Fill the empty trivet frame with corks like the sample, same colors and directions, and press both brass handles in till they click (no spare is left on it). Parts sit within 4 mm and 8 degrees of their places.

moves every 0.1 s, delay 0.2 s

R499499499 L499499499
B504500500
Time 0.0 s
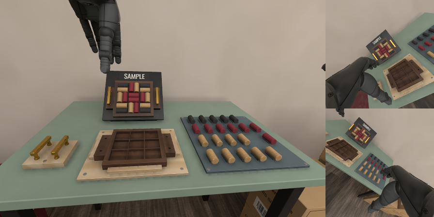C524 R565505291500600500487500599096t515488623i521606624m504606625r487607622l472604602e616515248 L473511327500600500513500401096t515512623i521394624m504394625r487393622l472396602e427504257 E492505

B516500500
R499499500 B530499500
B541499499
B546499499
B543500499
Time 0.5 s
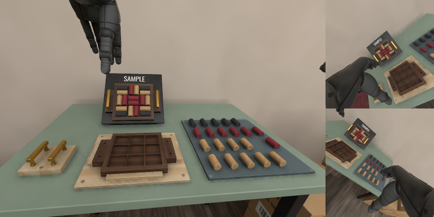C524 R565505292500600500487500599096t515488623i521606624m504606625r487607622l472604602e616516249 L473511328500600500513500401096t515512623i521394624m504394625r487393622l472396602e427504258 E492505

B534500500
B519500500
hold
hold
hold
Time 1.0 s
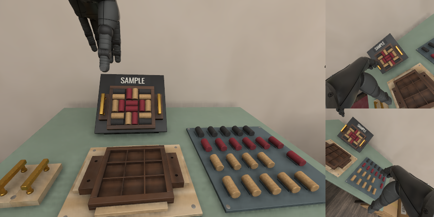C524 R565505290500600500487500599096t515488623i521606624m504606625r487607622l472604602e617515246 L474511326500600499513499401096t515512623i521394624m504394625r487393622l472396602e427503255 E492505

hold
L498503504
hold
hold
hold
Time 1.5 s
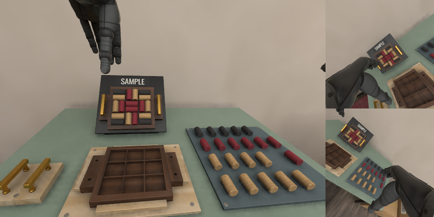C524 R565505291500600499487501599096t515488623i521606624m504606625r487607622l472604602e616515248 L473511327500600499513499401096t515512623i521394624m504394625r487393622l472396602e427504256 E492505

hold
hold
hold
E500508
R499498498 E500529
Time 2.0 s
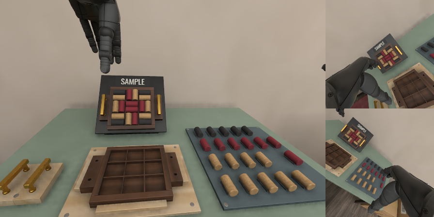C524 R565505291500600500487500599096t515488623i521606624m504606625r487607622l472604602e616515248 L473511327500600500513500401096t515512623i521394624m504394625r487393622l472396602e427504257 E492505

E499554
E499566
E499556
hold
hold
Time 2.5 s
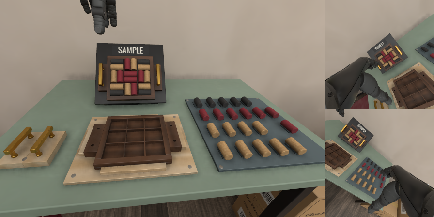C537 R565499293500600500486500599096t515488623i521606624m504606625r487607622l472604602e616509250 L473505328500600500514500401096t515512623i521394624m504394625r487393622l472396602e426498258 E492518

hold
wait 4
Rm500498500
Ri498500500m500481499r500489501l500498501
Ri496500500m500456485r500458494l502476507
Ri495500500m502445462r502437467l506446496
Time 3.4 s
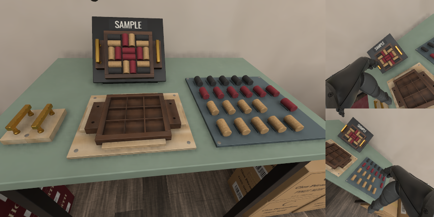C541 R565498293500600500486500599096t515488623i521606624m504605625r487606622l472604602e616508250 L473504329500600500514500401096t515512623i521394624m504394625r487393622l472396602e426497258 E492521

Rm502459456r503449447l507439468
Ri498500500m502482469r502477457l505461455
Rl501489465
Rm500499494r500500496l500500486
Rm500500495r500500498l501500497
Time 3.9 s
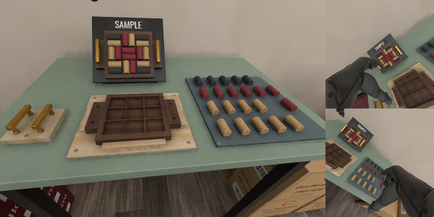C541 R565498293500600500486500599071t515488623i516605624m506544580r490540572l479537570e616508250 L473504329500600500514500401096t515512623i521394624m504394625r487393622l472396602e426497258 E492521

Rr500500498l501500498 Lm500502500
Rr500500498 Li498500500m500519499r500511501l500502501
Rr500500498l500500498 Li496500500m500544485r500542494l502524507
Rr500500498 Li495500500m501555462r502563467l506554496
Rl500500499 Lm502541456r503551448l507561468
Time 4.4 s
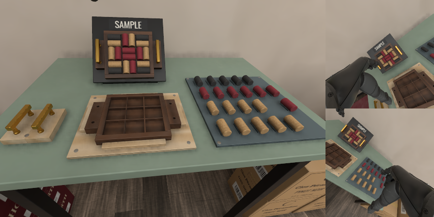C541 R565498293500600500486500599072t515488623i515606624m506544574r490540569l479538562e616508250 L473504329500600500514500401096t515512623i520394624m504406625r487400622l472398603e426497258 E492521

Rl500501499 Li498500500m502518469l505539455
Rr500501499 Lm501504487l501511465
Lm500501494l500499484
Lm500500495r500499495l500499494
Lm500500497
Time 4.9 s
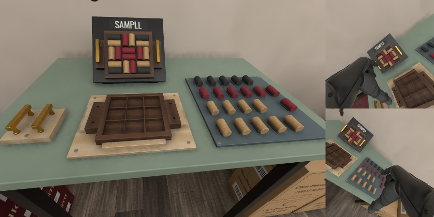C541 R565498293500600500486500599072t515488623i515606624m506544574r490540567l479539560e616508250 L473504329500600500514500401072t515512623i516395624m506456578r490461571l478462564e426497258 E492521

R497500499500500501500
R493501500500499503500
R489503501499498505500
R485504502498497507500e502504501
R481506502497496510500e503505501
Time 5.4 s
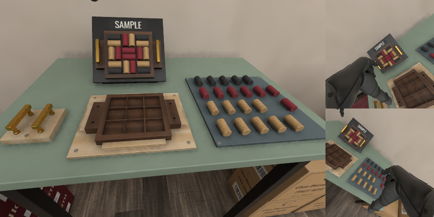C541 R563499294498600500486500599072t515488623i515606624m506544574r490540566l479539560e616509251 L473504329500600500514500401072t515512623i515394624m506456575r490460566l478461560e426497258 E492521

R477507501496496513500e504506501
R473508500495496516500e504508503
R470508499494496518500e504509503
R466507498492496521500e505510503
R464505496489496523500e505511503
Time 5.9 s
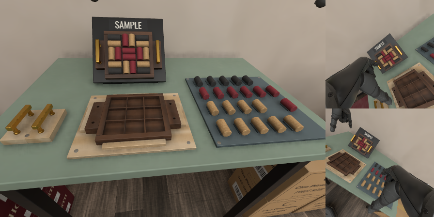C540 R552502295478597493479503598072t515488623i515606624m506544574r490540566l479539560e617512252 L473504329500600500514500401072t515512623i515394624m506456575r490460566l478461560e426497258 E492521

R462503493486496526500e505511503
R461500491483497529500e506514503 L499499498
R462495490480499531500e507514503
R463491490476500533500e507515503
R467485491472501535500e507516502
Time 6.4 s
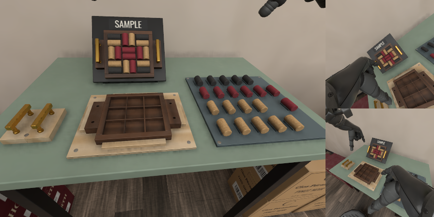C541 R534503291443577471470513595072t515488623i515606624m506544574r490540566l479539560e620517253 L473504328500600500514500401072t515512623i515394624m506456575r490460566l478461560e426497258 E492521

R471480495468503537500e508518501
R478476501464504538500e508518500
R485472507460506538500e508517499
R493472516455507538500e508518499
R501474527452509538500e508519499
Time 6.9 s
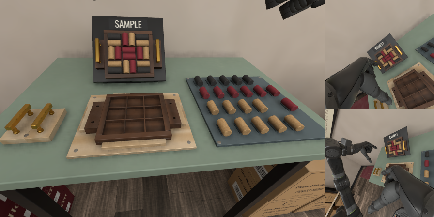C541 R519493289414512451459538583072t515488623i515606624m506544574r490540566l479539560e623524253 L473504328500600500514500401072t515512623i515394624m506456575r490460566l478461560e426497258 E492521

R510481539449510539500e508519498
R519491550445512538500e508518496
R527504559442513538500e508520496
R533521564441514537500e507518495
R530544565443516533500
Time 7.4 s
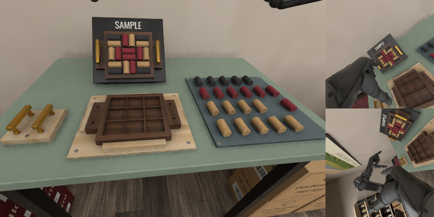C540 R523481308428431492436561547072t515488623i515606624m506544574r490540566l479539560e627533252 L473504329500600500514500401072t515512623i515394624m506456575r490460566l478461560e426497258 E492521

R516558561447517525500
R506542553452516524500
R509506545456514532500
R518479537459513541500
R523471528462512547500
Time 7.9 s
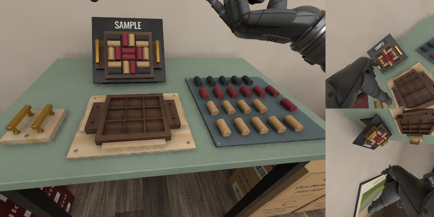C541 R535500340474435571415550515072t515488623i515606624m506544574r490540566l479539560e626535255 L473504329500600500514500401072t515512623i515394624m506456575r490460566l478461560e426497258 E492521

R521475520464510549500
R517481514465509550500
R512487509466508549500
R508490503468507549500
R506490498471506548500e486497516
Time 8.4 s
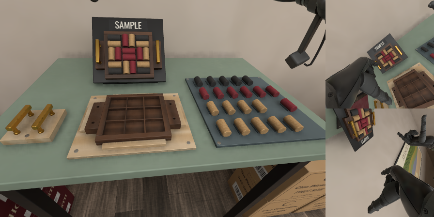C541 R547493354521492597403484519072t515488623i515606624m506544574r490540566l479539560e619530264 L473504328500600500514500401072t515512623i515394624m506456575r490460566l478461560e426497258 E492521

R507488494474506546500
R508489493475506544500
R508499493475508540500
R505520494470509534500
R502543494466510525500
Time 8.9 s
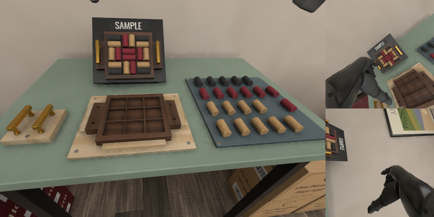C540 R551492352512552585440436548072t515488623i515606624m506544574r490540566l479539560e613529269 L473504329500600500514500401072t515512623i515394624m506456575r490460566l478461560e426497258 E492521

R499557493465510516500
R499559490467510509500
R499554486469509506500
R501547483472509504500
R501539482475509503500
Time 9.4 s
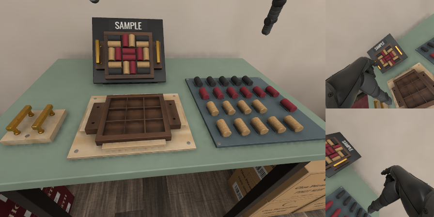C540 R551516348500589545471457586072t515488623i515606624m506544574r490540566l479539560e611530272 L473505329500600500514500401072t515512623i515394624m506456575r490460566l478461560e426497258 E492521

R501532483479508501500
R501526485482507501500
R501520487486505500500
R501514489489504500500
R500509491492503499500
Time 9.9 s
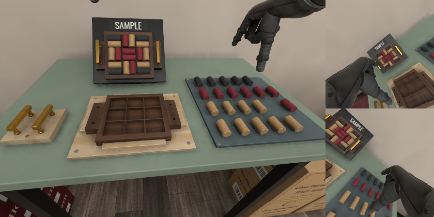C540 R552533339499600510485490598072t515488623i515606624m506544574r490540566l479539560e610532274 L473504329500600500514500401072t515512623i515394624m506456575r490460566l478461560e426497258 E492521

R500505494
hold
hold
R499498499500500500500
hold
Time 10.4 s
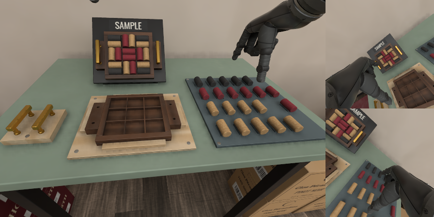C540 R553538336500600500488500599072t515488623i515606624m506544574r490540566l479539560e610532274 L473504329500600500514500401072t515512623i515394624m506456575r490460566l478461560e426497258 E492521

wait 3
R499498498
R499497497
hold
hold
R499499499
hold
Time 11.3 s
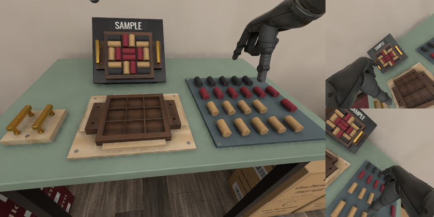C540 R553537335500600500488500599072t515488623i515606624m506544574r490540566l479539560e610532274 L473504329500600500514500401072t515512623i515394624m506456575r490460566l478461560e426497258 E492521

R496500504t500505501i500496501 L496499498500502500500t500495501i500504501
R492502512t500510502i500490502 L491500496500507500500t500490502i500510502
R486506524t500512501i500488501 L483502494500513500500t500488501i500512501
R480510536t500513500i500487500 L476503492500517499500t500487500i500513500
R475514545500500500500t500510500i500491500e471501522 L471505490500520499500t500490500i500511500
R473520549t500504500e467502523 L467506488500522500500t500489500i500512500
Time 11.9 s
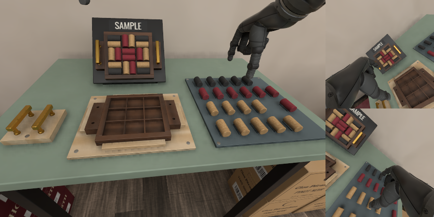C540 R548539344500600500488500599052t515501625i516592625m506544574r490540566l479539560e604532279 L468505327500600500499500400052t515499625i516408625m506456575r490460566l478461560e418500258 E492521

R475524548t500502500i500497500e466505522 L463508486500523500500t500487500i500513500
R477527544t500507500i500493500m500500499r500500499l500500499e468509520 L460507485500522500500t500489500i500512500
R481529535t499500500i500499500m500500501e474511516 L459509484500522499500t500490500i500512500
R486531526t499500500 L459511485500522500500t500491500i500505500
R491527517t500498500m500500501l501500500 L461512486500522500500t500491500i500505500
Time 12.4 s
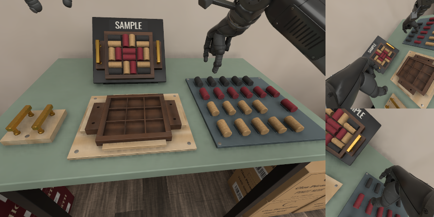C541 R537551365500600499488501599039t515509625i516583626m506544574r490540566l478539559e590534289 L451509321500600500464500407026t515482625i516427626m506456575r490460566l478461560e400509253 E492521

R496521508 L462512485500522500500t500494498i500509498m500500499r500500499l500500499
R498514502r500500501 L462514485499522500500t500499500i499502500m500500499e477521489
R500507499 L462515486499522500500t500496499i500503499
L462518487499522500500t501486497i502511497m500500498r500500498l501499498
L464520488500522500500t500501500i500499500m500500501r500500501l501500500
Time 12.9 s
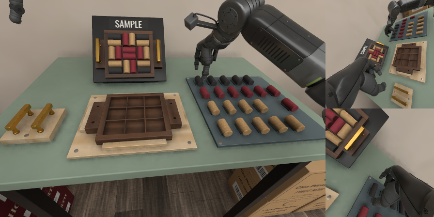C541 R535560370500600500488500599042t515507625i516585626m506543575r490540566l479539559e588539290 L432516314500600500433500426014t515474624i515434625m506456574r490460566l478461559e387519248 E492521

L467521488500522500500t500495499i500505499m500500499r500500499l500500499
L471522489500522500500t499507502i498492502m500500502r500500501l500500501
L477521491500522500500m500500501l500500501
L482521493500522500500
L488519495500522500500
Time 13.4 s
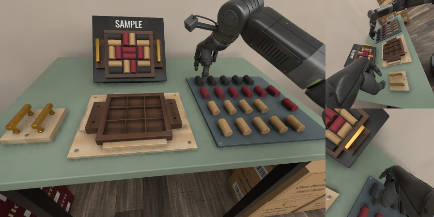C541 R535561370500600500488500599042t515507625i516585626m506543575r490540566l479539559e588539290 L417526309500600500411500455011t515471624i515435625m506457574r490460565l479461559e381529245 E492521

L492518496500521500500e502506507
L496515497499518500500
L498511498499513500500
L500507498500508501500
L501503499500504501500
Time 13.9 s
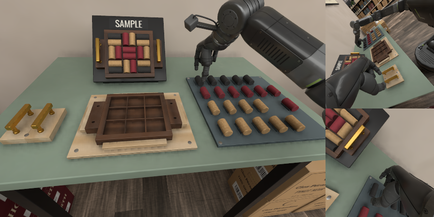C541 R535560370500600500488500599042t515507625i516585626m506543575r490540566l479539559e588539290 L413534308501600500401501485014t515473624i515433625m506456574r490460566l479461560e382532247 E492521

hold
L501499499
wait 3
R501499500
R502499500 L501498498
hold
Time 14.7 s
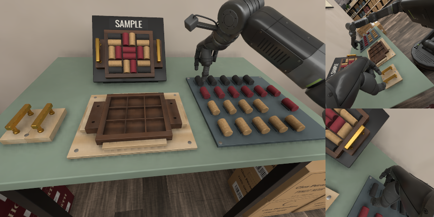C541 R535560370500600500488500599042t515507625i516585626m506543575r490540566l479539559e588539290 L413536308500600499401500488014t515473624i515433625m506456574r490460566l479461560e382533248 E492521

hold
L501498499
hold
Rt500501500i500498500
R501504498t500506500i500493500
R502510498500499500500t500511500i500489500
R502513498t500510500i500495500
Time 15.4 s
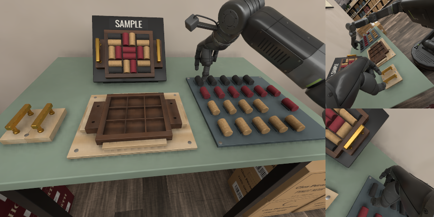C541 R535561370500600500488500599040t515509625i516583626m506543575r490540566l479539559e589539290 L413535308500600499401500488014t515473624i515433625m506456574r490460566l479461560e382533248 E492521

R501511499t500502500i500495500
R501506499t500502500
R501502499t500500499
R501500498t500510498i500490498m500500498r500500498l500500499
R500500498t501515498i501485497m500500497r500500497l500500497
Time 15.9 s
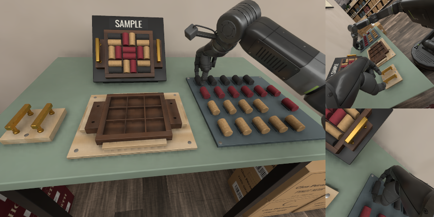C541 R536566370500600500487500599027t515517625i516575626m506543575r490540566l479539559e590541290 L413535308500600499401500488014t515473624i515433625m506456574r490460566l479461560e382533248 E492521

Rt501513498i501487497m500500497
R500498499t501511498i501489498m500500497r500500497l501500497
R500495499t501508499i501492499m500500497r500500497
R500491499t500506499i500494499m500500497l501501498
R499484498500494500500t500504500i500495500m500500497r500500497l500500498
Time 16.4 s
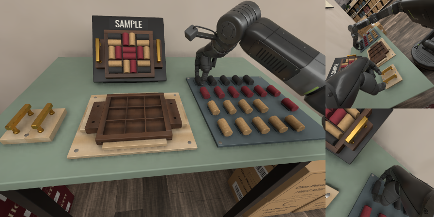C541 R536565370500600500487500599025t515519624i515573625m506544570r490540562l479539556e590541290 L413535308500600499401500488014t515473624i515433625m506456574r490460566l479461560e382533248 E492521

R497479497500488500500t500503500i500496500m500500497r500501498l500501498
R490477493499483499500t500502500i501497500m500500499l500501500
R480478489499480499500t500502500i501498500m500500501r500501501l500500501
R470482484499479498500m500500503r500501502l500499502e485490504
R465485481499479499500t500502500i500499500m500500503r500500503l500499502
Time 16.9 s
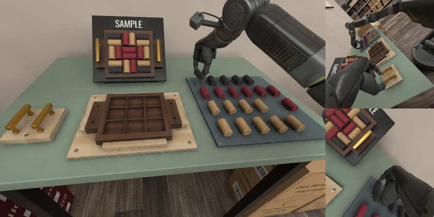C541 R532557368501600499468502595026t515517624i515573626m506544567r490541560l479541554e587538291 L413535308500600499401500488014t515473624i515433625m506456574r490460566l479461560e382533248 E492521

R461490478499479499500t500501500m500500503l500500502
R460493477499479499500r500500502l500500502
R460497478499479499500m500500502
R461498478499479499500r500500501
R460499477498478499500l501500501
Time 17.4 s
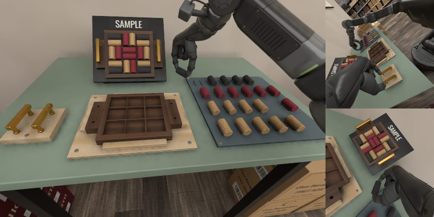C541 R513553358504600498437504578027t515517625i515574626m506543571r490541563l478540557e580536293 L413535308500600499401500488014t515473624i515433625m506456574r490460566l479461560e382533248 E492521

R460499477499478499500m500500501r500499501e474498506
R460499478499479499500e473497505
R460499477499479499500e470497505
R460500477499479499500e468499505
R462500478499479499500
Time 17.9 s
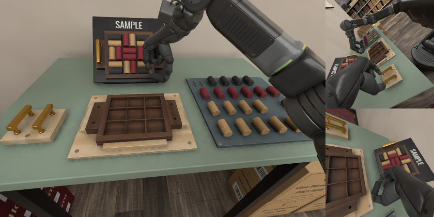C541 R494553348508600498414507551027t515517625i515574626m506543572r491540564l479540558e568536296 L413536308500600499401500488014t515473624i515433625m506456574r490460566l479461560e382533248 E492521

R465500479499479499500
R467501481499479499500
R470502483499478499500
R475504485499479499500
R480505487499480499500
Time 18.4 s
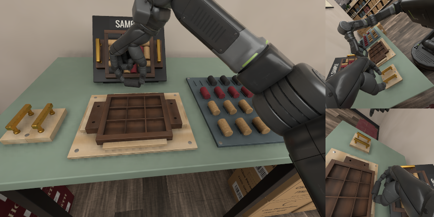C541 R477554339510599500402510517027t515517625i515574626m506543573r491540564l479540558e553535296 L413535308500600499401500488014t515473624i515433625m506456574r490460566l479461560e382533248 E492521

R485506490499481499500
R491507493499485499500
R496508496499489499500
R500505498
R501502499500498500500
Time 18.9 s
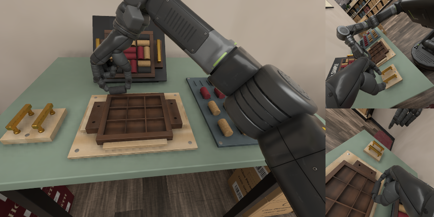C541 R470557335512599501401512489027t515517625i515574626m506543573r491540564l479540558e543536295 L413535308500600499401500488014t515473624i515433625m506456574r490460566l479461560e382533248 E492521

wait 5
R502499499
hold
hold
hold
R502502498
R503505498500499500500
R503507499
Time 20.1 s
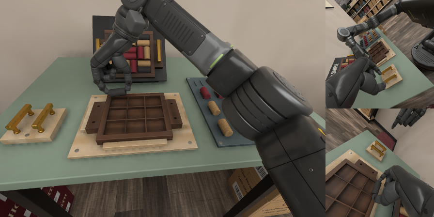C541 R470558335512599501402512488027t515517625i515574626m506543573r491540564l479540558e543537295 L413535308500600499401500488014t515473624i515433625m506456574r490460566l479461560e382533248 E492521

R501507499
R499505499
R498504498
R500503498500500502500
R502504498500500505500
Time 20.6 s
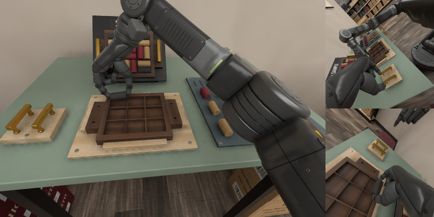C541 R470561335512599501402512487027t515517625i515574626m506543573r491540564l479540558e543539296 L413535308500600499401500488014t515473624i515433625m506456574r490460566l479461560e382533248 E492521

R505503499499500509500
R505503500499500510500e517511504
R505502500499500507500e513508502
hold
hold
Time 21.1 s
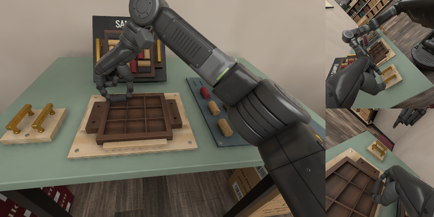C541 R470563335502600500401502487027t515517625i515574626m506543573r491540564l479540558e550544297 L413535308500600499401500488014t515473624i515433625m506456574r490460566l479461560e382533248 E492521

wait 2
Rt500501500i500499500
R501501499t500501500i500501500
Rt500499500
R501499499t500498500i500502500
R501494499t500497500i500503500
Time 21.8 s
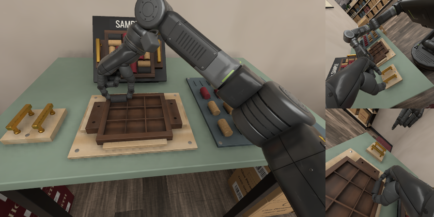C541 R470564335500600500401500487027t515517625i515574626m506543573r491540564l479540558e550544298 L413535308500600499401500488014t515473624i515433625m506456574r490460566l479461560e382533248 E492521

R502488499500501500500t500496500i500504500
R506481499500507500500t500492500i500510500r500500501
R512478498500513500500t500492500i500510500m500500501l500500501 L502498498
R523480498500518500500t500495500
R532484497500520500500i500502500m500500501
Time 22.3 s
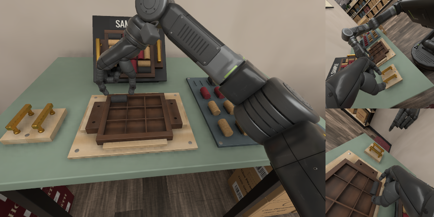C541 R472558335500600500400500495040t515509625i515584626m506543573r491540565l479540558e552541297 L413535308500600499401500488014t515473624i515433625m506456574r490460566l479461560e382533248 E492521

R539489498500521500500
R541492497500521500500m500500501e545499495
R542495497500521500500e544499493
R543496497500521500500e542499491
R543498497500522500500e540501489
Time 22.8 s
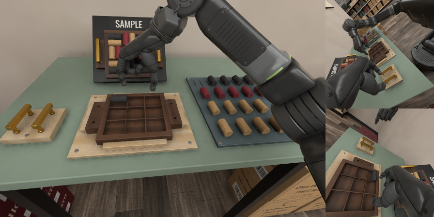C541 R489553334500600500404500528043t515507625i515586626m506543574r491540565l479540559e573540295 L413535308500600499401500488014t515473624i515433625m506456574r490460566l479461560e382533248 E492521

R543499497500522500500e538501488
R543499497500521500500e535500487
R543499498500521500500e533500486
R542499498500521500500e532499484
R542500497500521500500r500500501
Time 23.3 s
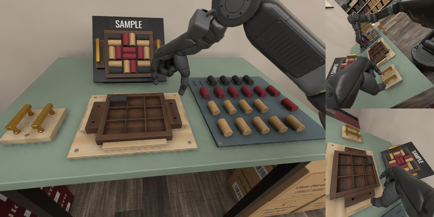C541 R509553333500600500420500560043t515507625i515586626m506543574r491540565l479540559e591541289 L413535308500600499401500488014t515473624i515433625m506456574r490460566l479461560e382533248 E492521

R542500497500521500500
R541502497500521500500
R537503498499522500500
R533504498499522500500
R528506498500521499500
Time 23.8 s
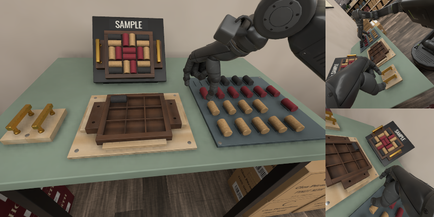C541 R528554333499600500446499584043t515507625i515586626m506543574r491540566l479540559e605541281 L413535308500600499401500488014t515473624i515433625m506456574r490460566l479461560e382533248 E492521

R524508498500521499500
R518510498500520499500
R512510498500519500500
R506510498500515500500
R502508499500510500500
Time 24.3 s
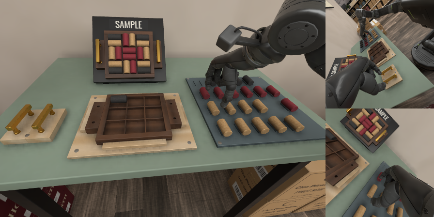C541 R539558332500600500478500598043t515507625i515586626m506543574r491540566l479540559e610542277 L413535308500600499401500488014t515473624i515433625m506456574r490460566l479461560e382533248 E492521

R501504499500505500500
R500501499
hold
hold
hold
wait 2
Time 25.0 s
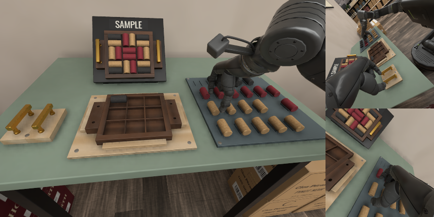C541 R539561332500600500487500599043t515507625i515586626m506543574r491540566l479540559e610543278 L413535308500600499401500488014t515473624i515433625m506456574r490460566l479461560e382533248 E492521

R499499499
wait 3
R501505499t500501500
R501511500500501499500t500507500i500494500e502503499
R501513500t500510500i500490500e502503499
R500510499t500510500i500490500
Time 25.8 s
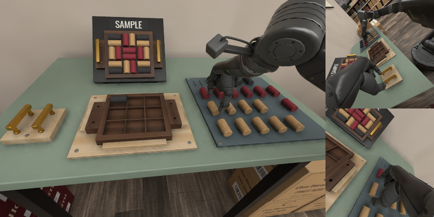C541 R539562332500600500487500599042t515507625i515586626m506543574r491540566l479540559e610544278 L413535308500600499401500488014t515473624i515433625m506456574r490460566l479461560e382533248 E492521

R500505499t500503499i500497499
R500502499t501516497i501484497m500500498r499501498l500500499
R501501499t500501500i500498500m500501500r499500500l500499501
Rt500503500i500495500l500499500
Rt501511499i501488498m500500498r500500498l500500498
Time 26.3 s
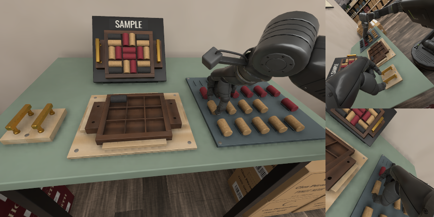C541 R539566332501600500488500599024t515519624i515574625m506543573r490540565l479540559e610544277 L413535308500600499401500488014t515473624i515433625m506456574r490460566l479461560e382533248 E492521

R500499499t502516497i502483496m500500497l501500497
Rt501511498i501489498m500500497r500500497
R500498499m500500497r500500497l501501498
R500492499t500507499i500493499m500500497l501501498
R499485499t500506499i501495499m500500497r500500497l500500498
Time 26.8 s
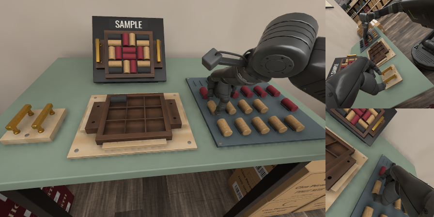C541 R539566332501600500488500599025t515519624i515573625m506544571r490540563l479539557e610544277 L413535308500600499401500488014t515473624i515433625m506456574r490460566l479461560e382533248 E492521

R491475498501500501500t500504500i501496500m500500497r500501498l500500498
R480471495502500501500t500503500m500500499l500501499
R463473492503500500500i500497500m500500501r500501500l500500501
R449480490503500500500t500502500m500500503r500500502l500500502e461481523
R440487488503500500500l500499502e455482524
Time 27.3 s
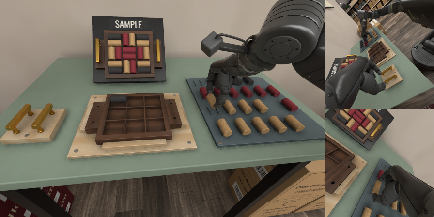C541 R534557331500600501488499599026t515518624i516573626m506544567r490541560l479540554e604539281 L413535308500600499401500488014t515473624i515433625m506456574r490460566l479461560e382533248 E492521

R438493487503500500500i500498500m500500503r500500502l501500502e452484522
R438497487504500501500r500500502e450488520
R438498488504500501500t500502500m500500502r500500502l500500502e448489517
R438499488504499501500
R439500488503499501500m500500501r500500501
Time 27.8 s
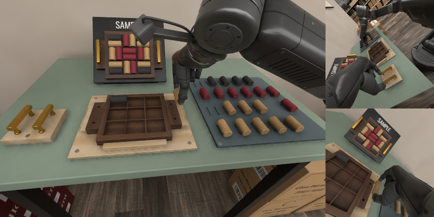C540 R506553326500600507488493599026t515518625i515574626m506544571r490541563l479540557e581532292 L413536308500600499401500488014t515473624i515433625m506456574r490460566l479461560e382533248 E492521

R444501488504500501500m500500501
R448503488504500501500e452487501
R457504490504500501500e462484497
R466506493503500501500r500500501e470487496
R478509495502500501500e479498499
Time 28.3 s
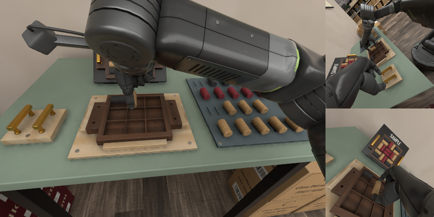C540 R478554321499599513488487598027t515517625i515574626m506544572r490541564l478540558e558526294 L413536308500600499401500488014t515473624i515433625m506456574r490460566l479461560e382533248 E492521

R489510497l501500501e489504501
R497507498e496506502
hold
hold
R501499499501500500500
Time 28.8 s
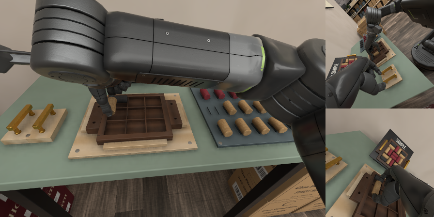C541 R470558320498599515488485598027t515517625i515574626m506544572r490541565l479540559e552526294 L413536308500600499401500488014t515473624i515433625m506456574r490460566l479461560e382533248 E492521

hold
hold
R501503499
R502506499
R502508499
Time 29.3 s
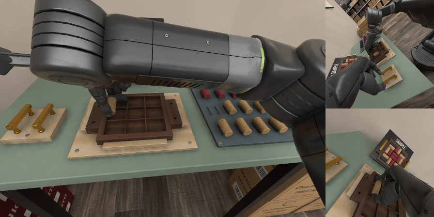C541 R470558320498599516488484598027t515517625i515574626m506544572r490541565l479540559e552526294 L413535308500600499401500488014t515473624i515433625m506456574r490460566l479461560e382533248 E492521

R501507499
R501506498
R501504497
R502503498497500500500
R501503500493500499500
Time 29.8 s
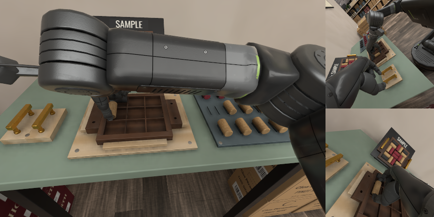C541 R470562319498599516488484598027t515517625i515574626m506544572r490541565l479540559e553528294 L413535308500600499401500488014t515473624i515433625m506456574r490460566l479461560e382533248 E492521

R501503503489500499500
R500503504488500499500m500500501
R501501503491500499500
hold
hold
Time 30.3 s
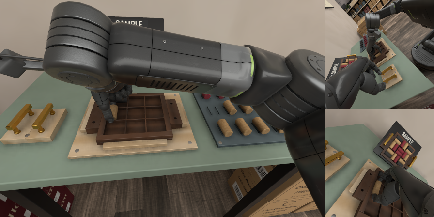C541 R470564320500600502488498599026t515518625i515574626m506544573r490541565l479540559e552530295 L413535308500600499401500488014t515473624i515433625m506456574r490460566l479461560e382533248 E492521

hold
hold
hold
hold
hold
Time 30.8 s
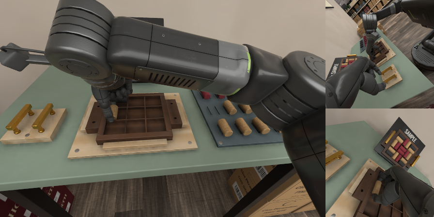C541 R470564320500600500488500599026t515518625i515574626m506543573r490541565l479540559e551530295 L413535308500600499401500488014t515473624i515433625m506456574r490460566l479461560e382533248 E492521

R502500499t500501500i500499500
Rt500499500i500499500
Ri500501500
R501496500t500498500i500502500
R502488499t500498500i500503500
R505478499t500496500i500505500
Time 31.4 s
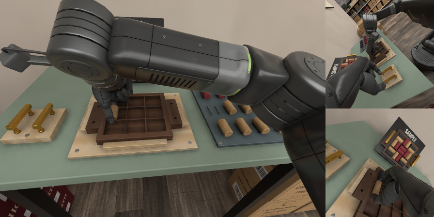C541 R470564320500600500488500599028t515516625i515575626m506544573r490541565l479540559e552530295 L413535308500600499401500488014t515473624i515433625m506456574r490460566l479461560e382533248 E492521

R519474497t500492500i500509500e516486496
R536475496t500492500i500509500m500500501r500500501e529489497
R551481494i500506499e546495497
R559488494e552502496
R562494494l500499501e557506493
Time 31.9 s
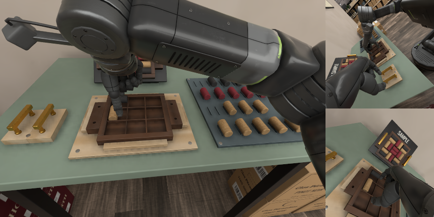C541 R481554319500600500488500599042t515508625i515586626m506544574r490541566l479540559e562526294 L413536308500600499401500488014t515473624i515433625m506456574r490460566l479461560e382533248 E492521

R564496493e558508489
R564499492
R563499493
R563501493
R562501494
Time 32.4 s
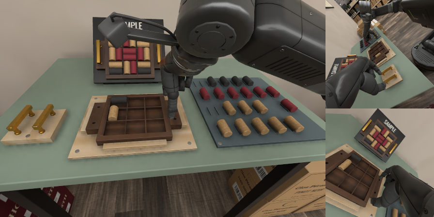C540 R511554317500600501488499599043t515507625i515586625m506544574r490541566l479539560e589530288 L413536308500600500401500488014t515473624i515433625m506456574r490460566l479461560e382533248 E492521

R557503494e549513471
R551505494
R543509495
R533512496
R519514497
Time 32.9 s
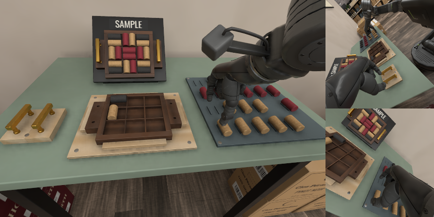C541 R537555314500600500488500599043t515507625i515586625m506544574r490541566l479539560e612537274 L413535308500600499401500488014t515473624i515433625m506456574r490460566l479461560e382533248 E492521

R509513498
R503508499
R501503499
hold
hold
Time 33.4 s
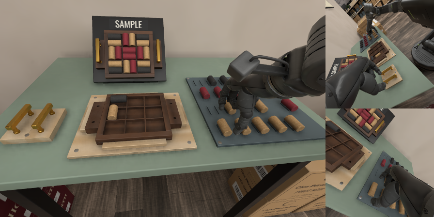C541 R542561313500600500488500599043t515507625i515586625m506544574r490541566l479539560e617540270 L413535308500600499401500488014t515473624i515433625m506456574r490460566l479461560e382533248 E492521

hold
hold
hold
R499499499
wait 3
R500505499i500496500
R500511499t500506499i500491500
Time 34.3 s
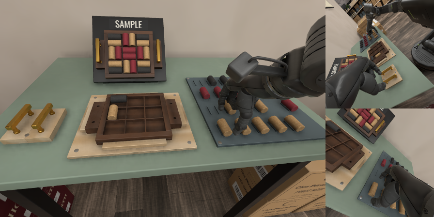C541 R542561313500600500488500599043t515507625i515586625m506544574r490541566l479539560e617540270 L413535308500600499401500488014t515473624i515433625m506456574r490460566l479461560e382533248 E492521

R501513499t500510499i500489500
R501510500t500510500i500495500
R500506499t500504500i500496500
Rt500502500
R500500499t500503500
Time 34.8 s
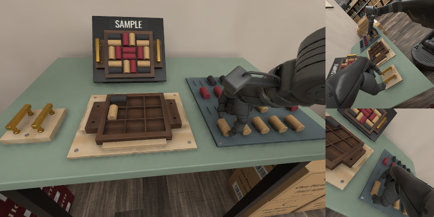C541 R542566313500600500488500599029t515516624i515576625m506544574r490541566l479539560e618543270 L413535308500600499401500488014t515473624i515433625m506456574r490460566l479461560e382533248 E492521

Ri500497500
Rt501511499i501489499m500500498r500500498l500501498
R500498499t502518497i502481496m500500497r500500497l501500497
R500495499t502516497i502484497m500500497l501500497
R500490499500499500500t501513498i501487498m500500497r500500497l501501497
R499484500500493500500t501509498i501491498m500500497r500500497l501500497
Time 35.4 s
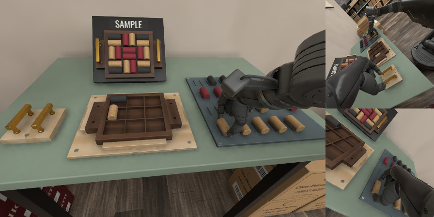C541 R541566313500600500488500599024t515519624i515572625m506544572r490541564l479539558e617543270 L413535308500600499401500488014t515473624i515433625m506456574r490460566l479461560e382533248 E492521

R496480500499487499500t500507499i500493499m500500497l500500498
R487478502499482499500t500505499i501494499m500500497r500500497l500500498
R478478504499480499500t500504500i501496500r499501498l500501499e486491513
R468481507499479499500t500503500i501497500r499501499l500501500e479490519
R461485508499479499500t500503500i500497500m500500502r500501501l500500501e473490523
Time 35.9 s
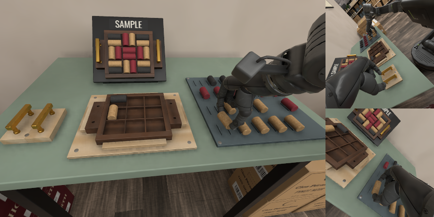C541 R538558314502600499471501596025t515518624i515573625m506544567r490540560l479539554e615540272 L413535308500600499401500488014t515473624i515433625m506456574r490460566l479461560e382533248 E492521

R457491509499478499500t500503500m500500503r500500502l500500502
R456494509499478499500t500502500i500498500m500500503r500500503l500499502
R457497509499479499500m500500503l500500502
R457498509499479499500i500498499r500500502l500500502
R456499509500479499500m500500502
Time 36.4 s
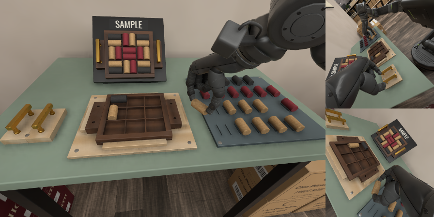C541 R520553318504600498439505579026t515517625i515574626m506544570r490541562l478540556e600537284 L413536308500600499401500488014t515473624i515433625m506456574r490460566l479461560e382533248 E492521

R456499509500479499500r500499502
R457499509500479499500t500502500l501500501e460498517
R457499509499479499500t500503500i500497500e458498515
R457499509499479499500t500504499r500500499e456499513
R458500508499479499500i500496500m500500499l500500499e455500511
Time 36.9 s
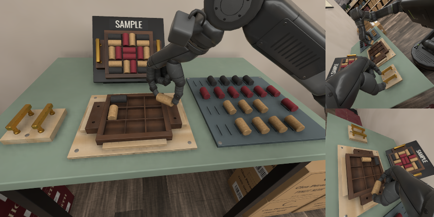C541 R499553323508600498416508553027t515517625i515574625m506543572r490540564l479540558e581536292 L413535308500600499401500488014t515473624i515433625m506456574r490460566l479461560e382533248 E492521

R461501508499479499500
R464502507499479499500t500502500i501497500
R469502506499478500500
R473504505500478500500m500500501
R479505504500480499500t500502500l500500501
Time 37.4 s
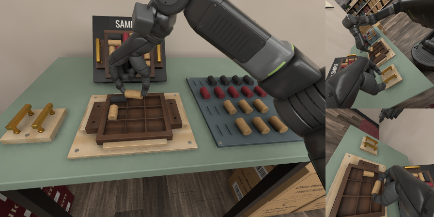C541 R479554327511599499403511521026t515517624i515574626m506543571r490540563l479540557e560536296 L413535308500600499401500488014t515473624i515433625m506456574r490460566l479461560e382533248 E492521

R484507503500481499500r500500501
R491508501500485499500i500498500
R497508500500490500500
R500504499500495500500t500502500m500500501
hold
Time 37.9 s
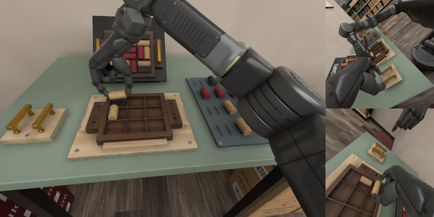C541 R471557329512599502401512490027t515517625i516574626m506543572r490540564l478540558e548537296 L413535308500600499401500488014t515473624i515433625m506456574r490460566l479461560e382533248 E492521

hold
hold
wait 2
R502499499
R503499499
hold
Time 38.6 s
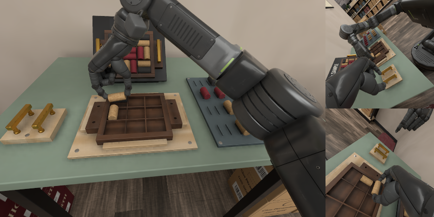C541 R471558329512599502402512488027t515517625i516574626m506543573r490540564l478540558e548538296 L413535308500600499401500488014t515473624i515433625m506456574r490460566l479461560e382533248 E492521

hold
hold
R501501499
R501504499500501501500
R501507499
R501507499
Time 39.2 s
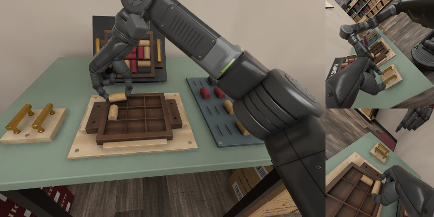C541 R471559329512599502401512488027t515517625i516574626m506543573r490540564l478540558e549539297 L413535308500600499401500488014t515473624i515433625m506456574r490460566l479461560e382533248 E492521

R500506498
R499504498
R500503499499500502500
R502503499499500505500
R504504500499500509500
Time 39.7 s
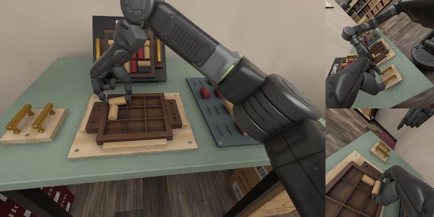C541 R470562329511599501401511488027t515517625i516574626m506543573r490540564l478540558e549541297 L413535308500600499401500488014t515473624i515433625m506456574r490460566l479461560e382533248 E492521

R506503500499500510500e518513502
R505502499499500507500
R503501499
R501500499500500501500t501502500r500500501
Ri500498499
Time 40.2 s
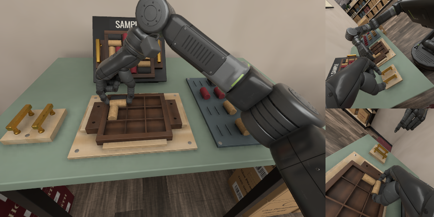C541 R471564329499600500401499488026t515517625i515574626m506543573r490540564l478540558e556545298 L413536308500600499401500488014t515473624i515433625m506456574r490460566l479461560e382533248 E492521

hold
R501500499t500501500i500499500
R501500499t499500500i500500501r500500499
Rt499499500i500501501
R501500499t500498500i500502500
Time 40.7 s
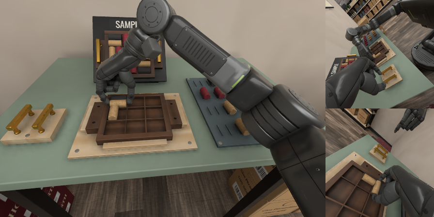C541 R471564330499600500401499488027t515517625i515574626m506543573r490540565l478540558e556546298 L413536308500600499401500488014t515473624i515433625m506456574r490460566l479461560e382533248 E492521

R501496499t500497500i500503500
R501489499t500497500i500504500
R505481501500503500500t500492500i500511500r500500501l500500501
R513476505500509500500t500491500i500511500m500500501
R524478511500516500500t501495499i500508499
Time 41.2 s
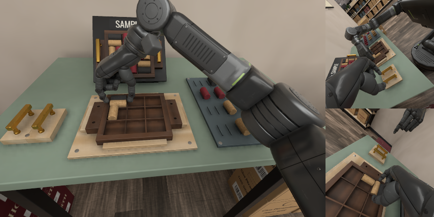C541 R472561330499600500401499489034t515513625i515579626m506543573r490540564l478540558e555544298 L413536308500600499401500488014t515473624i515433625m506456574r490460566l479461560e382533248 E492521

R534482516500519500500i500502499r500500501l501499501
R541489521500521500500
R544493522500521500500e533495496
R544496522500521499500
R544497522500521500500
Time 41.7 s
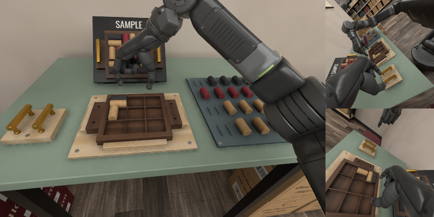C541 R487554338499600500402499519042t516508624i515586625m506543574r490540566l479539560e568541296 L413536308500600499401500488014t515473624i515433625m506456574r490460566l479461560e382533248 E492521

R545498523500522500500
R544499523500521500500
R544499522500521499500
R544499522500521499500
R544499522500521500500e521496492
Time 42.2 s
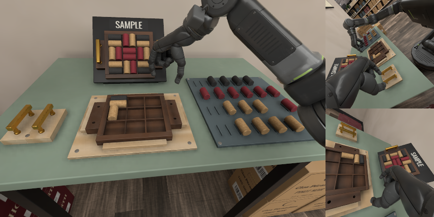C541 R507553349499600500415500552042t516508624i515586625m506543574r490540566l479539560e582540293 L413536308500600499401500488014t515473624i515433625m506456574r490460566l479461560e382533248 E492521

R544499523500521500500
R544499522501521500500
R544499522501521499500
R543501522500521500500
R541502521500521500500
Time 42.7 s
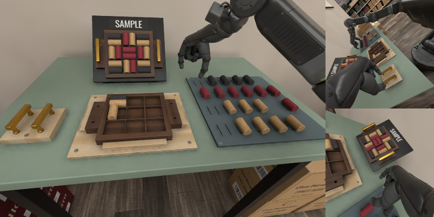C541 R528553360500600500438500579042t516508624i515586625m506543574r490540566l479539560e591539289 L413535308500600499401500488014t515473624i515433625m506456574r490460566l479461560e382533248 E492521

R537505518500521500500
R532506516500521499500
R526508513500521499500
R519510509500520499500
R513512505501517500500e503501499
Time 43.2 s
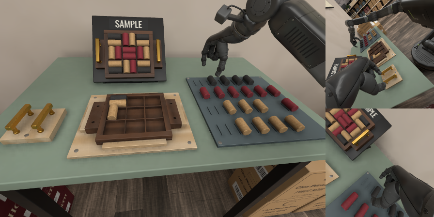C541 R545556369500600499469500595042t516508624i515586625m506543574r490540566l479539560e594539288 L413535308500600499401500488014t515473624i515433625m506456574r490460566l479461560e382533248 E492521

R507511502501513500500
R503507500501508500500
R500503499
hold
hold
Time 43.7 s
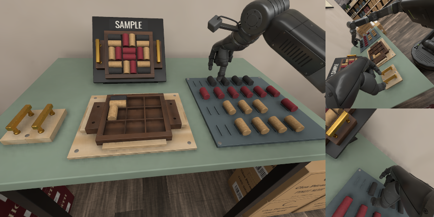C541 R548561371500600500488500599042t516508624i515586625m506543574r490540566l479539560e596540287 L413536308500600499401500488014t515473624i515433625m506456574r490460566l479461560e382533248 E492521

R500499499
hold
hold
R499499499
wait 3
R500506499t499504500i499496500
R500511499499500500500t499507500i499491500
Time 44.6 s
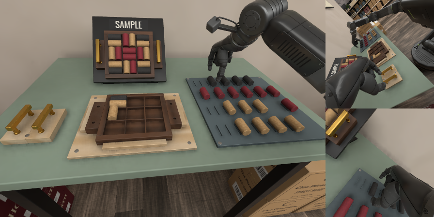C541 R548561371500600500488500599042t516508624i515586625m506543574r490540566l479539560e595540287 L413536308500600499401500488014t515473624i515433625m506456574r490460566l479461560e382533248 E492521

R500514499i500489500
R500510499500500500500i500495500
Rt500503500i500496500
R501502498t500503500i500498500
R501501499t500504500
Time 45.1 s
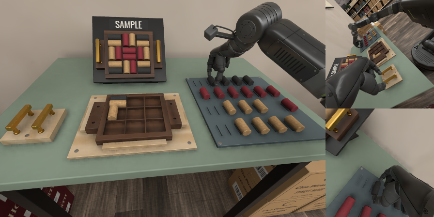C541 R548566371500600500488500599030t515515624i515576625m506543574r490540566l479539560e596543287 L413536308500600499401500488014t515473624i515433625m506456574r490460566l479461560e382533248 E492521

Rt501500500
R500497499t501506500i501493499r500500499l500500499
R500492499500499500500t501513498i502486497m500500497r500500497l500500497
R499485498501494500500t501518497i502482496l501500497
R498481497501488501500t501515497i502486497m500500497r500500497
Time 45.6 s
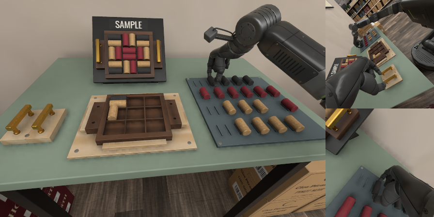C541 R548566371500600500487500599025t515518624i515573625m506543573r490540565l479539559e596543287 L413536308500600499401500488014t515473624i515433625m506456574r490460566l479461560e382533248 E492521

R493478494501482501500t501513498i501487498m500500497r500500497l501501497
R487478490501480502500t501511499i501490499m500500497
R478480485501478502500t501509499i501491499m500500497r500500497l500500498
R472484481501478502500t501507499i501493499m500500497r500500497l500500498
R468489479501479501500t500504499i500495499m500500497r500501498e494498503
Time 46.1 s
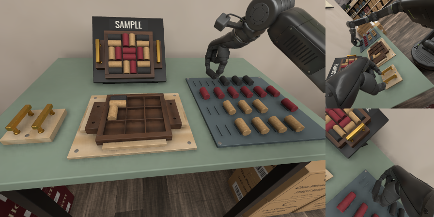C541 R543557368498600501461498592025t515518624i515573625m506544568r490540560l479540554e595541287 L413536308500600499401500488014t515473624i515433625m506456574r490460566l479461560e382533248 E492521

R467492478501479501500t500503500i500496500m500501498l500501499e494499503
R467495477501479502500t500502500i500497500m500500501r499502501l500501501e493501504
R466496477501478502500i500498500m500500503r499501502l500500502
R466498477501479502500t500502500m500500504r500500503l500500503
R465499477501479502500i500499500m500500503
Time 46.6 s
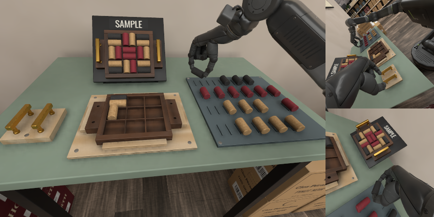C541 R527553358495600502431496573026t515517624i515573626m506544567r490541560l479540554e593541288 L413536308500600500401500488014t515473624i515433625m506456574r490460566l479461560e382533248 E492521

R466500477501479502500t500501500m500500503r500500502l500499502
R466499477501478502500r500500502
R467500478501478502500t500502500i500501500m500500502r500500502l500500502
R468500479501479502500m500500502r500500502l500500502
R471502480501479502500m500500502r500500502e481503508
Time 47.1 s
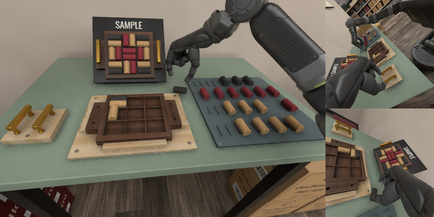C541 R510553348492600502410492544025t515518624i515573626m506544571r490541563l478539557e587544292 L413536308500600499401500488014t515473624i515433625m506456574r490460566l479461560e382533248 E492521

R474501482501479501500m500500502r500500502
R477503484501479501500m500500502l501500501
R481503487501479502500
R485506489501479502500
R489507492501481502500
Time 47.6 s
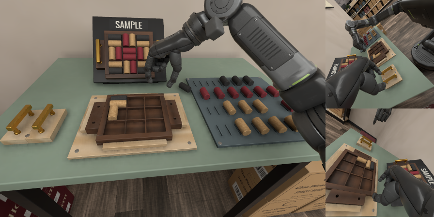C541 R498555340490599500401490510025t515519624i515574626m507543574r490541566l479539559e578545295 L413536308500600499401500488014t515473624i515433625m506456574r490460566l479461560e382533248 E492521

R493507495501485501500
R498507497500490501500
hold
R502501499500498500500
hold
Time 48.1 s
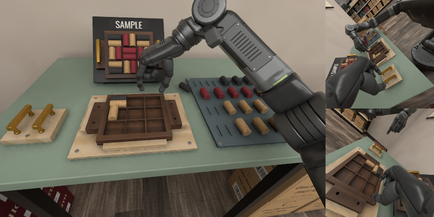C541 R494559338488599498401488488025t515519624i515574626m507543574r490541566l479539559e573548296 L413536308500600499401500488014t515473624i515433625m506456574r490460566l479461560e382533248 E492521

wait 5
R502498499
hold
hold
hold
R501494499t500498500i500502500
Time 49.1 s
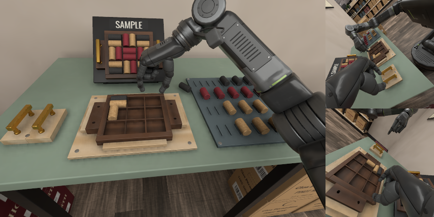C541 R495558338488599499401488487025t515519624i515574626m507543574r490541566l479539559e572548296 L413536308500600499401500488014t515473624i515433625m506456574r490460566l479461560e382533248 E492521

R502488500500501500500t500493500i500507500
R507485504500507500500t500488500i500512500
R513488509499513499500
R521493516499518498500e515492496
R526496521499520498500
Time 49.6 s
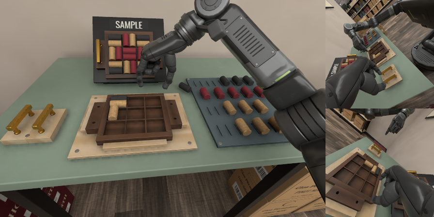C541 R497554340489599499401489495040t515509625i515585626m506543574r490541566l479539559e574546296 L413536308500600499401500488014t515473624i515433625m506456574r490460566l479461560e382533248 E492521

R530498524499522498500
R531498525499522498500
R531499524500521497500
R530501524500521497500
R527504522499522497500
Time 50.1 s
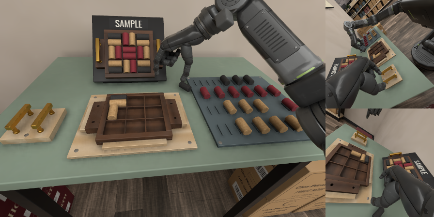C541 R510553351493600500405493529043t515507624i515586626m506543574r490541566l479539559e581542293 L413535308500600499401500488014t515473624i515433625m506456574r490460566l479461560e382533248 E492521

R524507520499522497500
R519509516499522497500
R515511512500521498500e510499496
R510513507500521498500
R506513504500519498500
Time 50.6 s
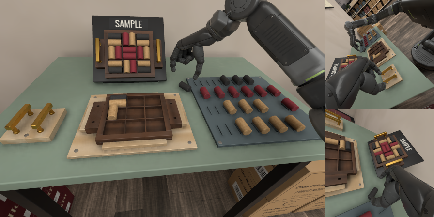C541 R520557360497600500421498561043t515507624i515586626m506543574r490541566l479539559e586542292 L413535308500600499401500488014t515473624i515433625m506456574r490460566l479461560e382533248 E492521

R503512501500515498500
R501509500500510499500
R500504499500505499500
hold
hold
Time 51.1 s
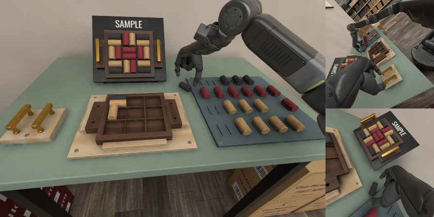C541 R522562361500600500437500577043t515507624i515586626m506543574r490541566l479539559e589542291 L413535308500600499401500488014t515473624i515433625m506456574r490460566l479461560e382533248 E492521

R501499499500500500500
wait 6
R500506499500499500500t500506500i500497500
R500512500500498500500t500511500i500492500
R501515500t500511500i500490500
R501511499t500503500i500491500
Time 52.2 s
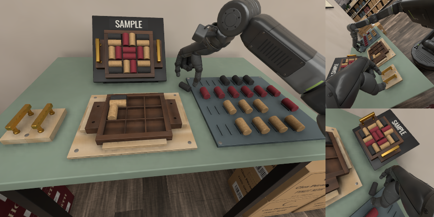C541 R522564362500600500436500577039t515510624i515585626m506543574r490541566l479539559e589544291 L413535308500600499401500488014t515473624i515433625m506456574r490460566l479461560e382533248 E492521

R501506499t500502500
R501502499t500499500i500496499
Rt500508499i501490498m500500498r500500499l500500499
R501500499t501515498i502484497m500500497r500500497l500500497
Rt501514498i502487498m500500497
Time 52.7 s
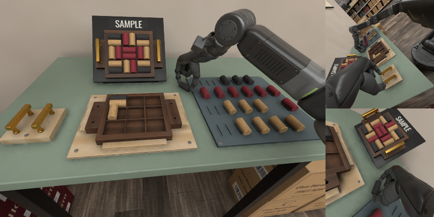C541 R522568362500600500436500576027t515517625i515574625m506543574r490541566l479539559e590545291 L413535308500600499401500488014t515473624i515433625m506456574r490460566l479461560e382533248 E492521

R501498499t501511498i501490498m500500497r500500497
R501495499t500508499i500493499m500500497r500500497l501501498
R500490499500499500500t500505499i500495499m500500497l501501498
R499483498500494501500t500504499i500496499m500500497r500500497l500500498
R498478497501487502500t500503500i500497500r499501498l500500499
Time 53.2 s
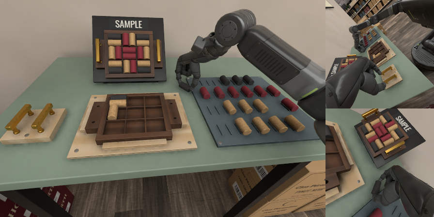C541 R522567362500600500436500576025t515518624i515572625m507544569r490541561l479540556e589545291 L413535308500600499401500488014t515473624i515433625m506456574r490460566l479461560e382533248 E492521

R494474492501482503500t500503500i500498500m500500501r499501500
R488473487501480503500t500502500m500500502r500500502l500500502
R480475480501479502500m500500503r500500503
R473480475501479502500i500498500m500500503l500499502e486494504
R468488471501479503500r500500502l500500502e488498504
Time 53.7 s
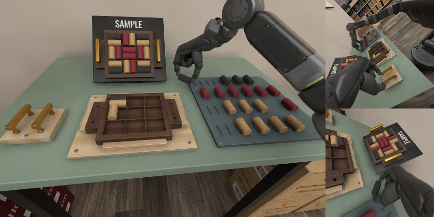C541 R519557359497600501419497559026t515517624i515573626m507544569r490541561l479540555e585542292 L413535308500600499401500488014t515473624i515433625m506456574r490460566l479461560e382533248 E492521

R468494470501479503500t500502500m500500502
R470499471501479503500t500501500r500499502
R473501474501479503500
R476502477501479503500m500500501l501499501
R479504480500479502500i500499500
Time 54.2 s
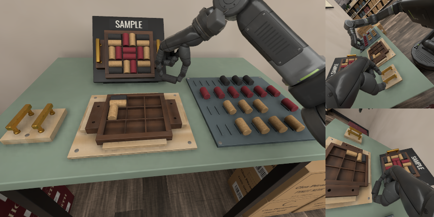C541 R504553346493600501404493528027t515517625i515573626m507543572r490540564l478540558e580543294 L413535308500600499401500488014t515473624i515433625m506456574r490460566l479461560e382533248 E492521

R484506484500479502500
R488508488500481503500
R494509492501485502500
R498507496501490502500
R500505498
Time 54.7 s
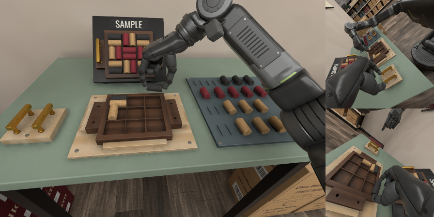C541 R495556338489599499401488494027t515517625i514574626m507543572r490540565l479539558e574547296 L413535308500600499401500488014t515473624i515433625m506456574r490460566l479461560e382533248 E492521

hold
R501499499500500500500
hold
hold
R502502499
R502505499
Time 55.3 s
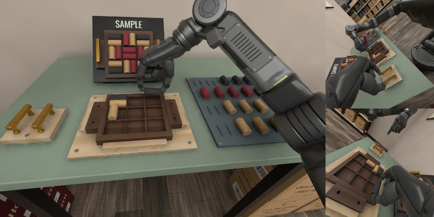C541 R494558337488599498402488488027t515517625i514574626m507543572r490540565l479539558e573548296 L413535308500600499401500488014t515473624i515433625m506456574r490460566l479461560e382533248 E492521

R502507499e502502500
R501506499
R503505499
R503504499
R503504499500500498500
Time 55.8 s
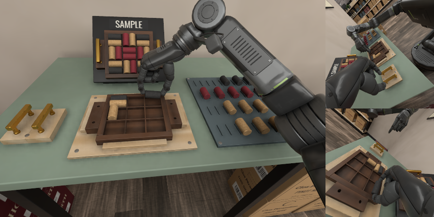C541 R495561338488599499401488488027t515517625i514574626m507543572r490540565l479539558e574549296 L413535308500600499401500488014t515473624i515433625m506456574r490460566l479461560e382533248 E492521

R500504499501500495500
R498504499501500492500i501498499
R497503499501500490500
R498502499
Rt500503500i500497500
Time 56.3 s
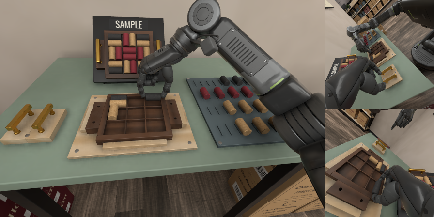C541 R495563338497600499401497488027t515517624i515574625m507543572r490540565l479539558e572547297 L413535308500600499401500488014t515473624i515433625m506456574r490460566l479461560e382533248 E492521

R501500499t501508499i500494499m500500499r500501499l500501499
Rt501510499i501492499m500500497r500500497l500500497
Rt501508499i501494499
Rt500503500i500497500m500500499r500500499l501500500
R501501499t500499500i499500500m500500502r500500502l500500502
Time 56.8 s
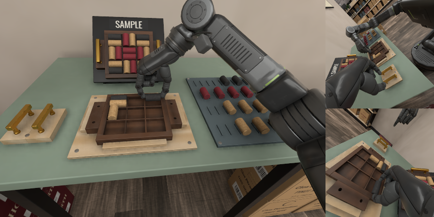C541 R495564338500600500401500488026t515518624i515573625m507543570r490540562l479539556e570547297 L413536308500600499401500488014t515473624i515433625m506456574r490460566l479461560e382533248 E492521

Rt500498500i500501500
R501500499500500500500t500498500i500502500
R501497499t500497500i500502500
R501492499t500496500i500503500
R503486499500503501500t500490500i500509500m500500501r500500501l500500501
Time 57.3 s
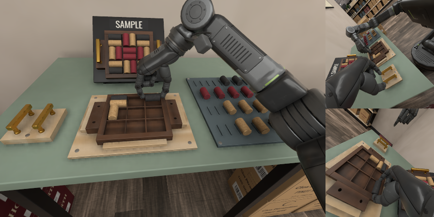C541 R494564338500600500401500488028t515516624i515575625m507543572r490540564l478539558e570546297 L413536308500600499401500488014t515473624i515433625m506456574r490460566l479461560e382533248 E492521

R505480498500509501500t500492500i500510500m500500502
R512480498500516500500t500495500r500500501
R520482497501520500500r500500501l501500501
R529487497501521500500e533494491
R534490496500521500500e537496488
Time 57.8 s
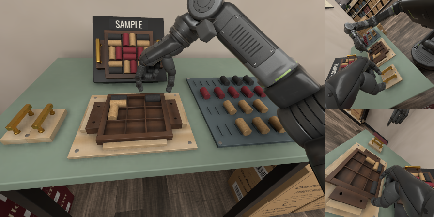C541 R498556337500600500400500505042t515507624i515586625m507543574r490540565l478539559e575543295 L413535308500600499401500488014t515473624i515433625m506456574r490460566l479461560e382533248 E492521

R537493496499521500500e536497487
R537494496500521500500
R538496497500521500500
R538497497500521500500
R538498497500521500500
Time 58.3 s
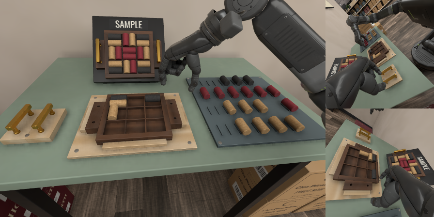C541 R515553336500600500408500539043t515507624i515586625m507543574r490540566l479539560e593542289 L413535308500600499401500488014t515473624i515433625m506456574r490460566l479461560e382533248 E492521

R538499496500521500500
R537500496500521500500
R537500496500521500500
R536501497500521500500e523498481
R534502497500521500500
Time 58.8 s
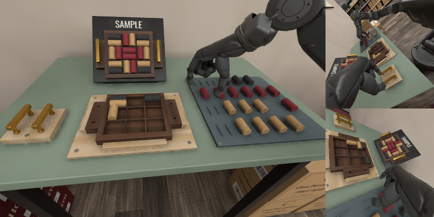C541 R532553335499600500427499569043t515507624i515586625m507543574r490540566l479539560e607543280 L413535308500600499401500488014t515473624i515433625m506456574r490460566l479461560e382533248 E492521

R531503497500521499500
R528504497499521499500
R524506497499522500500
R520507498500521500500
R516508498500521500500
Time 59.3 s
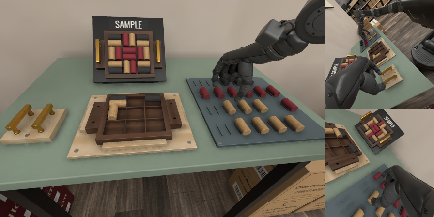C541 R547555334500600500456500590043t515507624i515586625m507543574r490540566l479539560e616543272 L413535308500600499401500488014t515473624i515433625m506456574r490460566l479461560e382533248 E492521

R511509498500520499500
R506510498500517500500
R502508499500512499500
R501505499500508500500
hold
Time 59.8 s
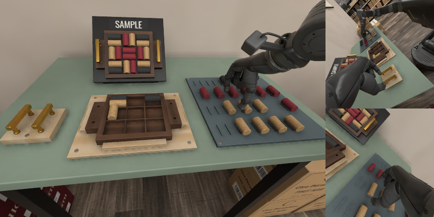C541 R552560334500600500485500599043t515507624i515586625m507543574r490540566l479539560e617544270 L413535308500600499401500488014t515473624i515433625m506456574r490460566l479461560e382533248 E492521

R500500499
hold
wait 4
R499499499
hold
hold
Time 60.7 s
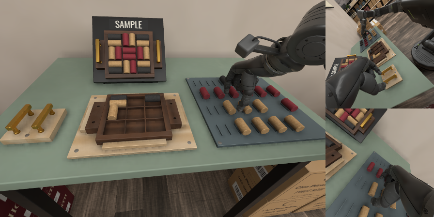C541 R552561334500600500488500599043t515507624i515586625m507543574r490540566l479539560e617544271 L413535308500600499401500488014t515473624i515433625m506456574r490460566l479461560e382533248 E492521

hold
R500505499t500503500i500497500
R500511499t500508500i500492500
R501513499t500502500i500496500
R501510498t501510499i501490499m500500499r500500499l500500499
R500506498t500501500i500498500m500500501r500501500l500500501
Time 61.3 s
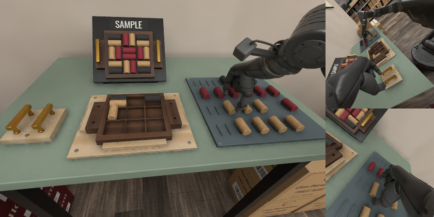C541 R551564334500600500488500599036t515512624i515581625m507543574r490540566l479539560e618545270 L413535308500600499401500488014t515473624i515433625m506456574r490460566l479461560e382533248 E492521

Rt500503500i500495500r500500501l500500501
R500501500t500503500r500500501l500500501
Rt500504500i500498500
Rt501508499i501492499m500500499r500500499l500500499
R500497499t501514498i502484497m500500497r500500497l501500497e499495500
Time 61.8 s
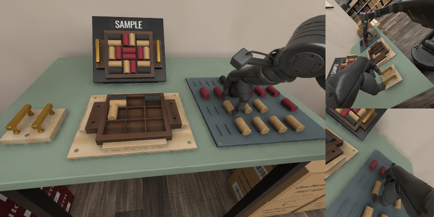C541 R551566334500600500488500599027t515517624i515575625m507543575r490540566l479539560e618546270 L413535308500600499401500488014t515473624i515433625m506456574r490460566l479461560e382533248 E492521

R500492499t501514498i502484497
R499484498i501486497m500500497r500500497l501500497
R493477497501500500500t501510499i501491499m500500497r500500497l501500497
R483472495502500500500t500507499i500493499m500500497r500500497
R467473492503500500500t500505499i501495499m500500497r500500497l500500498
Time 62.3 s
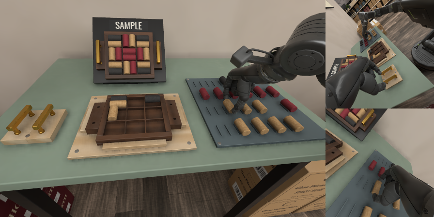C540 R551563334500600500488500599025t515518624i515572625m507543571r490540563l479539557e617544271 L413536308500600499401500488014t515473624i515433625m506456574r490460566l479461560e382533248 E492521

R453479490504500500500t500503499i500496499m500500497l500501498
R444487488504500500500t500503500i500497500m500501498r499501499l499501499
R441493487504500500500t500502500i500498500m500500501r499501501l500501501e463485526
R441497487504500500500t500503500l500500502
R442499487504500501500t500502500m500500503r500500502
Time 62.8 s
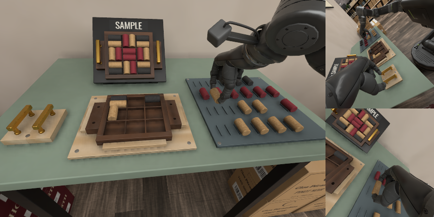C540 R532554330500600505488495599026t515517624i515573626m507544567r490540560l479540554e603537282 L413536308500600499401500488014t515473624i515433625m506456574r490460566l479461560e382533248 E492521

R446501488504500501500r500500502l500499502
R452503489504500501500i500498500m500500502r500500502
R461505491504500501500t500502500i500499500m500500502
R469507492504500501500r500500501l501500501e474497509
R481509494t500501500r500500501
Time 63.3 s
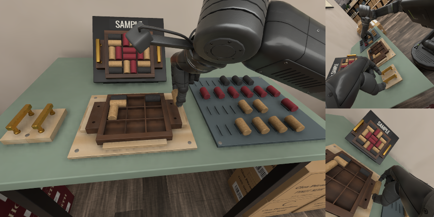C541 R506554325499599512488488599027t515517624i515573626m507544570r490540563l478539557e584533291 L413535308500600499401500488014t515473624i515433625m506456574r490460566l479461560e382533248 E492521

R490509496502499501500m500500501
R497506498r500500501l500500501
hold
Rm500500501
hold
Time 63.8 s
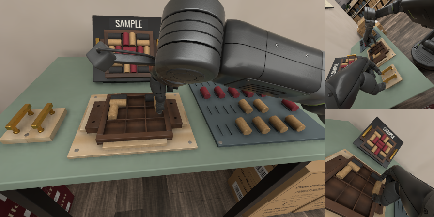C541 R499558323498599515488484598027t515517625i515574626m507544572r490540564l479539558e580533292 L413535308500600499401500488014t515473624i515433625m506456574r490460566l479461560e382533248 E492521

hold
hold
R502499499
R503499500
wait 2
R501499499500501500500
hold
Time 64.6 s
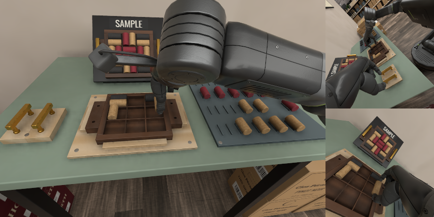C541 R499558323498599515487484598027t515517625i515574626m507543573r490540564l478539558e581533292 L413535308500600499401500488014t515473624i515433625m506456574r490460566l479461560e382533248 E492521

hold
R500503499
R500506499
R500509499
R501507499
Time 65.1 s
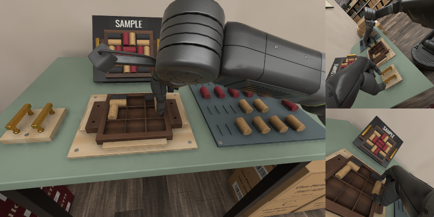C541 R499559323498599515488485598027t515517625i515574626m507543573r490540564l478539558e581533292 L413535308500600499401500488014t515473624i515433625m506456574r490460566l479461560e382533248 E492521

R501505498
R501504497500500500500
R501504498497500499500
R501504500493500499500
R501503503489500499500
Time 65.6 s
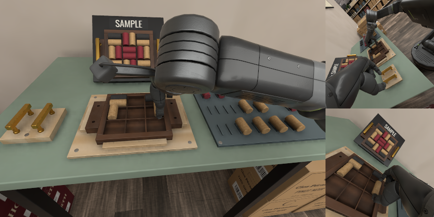C541 R499562323498599515488485598027t515517625i515574626m507543573r490540564l478539558e581535293 L413535308500600499401500488014t515473624i515433625m506456574r490460566l479461560e382533248 E492521

R501502504488500499500
R500501503492500499500
hold
hold
hold
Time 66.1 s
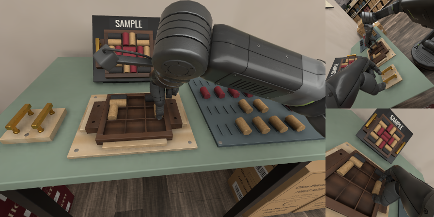C541 R499564324500600500488500599027t515517625i515574626m507544573r490540564l478539558e579536293 L413535308500600499401500488014t515473624i515433625m506456574r490460566l479461560e382533248 E492521

R502499499500500500500i500499500
Rt500501500
Rt500499500i500501500
R501497499t500498500i500501500
R501489499t500497500i500502500
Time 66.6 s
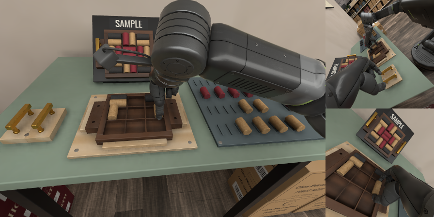C541 R499564324500600500488500599027t515517625i515574626m507544573r490540564l478539558e579536293 L413535308500600499401500488014t515473624i515433625m506456574r490460566l479461560e382533248 E492521

R504480499t500497500i500503500
R517475497t500493500i500509500m500500501r500500501l500500501e512488493
R532475494t500492500i500511500e526491489
R547480491t500494500r500500501e540496484
R555488490i500503500r500500501e546504481
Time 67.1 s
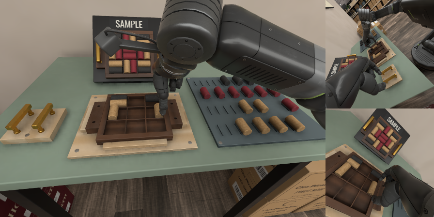C541 R504556323500600501488500599039t515510625i515583626m507544573r490540565l478539559e583532291 L413536308500600500401500488014t515473624i515433625m506456574r490460566l479461560e382533248 E492521

R560494490e550508476
R561496490
R560499489
R558502490t500501500
R553505491
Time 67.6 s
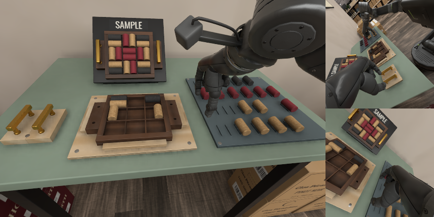C540 R531553319500600501488499599043t515507625i515586626m507544574r490540566l478539559e606536280 L413536308500600500401500488014t515473624i515433625m506456574r490460566l479461560e382533248 E492521

R547506492
R538509492
R529512494
R517513496
R508512498
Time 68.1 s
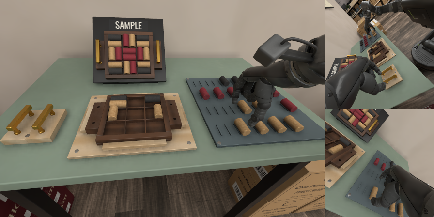C540 R552557315500600500488500599042t515508625i515586626m507544574r490540566l478539559e622543265 L413536308500600499401500488014t515473624i515433625m506456574r490460566l479461560e382533249 E492521

R502507499
hold
R500500499500499500500
hold
R500499499
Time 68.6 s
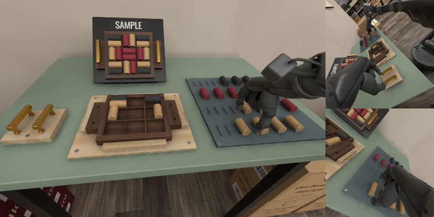C540 R554561315500600500488500599042t515508625i515586626m507544574r490540566l478539559e624545262 L413536308500600499401500488014t515473624i515433625m506456574r490460566l479461560e382533248 E492521

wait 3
R499499499
hold
R499499499
hold
hold
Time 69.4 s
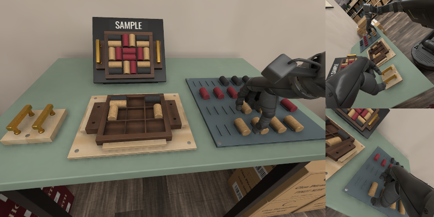C540 R554561315500600500487500599042t515508625i515586626m507544574r490540566l478539559e624545262 L413536308500600499401500488014t515473624i515433625m506456574r490460566l479461560e382533248 E492521

R500505499t500504500i500497500
R500510499t500510500i500492500
R500513499t500511500i500491500
R500510499t500499500i500499500e502501497
R500506499t500510499i501490499m500500499r500500499l501500499
R500502499500501500500t500499500i500496500m500500501r500500501l501500500
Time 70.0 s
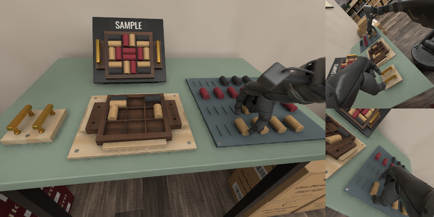C540 R554565315500600500487500599029t515517625i515578626m507544574r490540566l478539559e625546261 L413536308500600499401500488014t515473624i515433625m506456574r490460566l479461560e382533249 E492521

R500500499t500503500r500500501
R500500499t500501500
hold
R500499499i500499499
Rt500502500
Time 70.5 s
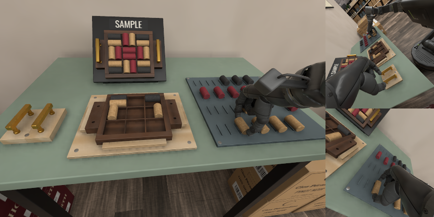C541 R554566315500600500488500599027t515518625i515575626m507543574r490540567l479539559e625546261 L413535308500600499401500488014t515473624i515433625m506456574r490460566l479461560e382533248 E492521

Rr500500499
R500496499i500498500
R500493499500499500500t500502500
R500487499501493501500i501498500
R498482500501487501500t500503499
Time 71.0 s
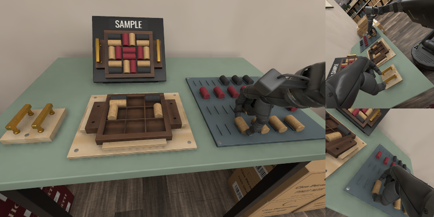C541 R554566315500600500488500599026t515518625i515575625m507544575r490540566l479539559e625545261 L413535308500600499401500488014t515473624i515433625m506456574r490460566l479461560e382533248 E492521

R493479502501482502500i501497499
R485479503501480501500
R476481506501479502500i500497500
R470484508501479502500t500504500m500500499
R465488510501479502500t500508499i500493499m500500497r500500498l500500499
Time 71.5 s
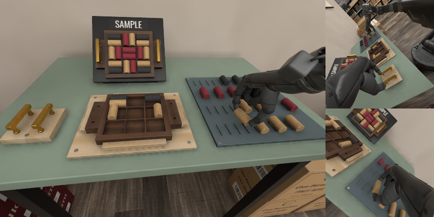C541 R550557316499600501464499593026t515519624i516575625m507544575r490540566l479539559e623544263 L413535308500600499401500488014t515473624i515433625m506456574r490460566l479461560e382533248 E492521

R463492510502479501500t501512498i501489498r500500497l500500497e479496524
R462495510502479501500t501510499i501490499m500500497r500500497
R462496510501479502500t501508499i501492499m500500497r500500497l501500497
R462498510501479502500t501507499i501494499m500500497r500500497
R462499511501479502500t500505499i500495499m500500497r500500497l500501498
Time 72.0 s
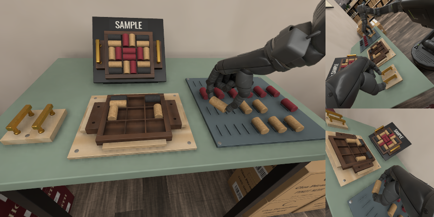C540 R533554321496600502434496575024t515520624i515574625m507544571r490540563l479539557e613544275 L413536308500600500401500488014t515473624i515433625m506456574r490460566l479461560e382533248 E492521

R461499511502479502500t500504500i500496500m500500497r500501498
R462499510502479502500t500503500i500497500m500500499
R463500510502479502500m500500501r500501501l500500501
R465501510501479502500t500502500m500500502e468502519
R468501509501479502500i501498500m500500502r500500502l500499502
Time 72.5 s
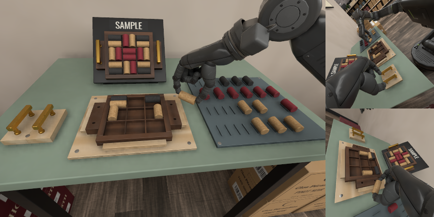C540 R514554327493600501412493547025t515519625i515575626m507544567r490541560l479540554e599545286 L413536308500600499401500488014t515473624i515433625m506456574r490460566l479461560e382533248 E492521

R472502508501479502500i500498500m500500502r500500502
R475503506502479502500m500500502l501499502
R479504506502479502500t500502500m500500502r500500502
R483505504502480502500
R488506503501482502500i501499499m500500502l500500501
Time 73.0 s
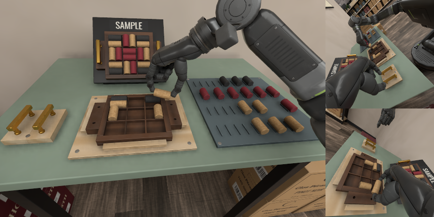C540 R500555331490599500401490514026t515519625i515576626m507544570r490541563l479539557e584547293 L413536308500600499401500488014t515473624i515433625m506456574r490460566l479461560e382533248 E492521

R493507501501485501500t500501499
R498506501501490501500i500499500r500500501
R501504499t500503499i500497500
R502501499500498500500t500507499i500493499m500500499r500500499l500500499
Rt500511498i501488498m500500497r500500497l501500498
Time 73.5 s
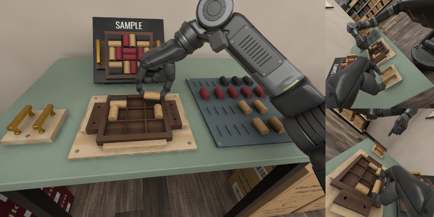C540 R495558332488599499401488489026t515519624i515576625m507544573r490541564l479539558e577549295 L413536308500600499401500488014t515473624i515433625m506456574r490460566l479461560e382533248 E492521

Ri501490499
Rt501509499i501491499m500500497r499500497l501501498
Rt501507499i501493499m500500497r499500497l500500498
Rt501505500i501494499m500500497l500500498
Rt500504500i500496500m500500497r500501498l500501498
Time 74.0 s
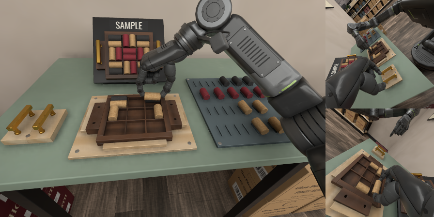C540 R495559332488599499401488488024t514520624i515575625m507544569r490541561l479540555e577549296 L413536308500600499401500488014t515473624i515433625m506456574r490460566l479461560e382533248 E492521

R502499499t500504500i500497500m500500499r500501500l500501499
Rt500503500i500498500m500500501l500501501
Rm500500503r500500502l500500502
Rt500502500m500500503r500499503l501499503
Ri500498500m500500503
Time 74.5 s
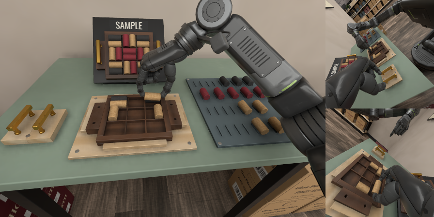C540 R495559332488599499401488488025t515519625i515575626m507544567r490541560l478541554e577549296 L413536308500600499401500488014t515473624i515433625m506456574r490460566l479461560e382533248 E492521

R501501499t500502500m500500503r500500502
R501505499i500499500r500500502l500500501
R502508499l500500501
R502508499t500501499m500500501l500500501
R502506499r500500501
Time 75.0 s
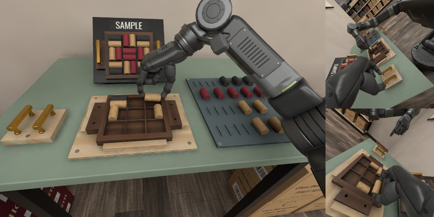C540 R495560332488599499401488488026t515519625i515576626m507544571r490541563l479539557e578550295 L413536308500600499401500488014t515473624i515433625m506456574r490460566l479461560e382533248 E492521

R503505499
R503504499500500499500l500500501
R502503499500500497500t500502500i500497499
R499503499501500494500t500503500r500500499l501500500
R497502499501500491500t501504500i501496499m500500499l501500499
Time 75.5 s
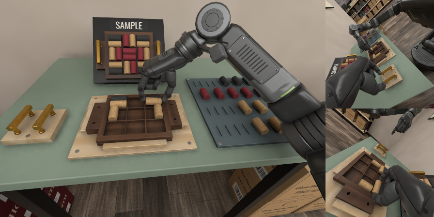C540 R496563332489599499401489488026t515519624i515576626m507544572r490541564l478539558e578552295 L413536308500600499401500488014t515473624i515433625m506456574r490460566l479461560e382533248 E492521

R497502499501500491500t501507499i501493499m500500498r500500498l500500498e489488503
Rt501510499i501492499m500500497r500500497l500500497
R500500499m500500497
Rt500509499m500500497r500500497l501501498
Rt500508499i501494499m500500497r500500497l501501498
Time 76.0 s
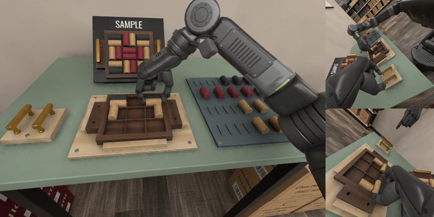C541 R496563332500600500401500488025t515519624i515574625m507544570r490541562l478539556e575547296 L413535308500600499401500488014t515473624i515433625m506456574r490460566l479461560e382533248 E492521

Rt500505500i500496500r500500498
R501500499t500502500i500499500m500500501r500500501l500499500
R501501499t500499500i500501500m500500502l500499501
hold
R501499500t500498500i500502500l500500501
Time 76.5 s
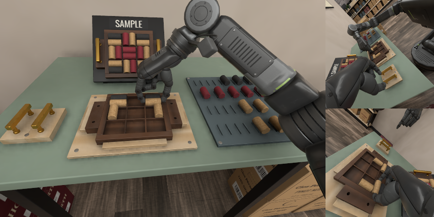C541 R495563332500600500401500488025t514519625i515575625m507544567r490540560l479540554e575547296 L413535308500600499401500488014t515473624i515433625m506456574r490460566l479461560e382533248 E492521

R501496500t501497500i500502500
R501491499500501500500t501493500i500506500m500500501r500500501l500500501
R502485499500507501500t500489500i500509500m500500503r500500502l500500502
R504481500501513500500t500492500m500500504l500500503
R510482503501518500500m500500504r500500502l500500502
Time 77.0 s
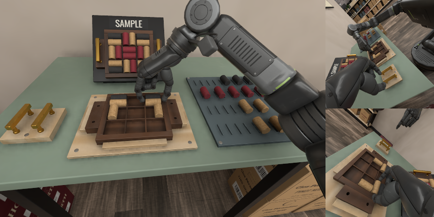C541 R495562332500600500401500489033t515514624i515580625m507544569r490540561l478539555e575546295 L413535308500600499401500488014t515473624i515433625m506456574r490460566l479461560e382532248 E492521

R515483505500520500500i500502500r500500502l501500502
R522487508500521501500r500500502
R526489510500521501500r500500502
R530493512500521500500l500500501e523494491
R530494512500521500500
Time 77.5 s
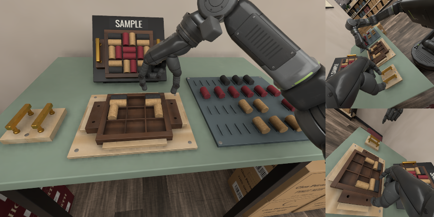C541 R501555335500600500402500519043t515507624i515586625m507544574r490540565l479539559e583542293 L413535308500600499401500488014t515473624i515433625m506456574r490460566l479461560e382533248 E492521

R531496512500522500500
R530498512500521500500
R530498513500521500500
R530499513500521500500
R530500512500521500500
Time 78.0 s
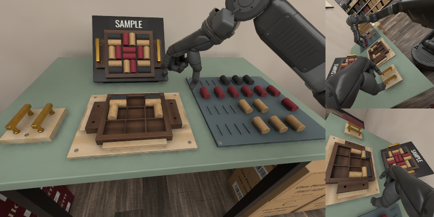C541 R515553341500600500415500552043t515507624i515586625m507544574r490540566l479539560e593540288 L413535308500600499401500488014t515473624i515433625m506456574r490460566l479461560e382533248 E492521

R528501511500521499500
R526502510500521499500
R523503509500521500500e510496493
R521505508500521500500
R519505507501521500500
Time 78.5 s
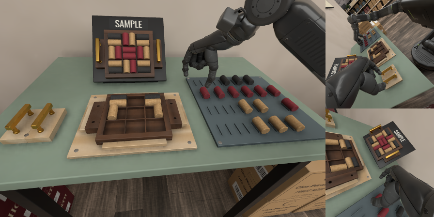C541 R529554347500600500438500578043t515507624i515586625m507544574r490540566l479539560e600540284 L413535308500600499401500488014t515473624i515433625m506456574r490460566l479461560e382533248 E492521

R515507505500521499500
R512508505500521500500
R508509503500520500500
R505508501501519500500
R502507499500515499500
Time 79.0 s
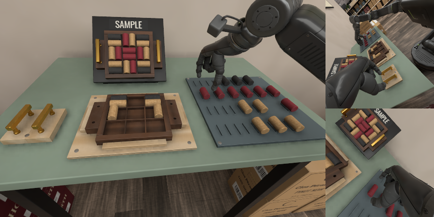C541 R536558351500600500469500595043t515507624i515586625m507544574r490540566l479539560e602540283 L413536308500600499401500488014t515473624i515433625m506456574r490460566l479461560e382533248 E492521

R501505499500510499500
R500503499500505500500
hold
hold
hold
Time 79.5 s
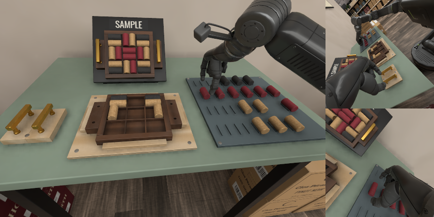C541 R537561351500600500487500599043t515507624i515586625m507544574r490540566l479539560e601540283 L413535308500600499401500488014t515473624i515433625m506456574r490460566l479461560e382533248 E492521

R501505499t500502500i500497500
R501510499t500508500i500492500
R501513499t500511500i500489500
R500510499l500500499
R500506499t500499500i500499500l501500500
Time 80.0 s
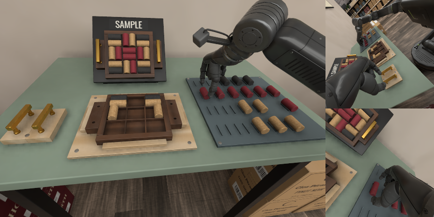C541 R537564351500600500487500599033t515514624i515579625m507544574r490540566l479539560e602542283 L413535308500600499401500488014t515473624i515433625m506456574r490460566l479461560e382533248 E492521

R500502499t500501500i500498500
R500501499t500505499i500493499
Rt501517497i502482496m500500498r500500498l500500498
Rt502525494i503474493m500500497r500500497
R501497499t501519496i502480495m500500497l500500497
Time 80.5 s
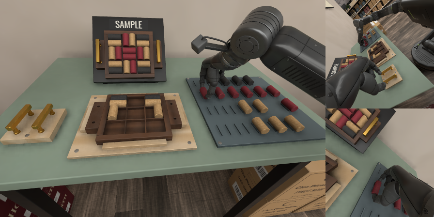C541 R537566351500600500487500599025t515518624i515573625m507544573r490540565l479539559e602543283 L413535308500600499401500488014t515473624i515433625m506456574r490460566l479461560e382533248 E492521

R501491499t501516497i502484497m500500497r500500497
R499484499t501512498i502488498m500500497r500500497l501501498e495490502
R490475496499500500500t500509499i501491499m500500497l501501498
R479471493498500499500t500506499i500493499m500500497r500500497l500501498
R463472488498500499500t500504499i500495499m500500497l500500498
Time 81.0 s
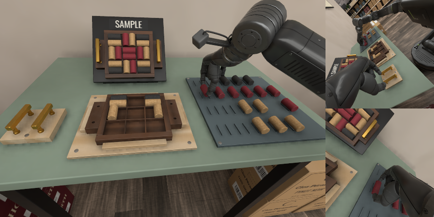C541 R536561350500600500487500599025t515519624i515573625m507544568r491540561l479540555e601539284 L413535308500600499401500488014t515473624i515433625m506456574r490460566l479461560e382533248 E492521

R450480484497500499500t500503500i500496500m500501498r499501499l500501498
R442488482497500500500t501502500i501497500m500500501l500500501e456485517
R439493482497500500500i501498500m500500503r499501502e454487515
R439498481497500500500t500502500m500500504r500500503l500499502e452488513
R440500481497500500500i500499500r500500503l500499502e450490511
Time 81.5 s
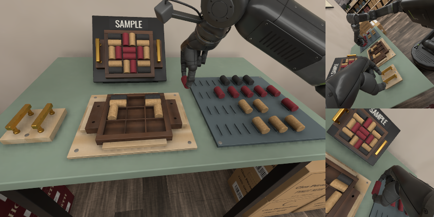C541 R513553344501600495487505599027t515517624i515573626m507544567r490541559l479541554e584532291 L413535308500600499401500488014t515473624i515433625m506456574r490460566l479461560e382533248 E492521

R443501482497500500500t500501500m500500503l501499502
R449502484497500500500r500500502
R458505486l501500502
R466507489498501500500m500500501r500500502
R479509493498500500500l500500501
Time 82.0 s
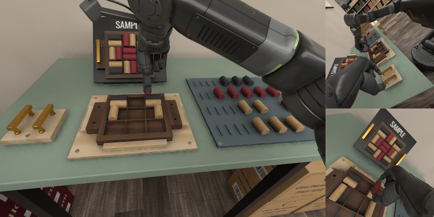C541 R487555336501599490488510599027t515517624i515574626m507544571r490541563l479539557e562529295 L413536308500600499401500488014t515473624i515433625m506456574r490460566l479461560e382533248 E492521

R489510496m500500501
R497507498
hold
Rm500500501
hold
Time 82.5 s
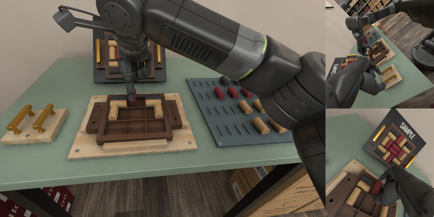C541 R480558334502599488488512598027t515517624i515574626m507544572r490541564l479539558e557530295 L413536308500600499401500488014t515473624i515433625m506456574r490460566l479461560e382533248 E492521

hold
R501502499
R501505500
R501507500
R501507500l500500501
R501506500
R501504501
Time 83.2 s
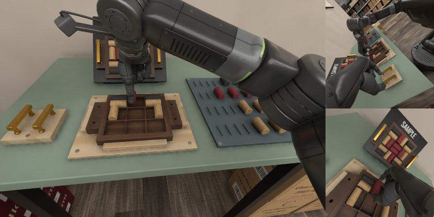C541 R480561334502599488488512598027t515517624i515574626m507544573r490541564l479539558e557532296 L413536308500600499401500488014t515473624i515433625m506456574r490460566l479461560e382533248 E492521

R501503501503500500500
R501503499505500501500e504499500
R502504496508500501500
R502503495509500501500
R502502496507500501500
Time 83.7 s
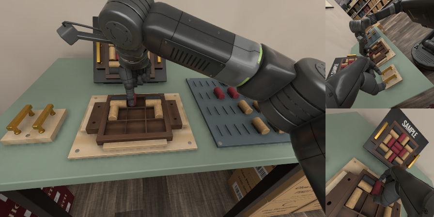C541 R480563335501600492487508599028t515516624i515573626m507544573r490541565l478539559e559532296 L413536308500600499401500488014t515473624i515433625m506456574r490460566l479461560e382533248 E492521

Rt500501500
hold
hold
R501501499i500499500
Ri500501500
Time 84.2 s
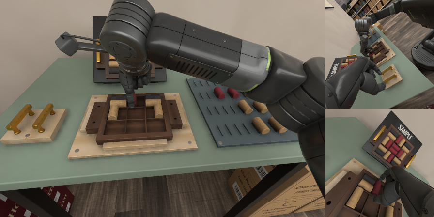C541 R480564334500600500488500599028t515516624i515573626m507544573r490541565l478539559e561532296 L413536308500600499401500488014t515473624i515433625m506456574r490460566l479461560e382533248 E492521

Rt500499500
R501499499t500498500i500502500
R502490499t500497500i500503500
R505480499t500497500i500504500
R519473499t500492500i500511500
R536475499t500492500i500510500m500500501r500500501
R552482500t500495500
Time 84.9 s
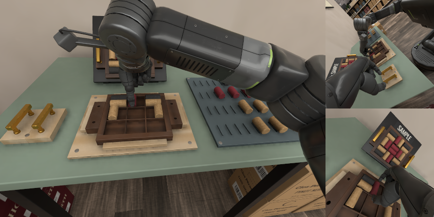C541 R481559334500600500488500599033t515513624i515577626m507544573r490541565l478539559e562530295 L413536308500600499401500488014t515473624i515433625m506456574r490460566l479461560e382533248 E492521

R560488500t500499500r500499501e551500490
R563495500
R562497500
R563499500
R563499500
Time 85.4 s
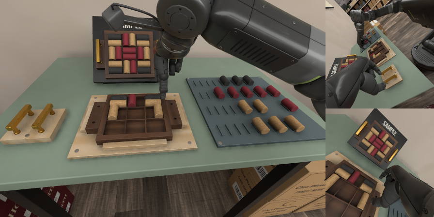C541 R506553334500600500488500599043t515507624i515586626m507544574r490540566l478539559e585531290 L413535308500600500401500488014t515473624i515433625m506456574r490460566l479461560e382533248 E492521

R563499500e547511476
R563499500e544508473
R563499500
R562501500
R557503500
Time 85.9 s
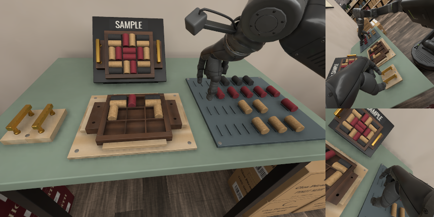C541 R536553335500600500487500599043t515507624i515586626m507544574r490540566l478539559e608536278 L413536308500600499401500488014t515473624i515433625m506456574r490460566l479461560e382533248 E492521

R551506500
R542509500
R533512500
R519514499
R509513499
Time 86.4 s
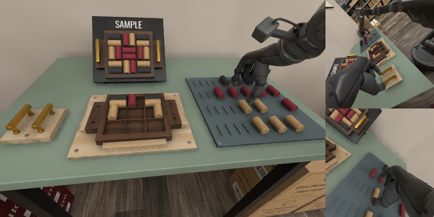C541 R560556335500600500487500599043t515507624i515586626m507544574r490540566l478539559e621542266 L413535308500600499401500488014t515473624i515433625m506456574r490460566l479461560e382533248 E492521

R502508499
hold
R500499499
R500499499
hold
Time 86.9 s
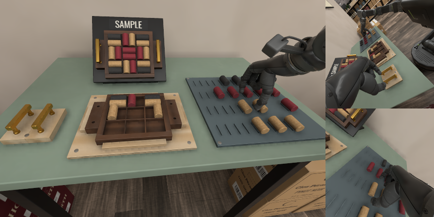C541 R564561335500600500488500599043t515507624i515586626m507544574r490540566l478539559e622544264 L413535308500600499401500488014t515473624i515433625m506456574r490460566l479461560e382533248 E492521

hold
hold
R499499499
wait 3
R500505499t500505500i500496500
R500511499t500511500i500490500
R500513499t500511500i500489500
R500510499t500504500i500497500
R500505499t501516497i501484497m500500498r500501498l501500499
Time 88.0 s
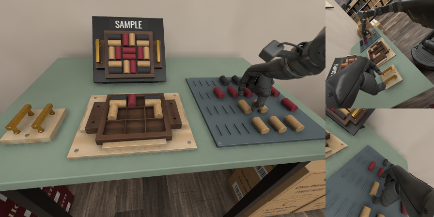C541 R564564335500600500487500599030t515516625i515578626m507544574r490540566l478539559e623546263 L413535308500600499401500488014t515473624i515433625m506456574r490460566l479461560e382533248 E492521

R500503499t500501500i500498500m499500501r500500501l501500501
R500501499t500503499i500493499m499500500r500501500l501500500
Rt501510498i502487497m500500498r500500498l500500498
Rt501513498i502485497
R500498499t501512498i501488498m500500497r500500497e499497501
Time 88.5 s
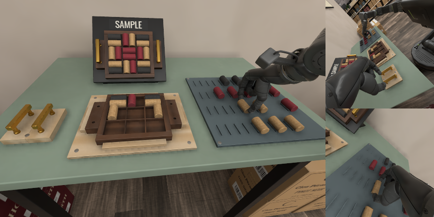C541 R564566335500600500488500599025t515519624i515573625m506544573r490541565l479539559e623546263 L413535308500600499401500488014t515473624i515433625m506456574r490460566l479461560e382533248 E492521

R500492499t501510499i501491499m500500497r500500497l501501498e498495502
R498485499t500508499i500493499m500500497l501501498e496492504
R491476499t500506499i500494499m500500497r500500497l501501498
R481471499499501500500t500504500i500495500m500500497r500500497l500500498
R465473499498500499500t501503500i501497500r500501498
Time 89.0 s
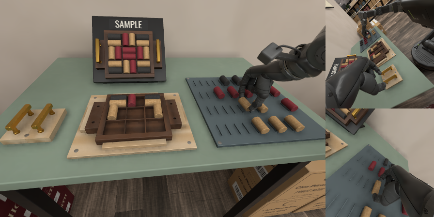C540 R563562335500600500488500599025t515518624i515573625m506544568r490540561l479540555e622544264 L413536308500600500401500488014t515473624i515433625m506456574r490460566l479461560e382533248 E492521

R451479499498500499500t501502500m500500501r500501500
R442487499498500499500i500498500r500501502l500500501
R440492499498500500500t500501500m500500503r500500503l500500502e460484532
R439496499498500500500m500500503l500499503e457484530
R439498499498500500500m500500503r500499502e454486528
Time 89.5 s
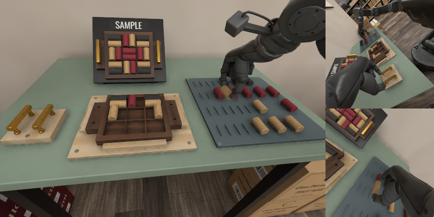C541 R541553335501600496488504599026t515517624i515574626m506544568r490541561l479540555e607537278 L413536308500600499401500488014t515473624i515433625m506456574r490460566l479461560e382533248 E492521

R439499499498500500500i500499500r500500502l500500502e451488526
R438499498498500500500m500500502
R440500498498500500500t499501500
R440501499498500500500r500500501l501500501
R444502500498500500500m500500501
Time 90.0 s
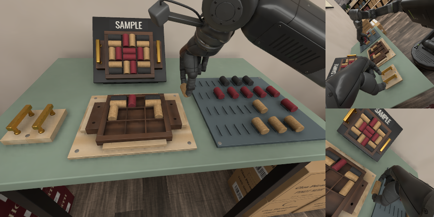C540 R511553335501600492488508599027t515517625i515574626m506544572r490541564l478540558e585531290 L413536308500600499401500488014t515473624i515433625m506456574r490460566l479461560e382533248 E492521

R450503499498500500500e453495509
R460505499e463496505
R468506499499500501500
R480508499
R490510499499500500500
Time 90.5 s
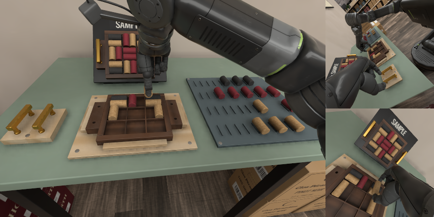C541 R489556335502599489488511599027t514517625i515574626m506543572r490541564l479540558e564528294 L413536308500600499401500488014t515473624i515433625m506456574r490460566l479461560e382533248 E492521

R498507499
R500502499
hold
hold
hold
hold
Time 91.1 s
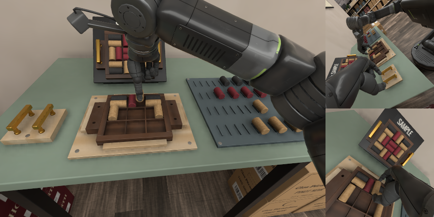C541 R486559335502599488488512599027t514517625i515574626m506543572r490541564l479540558e561530295 L413536308500600499401500488014t515473624i515433625m506456574r490460566l479461560e382533248 E492521

R502499499
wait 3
R501501500
R501504500500501501500
R502507500t501501500
R502507499
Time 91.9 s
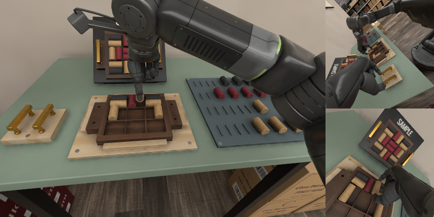C540 R486559335502599488488512599027t514517625i515574626m506543572r490541564l479540558e562530295 L413536308500600499401500488014t515473624i515433625m506456574r490460566l479461560e382533248 E492521

R501506501
R501504502501500500500
R501504501503500500500t500501500
R501503498505500501500i500499499
R501504496508500501500
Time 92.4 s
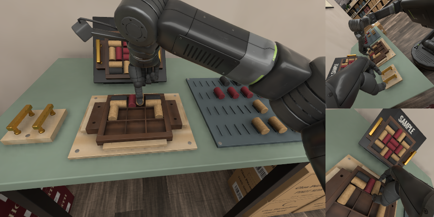C541 R486562336501599489489511599028t515516625i515573626m506543572r490541564l479540558e563532295 L413536308500600499401500488014t515473624i515433625m506456574r490460566l479461560e382533248 E492521

R502503495510500501500
Rt500504500i500497500
Rt501509499i501493499m500500498r500500498l500500499
R501500499t500509499i501491499m500500497r499500497l500500498
Rt500507499i501493499m500500497
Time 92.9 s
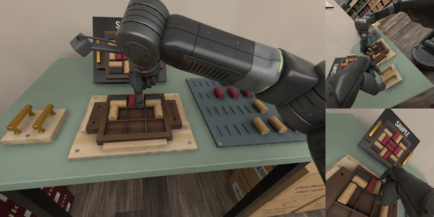C540 R486564335500600500489500599026t515517625i515573625m506544572r490541564l479540558e565533295 L413536308500600499401500488014t515473624i515433625m506456574r490460566l479461560e382533248 E492521

Rt500505499i500495499m500500497r500500497l500500498
Rt500502500i500497500m500500499r500500499l500500499
Rt501500500i501500500m500500502r500500501l500500501
Rt500499500i500501500r500500502
Rt500499500i500502500
R501494499t500498500i500503500
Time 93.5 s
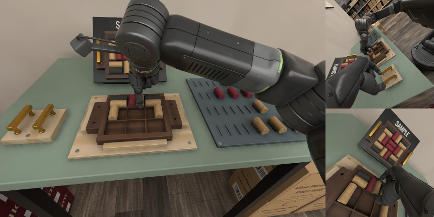C540 R486564335500600500489500599027t515516625i515573625m506543570r490541562l478540557e565533295 L413536308500600499401500488014t515473624i515433625m506456574r490460566l479461560e382533248 E492521

R502485499t500498500i500504500
R509477502t500492500i500510500m500500501r500500501l501500501
R523474505i500510500m500500502r500500502e515489495
R539478510i500508500m500500502l500500502e529492493
R550484513m500500502r500500502
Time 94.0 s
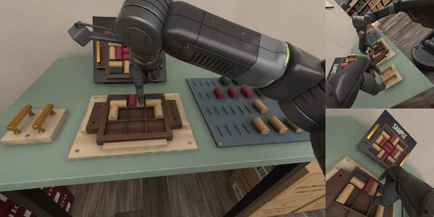C541 R489557336500600500489500599039t515509625i515583625m506543572r490541564l479540558e567530294 L413536308500600499401500488014t515473624i515433625m506456574r490460566l479461560e382533248 E492521

R555491514
R557495515m500500501
R557498515l501499501
R557499515e539509486
R557500514e537507484
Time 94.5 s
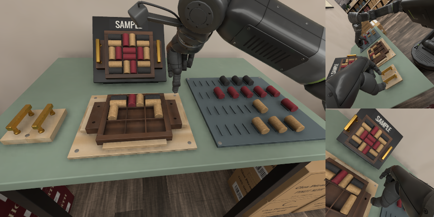C541 R514553343500600500489500599043t515507625i515586625m506543574r490541565l478539559e586532290 L413536308500600499401500488014t515473624i515433625m506456574r490460566l479461560e382533248 E492521

R557500514
R554502514
R548505513
R541509511
R532512508500499500500
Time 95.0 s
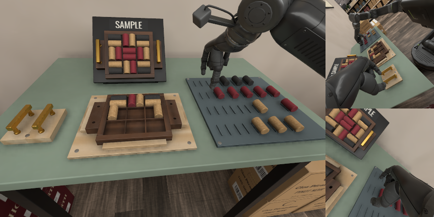C541 R540554350500600500488500599043t515507625i515586625m506543574r490541566l479539560e602536282 L413536308500600500401500488014t515473624i515433625m506456574r490460566l479461560e382533248 E492521

R522513505
R512513502
R505509500
R501505499
hold
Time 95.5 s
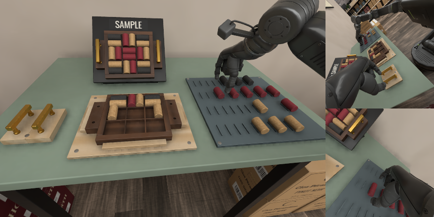C541 R549560352500600500487500599043t515507625i515586625m506543574r490541566l479539560e608541279 L413536308500600499401500488014t515473624i515433625m506456574r490460566l479461560e382533248 E492521

hold
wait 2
R500505499t500501500i500497500
R500511499t500507500i500491500
R500513499t500510500i500489500
R500510499t500510500i500495500
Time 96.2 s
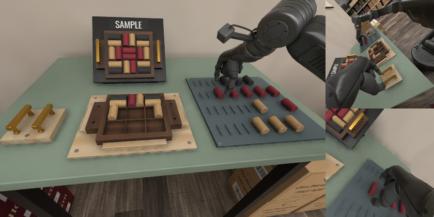C541 R549562352500600500488500599042t515508625i515584625m506543574r490541566l479539560e608542279 L413536308500600499401500488014t515473624i515433625m506456574r490460566l479461560e382533248 E492521

R500506499t500498500
Rt500507499i501490499m500500499l500500499
R501500499t500500499i500498500m500500501
R501500499t500504500i500499500
Rt500506499i500495499m500500499
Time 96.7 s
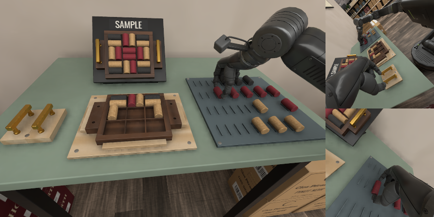C541 R549566352500600500488500599027t515517624i515573625m506543574r490541566l479539560e609543278 L413536308500600499401500488014t515473624i515433625m506456574r490460566l479461560e382533248 E492521

R500498499t501512498i501488498m500500497r500500497l500500498
R500494499t501513498i502486498l501500497e499495500
R500490499501499500500t500510498i501489498m500500497r500500497
R499484498501494501500t500510499m500500497r500500497l501501497
R497481497501488501500t500507499i500492499m500500497
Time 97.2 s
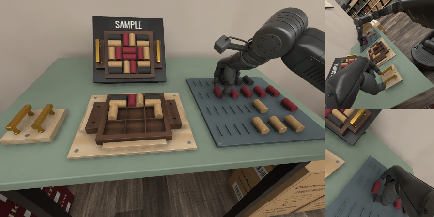C541 R549565352500600500488500599025t515519624i516573625m506543572r490541563l479539557e609542278 L413536308500600499401500488014t515473624i515433625m506456574r490460566l479461560e382533248 E492521

R490477494501483502500t500505499i500495499m500500497r500500497l500500498
R481478490502480502500t500504500i500496500m500500497r500501498l500501498
R471481486502479502500t501503500i501497500l500501499
R464485484502478502500t501502500i501498500m500500501r499501501l500501501
R461490483501478502500t500502500m500500502r499500502l500500502
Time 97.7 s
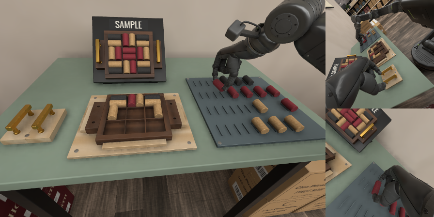C541 R544556350498600502465498594026t515518624i515573625m506544567r490541559l479540553e608540279 L413535308500600499401500488014t515473624i515433625m506456574r490460566l479461560e382533248 E492521

R461494482501479502500i500498500m500500503r500499503l500499503e488499509
R461496481501479502500i500499500m500500503
R461497481501479502500t500502500m500500503r500500502
R459498481501479502500t500501500r500500502l500500501
R459499482502479502500
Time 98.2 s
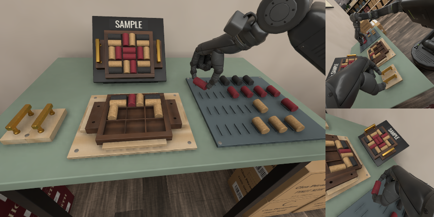C541 R526553342494600502434494575026t515517624i515574626m506543570r490540562l478539556e602540283 L413535308500600499401500488014t515473624i515433625m506456574r490460566l479461560e382533248 E492521

R460500482502479503500m500500501l501500501
R461500482501479503500r500500501e479503512
R461499482501479502500m500500501
R462500482501479502500l500500501
R464501483501478502500
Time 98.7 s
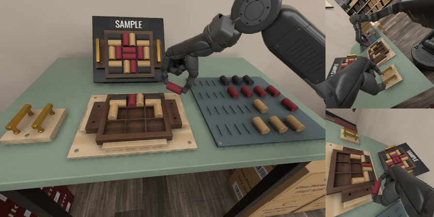C541 R506553334490599502413490548027t515517625i515574626m506543572r490540564l479539558e592542289 L413536308500600499401500488014t515473624i515433625m506456574r490460566l479461560e382533248 E492521

R467502485501478503500
R471502487502479503500
R476504489502480502500
R482505490502480502500
R486507492501481502500
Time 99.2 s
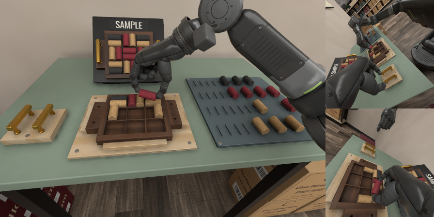C541 R490554327486599500402487514027t515517625i515574626m506543572r490541565l479539558e580545294 L413536308500600499401500488014t515473624i515433625m506456574r490460566l479461560e382533248 E492521

R492508495501485502500
R497507498500490501500e492505502
R500504499500495501500
hold
hold
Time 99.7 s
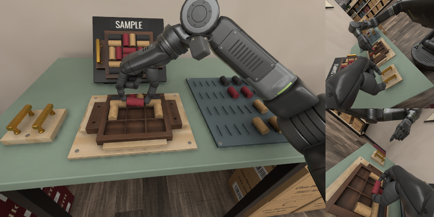C541 R484558324485599498402484489027t515517625i515574626m506543572r490541565l479539558e575548296 L413536308500600499401500488014t515473624i515433625m506456574r490460566l479461560e382533248 E492521

Rm500500501
hold
R501501499
R502504499
R502507499
R501508499
R502507499
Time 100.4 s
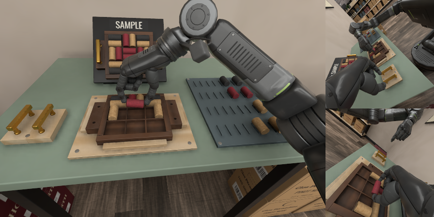C541 R484559325484599498402484489027t515517625i515574626m506543573r490541565l479539558e575550296 L413536308500600499401500488014t515473624i515433625m506456574r490460566l479461560e382533248 E492521

R503505499
R503503499501500498500
R501502499501500495500
R498503498501499491500
R496503499502500488500
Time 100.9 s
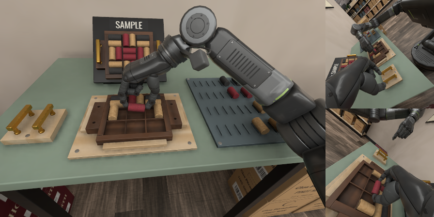C541 R485563325485599498402485489027t515517625i515574626m506543573r490541565l479539558e576550296 L413536308500600499401500488014t515473624i515433625m506456574r490460566l479461560e382533248 E492521

R496503499502500489500
hold
R501499499500500498500
hold
hold
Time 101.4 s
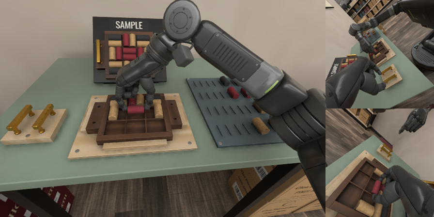C541 R484564325500600500401500488027t515517625i515574626m506543573r490541565l479539558e571546297 L413536308500600499401500488014t515473624i515433625m506456574r490460566l479461560e382533248 E492521

R500499498t500501500i500499500
R500500498t500501500
Rt500499500i500501500
R502498499t500498500i500501500
R502491500t500498500i500502500
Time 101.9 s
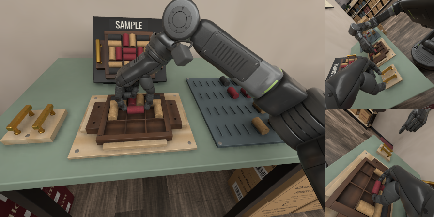C541 R484564324500600500401500488027t515517625i515574626m506543573r490541565l479539558e570546297 L413536308500600499401500488014t515473624i515433625m506456574r490460566l479461560e382533248 E492521

R503484500500501500500t500497500i500504500
R508478502500506500500t500492500i500509500r500500501
R516477505500512500500t500492500i500510500m500500501l500500501
R529480510500518500500e525488493
R537486512500520500500t500498500e532491491
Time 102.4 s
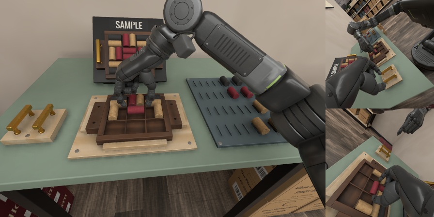C541 R486559325500600500400500493036t515511625i515581626m506543573r490541565l479539559e572543296 L413536308500600499401500488014t515473624i515433625m506456574r490460566l479461560e382533248 E492521

R543491515500521500500e536495489
R545494516500521500500
R545496516500521500500
R545497516500521500500
R545498515500521500500
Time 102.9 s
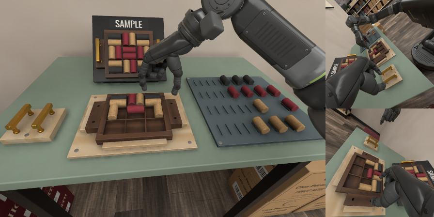C541 R504553332500600500403500526043t515507625i515586626m506543574r490541566l478539559e588539291 L413535308500600499401500488014t515473624i515433625m506456574r490460566l479461560e382533248 E492521

R545499516500521500500
R545499516500521500500e525498485
R545499516500521500500
R545498515501521499500
R545500515500521499500
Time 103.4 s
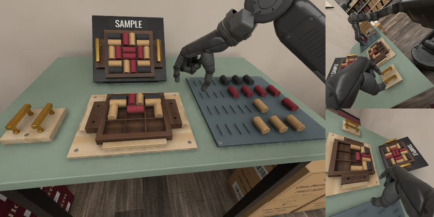C541 R525553340499600500418500558043t515507625i515586626m506543574r490541566l478539559e601540283 L413535308500600499401500488014t515473624i515433625m506456574r490460566l479461560e382533248 E492521

R545500516500522500500
R544501516500522500500
R542501515500521500500
R539503514500521499500e510498491
R534505512500521499500
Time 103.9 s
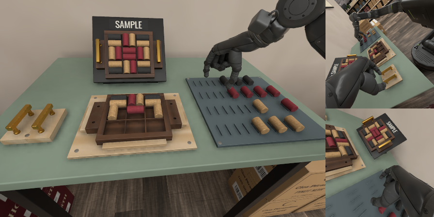C541 R546554348500600500444500583043t515507625i515586626m506543574r490541566l478539559e609541278 L413536308500600499401500488014t515473624i515433625m506456574r490460566l479461560e382533248 E492521

R529507510500521499500
R522510507501520500500
R516512505501519500500
R508511502500515500500
R503509500500510499500
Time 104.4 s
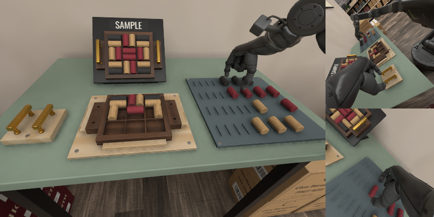C541 R560558354500600500475500597043t515507625i515586626m506543574r490541566l478539559e613541274 L413536308500600499401500488014t515473624i515433625m506456574r490460566l479461560e382533248 E492521

R500505499500505499500
R500502499
hold
hold
R500505499t500505500i500497500
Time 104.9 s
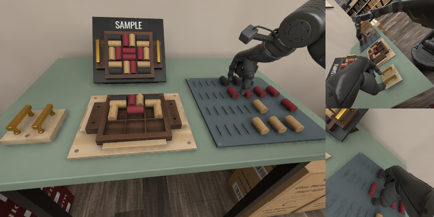C541 R562561354500600500487500599043t515507625i515586626m506543574r490541566l478539559e613542274 L413536308500600499401500488014t515473624i515433625m506456574r490460566l479461560e382533248 E492521

R500510499t500510500i500491500
R500513499t500511500i500490500
R500510499t501500500i500500499
R500506498500500501500t501510498i501490498m500500499r500500499l501500499
R500502498t500499500i500496500m500501500r500500501l501500500
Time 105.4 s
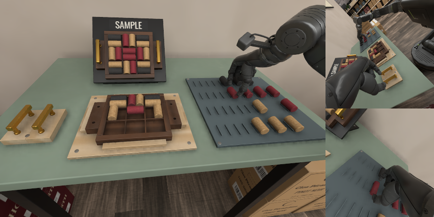C541 R562566354501600500487500599029t515516625i515578626m506543574r490541566l478539559e614544274 L413536308500600499401500488014t515473624i515433625m506456574r490460566l479461560e382533248 E492521

R500501499t500503500m500500501
Rt500507499i500493499m500500499r500500499l500500499
Rt501515497i501486497m500500497r500500497l500500497
R500498499t500512498i501488498m500500497
Rm500500497r500500497l501500497
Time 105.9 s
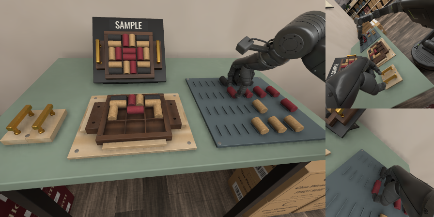C541 R562567354500600500487500599024t515519624i515573625m506544573r490541565l479539558e614545274 L413536308500600499401500488014t515473624i515433625m506456574r490460566l479461560e382533248 E492521

Rt500508499i501492499m500500497r500500497
R500493499t501506499i501494499m500500497l500500498
R499486498t501504500i501495500m500500497r500500497l500500498
R492476496501500500500t500503500i500496500m500500497r500501498l500501499e493488505
R481470492502500500500t500503500i500497500m500500499r499501500l500501500e490484507
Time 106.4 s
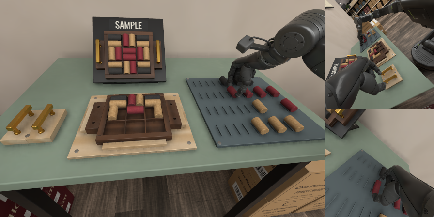C541 R562565354500600500487500599025t515519624i515574625m506544568r490540560l479540554e614544274 L413536308500600499401500488014t515473624i515433625m506456574r490460566l479461560e382533248 E492521

R466472486t500503500m500500502l500500502
R453479480502500500500t500502500i500498500m500500503r500500502
R444487477502500500500m500500503r500500502l500499502
R442492476503500500500i500499499m500500502r500500502l500500502
R442497476m500500502r500500502e473489517
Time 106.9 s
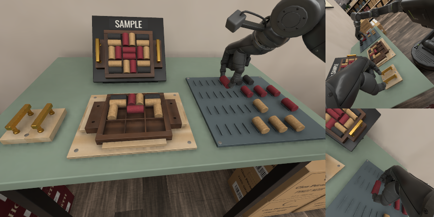C541 R545553347500600503488497599026t515518625i515574626m506544569r490541561l478540556e607537278 L413535308500600499401500488014t515473624i515433625m506456574r490460566l479461560e382533248 E492521

R442498477502500501500t500502500m500500502
R442499476502500501500r500500501l501500501
R442499476502500501500t500505499i501495500
R442499476502500500500t500506499i501494500m500500498r500500498l501500499e459489517
R442499477502500500500t500506499m500500497r500500497l500500498e456487515
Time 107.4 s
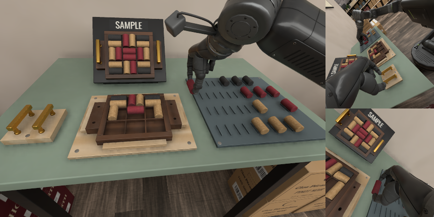C540 R517553337499600507488493599026t515518625i515575625m506544572r490541564l479540558e593533287 L413536308500600499401500488014t515473624i515433625m506456574r490460566l479461560e382533248 E492521

R442499476503500500500t500505499m500500497e454488513
R444500477t500503499i500496499m500500498l500500498e451490511
R447501478502500501500t500503500i500497500l500500499e452491508
R452503480502500501500t500502500m500500501r500500501l500500501
R460505483503500501500i500498500m500500502
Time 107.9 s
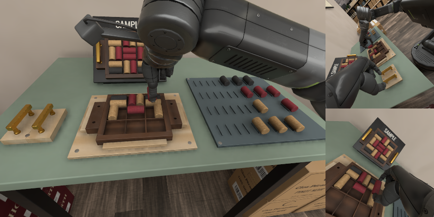C540 R490554326499599510488490599026t515518624i515574625m506544568r490541561l478540555e571527293 L413536308500600500401500488014t515473624i515433625m506456574r490460566l479461560e382533248 E492521

R469506487r500500502
R481509490502500501500i500498499m500500502l501500501
R490510494t500502500r500500502l501500501
R497507497m500500502
Rl500500501
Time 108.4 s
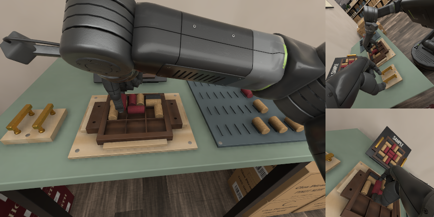C541 R476557321498599514488486598026t515518624i515574625m506544571r490541563l479540557e558527294 L413536308500600499401500488014t515473624i515433625m506456574r490460566l479461560e382533248 E492521

Rt501505500i501496500m500500499
Rt501506499i501495499m500500498r500500498l500500499
Rm500500497l500500498
R502501499t500503499i500496499
R502505499
R501508499t500506499i500494499r500501499
R501509500t501509499i501492499m500500498r500501498l500501498
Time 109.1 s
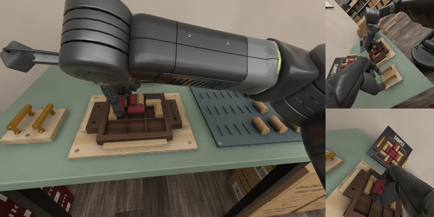C541 R475559320498599514488486598026t515518624i515574625m506544569r490541562l478540556e558528294 L413536308500600499401500488014t515473624i515433625m506456574r490460566l479461560e382533248 E492521

R501507499t501510499i501491499m500500497r500500497l501501498
R501504498m500500497r500500497l501501498
R501502497t500508499i501493499m500500497l500501498
Rt500506499i501494499m500501498r499501498
R501500498t500504500i500496500m500501500r499501500
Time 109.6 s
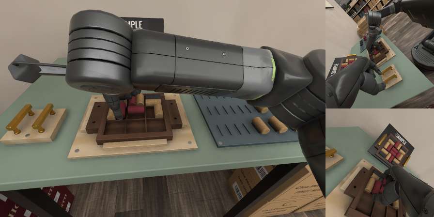C541 R475562320498599514488486598025t515519624i515574625m507544566r490541559l479541553e558529295 L413536308500600499401500488014t515473624i515433625m506456574r490460566l479461560e382533248 E492521

Rt500503500i500497500m500500502r500500501l501499501
Rm500500503r500499503l501499502
R501499499t500502500i500497500m500499503l501499503
Rm500500503r500500503
Rt500501500i500498500
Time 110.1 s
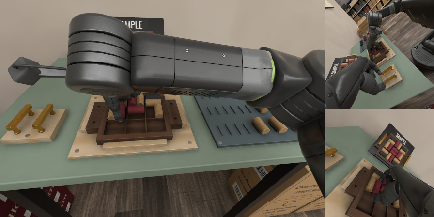C541 R475563320498599514488486598026t515519625i515575626m506544567r490541560l479540554e558530295 L413536308500600499401500488014t515473624i515433625m506456574r490460566l479461560e382533248 E492521

Ri500499500m500500499r500500499l500500499
R501498499t500499500i500501500m500500498
R501497499i500501500
R502495499t500498500i500502500
R502488499t500497500i500503500
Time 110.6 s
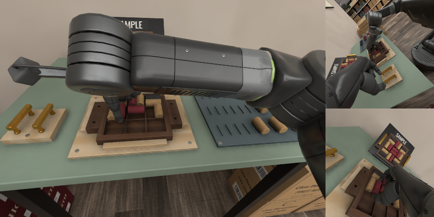C541 R475562320498599514488486598027t515518625i515576626m507544567r490541560l479540554e558529295 L413536308500600499401500488014t515473624i515433625m506456574r490460566l479461560e382533248 E492521

R506481499t500494500i500506500m500500501r500500501l500500501e502488496
R519478498500500499500t500490500i500509500m500500504r500500502l500500502
R535480498499500499500t500492500m500500505r500499504l500500503
R550486498498500500500m500500505r500499504l500500502
R558491498498500500500r500500502l500500502
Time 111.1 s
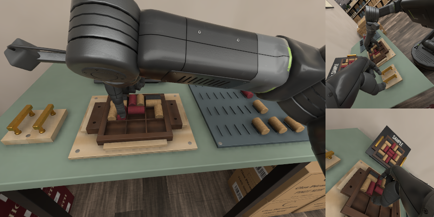C540 R482556320499599513488487598041t515509625i515585626m506544571r490541562l478540556e564526294 L413536308500600500401500488014t515473624i515433625m506456574r490460566l479461560e382533248 E492521

R560496497498500500500r500500502
R560497497497500499500m500500501e555507485
R560498497l500500501
R560498497497500499500
R561499497l501499501
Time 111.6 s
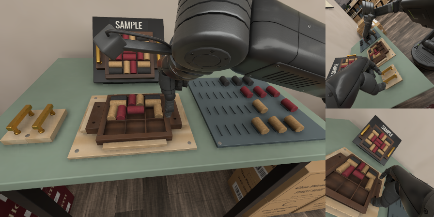C541 R509553319499600510488490599043t515507625i515586626m506544574r490540566l478540558e589529287 L413536308500600499401500488014t515473624i515433625m506456574r490460566l479461560e382533248 E492521

R560499497497500500500
R560499497497500500500e548514467
R560499497497500499500
R559500497498500499500
R558502497498500499500
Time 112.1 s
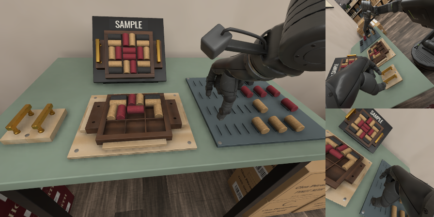C541 R538553317499600506488494599043t515507625i515586626m506544574r490540566l479539559e613536273 L413535308500600499401500488014t515473624i515433625m506456574r490460566l479461560e382533248 E492521

R553504498498500500500
R547506498497500500500
R538509498
R529512498498500499500
R517513499
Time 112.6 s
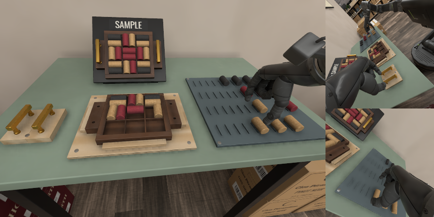C541 R562556317499600502488498599043t515507625i515586626m506544574r490540566l479539559e627543257 L413536308500600499401500488014t515473624i515433625m506456574r490460566l479461560e382533248 E492521

R508512499499500499500
R502507499
hold
hold
R500499499
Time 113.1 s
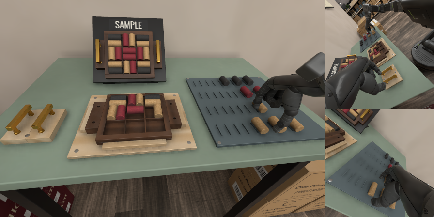C541 R567561316501600500488500599043t515507625i515586626m506544574r490540566l479539559e630546252 L413536308500600499401500488014t515473624i515433625m506456574r490460566l479461560e382533248 E492521

hold
hold
hold
R499499499
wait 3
R499506499i500499500
R499512499500500501500t500506500i500494500
R500513499t500510500i500490500
R500509499i500490500
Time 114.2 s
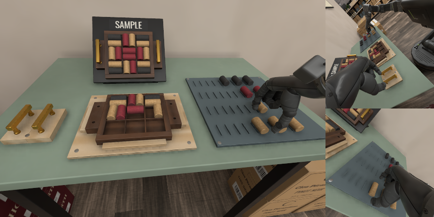C541 R566563316500600500488500599041t515508625i515584626m506544574r490540566l479539559e630546252 L413536308500600499401500488014t515473624i515433625m506456574r490460566l479461560e382533249 E492521

R500506499t500508500i500496500
Rt500502500i500497500
Rt500502500
R500500499t501502499i501494499
R500499499t501509498i502489498m500500497r500501498l500500498
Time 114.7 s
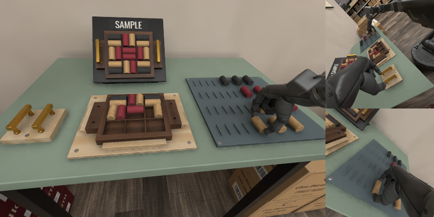C541 R566566316500600500488500599027t515517625i515575626m507544574r490540566l479539559e630547251 L413536308500600499401500488014t515473624i515433625m506456574r490460566l479461560e382533248 E492521

Rt501509498i502487497r500500497
Rt500507499i500491499m500500497l501500497
Rt500505499i500493499m500500497r500500497
R500495499t500505500i500494500m500500497r500500497l501500498
R499489499500499500500t500504500i500496500m500500497l500500498
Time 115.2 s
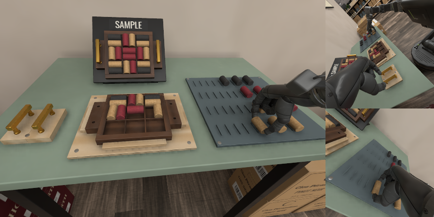C541 R566566316500600500488500599026t515518624i515572625m507544570r490540563l479539556e630547250 L413536308500600499401500488014t515473624i515433625m506456574r490460566l479461560e382533249 E492521

R495480499500494499500t500503500r500501498l500501499e496490507
R489474499499487499500t500502500i500497499m499500500r500501500e493489512
R476474498499482499500m500500502l500500501
R464478497499480499500t500502500i501498500r500500502l500500502
R453483497499479498500t500502500m500500503
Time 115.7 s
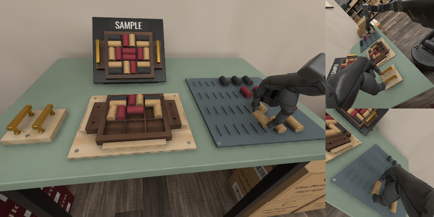C540 R562558316501600499474501597027t515516625i515572625m506544568r490541561l479540555e628544255 L413536308500600499401500488014t515473624i515433625m506456574r490460566l479461560e382533249 E492521

R449488496499479498500r500500502l500500502
R447494495499479499500m500500502e475489531
R447497495499479499500i500498499r500500502
R447498496499479499500m500500501
R446499496499478499500t501501500m500500501l500499501
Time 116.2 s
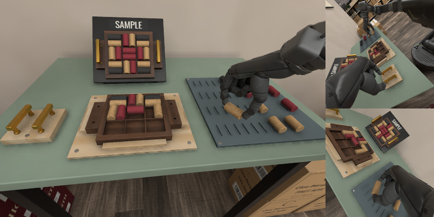C540 R539553315504600498443504582027t515516625i515573626m506544571r491541564l479540557e617539270 L413536308500600499401500488014t515473624i515433625m506456574r490460566l479461560e382533248 E492521

R446499496499478499500
R446499496499479499500
R448499496499479499500t500503500i500497500e460494526
R448499496499479499500t500505499m500500499r499500499l501501499
R448499496499479499500i500496500m500500498r499500498
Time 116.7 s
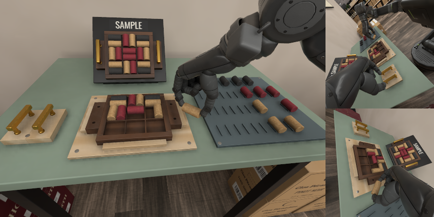C541 R513553313508600498418507556027t516516625i515573625m506544572r491541564l478539558e599536284 L413536308500600499401500488014t515473624i515433625m506456574r490460566l479461560e382533248 E492521

R447499496499479500500t500503499i500497499l500501498
R448500496499479500500r500500499l500500499
R451501496499479499500t499501500
R456502496499479499500t499503500i500497500m500500501e454500511
R462504496499479499500t500507500i501495500m500500499e458501508
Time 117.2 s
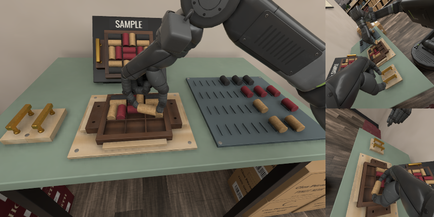C541 R488553312510599499403510524027t515516624i515572625m506544570r490541563l478540557e576535294 L413535308500600499401500488014t515473624i515433625m506456574r490460566l479461560e382533248 E492521

R469506497499480500500t501509499i501494499m500500498r500501498l500500498
R476507497500481500500t501506499i501494499m500500497
R485508498500485500500t500504499i500495499r500501498
R494508498500490500500t500503500i500496500
R499506499500495500500t500502500i500497500m500500501r500500501l501500501
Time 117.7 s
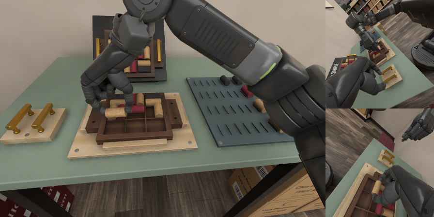C541 R473556311512599501401512492026t515517624i515572625m506544568r490541561l478540555e560536296 L413535308500600499401500488014t515473624i515433625m506456574r490460566l479461560e382533248 E492521

Rm500500502
Rt500502500m500500503r500499502l501500502
Rr500499502
Ri500498500m500500502l500500502
Rt500502500r500500501
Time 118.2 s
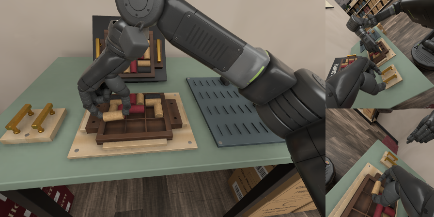C541 R473558311512599501401512488027t515516624i515573626m506543570r490541563l479540557e559538297 L413535308500600499401500488014t515473624i515433625m506456574r490460566l479461560e382533248 E492521

Rr500500501
R503499499m500500501
hold
hold
R501498499m500500501r500500501
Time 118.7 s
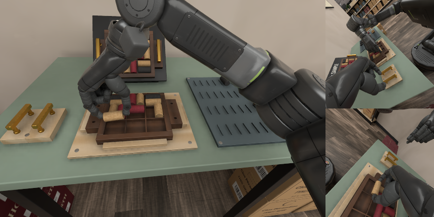C541 R473558311512599502401512488027t515516625i515573626m507543572r490541564l479540558e560538297 L413535308500600499401500488014t515473624i515433625m506456574r490460566l479461560e382533248 E492521

Rl500500501
hold
R501500499
R501503498
R501506498
R501507499
R500506499
R499505499
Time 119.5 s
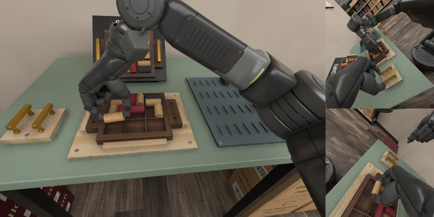C541 R473560310512599501401512488027t515516625i515573626m507543573r490541565l478540559e560539297 L413535308500600499401500488014t515473624i515433625m506456574r490460566l479461560e382533248 E492521

R499504498500500501500
R501503499499500504500
R504503499499500507500
R506503500499500510500
R505503500499500509500
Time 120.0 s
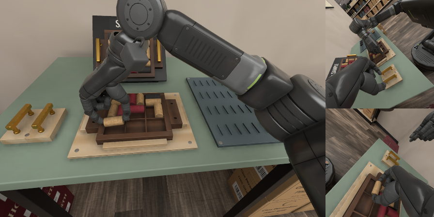C541 R473562310509600501401509488027t515516625i515573626m507543573r490541565l478540559e562542297 L413535308500600499401500488014t515473624i515433625m506456574r490460566l479461560e382533248 E492521

hold
hold
R501500499
hold
Rt500501500
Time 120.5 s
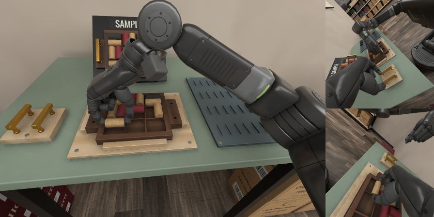C541 R473563310499600500401499488027t515516625i515573626m507543573r490541565l478540559e566546297 L413535308500600499401500488014t515473624i515433625m506456574r490460566l479461560e382533248 E492521

Ri500499500
R501501499t500499500i500501500
Rt500499500i500502500
R501499499t500498500i500503500
R501491499t500497500i500504500
R503482501t500494500i500509500e497487499
R513475507501506500500t500490500i500513500m500500501
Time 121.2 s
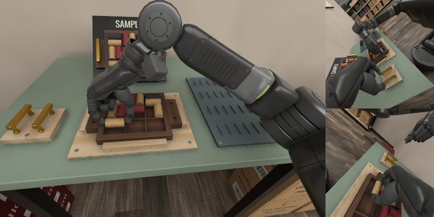C541 R473563310499600499401499488029t515514625i515574626m507543573r490541565l478540559e565546297 L413535308500600499401500488014t515473624i515433625m506456574r490460566l479461560e382533248 E492521

R525475515501513500500t500493500i500510500r500500501
R537481524500518500500t500498500i500505500l500500501
R543487530500520500500
R547493533500521500500i500499500
R548496532500522500500e534498490
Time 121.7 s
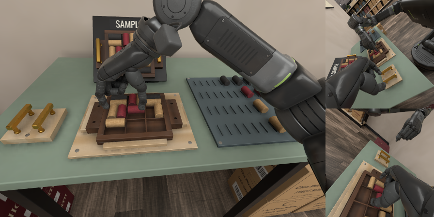C541 R483554317500600500400500505044t515506625i515587626m507543574r490541566l478540559e574540295 L413535308500600500401500488014t515473624i515433625m506456574r490460566l479461560e382533248 E492521

R547498532500522500500e532499489
R547498532500521500500e528498489
R547499532500521500500
R548499532500521499500
R548499532500521499500
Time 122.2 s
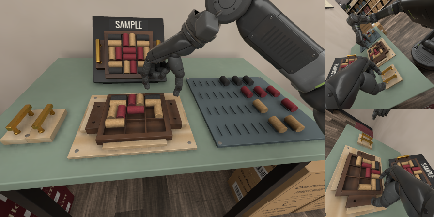C541 R505553333499600500408500539043t515507625i515586626m507543574r490541566l478540560e589540290 L413536308500600499401500488014t515473624i515433625m506456574r490460566l479461560e382533248 E492521

R547499532500521500500
R547499533501522500500
R547499533501522500500e512497493
R547498532500521499500e509495494
R547499532500521500500e506495496
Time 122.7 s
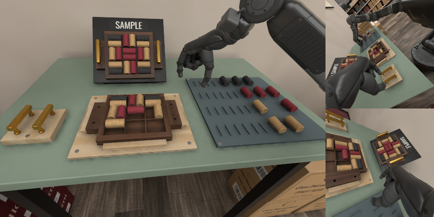C540 R527554349500600500428500569043t515507625i515586626m507543574r490541566l478540560e597540286 L413536308500600499401500488014t515473624i515433625m506456574r490460566l479461560e382533248 E492521

R546501532500521499500
R545501531501522499500
R542504528501522499500
R537507524501521500500
R529510519500520500500
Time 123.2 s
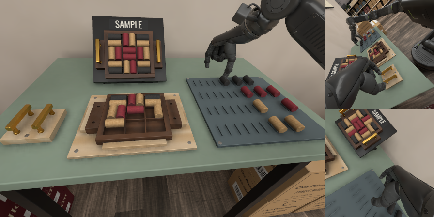C541 R549554365500600499456500590043t515507625i515586626m507543574r490541566l478540560e599538284 L413535308500600499401500488014t515473624i515433625m506456574r490460566l479461560e382533248 E492521

R521512514500519500500
R512513508501515499500
R505512503501510499500
R501507500
R500502499500502500500
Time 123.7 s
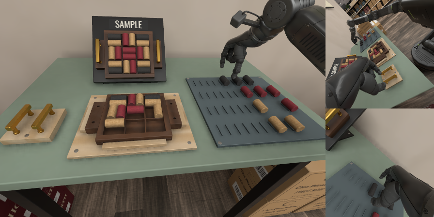C541 R560559373500600500485500599043t515507625i515586626m507543574r490541566l478540560e600540284 L413535308500600499401500488014t515473624i515433625m506456574r490460566l479461560e382533248 E492521

hold
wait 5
R499498499
hold
hold
hold
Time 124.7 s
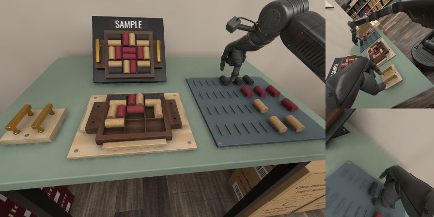C541 R560561373500600500487500599043t515507625i515586626m507543574r490541566l478540560e600540284 L413535308500600499401500488014t515473624i515433625m506456574r490460566l479461560e382533248 E492521

R500505499t500501500
R500511499t500506500i500494500
R501514499t500510500i500490500e503504499
R501511499t500510500i500490500
R501505499t500502499i500497499
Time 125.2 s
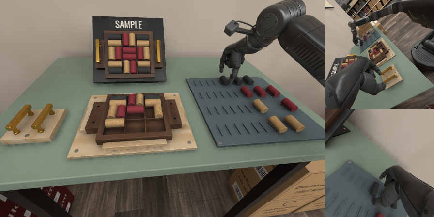C541 R560564373500600500487500599035t515512625i515581626m507543574r490541566l478540560e601542284 L413535308500600499401500488014t515473624i515433625m506456574r490460566l479461560e382533248 E492521

R500502498t501516497i502484497m500500498r500500498l501500498
R500501498t500501500i500498500m500500501r500499500l501500500
Rt500503500i500495500
R500500499t501511499i501487498m500500498r500500498l500500498
Rt502516497i502483496r500500497
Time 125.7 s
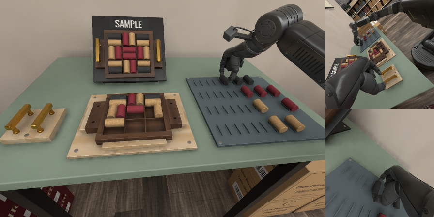C541 R560566373500600500487500599026t515518624i515574625m507543574r490540566l479539559e602542283 L413535308500600499401500488014t515473624i515433625m506456574r490460566l479461560e382533248 E492521

Rt501511498i501489498l501500497
R500498499i501490498m500500497r500500497l501501498
R500493499t500508499i501493499m500500497r500500497l501501498
R499486498t500506499i501495499m500500497l500500498
R494477494500494500500t500505500i500496500m500500497r500501498l500500498
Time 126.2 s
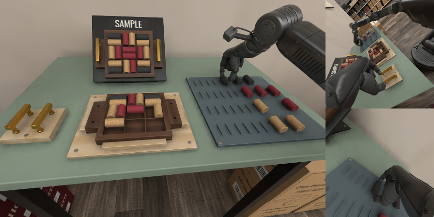C541 R560566373500600500487500599025t515518624i515572625m507543569r490540561l479540555e601542283 L413535308500600499401500488014t515473624i515433625m506456574r490460566l479461560e382533248 E492521

R487472489499488499500t500504500i500497500m500501499l500500499
R475472480499482499500t500503500m500501501r500501501l500500501
R464478471499480499500t500502500m500500503
R456486465499479499500i500497500m500500503r500500503l500499502
R453491462499478498500m500500503l500499502e495496502
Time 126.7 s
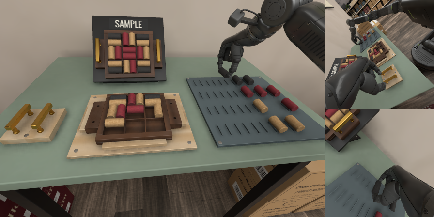C541 R552555366501600499468501595026t515518625i515574626m507544568r490541561l479540555e599538284 L413535308500600499401500488014t515473624i515433625m506456574r490460566l479461560e382533248 E492521

R453495462499478498500r500500502e494497503
R453497462499479499500i501498499m500500502l500500502e491497505
R453500463498479499500r500500502
R452499463498479499500t500502500
R452499462498478499500i500498500
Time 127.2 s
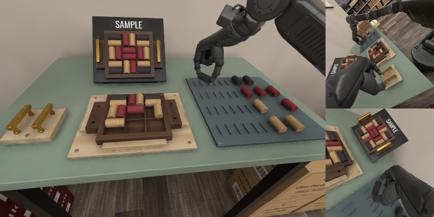C540 R529553349505600499437504578026t515517625i515574625m507544572r491541563l478539558e597537286 L413536308500600499401500488014t515473624i515433625m506456574r490460566l479461560e382533248 E492521

R452499461498478499500t500503500i500497500
R454499462498479499500t500504499r499500499e478498510
R454499462499479499500t500503499e476497510
R454498463499479499500e473496510
R453499462499479499500t500502500
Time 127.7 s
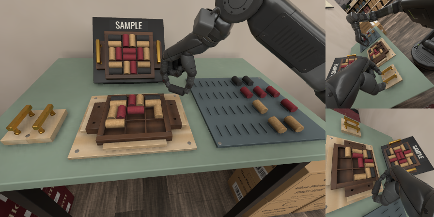C540 R507553331508600498414508551026t515518624i515574626m507544572r490540564l478539558e588537290 L413536308500600499401500488014t515473624i515433625m506456574r490460566l479461560e382533248 E492521

R453499462498479499500
R454500463498479499500
R457502466498478499500
R463503470499479499500i500498500
R470505474499480499500r500500501e470503505
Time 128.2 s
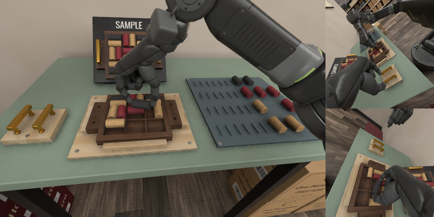C541 R484554314511599499402511517027t515517625i515573626m507544572r490540564l478539558e571536295 L413536308500600499401500488014t515473624i515433625m506456574r490460566l479461560e382533248 E492521

R476507479499481500500e476502503
R485509486499485500500t500502500e482507503
R493509493500490500500e490508502
R499507497500495500500m500500501
hold
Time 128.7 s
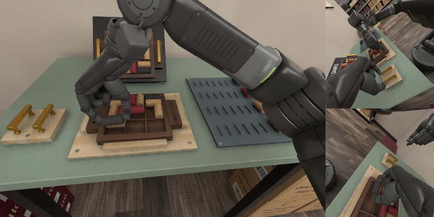C541 R474557305512599501401512490027t515517625i515574626m507544572r490540564l478539558e561538297 L413536308500600499401500488014t515473624i515433625m506456574r490460566l479461560e382533248 E492521

hold
hold
Rl501500501
hold
hold
hold
R502499499
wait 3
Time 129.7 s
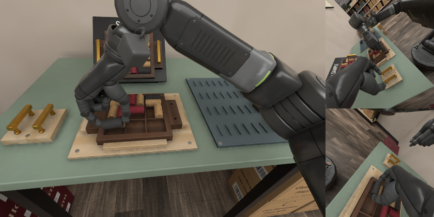C541 R474558305512599502401512488027t515517625i515574626m507544573r490540565l479539559e561538297 L413536308500600499401500488014t515473624i515433625m506456574r490460566l479461560e382533248 E492521

R501502499
R501505499
R501508499
R501507499
R500506499
R499504499
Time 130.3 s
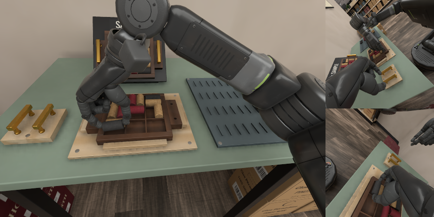C541 R474561305512599501401512488027t515517625i515574626m507544573r490540565l479539559e562540297 L413536308500600499401500488014t515473624i515433625m506456574r490460566l479461560e382533248 E492521

R500504499500500502500
R502503499499500505500
R504503500499500509500t501502500
R505503500499500510500
R504502500499500507500
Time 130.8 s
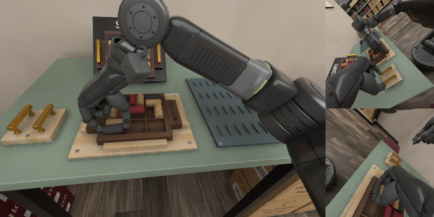C541 R474563305508600501401508488027t515517625i515573626m507544573r490540565l479539559e564544297 L413536308500600499401500488014t515473624i515433625m506456574r490460566l479461560e382533248 E492521

hold
hold
Rt500501500i500498500
R502501499i500499500
Rt500499500i500501500
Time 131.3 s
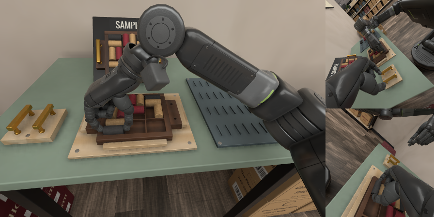C540 R474564305500600500401500488027t515517625i515574626m507544573r490540565l479539559e567547297 L413536308500600499401500488014t515473624i515433625m506456574r490460566l479461560e382533248 E492521

R502499499i500502500
R502491500t500498500i500503500
R504482500500501500500t500497500i500503500
R514475503500506500500t500494500i500507500
R528475507500513500500t500491500i500510500m500500501r500500501e522485495
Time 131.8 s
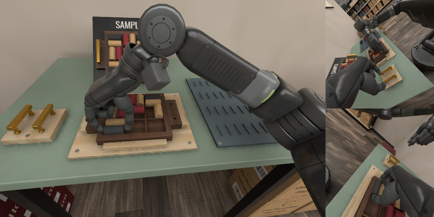C541 R474562305500600500401500488029t515516625i515576626m507544573r490540565l479539559e567545297 L413536308500600499401500488014t515473624i515433625m506456574r490460566l479461560e382533248 E492521

R543481512500518500500t500494500e538488491
R552487515501520500500l500500501
R555493516500521500500
R555496515500521500500
R555498515500521500500
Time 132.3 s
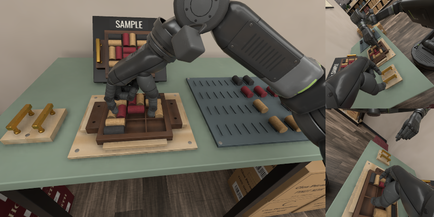C541 R491554311500600500401500512043t515508625i515586626m507544574r490540566l479539559e584541292 L413535308500600499401500488014t515473624i515433625m506456574r490460566l479461560e382533248 E492521

R556499516500521499500e543502478
R555499516500521499500e539500477
R555499516500521499500
R555499516500521500500
R555498516500521500500
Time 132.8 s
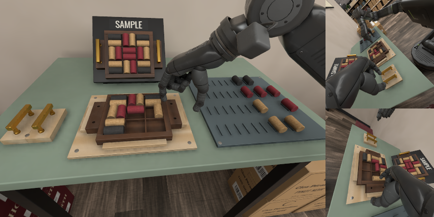C541 R517553318500600500411500546043t515507625i515586626m507544574r490540566l479539560e604542282 L413535308500600499401500488014t515473624i515433625m506456574r490460566l479461560e382533248 E492521

R555499516500521500500
R555499515500521499500
R556499516500522499500e522502477
R554499516500521500500e519500478
R554500515500521500500
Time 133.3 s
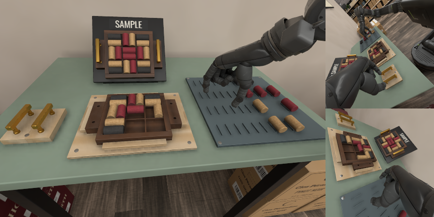C541 R543553326500600500433500574043t515507625i515586626m507544574r490540566l479539560e617544270 L413535308500600499401500488014t515473624i515433625m506456574r490460566l479461560e382533248 E492521

R553502515500521500500
R548504514500521499500
R542507512500521499500
R533510509500520499500
R525512506500519500500
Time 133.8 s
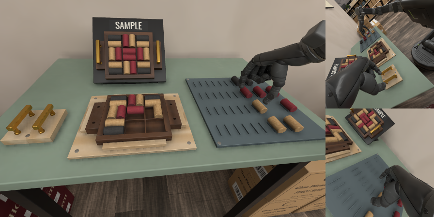C540 R568555334499600499462500593043t515507625i515586626m507544574r490540566l479539560e624546262 L413536308500600499401500488014t515473624i515433625m506456574r490460566l479461560e381533248 E492521

R515512504501515500500
R506511501501510499500
R501507500500505499500
hold
hold
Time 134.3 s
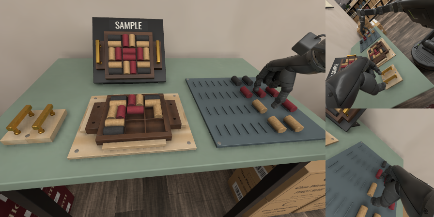C540 R577561337500600500486500599043t515507625i515586626m507544574r490540566l479539560e626548259 L413536308500600499401500488014t515473624i515433625m506456574r490460566l479461560e381533248 E492521

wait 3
R499499498
hold
R499499499
hold
hold
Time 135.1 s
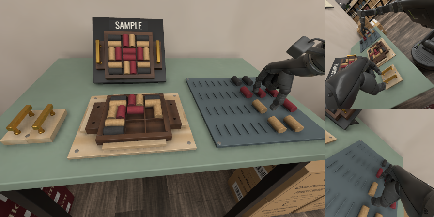C540 R576561337500600500487500599043t515507625i515586626m507544574r490540566l479539560e626548259 L413536308500600499401500488014t515473624i515433625m506456574r490460566l479461560e382533248 E492521

hold
R500505499t500504500i500496500
R500510498501501500500t500510500i500491500
R500513498t500510500i500490500
R499510498t500499500i500500499
R499506499t500510498i501490498m500500499r500500499l500500499
Rt500499500i500497500m500500501r501500500l501500500
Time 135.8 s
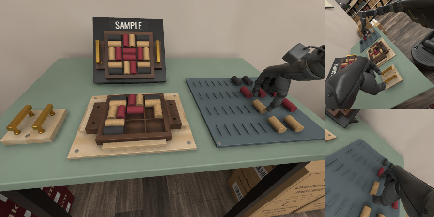C540 R576565337500600500488500599030t515516625i515578626m507544574r490540566l479539560e627549258 L413536308500600499401500488014t515473624i515433625m506456574r490460566l479461560e382533248 E492521

R500501499t500503500
Rt501506499i501495499m499500500l501500500
Rt501516497i502486497m500500497r499500497l500500497
R500498499t501517497i502484497
Rt501513498i501487498m500500497
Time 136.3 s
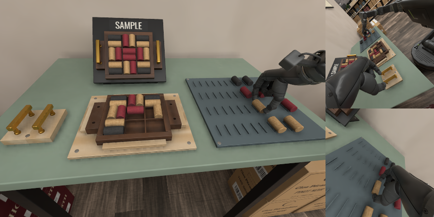C540 R576567337500600500488500599025t515519624i515574625m506544574r491540566l479539559e627549257 L413536308500600499401500488014t515473624i515433625m506456574r490460566l479461560e382533248 E492521

Rt501511498i501489498m500500497r500500497l501500498
R500492499t500509499i500491499m500500497l501501498
R498485499t500506499i500494499m500500497r500500497l501501498e496493506
R490475496t500504500i500496500m500500497r500501497l500500498e494489509
R479470493501500500500t500503500i500497500r500501498l500501498
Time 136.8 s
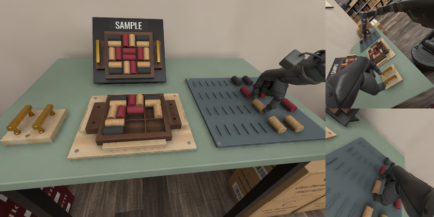C540 R576565337500600500488500599025t515519624i515574625m506544569r490540561l479540555e627548258 L413536308500600499401500488014t515473624i515433625m506456574r490460566l479461560e382533248 E492521

R462472488502500500500t500502500i500498500r500501500l500501500
R449479484m500500502r500500502l500500502
R440488481502499500500t500501500i500498500m500500503r500500503
R437493481i500499500m500500504r500500503l500499502
R438497481502500501500l501499502e471488529
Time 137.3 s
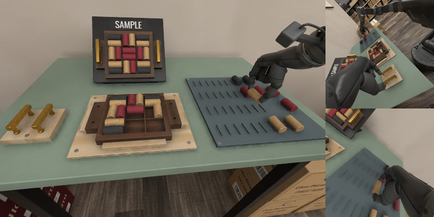C541 R561554332500600502488498599026t515518625i515575626m506544567r490541560l478541555e620543267 L413535308500600499401500488014t515473624i515433625m506456574r490460566l479461560e382533248 E492521

R437498481502500501500m500500502r500500502e468486529
R438499480502500501500m500500502e463485529
R438499480502500500500t500501500l500500501e458486530
R438499480502500500500r500500501e454486529
R437499480502500500500l500500501e448484527
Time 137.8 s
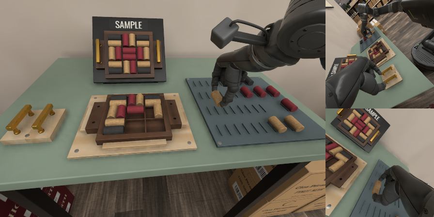C541 R531553324499600506488494599026t515518625i515575626m506544572r490541563l479539557e604536281 L413536308500600499401500488014t515473624i515433625m506456574r490460566l479461560e382533248 E492521

R438499481502500501500m500500501e446484523
R439500481502500501500e446477516
R443501482502500501500e449478511
R448502483502500501500e451483508
R457504486502500501500e457488505
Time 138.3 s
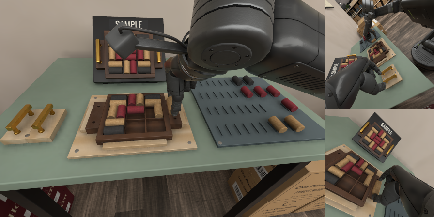C541 R501553315499600509488491599027t515518625i515575626m506543573r490541564l479539558e579526290 L413535308500600499401500488014t515473624i515433625m506456574r490460566l479461560e382533248 E492521

R465507488e468486501
R478510492502500500500e480489499
R489510496
R497506498
R500502498
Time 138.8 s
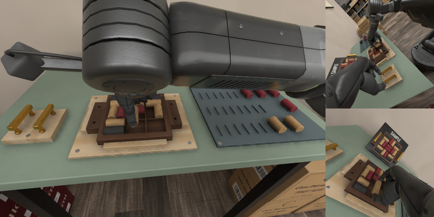C541 R484557310499599512488488599027t515518625i515575626m506543573r490541564l479539558e565521291 L413536308500600499401500488014t515473624i515433625m506456574r490460566l479461560e382533248 E492521

hold
hold
hold
hold
hold
R503499500
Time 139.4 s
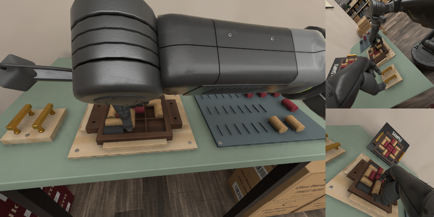C541 R483558309499599512488488599027t515518625i515575626m506543573r490541564l479539558e565521292 L413535308500600499401500488014t515473624i515433625m506456574r490460566l479461560e382533248 E492521

hold
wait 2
R500502499
R500506499
R501508499
R501508499
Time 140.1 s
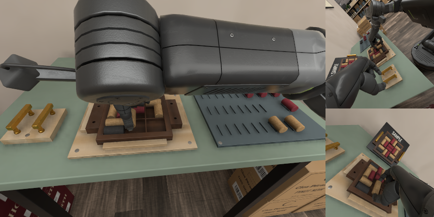C541 R483559310499599512488488599027t515518625i515575626m506543573r490541564l479539558e565522292 L413535308500600499401500488014t515473624i515433625m506456574r490460566l479461560e382533248 E492521

R502506498
R501504496
R501503497498500500500
R501503499495500500500
R501503502492500500500
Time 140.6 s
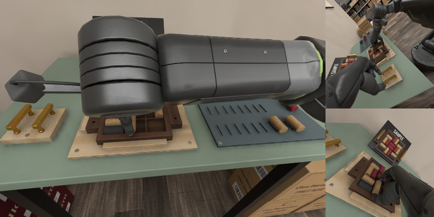C541 R483562309499599512488488599027t515518625i515575626m506543573r490541564l479539558e565524292 L413535308500600499401500488014t515473624i515433625m506456574r490460566l479461560e382533248 E492521

R501503503490500499500
R501502503493500499500
Ri500499500
hold
hold
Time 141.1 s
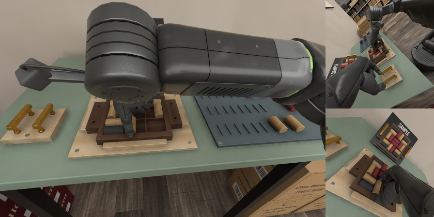C541 R483564310500600500488500599027t515517625i515575626m506543573r490541564l479539558e565526293 L413536308500600499401500488014t515473624i515433625m506456574r490460566l479461560e382533248 E492521

Rt500501500i501500500r500499501
R501501500t500496500i500504500m500500501l500500501
Rt500492500i500509500r500500501
R501498499t500490500i500510500m500500501r500500501
R502490499t500490500
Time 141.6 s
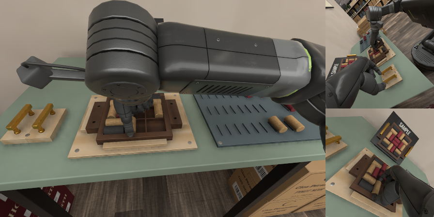C541 R483564310500600500488500599031t515516625i515579626m506543574r490540565l479539559e565526293 L413536308500600499401500488014t515473624i515433625m506456574r490460566l479461560e382533248 E492521

R504481500t500492499
R516475506t500498500e514489494
R529476513
R543481520t500501500
R550488524t500501500
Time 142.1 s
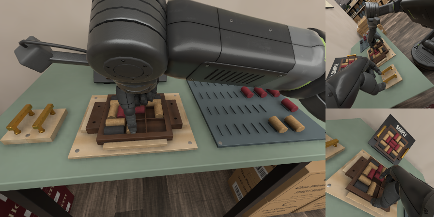C540 R488557313500600500488500599044t515506625i515586626m506543574r490540566l479539559e570523292 L413536308500600500401500488014t515473624i515433625m506456574r490460566l479461560e382533248 E492521

R554494526
R554496526
R554498525e544512485
R554499526
R555499526
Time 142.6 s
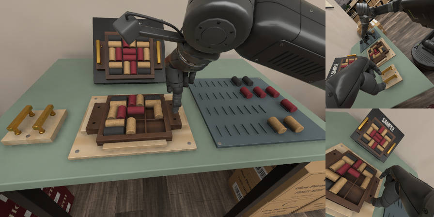C540 R512554325500600500488500599043t515507625i515586626m506543574r490540566l479539559e591528287 L413536308500600499401500488014t515473624i515433625m506456574r490460566l479461560e382533248 E492521

R554499526
R554499526
R554499526500500500500e525510484
R554499526e524509483
R553499526e520509485
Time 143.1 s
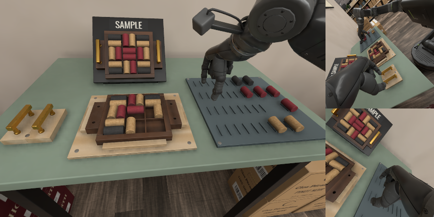C541 R538553337500600500488500599043t515507625i515586626m506543574r490540566l479539559e607534278 L413536308500600499401500488014t515473624i515433625m506456574r490460566l479461560e382533248 E492521

R553500526e516510488
R553501525e513509490
R548504523e510508492
R543506520e508506493
R534510516
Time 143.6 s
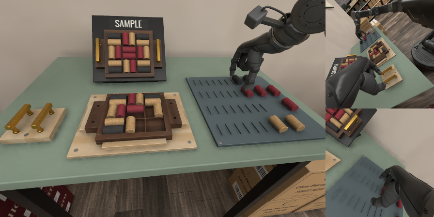C541 R563553350500600500488500599043t515507625i515586626m506543574r490540566l479539559e615537272 L413535308500600499401500488014t515473624i515433625m506456574r490460566l479461560e382533248 E492521

R526512512
R515514507
R507512503
R502507500
hold
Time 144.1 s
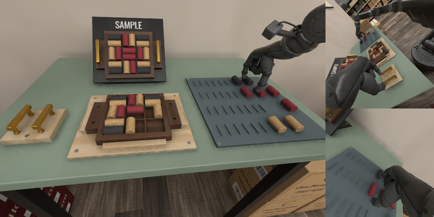C541 R574560356500600500488500599043t515507625i515586626m506543574r490540566l479539559e617541270 L413536308500600499401500488014t515473624i515433625m506456574r490460566l479461560e382533248 E492521

hold
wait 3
R498498498
hold
hold
hold
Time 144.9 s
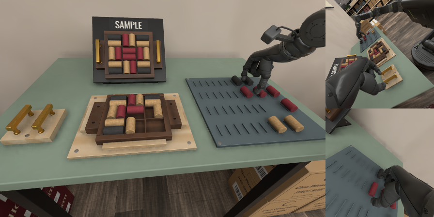C541 R574561355500600500488500599043t515507625i515586626m506543574r490540566l479539559e617542270 L413536308500600499401500488014t515473624i515433625m506456574r490460566l479461560e382533248 E492521

R500505499t500501500i500499500
R500511499t500507500i500493500
R500514499t500511500i500490500
R500510499t500510500i500490500
R500506498t500504499i500496499
Rt501516497i502484497m500500498r500500498l500500498
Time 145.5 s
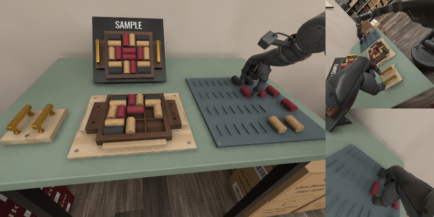C541 R574565356500600500488500599031t515515625i515578626m506543574r490540566l479539559e618543269 L413536308500600499401500488014t515473624i515433625m506456574r490460566l479461560e382533248 E492521

R500500499t500501500i500499500m500500501r499500500l500500501
R500500499t500504500i500493499m500500499l501500500
Rt501511498i501487497m500500497r500501498l501500498
R500499499t501513498i501486497r500500497
Rt501511498i501488498m500500497
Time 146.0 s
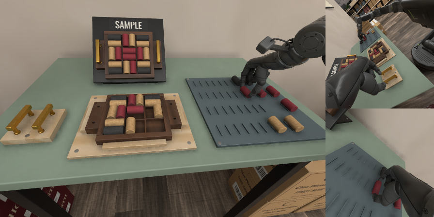C541 R574566355500600500488500599025t515518624i515574625m506543573r490540566l479539559e618544269 L413536308500600499401500488014t515473624i515433625m506456574r490460566l479461560e382533248 E492521

Rt501508499i501491499m500500497r500500497l500500498
R500494499t501507499i501493499m500500497l501500498
R499488499500499500500t501505499i501494499m500500497r500500497l500501498
R495479497501493500500t500504500i500495500m500500497r500501498l500501498
R489474494501487501500t500503500i500497500m500500499l500501499
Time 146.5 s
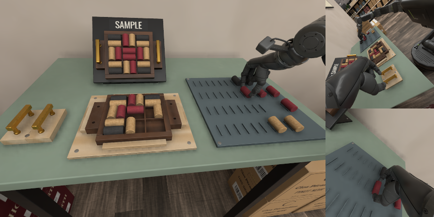C541 R574566355500600500488500599025t515518624i515573625m506544568r490540561l479540555e618543269 L413536308500600499401500488014t515473624i515433625m506456574r490460566l479461560e382533248 E492521

R478474489501482501500t500503500m500500501r500501500l500500501
R466477485501480502500t500502500m500500503r500500502e493491506
R456484481501479502500i501498500m500500503l500499502
R451489479501479502500t500502500m500500503r500500502l501499502
R449494478501479502500r500500502
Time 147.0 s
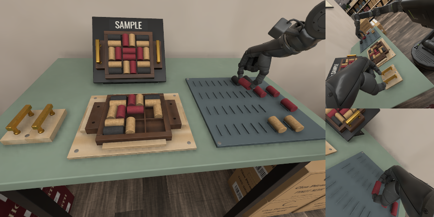C541 R564555351498600501464498593026t515517624i515573626m506544568r490541561l478540555e616540271 L413536308500600499401500488014t515473624i515433625m506456574r490460566l479461560e382533248 E492521

R449497479502478502500t500501500m500500502r500500502l501500502
R450499479501478502500i500498500m500500502
R450499478501478502500r500500501l500500501e486500513
R450498478501479502500r500500501
R450498478502479502500m500500501
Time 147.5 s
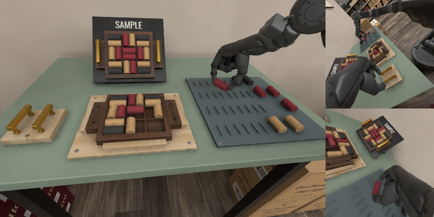C541 R540553342495600502434495575027t515517625i515573626m506543571r490541563l479540557e610540277 L413536308500600499401500488014t515473624i515433625m506456574r490460566l479461560e382533248 E492521

R450499479501479502500l500500501
R451500479501479502500
R450500478501479502500e472501519
R451499478501479502500e472500517
R451499479501479502500r500500501e468500518
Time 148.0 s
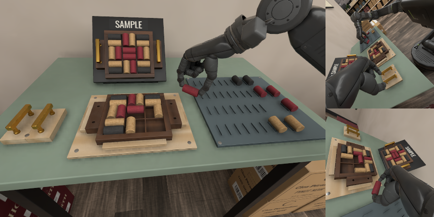C541 R516553332492600502412492547027t515517625i515573626m506543572r490541564l479540558e600541284 L413535308500600499401500488014t515473624i515433625m506456574r490460566l479461560e382533248 E492521

R453501480501479503500e468503517
R458502482501479503500
R464503484501479502500
R470505487502479502500
R476507489502481502500
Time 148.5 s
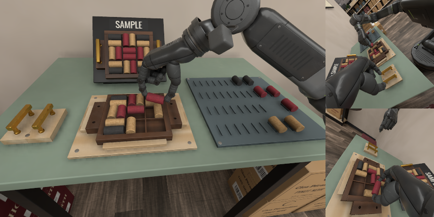C541 R494554323488599500402488514027t515517625i515573626m506543572r490541565l479540559e586542292 L413536308500600499401500488014t515473624i515433625m506456574r490460566l479461560e382533248 E492521

R486508493501485502500
R494509496500490501500
R499506498500495501500
hold
hold
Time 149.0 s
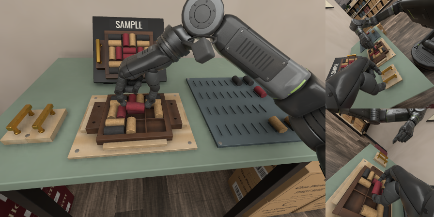C541 R485558319486599498402486489027t515517625i515573626m506543572r490541565l479540559e578546295 L413536308500600499401500488014t515473624i515433625m506456574r490460566l479461560e382533248 E492521

hold
hold
hold
R503499499
hold
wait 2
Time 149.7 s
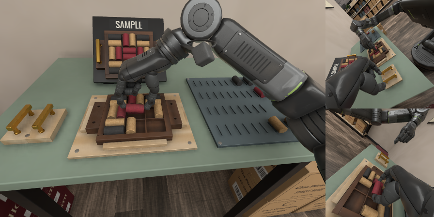C541 R485558319486599498402486488027t515517625i515573626m506543572r490541565l479540559e579546295 L413536308500600499401500488014t515473624i515433625m506456574r490460566l479461560e382533248 E492521

R501503499
R500506499
R501508499
R501507499
R502505499
R502503499
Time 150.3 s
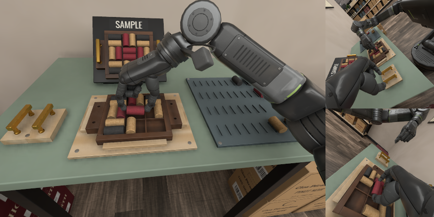C541 R485561319486599498402486488027t515517625i515573626m506543572r490541565l479540559e579548295 L413536308500600499401500488014t515473624i515433625m506456574r490460566l479461560e382533248 E492521

R503501499
R502501499
hold
hold
hold
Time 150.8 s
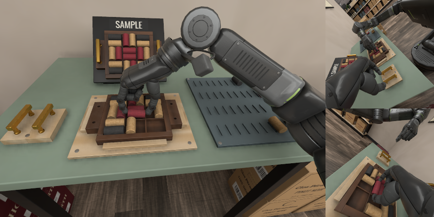C541 R485563319486599498402486488027t515517625i515573626m506543572r490541565l479540559e580549295 L413536308500600499401500488014t515473624i515433625m506456574r490460566l479461560e382533248 E492521

R501498499t500501500i500499500
hold
R501497499t500499500i500501500
R502496499t500498500i500501500
R502488499t500497500i500502500
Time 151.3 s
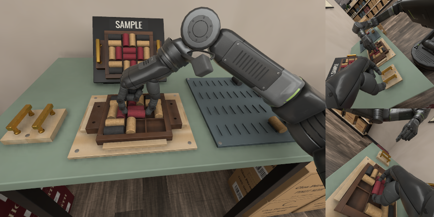C541 R485562319486599498402486488027t515517625i515574626m506543572r490541565l479540559e580549295 L413536308500600499401500488014t515473624i515433625m506456574r490460566l479461560e382533248 E492521

R505481500500501500500t500497500i500503500e500488499
R516478505500506499500t500493500i500509500m500500501
R531482510499513499500t500491500i500511500r500500501l500500501
R544487515499518499500t500494500i500508499m500500501
R551491518499520499500t500498500m500500501
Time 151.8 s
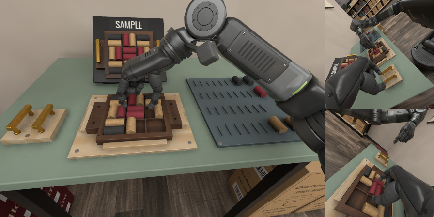C541 R489556320487599499401487493036t515511625i515581626m506543573r490541565l479540559e583544293 L413536308500600499401500488014t515473624i515433625m506456574r490460566l479461560e382533248 E492521

R553495519499521498500e537496482
R554498519499521498500e535496481
R554498519499521498500
R555498519499521498500
R554499519498521498500
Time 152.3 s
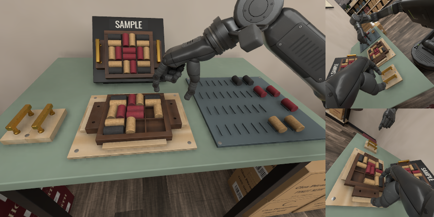C541 R513553329489599501404489526043t515507625i515586625m506543574r490541566l478540560e601543284 L413536308500600499401500488014t515473624i515433625m506456574r490460566l479461560e382533248 E492521

R554499520498521498500
R554499520499521498500e521497482
R553499519499521498500
R553499518499521498500
R554499519499522498500
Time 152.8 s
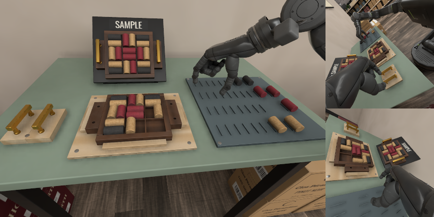C541 R539553339492600502419492558043t515507625i515586625m506543574r490541566l478540560e612542275 L413536308500600499401500488014t515473624i515433625m506456574r490460566l479461560e382533248 E492521

R554499519499522498500
R554499520499521498500
R552500519499521498500e506496493
R550501518499521498500e506496492
R546503516499521497500
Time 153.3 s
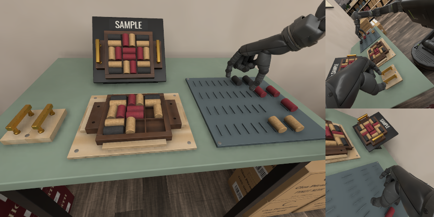C541 R564553349495600502444496583043t515507625i515586625m506543574r490541566l478540560e618543270 L413536308500600499401500488014t515473624i515433625m506456574r490460566l479461560e382533248 E492521

R541507515499521497500
R533510512499520498500
R524512508499519498500
R514513504499515498500
R506511502500510499500
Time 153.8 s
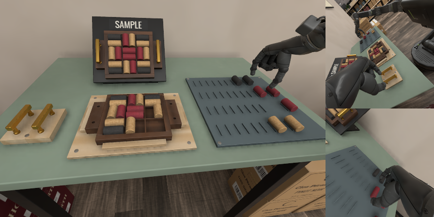C541 R584557356498600500475499597043t515507625i515586625m506543574r490541566l478540560e619542267 L413536308500600499401500488014t515473624i515433625m506456574r490460566l479461560e382533248 E492521

R501507500500505499500
hold
hold
hold
hold
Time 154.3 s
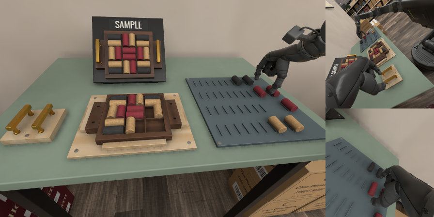C541 R587561357500600500487500599043t515507625i515586625m506543574r490541566l478540560e620543267 L413535308500600499401500488014t515473624i515433625m506456574r490460566l479461560e382533248 E492521

hold
R499498499
R498498499
hold
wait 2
R500505498t500502500i500496500
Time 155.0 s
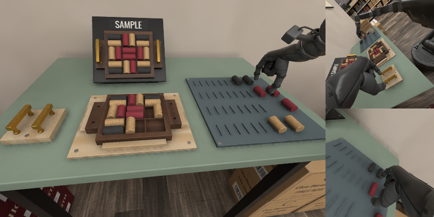C541 R586561357500600500487500599043t515507625i515586625m506543574r490541566l478540560e620543267 L413536308500600499401500488014t515473624i515433625m506456574r490460566l479461560e382533248 E492521

R500511498500501501500t500507500i500491500
R500514498t500511500i500489500
R500510499t500510500i500495500
R499505499t500502500i499496500
R499502499t500502500i500498500
Rt500503499i500494499
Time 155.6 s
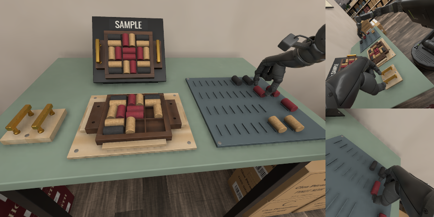C541 R586566357499600500488500599027t515518625i515576625m506543574r490541566l478540560e621545266 L413536308500600499401500488014t515473624i515433625m506456574r490460566l479461560e382533248 E492521

R500500499t501515497i502485497m500500497r500500497l501500498
Rt502523495i503477495
R500497499t501518496i502482496m500500497r500500497l501500497
R500492499t501515497i501485497m500500497r500500497
R498485499t501511498i501490498m500500497l500500498
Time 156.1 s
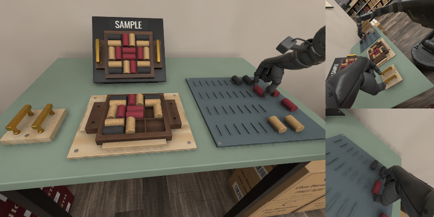C541 R586566357499600500488500599024t515519624i516572625m506543571r490541564l479540558e621545266 L413536308500600499401500488014t515473624i515433625m506456574r490460566l479461560e382533248 E492521

R492477496501500500500t501508499i501493499m500500497r500500497l500500498
R483472493502500500500t501506499i501495499m500500497r500500497l500500498e495488504
R469473487t500504500i500496500m500500497l500501498
R456478483502500500500t500503500i500497500m500501499r499501499
R447486479502500500500m500500501r499501501l500501500
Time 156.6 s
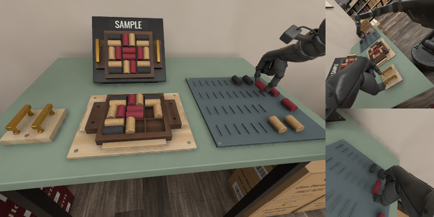C541 R582558355499600501488499599025t515518624i515573625m506544567r490540559l479540554e619541267 L413535308500600499401500488014t515473624i515433625m506456574r490460566l479461560e381533248 E492521

R444492478502500500500t500502500i500497500m500500503l500500502
R444496478502500500500i500498500r500500503e487492512
R444498478502499500500t500502500m500500503l501499502
R443498478502499500500t500502500r500500502l501499502
R443500478502500500500i500499500m500500502r500500502
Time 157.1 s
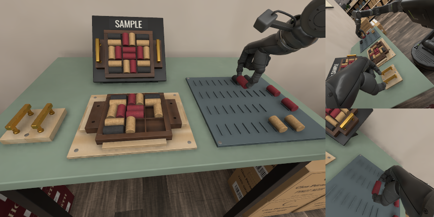C541 R557553346500600505488495599026t515517625i515574626m506544569r490541561l478540555e614538272 L413536308500600499401500488014t515473624i515433625m506456574r490460566l479461560e382533248 E492521

R443500479t500501500m500500502e473490521
R444499478502500501500l500500501e471488520
R445498477r500500501e469489520
R445498477502500501500m500500501e465489520
R445499478e460488520
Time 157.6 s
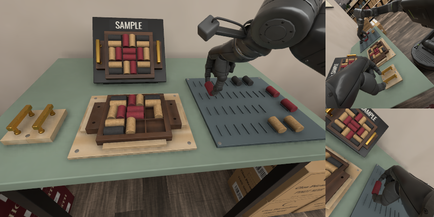C541 R530553336499600508488492599027t515517625i515574626m507543572r490541563l479540558e602533282 L413536308500600499401500488014t515473624i515433625m506456574r490460566l479461560e382533248 E492521

R445500479502500500500e458489519
R449502480502500500500r500500501l500500501e459490516
R454503482502499501500
R464504485502500501500
R472507488502500501500m500500501
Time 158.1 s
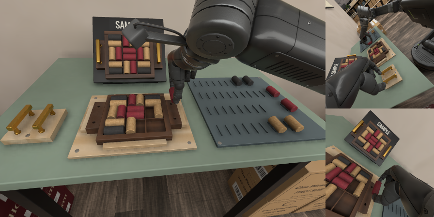C541 R504554327499599511488489599027t515517625i515574626m507543572r490541564l478540558e583528290 L413536308500600499401500488014t515473624i515433625m506456574r490460566l479461560e382533248 E492521

R482510492
R491510495
R498507497
R500502499501500500500
hold
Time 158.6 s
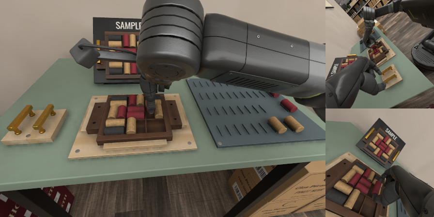C540 R493558323498599513488487598027t515517625i515574626m507543573r490541565l478540559e576529292 L413536308500600499401500488014t515473624i515433625m506456574r490460566l479461560e382533248 E492521

hold
R501498499
hold
hold
R503498499
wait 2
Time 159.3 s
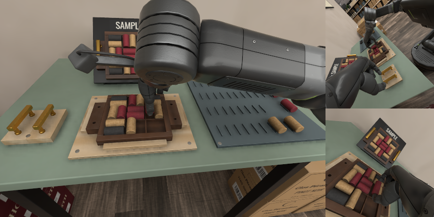C540 R493559323498599514488486598027t515517625i515574626m507543573r490541565l478540559e576529293 L413536308500600499401500488014t515473624i515433625m506456574r490460566l479461560e382533248 E492521

hold
R500503500
R500507500
R500509499
R501508499
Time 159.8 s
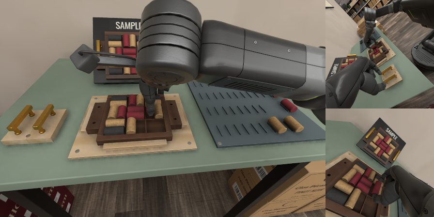C540 R493560323498599514488486598027t515517625i515574626m507543573r490541565l478540559e576530293 L413536308500600499401500488014t515473624i515433625m506456574r490460566l479461560e382533248 E492521

R501505498
R501503497
hold
R501500498
R501500499
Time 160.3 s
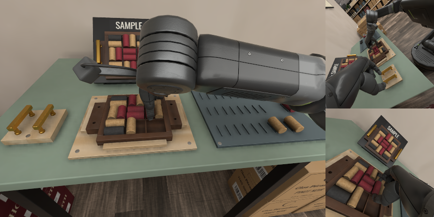C540 R493563322498599514488486598027t515517625i515574626m507543573r490541565l478540559e576531293 L413536308500600499401500488014t515473624i515433625m506456574r490460566l479461560e382533248 E492521

hold
hold
hold
hold
R502498499t500501500i500499500
R502497499t500499500i500501500
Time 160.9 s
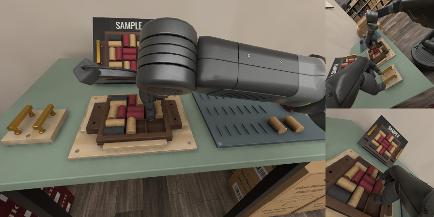C540 R493563322498599514488486598027t515517625i515574626m507543573r490541565l478540559e576531293 L413536308500600499401500488014t515473624i515433625m506456574r490460566l479461560e382533248 E492521

R501495499t500498500i500502500
R502488500t500497500i500502500e501493498
R505480502t500496500i500504500e501488496
R518478510t500492500i500509500r500500501
R531481519499500500500t500492500i500510500m500500501
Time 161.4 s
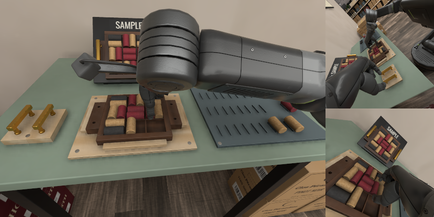C541 R494559323498599514488486598031t515515625i515577626m507543573r490541565l478540559e577528292 L413536308500600499401500488014t515473624i515433625m506456574r490460566l479461560e382533248 E492521

R544487528498500500500t500495500l501499501
R550492532497500500500
R552496533
R552498533498500500500i500500499e532510487
R552498532498500500500e529507486
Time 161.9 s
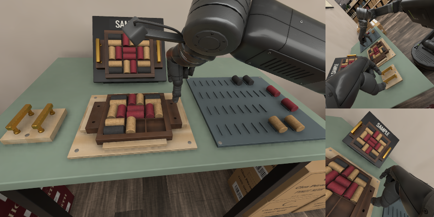C541 R513553335499599511488489599043t515507625i515587626m507543574r490541566l479539560e591531287 L413535308500600499401500488014t515473624i515433625m506456574r490460566l479461560e382533248 E492521

R553499533498500500500
R552499533498500500500
R552499533498500499500
R552498533498500499500
R552499533
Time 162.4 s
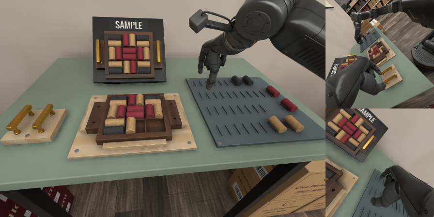C541 R538553351499600507488493599043t515507625i515587625m507543574r490541566l479539560e602535282 L413536308500600499401500488014t515473624i515433625m506456574r490460566l479461560e382533248 E492521

R552500533498500500500e505503497
R550501532
R547503530498501500500
R542507527498500499500
R534510522498500499500
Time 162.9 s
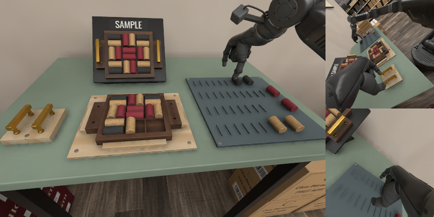C541 R562554367499600503488497599043t515507625i515587625m507543574r490541566l479539560e605537280 L413536308500600499401500488014t515473624i515433625m506456574r490460566l479461560e382533248 E492521

R525511516
R515513509
R507512503500500500500
R503508500
hold
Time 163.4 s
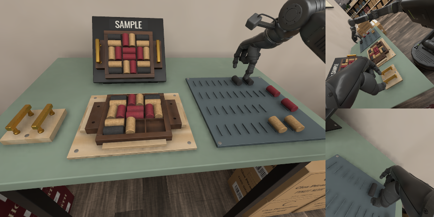C541 R573560374500600500487500599043t515507625i515587625m507543574r490541566l479539560e604540282 L413535308500600499401500488014t515473624i515433625m506456574r490460566l479461560e382533248 E492521

hold
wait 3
R499499499
R498499499
hold
hold
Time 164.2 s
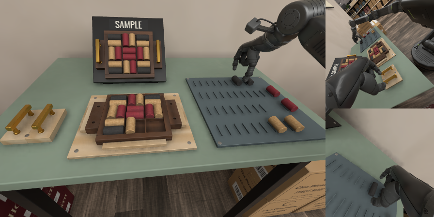C541 R573561374500600500487500599043t515507625i515587625m507543574r490541566l479539560e604540282 L413536308500600499401500488014t515473624i515433625m506456574r490460566l479461560e382533248 E492521

hold
R500505498i500496501
R500510498t500506500i500490501
R500513499t500510499i500488500
R500510499i500496500
R500506499t500498500i500498500
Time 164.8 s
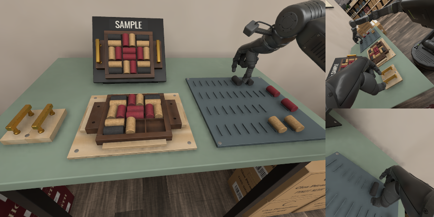C541 R572564374500600500487500599037t515510625i515580626m507543574r490541566l479539560e605542281 L413536308500600499401500488014t515473624i515433625m506456574r490460566l479461560e382533248 E492521

R501502499500501500500t500506500i501489499m500500499r500500499l500500499
R500500499t500500501i500497500m499500500r500499500l500501500
Rt500505500e499497500
Rt501506499i501494499l500500499
R500497499t501508498i501490498m500500497r500500497l500500497
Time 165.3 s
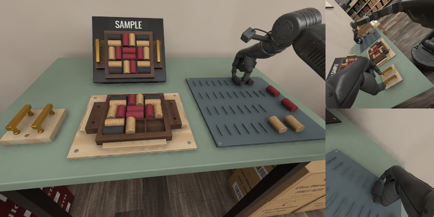C541 R573566374500600500488500599028t515515625i515573626m506543574r490540566l479539559e605543281 L413535308500600499401500488014t515473624i515433625m506456574r490460566l479461560e382533248 E492521

R500492499t501504499i501492498
R499486498500499500500t500504500i500494499m501500497r500500497l501500497
R496479495500493500500t500504500i500496500m501500497r500500497l501501498
R491474490500487501500t500505500r500501498l500501498
R480474481501482501500
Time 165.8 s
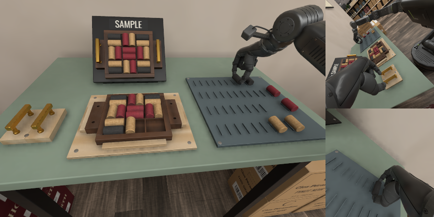C541 R572563374500600500487500599027t515516624i515571625m506543571r490540563l479539556e604540281 L413535308500600499401500488014t515473624i515433625m506456574r490460566l479461560e382533248 E492521

R470478472501480501500t500503500i500497500
R463484466501479501500m500500501r500501501l500499501
R460489463501479502500t500502500r500500501l501499502e507502495
R459495462501479502500i500497499m499500502r500500502e507503495
R459498462501478502500e504504498
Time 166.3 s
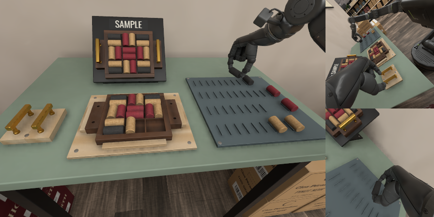C541 R560554363498600501458498591027t515516625i515572626m507543569r490541561l478540555e607539279 L413535308500600499401500488014t515473624i515433625m506456574r490460566l479461560e382533248 E492521

R459499462501478502500t500502500m500500502r500500502l500500501e502504499
R458499462500478502500i501498500l500500501
R458499462500479502500l500500501
R458500462500479502500i500498500m500500501l500500501
R458500463501479502500
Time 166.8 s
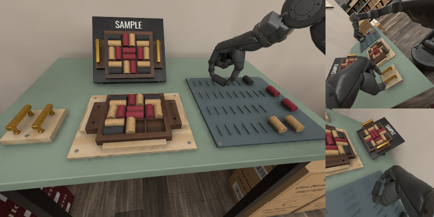C540 R540553346495600502429495570027t515515625i515572626m507543571r490541564l479539557e608541279 L413536308500600500401500488014t515473624i515433625m506456574r490460566l479461560e382533248 E492521

R459499462501478502500
R459498462501478502500r500500501
R459499462501479502500m500500501e487501510
R459500463501479502500e483500512
R461501465501479502500e481501513
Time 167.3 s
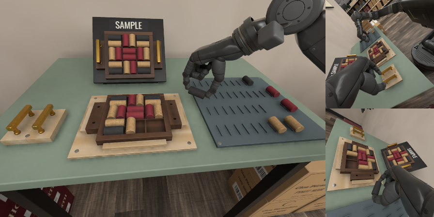C540 R520553328492600502409492541027t515516625i515572626m507543572r490541565l479539558e604543283 L413536308500600499401500488014t515473624i515433625m506456574r490460566l479461560e382533248 E492521

R465501468500479502500
R469503471500479502500
R475505476501479502500
R480507480501480502500
R488508488501485501500
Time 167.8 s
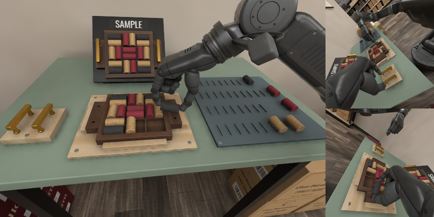C541 R503554313489599500401489507027t515516625i515572626m507543573r490541565l479539558e595545288 L413535308500600499401500488014t515473624i515433625m506456574r490460566l479461560e382533248 E492521

R494509493500490501500
R499507497
hold
R501499499500500500500
hold
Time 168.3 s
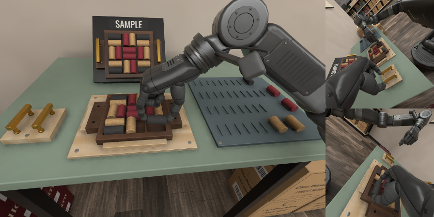C541 R498558308488599498401488488027t515516625i515572626m507543573r490541565l479539558e592548290 L413535308500600499401500488014t515473624i515433625m506456574r490460566l479461560e382533248 E492521

hold
R501502499
R501505499
R502508499
R502507499
R503506499
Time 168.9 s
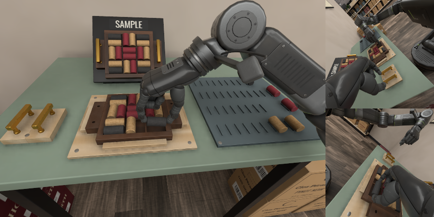C541 R498560308488599498401488488027t515516625i515572626m507543573r490541565l479539558e592549290 L413535308500600499401500488014t515473624i515433625m506456574r490460566l479461560e382533248 E492521

R503504499
R502504499501500497500
R500503499501500495500t500501500
R498504499501500492500e490489504
R497503499501500491500
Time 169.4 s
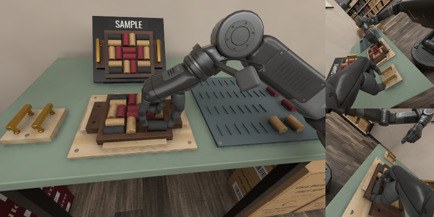C541 R499563308491600499401491488027t515516625i515573626m507543573r490541565l479539558e592549290 L413535308500600499401500488014t515473624i515433625m506456574r490460566l479461560e382533248 E492521

R498502499501500493500
hold
hold
hold
R501500499t500501500i500499500
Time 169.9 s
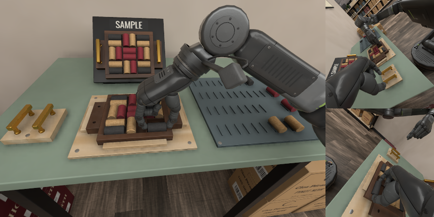C541 R498564308500600500401500488027t515515625i515572626m507543573r490541565l479539558e589546291 L413536308500600499401500488014t515473624i515433625m506456574r490460566l479461560e382533248 E492521

R501501499t500499500i500499500
R501500499i500501500
R501499499t500498500i500502500
R501493499t500497500i500503500
R502486499500501500500t500495500i500503500
R508479500500506500500t500491500i500510500
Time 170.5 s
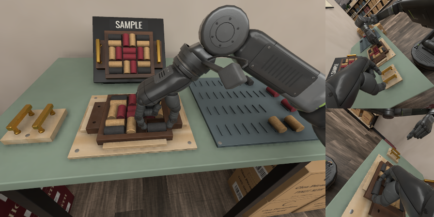C541 R498564308500600500401500488029t515515625i515574626m507543573r490541565l479539558e589546291 L413536308500600499401500488014t515473624i515433625m506456574r490460566l479461560e382533248 E492521

R516477501500512500500t500492500i500511500m500500501r500500501l500500501
R529480502500518500500t500496500
R539485503500520500500t500500499
R545490504500521500500t500501500e538496477
R547493505500521500500t500501500e539498474
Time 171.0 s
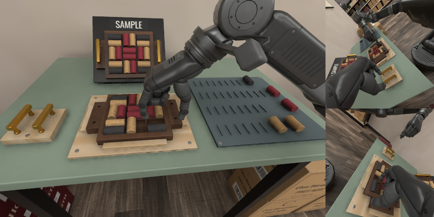C541 R505555309500600500400500505044t515506625i515586626m507543574r490541566l478539559e597541287 L413536308500600499401500488014t515473624i515433625m506456574r490460566l479461560e382533248 E492521

R547496505500522500500e538500472
R547498504500521500500
R547499504500521500500
R547498505500521500500
R546499505500521499500
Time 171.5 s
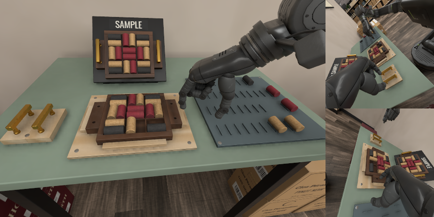C541 R527553312500600500408500540043t515507625i515586626m507543574r490541566l478539559e614542274 L413535308500600499401500488014t515473624i515433625m506456574r490460566l479461560e382533248 E492521

R547499505500521499500
R547499504500521499500
R547499505500521500500
R546500504500521500500e518503472
R546501504500521499500e516502473
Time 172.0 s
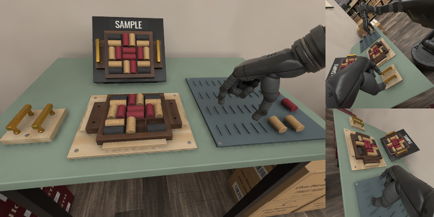C541 R549553314500600500428500569043t515507625i515586626m507543574r490541566l478539559e625544260 L413535308500600499401500488014t515473624i515433625m506456574r490460566l479461560e382533248 E492521

R544502504500522499500
R540503504500522499500
R534505503500521500500
R529507503501521500500
R522510502500520500500
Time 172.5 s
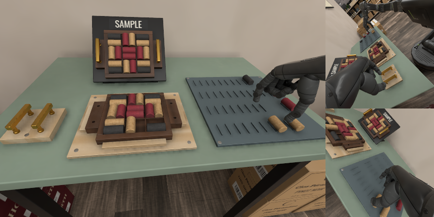C541 R570554317500600499456500590043t515507625i515586626m507543574r490541566l478539559e631546248 L413535308500600499401500488014t515473624i515433625m506456574r490460566l479461560e382533248 E492521

R516512501500519499500
R508511500500515499500
R503508499500510499500
R500505499500505500500
hold
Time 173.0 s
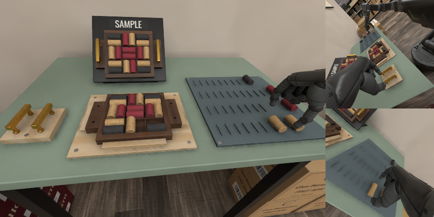C541 R579559318500600500485500599043t515507625i515586626m507543574r490541566l478539559e633547245 L413535308500600499401500488014t515473624i515433625m506456574r490460566l479461560e382533248 E492521

hold
hold
R500505499t500502500
R500511499t500507500i500494500
R500513499t500511500i500491500
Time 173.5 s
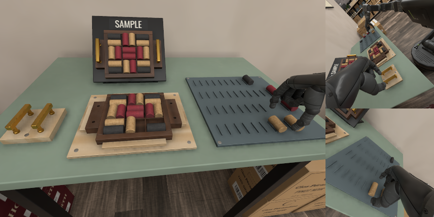C541 R579561318500600500488500599042t515507625i515586626m507543574r490541566l478539559e633547244 L413535308500600499401500488014t515473624i515433625m506456574r490460566l479461560e382533248 E492521

R500509499t500510500i500490500
R500506499t500503499i500497499
Rt501516497i502484497m500500498r500500498l501500499
R499500499t500501500i500498500m500501500r500499500l501500501
R499500499t501505499i501493499l501500500
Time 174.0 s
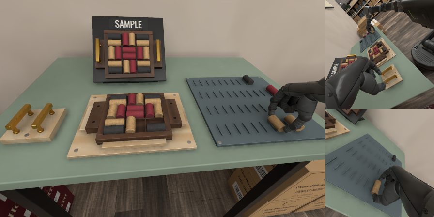C541 R579566318500600500488500599025t515519624i515575625m507543573r490541565l479539559e634549242 L413535308500600499401500488014t515473624i515433625m506456574r490460566l479461560e382533248 E492521

R499499499t501512498i501485497m500500497r500500497l500500498
Rt502514498i502484497r500500497
R500499499t501513498r500500497
Rt501510499i501489499m500500497r500500497l501501498
R500495498t501507499i501492499m500500497l501501498
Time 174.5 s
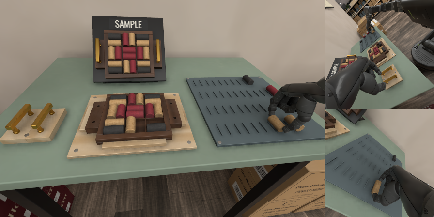C541 R579566318500600500488500599024t515519624i515573625m507543570r491540563l479539557e634549242 L413535308500600499401500488014t515473624i515433625m506456574r490460566l479461560e382533248 E492521

R499490498500499499500t500505499i500494499m500500497r500500497l500501498
R497482499501494500500t500503499i500496499m500500497r499501498l500500498
R493478499501488501500t500503500i500497500m500501499
R484476499501483501500t500502500i500498500m500500501r500501501l500500501
R472477498501480501500m500500503
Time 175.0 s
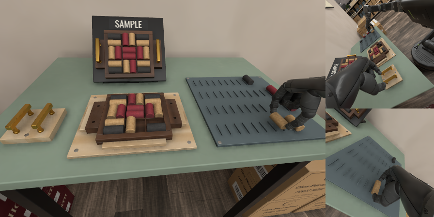C541 R578561318500600500481500598026t515518624i515574625m507544566r490541559l479540554e633548244 L413535308500600499401500488014t515473624i515433625m506456574r490460566l479461560e382533248 E492521

R462481497501478501500m500500503r500500502e491490521
R455486497502478502500t500502500i501498500m500500503r500500502l500499502
R453492496501479502500t500501500r500500502
R452496496501479502500m500500502r500500502
R452498497501479502500i500499500l501500501
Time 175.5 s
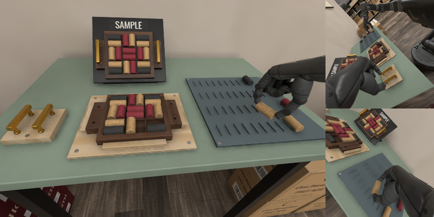C540 R560554317497600502448497586027t515517624i515574626m507544570r490541562l478540556e628544254 L413536308500600500401500488014t515473624i515433625m506456574r490460566l479461560e382533249 E492521

R452498497502479502500m500500502r500500502
R452499497501479502500
R452499497501479502500l500500501e478498529
R452499497501478502500t500501500e475496529
R452499497501478502500
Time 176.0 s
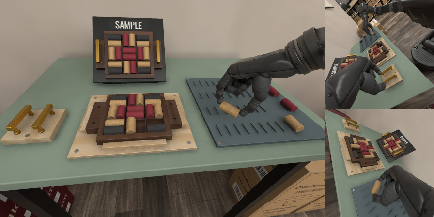C541 R537553316494600502422494563027t515517624i515574626m507544572r490541564l479540558e619543268 L413536308500600499401500488014t515473624i515433625m506456574r490460566l479461560e382533248 E492521

R452498497502478502500
R452500497502479502500
R455501497501479502500m500500501
R458501497501479502500
R463503497501479502500e469503521
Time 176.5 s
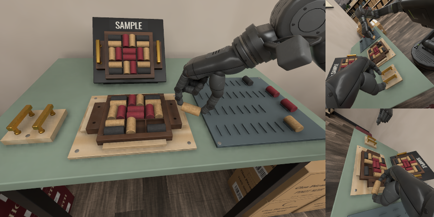C540 R514554315491600501405491531027t515517624i515574626m507544572r490541564l479539558e605543281 L413536308500600499401500488014t515473624i515433625m506456574r490460566l479461560e382533248 E492521

R468503498502479502500
R475505498501480502500
R480507498501481502500
R488508499501485502500
R495508499501490501500
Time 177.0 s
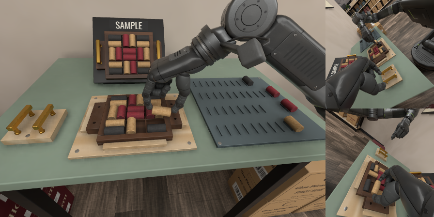C540 R499556314489599499401489497027t515517624i515574626m507543573r490541564l479539558e592545290 L413536308500600499401500488014t515473624i515433625m506456574r490460566l479461560e382533248 E492521

R500505499
R501502499500498500500
R501499499
hold
hold
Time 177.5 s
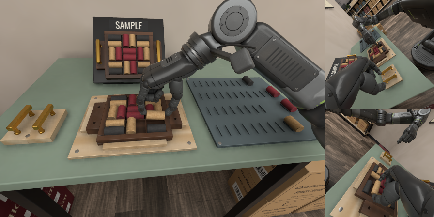C540 R498559314488599499402488487027t515517624i515574626m507543573r490541564l479539558e589548291 L413536308500600499401500488014t515473624i515433625m506456574r490460566l479461560e382533248 E492521

hold
hold
R502499499
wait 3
R501502500
R501505500500500501500
R501507500
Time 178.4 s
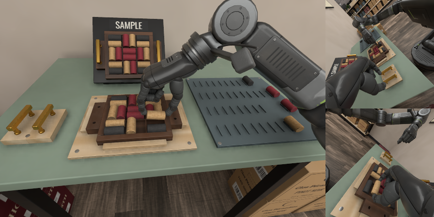C540 R498559314488599499402488488027t515517624i515574626m507543573r490541564l479539558e590548291 L413536308500600499401500488014t515473624i515433625m506456574r490460566l479461560e382533248 E492521

R501507499
R502505499
R503505499
R502504500501500497500
R500504499501500495500
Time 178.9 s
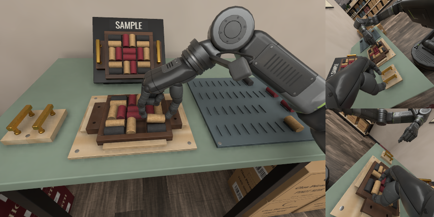C540 R498562314487599499402487488027t515517624i515574626m507543573r490541564l479539558e591550291 L413536308500600499401500488014t515473624i515433625m506456574r490460566l479461560e382533248 E492521

R498503499501500491500
R497503499501500491500
R498502499501500493500
hold
hold
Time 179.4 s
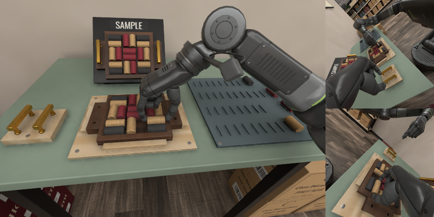C540 R498564315498600500401498487027t515517624i515575626m507544573r490541564l479539558e587547292 L413536308500600499401500488014t515473624i515433625m506456574r490460566l479461560e382533248 E492521

R501500499
hold
Rt501500500i500500499r500499501
R501501499t500496500i500505500l500500501
Rt500492500i500510500m500500501r500500501
R501500499t500490500i500511500
R501495499t500490500e500495500
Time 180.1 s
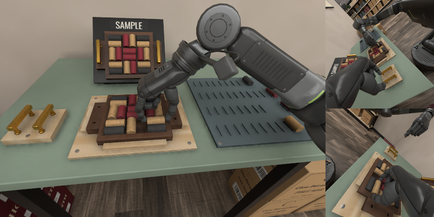C540 R498564315500600500401500488029t515517624i515577626m507544573r490540565l479539559e586547292 L413536308500600499401500488014t515473624i515433625m506456574r490460566l479461560e382533248 E492521

R502486499t500491500
R509478501500504501500t500496500
R521474504500510500500t501500500
R536478507500515500500t500502500
R548484510500519500500
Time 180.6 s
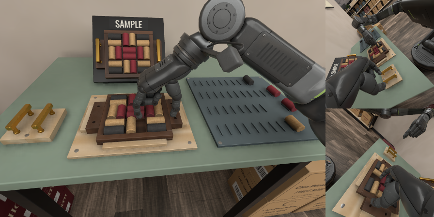C541 R499559315499600500400499490045t515505624i515586625m507544574r490540566l479540559e589542291 L413535308500600499401500488014t515473624i515433625m506456574r490460566l479461560e382533248 E492521

R555491512500521500500e539499478
R557495513500522500500e540501475
R556497513500521500500e537502474
R556498513500521500500e534502473
R555498513500521500500
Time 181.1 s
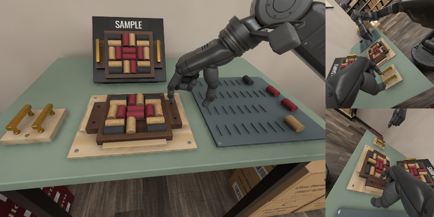C541 R522553320499600500403499523043t515507624i515586625m507544574r490540566l479540559e606542280 L413535308500600499401500488014t515473624i515433625m506456574r490460566l479461560e382533248 E492521

R556499512500521499500
R556500512500521499500
R556499513500521499500
R556499513500522500500
R555499512500521500500
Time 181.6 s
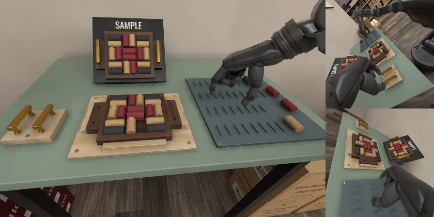C540 R549554327500600500416500555043t515507624i515586625m507544574r490540566l479540559e620544268 L413536308500600499401500488014t515473624i515433625m506456574r490460566l479461560e382533248 E492521

R555499513500521499500e514500480
R555499513500521499500
R554499513500521499500
R554501512500522500500
R551503511500522500500
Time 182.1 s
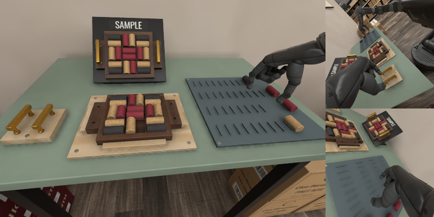C541 R575553334500600500440500580043t515507624i515586625m507544574r490540566l479540559e626545258 L413536308500600499401500488014t515473624i515433625m506456574r490460566l479461560e382533248 E492521

R546505510500521499500
R538508508501520499500
R530511507501520499500
R519513504500517499500
R510512502500513499500
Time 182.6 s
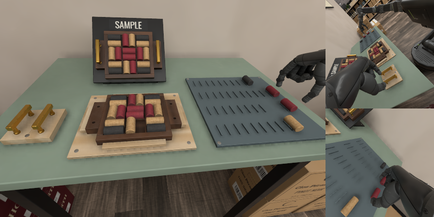C541 R598556339500600500472500596043t515507624i515586625m507544574r490540566l479540559e629547252 L413536308500600499401500488014t515473624i515433625m506456574r490460566l479461560e381533248 E492521

R503509500500508500500
hold
hold
hold
hold
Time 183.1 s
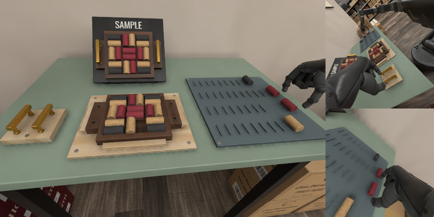C541 R602561340500600500488500599043t515507624i515586625m507544574r490540566l479540559e630548251 L413536308500600499401500488014t515473624i515433625m506456574r490460566l479461560e382533248 E492521

hold
hold
R498498499
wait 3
R499505498t500502500i500497500
R499511498t500508500i500492500
R499513498t500512500i500488500
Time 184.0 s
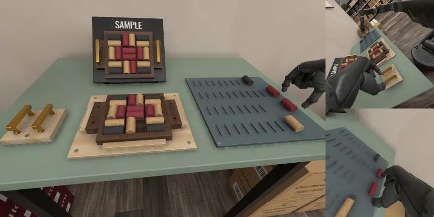C541 R601561340500600500488500599043t515507624i515586625m507544574r490540566l479540559e630548251 L413536308500600499401500488014t515473624i515433625m506456574r490460566l479461560e382533248 E492521

R500510499t500503500i500496500
R500506499t501515498i501485498m500500498r500500498l500500499
Rt500501500i500498500m499500500r500500501l500500501
R499500499t500502500
R499500499t500503500i500495500r500500501l501500500
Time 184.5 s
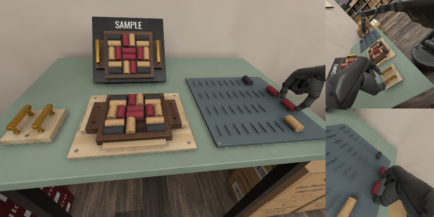C541 R601566340500600500488500599025t515518624i515574625m507544573r490540565l478540559e631549249 L413536308500600499401500488014t515473624i515433625m506456574r490460566l479461560e382533248 E492521

Rt501511499i501487498m500500497r500500497l501500497
R500498499t501513498i502485497
R500492499t501509499i501490498m501500497
R498484499t501506499i501493499m500500497r499500497l500500498
R491475497501500500500t500504499i500496499m500500497l500500498e497491506
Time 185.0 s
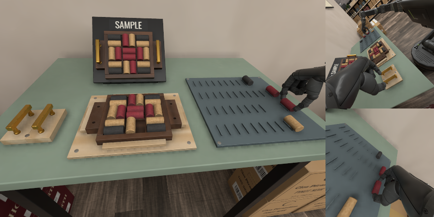C541 R601566340500600500488500599025t515519624i515573625m506543571r491540563l479540557e631549249 L413536308500600499401500488014t515473624i515433625m506456574r490460566l479461560e382533248 E492521

R480471494502500500500t500502500i500498500m500500497r500500497l500500498
R464472489t500502500i500499500r500501498l500501498
R451479486502500500500t500501500m500501500r500501499l500501500
R442487483i500499500m500500502r500501501l500500501
R440493483502500500500t500501500r500500502
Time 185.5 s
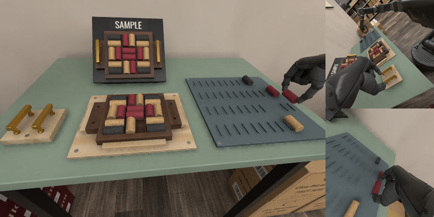C540 R592556337500600502488498599026t515517624i515574625m506543567r490541560l479540554e629545253 L413536308500600499401500488014t515473624i515433625m506456574r490460566l479461560e381533248 E492521

R439496483t500500499m500500503r500500502l501499502
R440498483502500500500i500499500r500500502e485490522
R440499483t500503500i500498500m500500502r500500502l500500502
R439499482502500500500t500506500i500495499r500500501l500500501
R439499483t501508500i501493499m500500498r500500499l500500499
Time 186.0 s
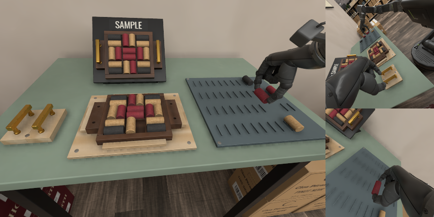C541 R563553330500600505488495599028t515516624i515574626m506544571r490541562l479539557e623542263 L413536308500600499401500488014t515473624i515433625m506456574r490460566l479461560e382533248 E492521

R439499483502499501500t500505500i501494499m500500497r500500497l500501498
R441498483t500504500i501496500e466484530
R440499482502500501500t500503500r500500499
R440499482502500500500t500502500i500497500m500500501r500500501l501499500
R439499483i500498499m500500502l501499501
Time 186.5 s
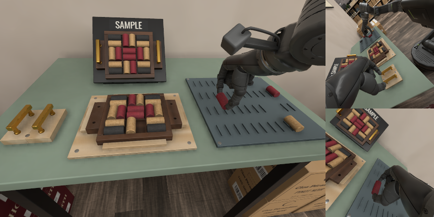C541 R535553322500600508487492599026t515518625i515573626m506544568r490541561l478540555e608535277 L413536308500600499401500488014t515473624i515433625m506456574r490460566l479461560e382533248 E492521

R441499484502500501500r500500502
R442500484502500501500t500502500m500500502l500500502e449486522
R446501484502500501500m500500502r500500502e449486517
R451502485502500500500t500503499e454483511
R459505487502500501500t500504499i500497500e463482505
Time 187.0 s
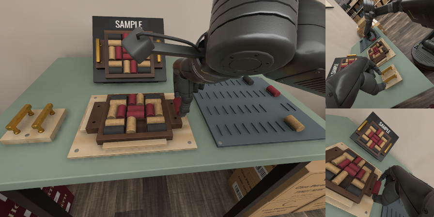C541 R506553315499599511488489599027t515517625i515573625m506543571r490541563l479540557e584528289 L413536308500600499401500488014t515473624i515433625m506456574r490460566l479461560e382533248 E492521

R468507490m500500499r500500499l500500499e469486502
R480509493501500501500t500505499i500494499m500500498
R490510496m500500497r500500498l500500498
R497508498501499500500r499501498
Ri501496500
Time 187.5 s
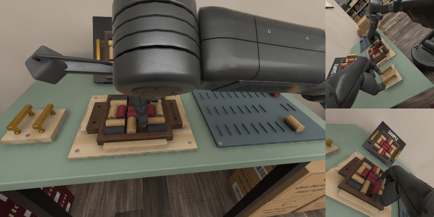C540 R489557310499599513488487598026t515518624i515573625m506543570r490541563l478540557e571523292 L413536308500600500401500488014t515473624i515433625m506456574r490460566l479461560e382533248 E492521

Rt501506500i501495500m500500499l501501499
Rr500500499
Rt500505500
Rt500503499i500496499
Ri500497499m500500501
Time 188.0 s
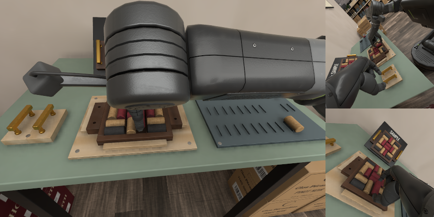C540 R489559310499599514487486598026t515518624i515573626m506543568r490541561l479541555e571524292 L413536308500600499401500488014t515473624i515433625m506456574r490460566l479461560e382533248 E492521

R503499500t500502500r500500501l500499501
Ri500498500m500500502r500499502
Rt500505500i500496500
Rt501506499i501495499m500501500r500500499
Rt500505499i501495499m500500499l500500499
Rt500504500i501496500r500501499
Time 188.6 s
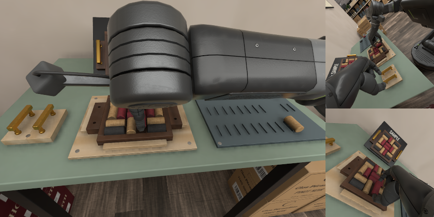C540 R489559310499599514487486598026t515518624i515573625m506544570r490541562l478540556e571524292 L413536308500600499401500488014t515473624i515433625m506456574r490460566l479461560e382533248 E492521

R501500499t500503500i500497500r500500501l501500500
R500503499500501500500t500504500i500496500m500500501
R500506499
R500507499t500503500i500497500l500500501
R501506498t500502500m500500501r500500501
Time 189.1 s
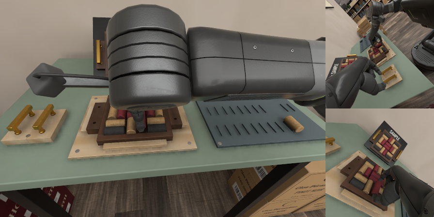C540 R489560310499599514488486598026t515518625i515573626m506544570r490541562l479540556e571524292 L413536308500600499401500488014t515473624i515433625m506456574r490460566l479461560e382533248 E492521

R502504497i500497499l500500501
R502503497m500500502r500500501
R501502498i500498499r500500501l500500501
R501502499r500500501
Rm500500501r500500501
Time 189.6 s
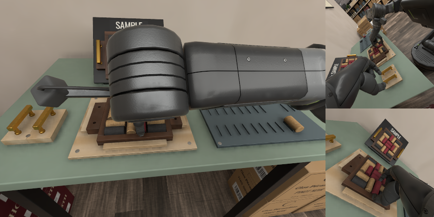C540 R489563310499599514488486598026t515517625i515574625m506543571r490541563l478539557e571526293 L413536308500600499401500488014t515473624i515433625m506456574r490460566l479461560e382533248 E492521

Rl501500501
Ri501496500
R501499499t500503500l501500500
Rt500502500m500500499 L502499499
Rt500501500i500499500m500500499 L510502501
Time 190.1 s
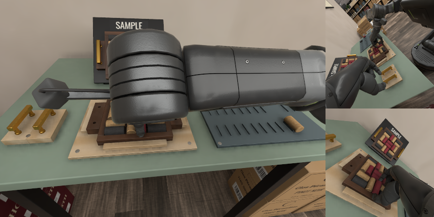C540 R489563310499599514488486598026t515518625i515574626m506543572r490541564l479539558e571526293 L413536308500600499401500488014t515473624i515433625m506456574r490460566l479461560e382533248 E492521

R501498499t500499500i499501500m500500501 L519507503
Rt500498500i499502500m500500501 L529514506
R501496499t500497500i500502500 L534520507
R503488499t500497500i500503500 L535526507
R507478499t500494500i500506500r500500501l500500501 L531530506
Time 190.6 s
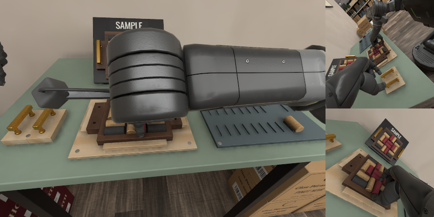C540 R489563310499599514488486598029t515516625i515576626m506543573r490541564l479539558e571526293 L422541310500600499401500488014t515473624i515433625m506456574r490460566l479461560e383536250 E492521

R517469500t500492500i500509500m500500501 L522530504
R527465500r500499501e526488489 L514528502
R540465501m500500501r500499501l500500501e537490485 L508521500e496510497
R549469502m500500501e544496483 L504515499
R555474502e550503481 L502507499
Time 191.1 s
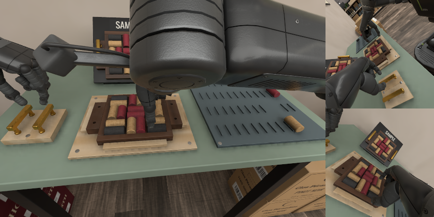C541 R498549310499599514488486598042t515508625i515585626m506543573r490540565l479539559e579520288 L432555312500600499401500488014t515473624i515433625m506456574r490460566l479461560e382543251 E492521

R558477502e549507479
R558481502500500500500e548509476
R559484503
R559487503
R559488503
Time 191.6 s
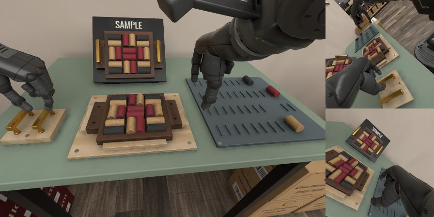C540 R525539312498599514488486598043t515507625i515586626m506543574r490540566l479539559e603523277 L432557312500600499401500488014t515473624i515433625m506456574r490460566l479461560e381544250 E492521

R557489502
R555490502
R547493501
R540494501e521512477
R531495501e515508482
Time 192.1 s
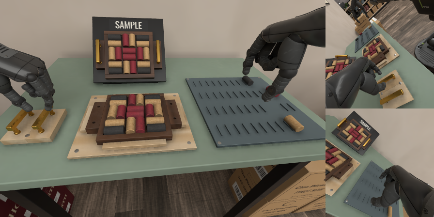C540 R551534313498599514488486598043t515507625i515586626m506543574r490540566l479539559e620532264 L432557312500600499401500488014t515473624i515433625m506456574r490460566l479461560e381544251 E492521

R523496501e510504486
R513497500e506504493
hold
hold
hold
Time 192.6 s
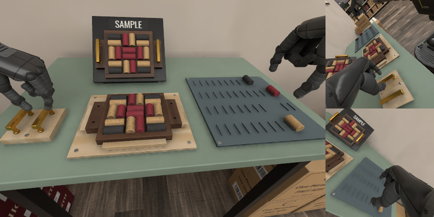C541 R561533314498599514488486598043t515507625i515586626m506543574r490540566l479539559e624535258 L432557312500600500401500488014t515473624i515433625m506456574r490460566l479461560e381543251 E492521

hold
hold
hold
R498498498
hold
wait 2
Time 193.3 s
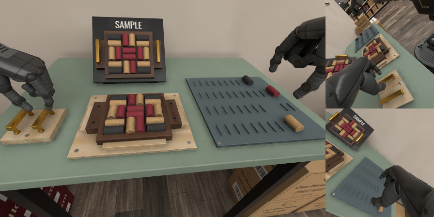C541 R561533313499599514488486598043t515507625i515586626m506543574r490540566l479539559e624534258 L432557312500600499401500488014t515473624i515433625m506456574r490460566l479461560e381543251 E492521

L500506500501500499500t500496500i500502500
L499512501t500494500i500505500
L499514500
L499511499t500495500i500505500
L500506499t500496500i500505500
Lt500495500i501505500
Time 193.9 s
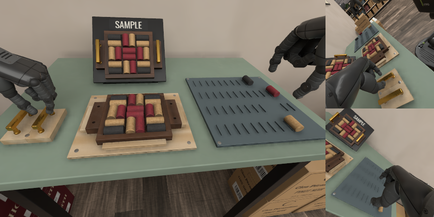C541 R561533313499599514488486598043t515507625i515586626m506543574r490540566l479539559e624534258 L431561313501600500401501488006t515468624i515437625m506457574r490460566l479461560e380546249 E492521

L500501499t500495500i501505500
Lt500499500i500501500
L500500499t501495498i501505498m500500499r500500499l500500499
Lt501492497i501507497m500500497r500500497l500500497
Ll501500497
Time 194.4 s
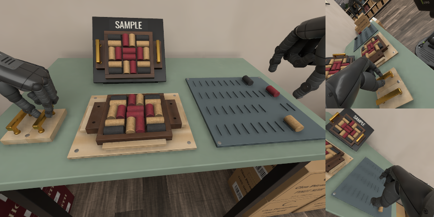C541 R561533313499599514488486598043t515507625i515586626m506543574r490540566l479539559e624534258 L431562313501600500401501488002t515465625i516441626m506457574r490460566l479461560e380547249 E492521

Lt501491498i501507498m500500497r500500497
Lm500500497r500500497l501499498
L500497499t501492498m500500497l500500498
L500492499i501508498m500500497r500500497l500500498
L502485499m500500497l500500498
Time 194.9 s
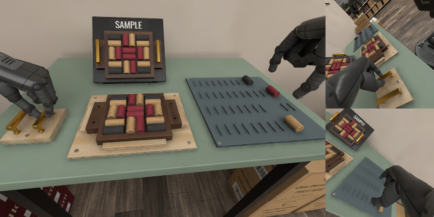C541 R561533313499599514488486598043t515507625i515586626m506543574r490540566l479539559e624534258 L431562313501600500401501488000t515464625i516441625m506456570r490460561l479460556e380547249 E492521

L509476500
L518471502m500500497r499499498l500499499
L534473504e519482520
L548480506e522484521
L558488508m500499499r500498499l500499499e527487525
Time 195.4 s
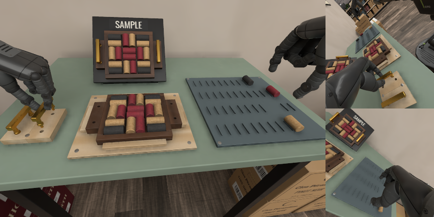C541 R561533313499599514488486598043t515507625i515586626m506543574r490540566l479539559e624534258 L436554314501600500401501488000t515464625i516442626m506456566r490459558l479460553e384542254 E492521

L561493508e530492527
L561497508e532492526
L560498508e534492525
L560498508e537491524
L561499508e539494523
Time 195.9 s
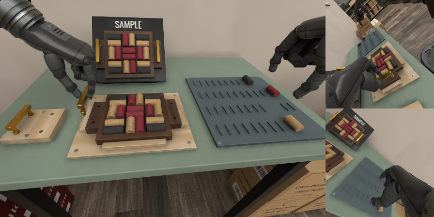C541 R561533313499599514488486598043t515507625i515586626m506543574r490540566l479539559e624534258 L463550318500600500401500488001t515464625i516442626m507455564r490457557l478459552e398536266 E492521

L561499508e543492522
L559499508e544494520
R499498499 L554499507e542494516
L549501506e540495513
L542501506
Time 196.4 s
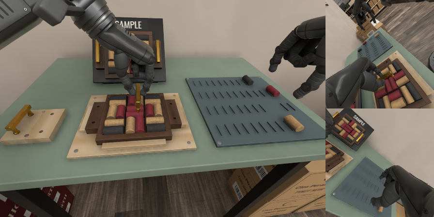C541 R561533313499599514488486598043t515507625i515586626m506543574r490540566l479539559e624534258 L492550322500600500401500488001t515464625i516442626m507455564r490457557l478459552e418533275 E492521

L533502504
L521506502
L510508500
L503506500
hold
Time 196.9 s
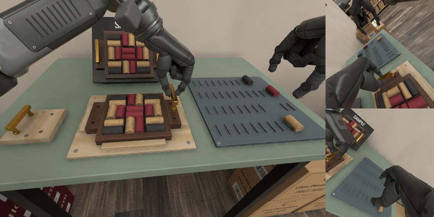C541 R561533313499599514488486598043t515507625i515586626m506543574r490540566l479539559e623534258 L509552325500600500401500488001t515464625i516442626m507455564r490457557l478459552e429532279 E492521

hold
L499498498
hold
hold
hold
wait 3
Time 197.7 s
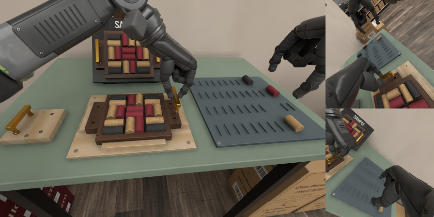C541 R561533313499599514488486598043t515507625i515586626m506543574r490540566l479539559e624534258 L509553325501600500401501488001t515464625i516442626m507455564r490457557l478459552e429533279 E492521

L498502499500500498500
L496506499500501497500
L496508499500501497500
L498506499
L499504498
L499502498
L499501499
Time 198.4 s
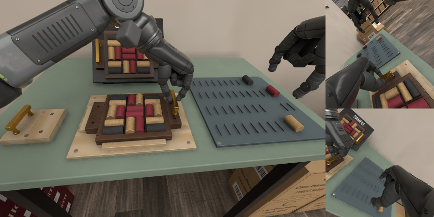C541 R561533313499599514488486598043t515507625i515586626m506543574r490540566l479539559e624534258 L509556325504600500401504489001t515464625i516442626m507455564r490457557l478459552e427536279 E492521

L499502499
hold
L499501498
hold
hold
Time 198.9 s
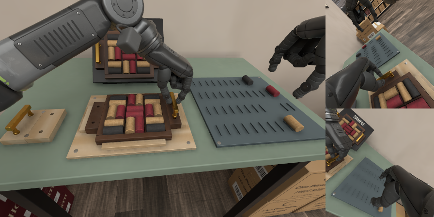C541 R561533313499599514488486598043t515507625i515586626m506543574r490540566l479539559e624534258 L509558325504600500401504489001t515464625i516442626m507455564r490457557l478459552e426537279 E492521

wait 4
L498498499
hold
hold
hold
L499500498t502488496i502511496m500501501
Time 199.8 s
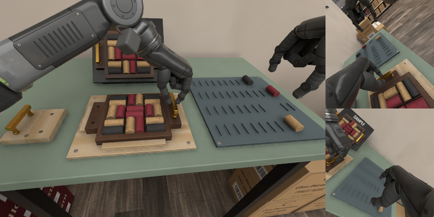C541 R561533313499599514488486598043t515507625i515586626m506543574r490540566l479539559e624534258 L508558325504600500401504489001t515464625i516442626m507455564r490457557l478459552e426537279 E492521

L499502498t503477490i504522490r500501501l501500501
L499503499t505465482i507534481r500500501
L499503499t505463480i507536479m500500499r500500499l500500499
L499503499m500499498
L499504499i508536479r500499498
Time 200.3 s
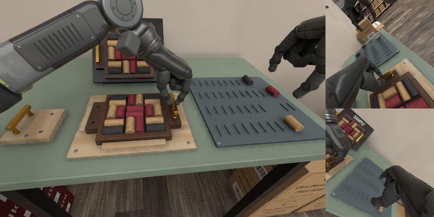C541 R561533313499599514488486598043t515507625i515586626m506543574r490540566l479539559e624534258 L508559325504600500401504489000t516463624i516442625m507456565r490458558l479459553e426538279 E492521

L499505499
L499507499m500500499
L499509499
L499510500e499503500
L499510500
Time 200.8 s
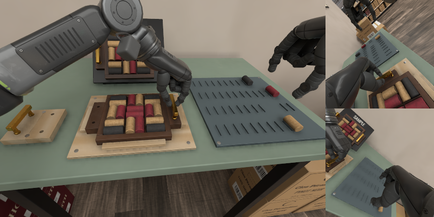C540 R561533314499599514488486598043t515507625i515586626m506543574r490540566l479539559e624534259 L509560325504600500401505489000t515462624i516442625m507455563r490457556l478459551e425539280 E492521

hold
L499506499
L499502499
L499498499
L499496499
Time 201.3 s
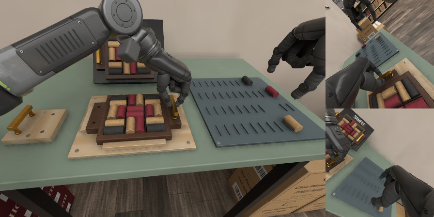C540 R561534314499599514488486598043t515507625i515586626m506543574r490540566l479539559e624535259 L509560325505600501401505489000t515462624i516442625m507455563r490457556l478459551e425538280 E492521

L499495499
L499494498
L499493498
hold
hold
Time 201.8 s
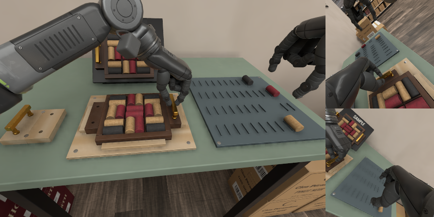C541 R561533313499599514488486598043t515507625i515586626m506543574r490540566l479539559e624534258 L508559325504600500401504489000t515462624i516442625m507455563r490457556l478459551e425537279 E492521

hold
hold
L499501499t503471487i505528486
L499504499t501490497i502510497
Lt500501500i500499500
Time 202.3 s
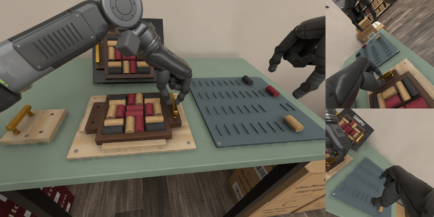C541 R561533313499599514488486598043t515507625i515586626m506543574r490540566l479539559e624534258 L508559325504600500401504489000t515463624i516442625m507455563r490457556l478459551e426537279 E492521

L499500499t500501500i499499500
L499498499t500501500i499499500
L499496499t500502499i499499499
L496489498t500506499i499495499m500500502r500501501l500501501
L491482497t500509500i500490499r500500503l500501504
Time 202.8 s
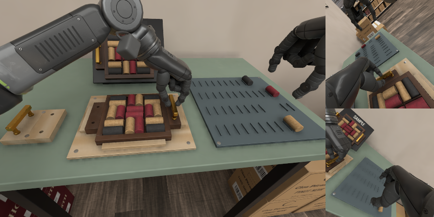C540 R561533313499599514488486598043t515507625i515586626m506543574r490540566l479539559e624534258 L508559325504600500401504489003t516465624i515440626m507455563r490457556l478459551e425538279 E492521

L474482495i500492500m500501507r500501504l500501503
L457487493i500497500m500501504r500503505l501501506e469497490
L443493491t500501500m500501508r500503504l501501504e457502485
L438496489500500501500m500500502r500502504l501501504e455505482
L437498489m500500502e458507481
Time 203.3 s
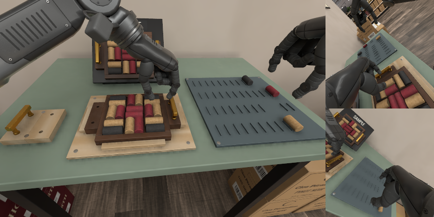C541 R560533313499599514488486598043t515507625i515586626m506543574r490540566l479539559e624534258 L494553323504600500401504489015t515474624i515432625m507456569r490460562l478461557e415536275 E492521

L437499489m499500502r500500502e460507479
L436499490499500501500e462508477
L437499489r500499501e466507477
L436499489m500500501r500499501e468508476
L436499489500500501500e471506476
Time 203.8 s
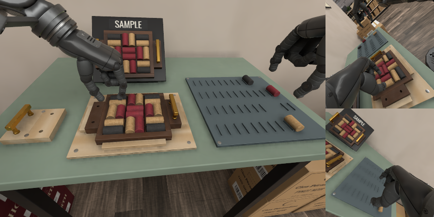C541 R561533313499599514488486598043t515507625i515586626m506543574r490540566l479539559e624534258 L465553318503600500401503489015t515474624i515432625m506457573r490460565l479461559e395539264 E492521

L436500490e474505476
L437499490500499502500
L441500490
L446501490
L455503492
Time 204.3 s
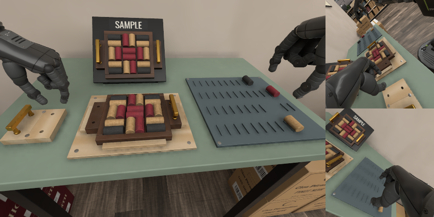C540 R561533314499599514488486598043t515507625i515586626m506543574r490540566l479539559e624534258 L435553314501600501401501488014t515474624i515432625m506457574r490460566l479461559e383542253 E492521

L464504494
L476507496
L487509497500500501500e495501493
L496507498e498500498
hold
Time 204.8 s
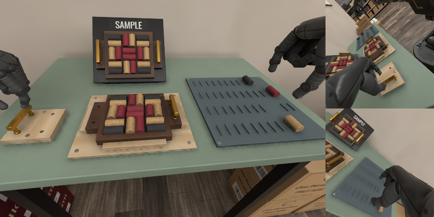C541 R561533314499599514488486598043t515507625i515586626m506543574r490540566l479539559e624534258 L419556311501600500401501488014t515474624i515432625m506457574r490460566l479461559e378544247 E492521

hold
hold
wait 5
L500505500t500496500i500503500
L500511500
L500514499t500496500i500503500
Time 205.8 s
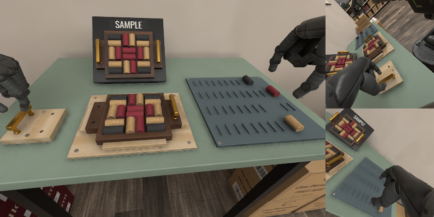C541 R561533313499599514488486598043t515507625i515586626m506543574r490540566l479539559e624534258 L419557311500600500401500488014t515473624i515432625m506457574r490460566l479461559e377545246 E492521

L500510499t500496500i500503500
L500505499i500503500
L500502499t500497500i500503500
L500501499t499497500i500504500
L500501499t499497500
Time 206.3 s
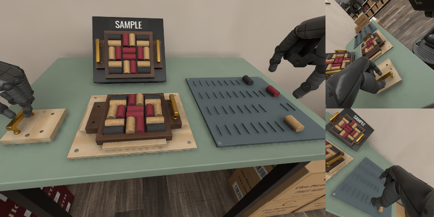C541 R561533313499599514488486598043t515507625i515586626m506543574r490540566l479539559e624534258 L419562311500600500401500488006t516467624i516437625m506457574r490460566l479461559e377547245 E492521

L501500499t499496500i500504500
L501499499t500496500i500504500
Lt500501500i500504500
Lt501497499i501503499
Lt501492497i501506497m500500497r500500497l500499498
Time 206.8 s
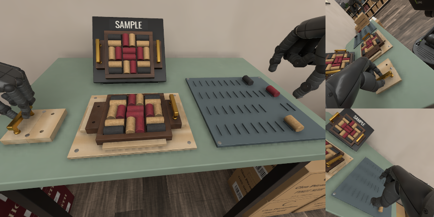C541 R561533314499599514488486598043t515507625i515586626m506543574r490540566l479539559e624534258 L419563311500600500401500488001t515465625i516441626m506457574r490460566l479461559e377547245 E492521

L500497499i501504498l501500497
L500492499t501491498i501505499m500500497r500500497l501500497
L501484499i501506498m500500497r500500497l501500498
L507476500t501493498i501507498m500500497l500500498
L515470502t500494498m500500497r500500497l500500498
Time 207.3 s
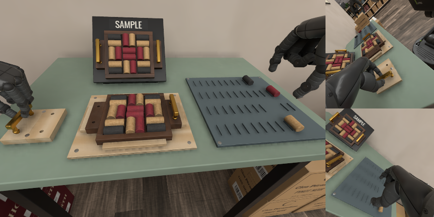C541 R561533313499599514488486598043t515507625i515586626m506543574r490540566l479539559e624534258 L419560311500600500401501488000t515463624i516440625m506457570r490460562l479461556e377546246 E492521

L531472505e515483518
L546479507m500500497r499499498l500499498e519485522
L556489509500501501500e522489524
L558494509e524493525
L555499509500500500500t501493498m500499498r500499499l500499499e523495523
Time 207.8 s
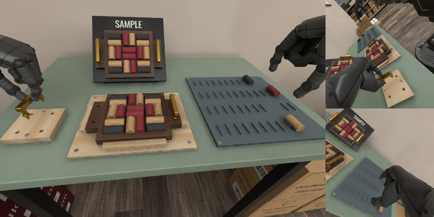C541 R561533313499599514488486598043t515507625i515586626m506543574r490540566l479539559e624534258 L435550314500600500401500488000t515464624i516441625m506456566r490459559l479460553e384540254 E492521

L549500508
L540502507
L533502505
L520505502
L510508500
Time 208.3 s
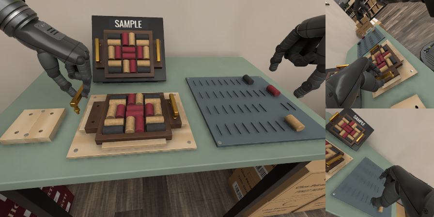C541 R561533313499599514488486598043t515507625i515586626m506543574r490540566l479539559e624534258 L457550318500600500401500488001t515464624i516441625m506455564r490458558l478459552e394538263 E492521

L503506499
L500503499
hold
L499499499
hold
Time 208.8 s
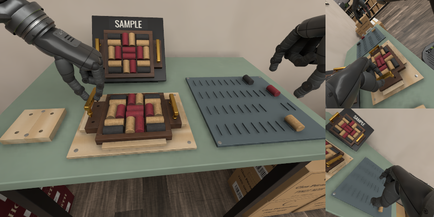C541 R561533313499599514488486598043t515507625i515586626m506543574r490540566l479539559e624534258 L460553319500600500401500488001t515464624i516441625m506455564r490458558l478459552e395539264 E492521

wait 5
L498503499501498497500
L497507498502496495500
L496508498501496496500
L498505498
L500503499
L500503499
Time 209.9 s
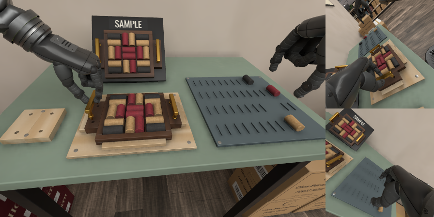C541 R561533313499599514488486598043t515507625i515586626m506543574r490540566l479539559e624534258 L459556319504600501401504484001t515464624i516441625m506455564r490458558l478459552e392542262 E492521

L499502499t502493498r500499499
L499502499
L499501499
L500501499
hold
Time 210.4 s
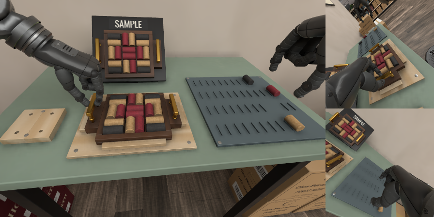C541 R561533313499599514488486598043t515507625i515586626m506543574r490540566l479539559e624534258 L459558319504600501401504484001t515464624i516441625m506455564r490458557l478459552e391543262 E492521

hold
hold
L499500499t502489497i501510497m500500501r500500501
L499501499t503478491i503521491m500500502l500500501
L499502499t505466483i506532483m500500501e498499497
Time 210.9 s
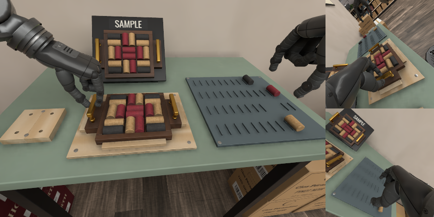C541 R561533313499599514488486598043t515507625i515586626m506543574r490540566l479539559e624534258 L459558319504600501401504484000t515464624i516441625m506455564r490458557l478459552e391544262 E492521

L500502499t506464480i508535480m500500499r500500499l500500499
L500503498
L500505498t505465481m500500498r500499498
L499506499l500499499
L499507499
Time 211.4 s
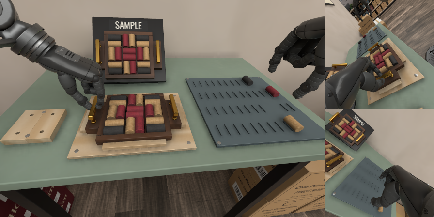C540 R561533314499599514488486598043t515507625i515586626m506543574r490540566l479539559e624534258 L459560319504600501401505484000t515461624i516441625m506455564r490458557l478459552e390544261 E492521

L500509499500500500500
L500510500
L499510500
hold
L500506499
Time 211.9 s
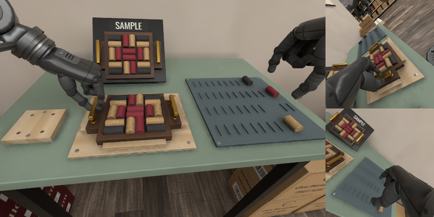C540 R561534314499599514488486598043t515507625i515586626m506543574r490540566l479539559e624535259 L459561320505600502401506484000t515461623i516442625m506455563r490457556l478458551e390545261 E492521

L500501499
L500498499
L500496499
L500494499
L500494499
L500494498
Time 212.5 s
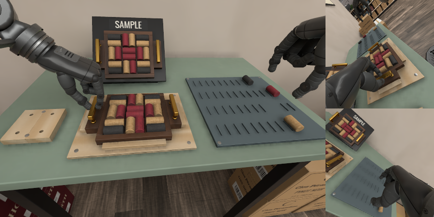C541 R561533314499599514488486598043t515507625i515586626m506543574r490540566l479539559e624534258 L459560319505600501401505484000t515462624i516442625m506455563r490457556l478458551e390544261 E492521

L500495498
hold
hold
hold
hold
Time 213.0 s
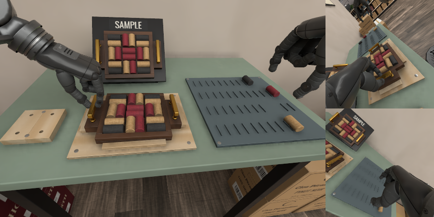C541 R561533313499599514488486598043t515507625i515586626m506543574r490540566l479539559e624534258 L459559319504600502401505484000t515462624i516442625m506455563r490457556l478458551e391544261 E492521

hold
hold
hold
L499499499t504467482i507534481
L499502499t502483493i503517493
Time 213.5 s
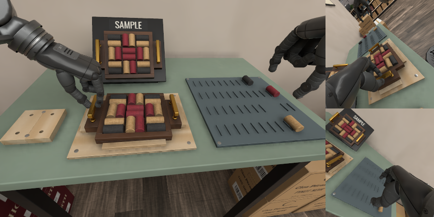C541 R561533313499599514488486598043t515507625i515586626m506543574r490540566l479539559e624534258 L459559319504600502401505484000t515462624i516442625m506455563r490457556l478458551e391544261 E492521

L499504499t500501500i500500501
Li500499500
Lt500501500i500498500
L500498499t500501499i500498499
L500496499t500502499i499497499
L499489498t500511500i499491500m500502503r500500503l500500502
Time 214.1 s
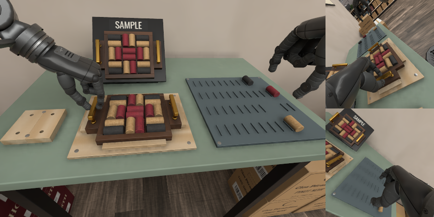C540 R561533313499599514488486598043t515507625i515586626m506543574r490540566l479539559e624534258 L459560319505600502401505484002t515465624i516439625m506455563r490457556l478458551e390544261 E492521

L498479497t500517501i499486501m500501507r500502506l501502505
L493468493t500513501i500490501m500501507r500501504l501503505
L487460489m500500506r500502505l501502505e499480495
L477458481m500500505r500502503l500500502
L470461474r500502503l500500502
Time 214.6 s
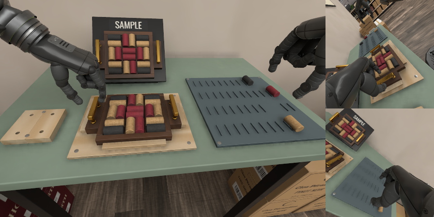C541 R561533313499599514488486598043t515507625i515586626m506543574r490540566l479539559e624534258 L458551317505600502401505484023t515480624i515426626m506457570r490458561l478460556e391539261 E492521

L465468470m500499502r500500502l500500502
L464475469r500500502
L467483472
L471488476e484499479
L477493480
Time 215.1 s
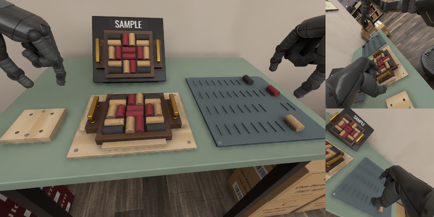C541 R561533313499599514488486598043t515507625i515586626m506543574r490540566l479539559e624534258 L443535305505600502401505484025t515481624i515426626m506456574r490460565l478461559e383535251 E492521

L482495484
L490496491
hold
L500499499
hold
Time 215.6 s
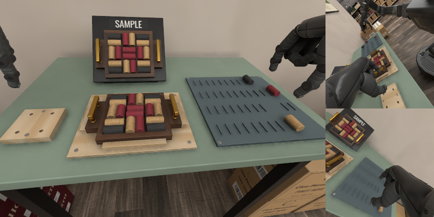C541 R561533313499599514488486598043t515507625i515586626m506543574r490540566l479539559e624534258 L434533298505600502401505484025t515481624i515426626m506456574r490460566l478461559e379534246 E492521

hold
hold
hold
hold
hold
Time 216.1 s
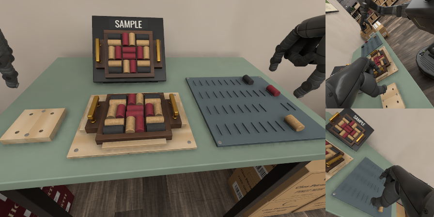C541 R561533313499599514488486598043t515507625i515586626m506543574r490540566l479539559e624534258 L434533298505600502401505484025t515481624i515426626m506456574r490460566l478461559e379535246 E492521

hold
hold
hold
hold
hold
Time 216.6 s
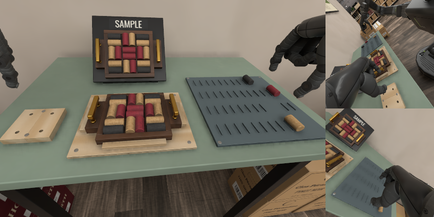C541 R561533313499599514488486598043t515507625i515586626m506543574r490540566l479539559e624534258 L434533298505600502401505484025t515481624i515426626m506456574r490460566l478461559e379535246 E492521

done
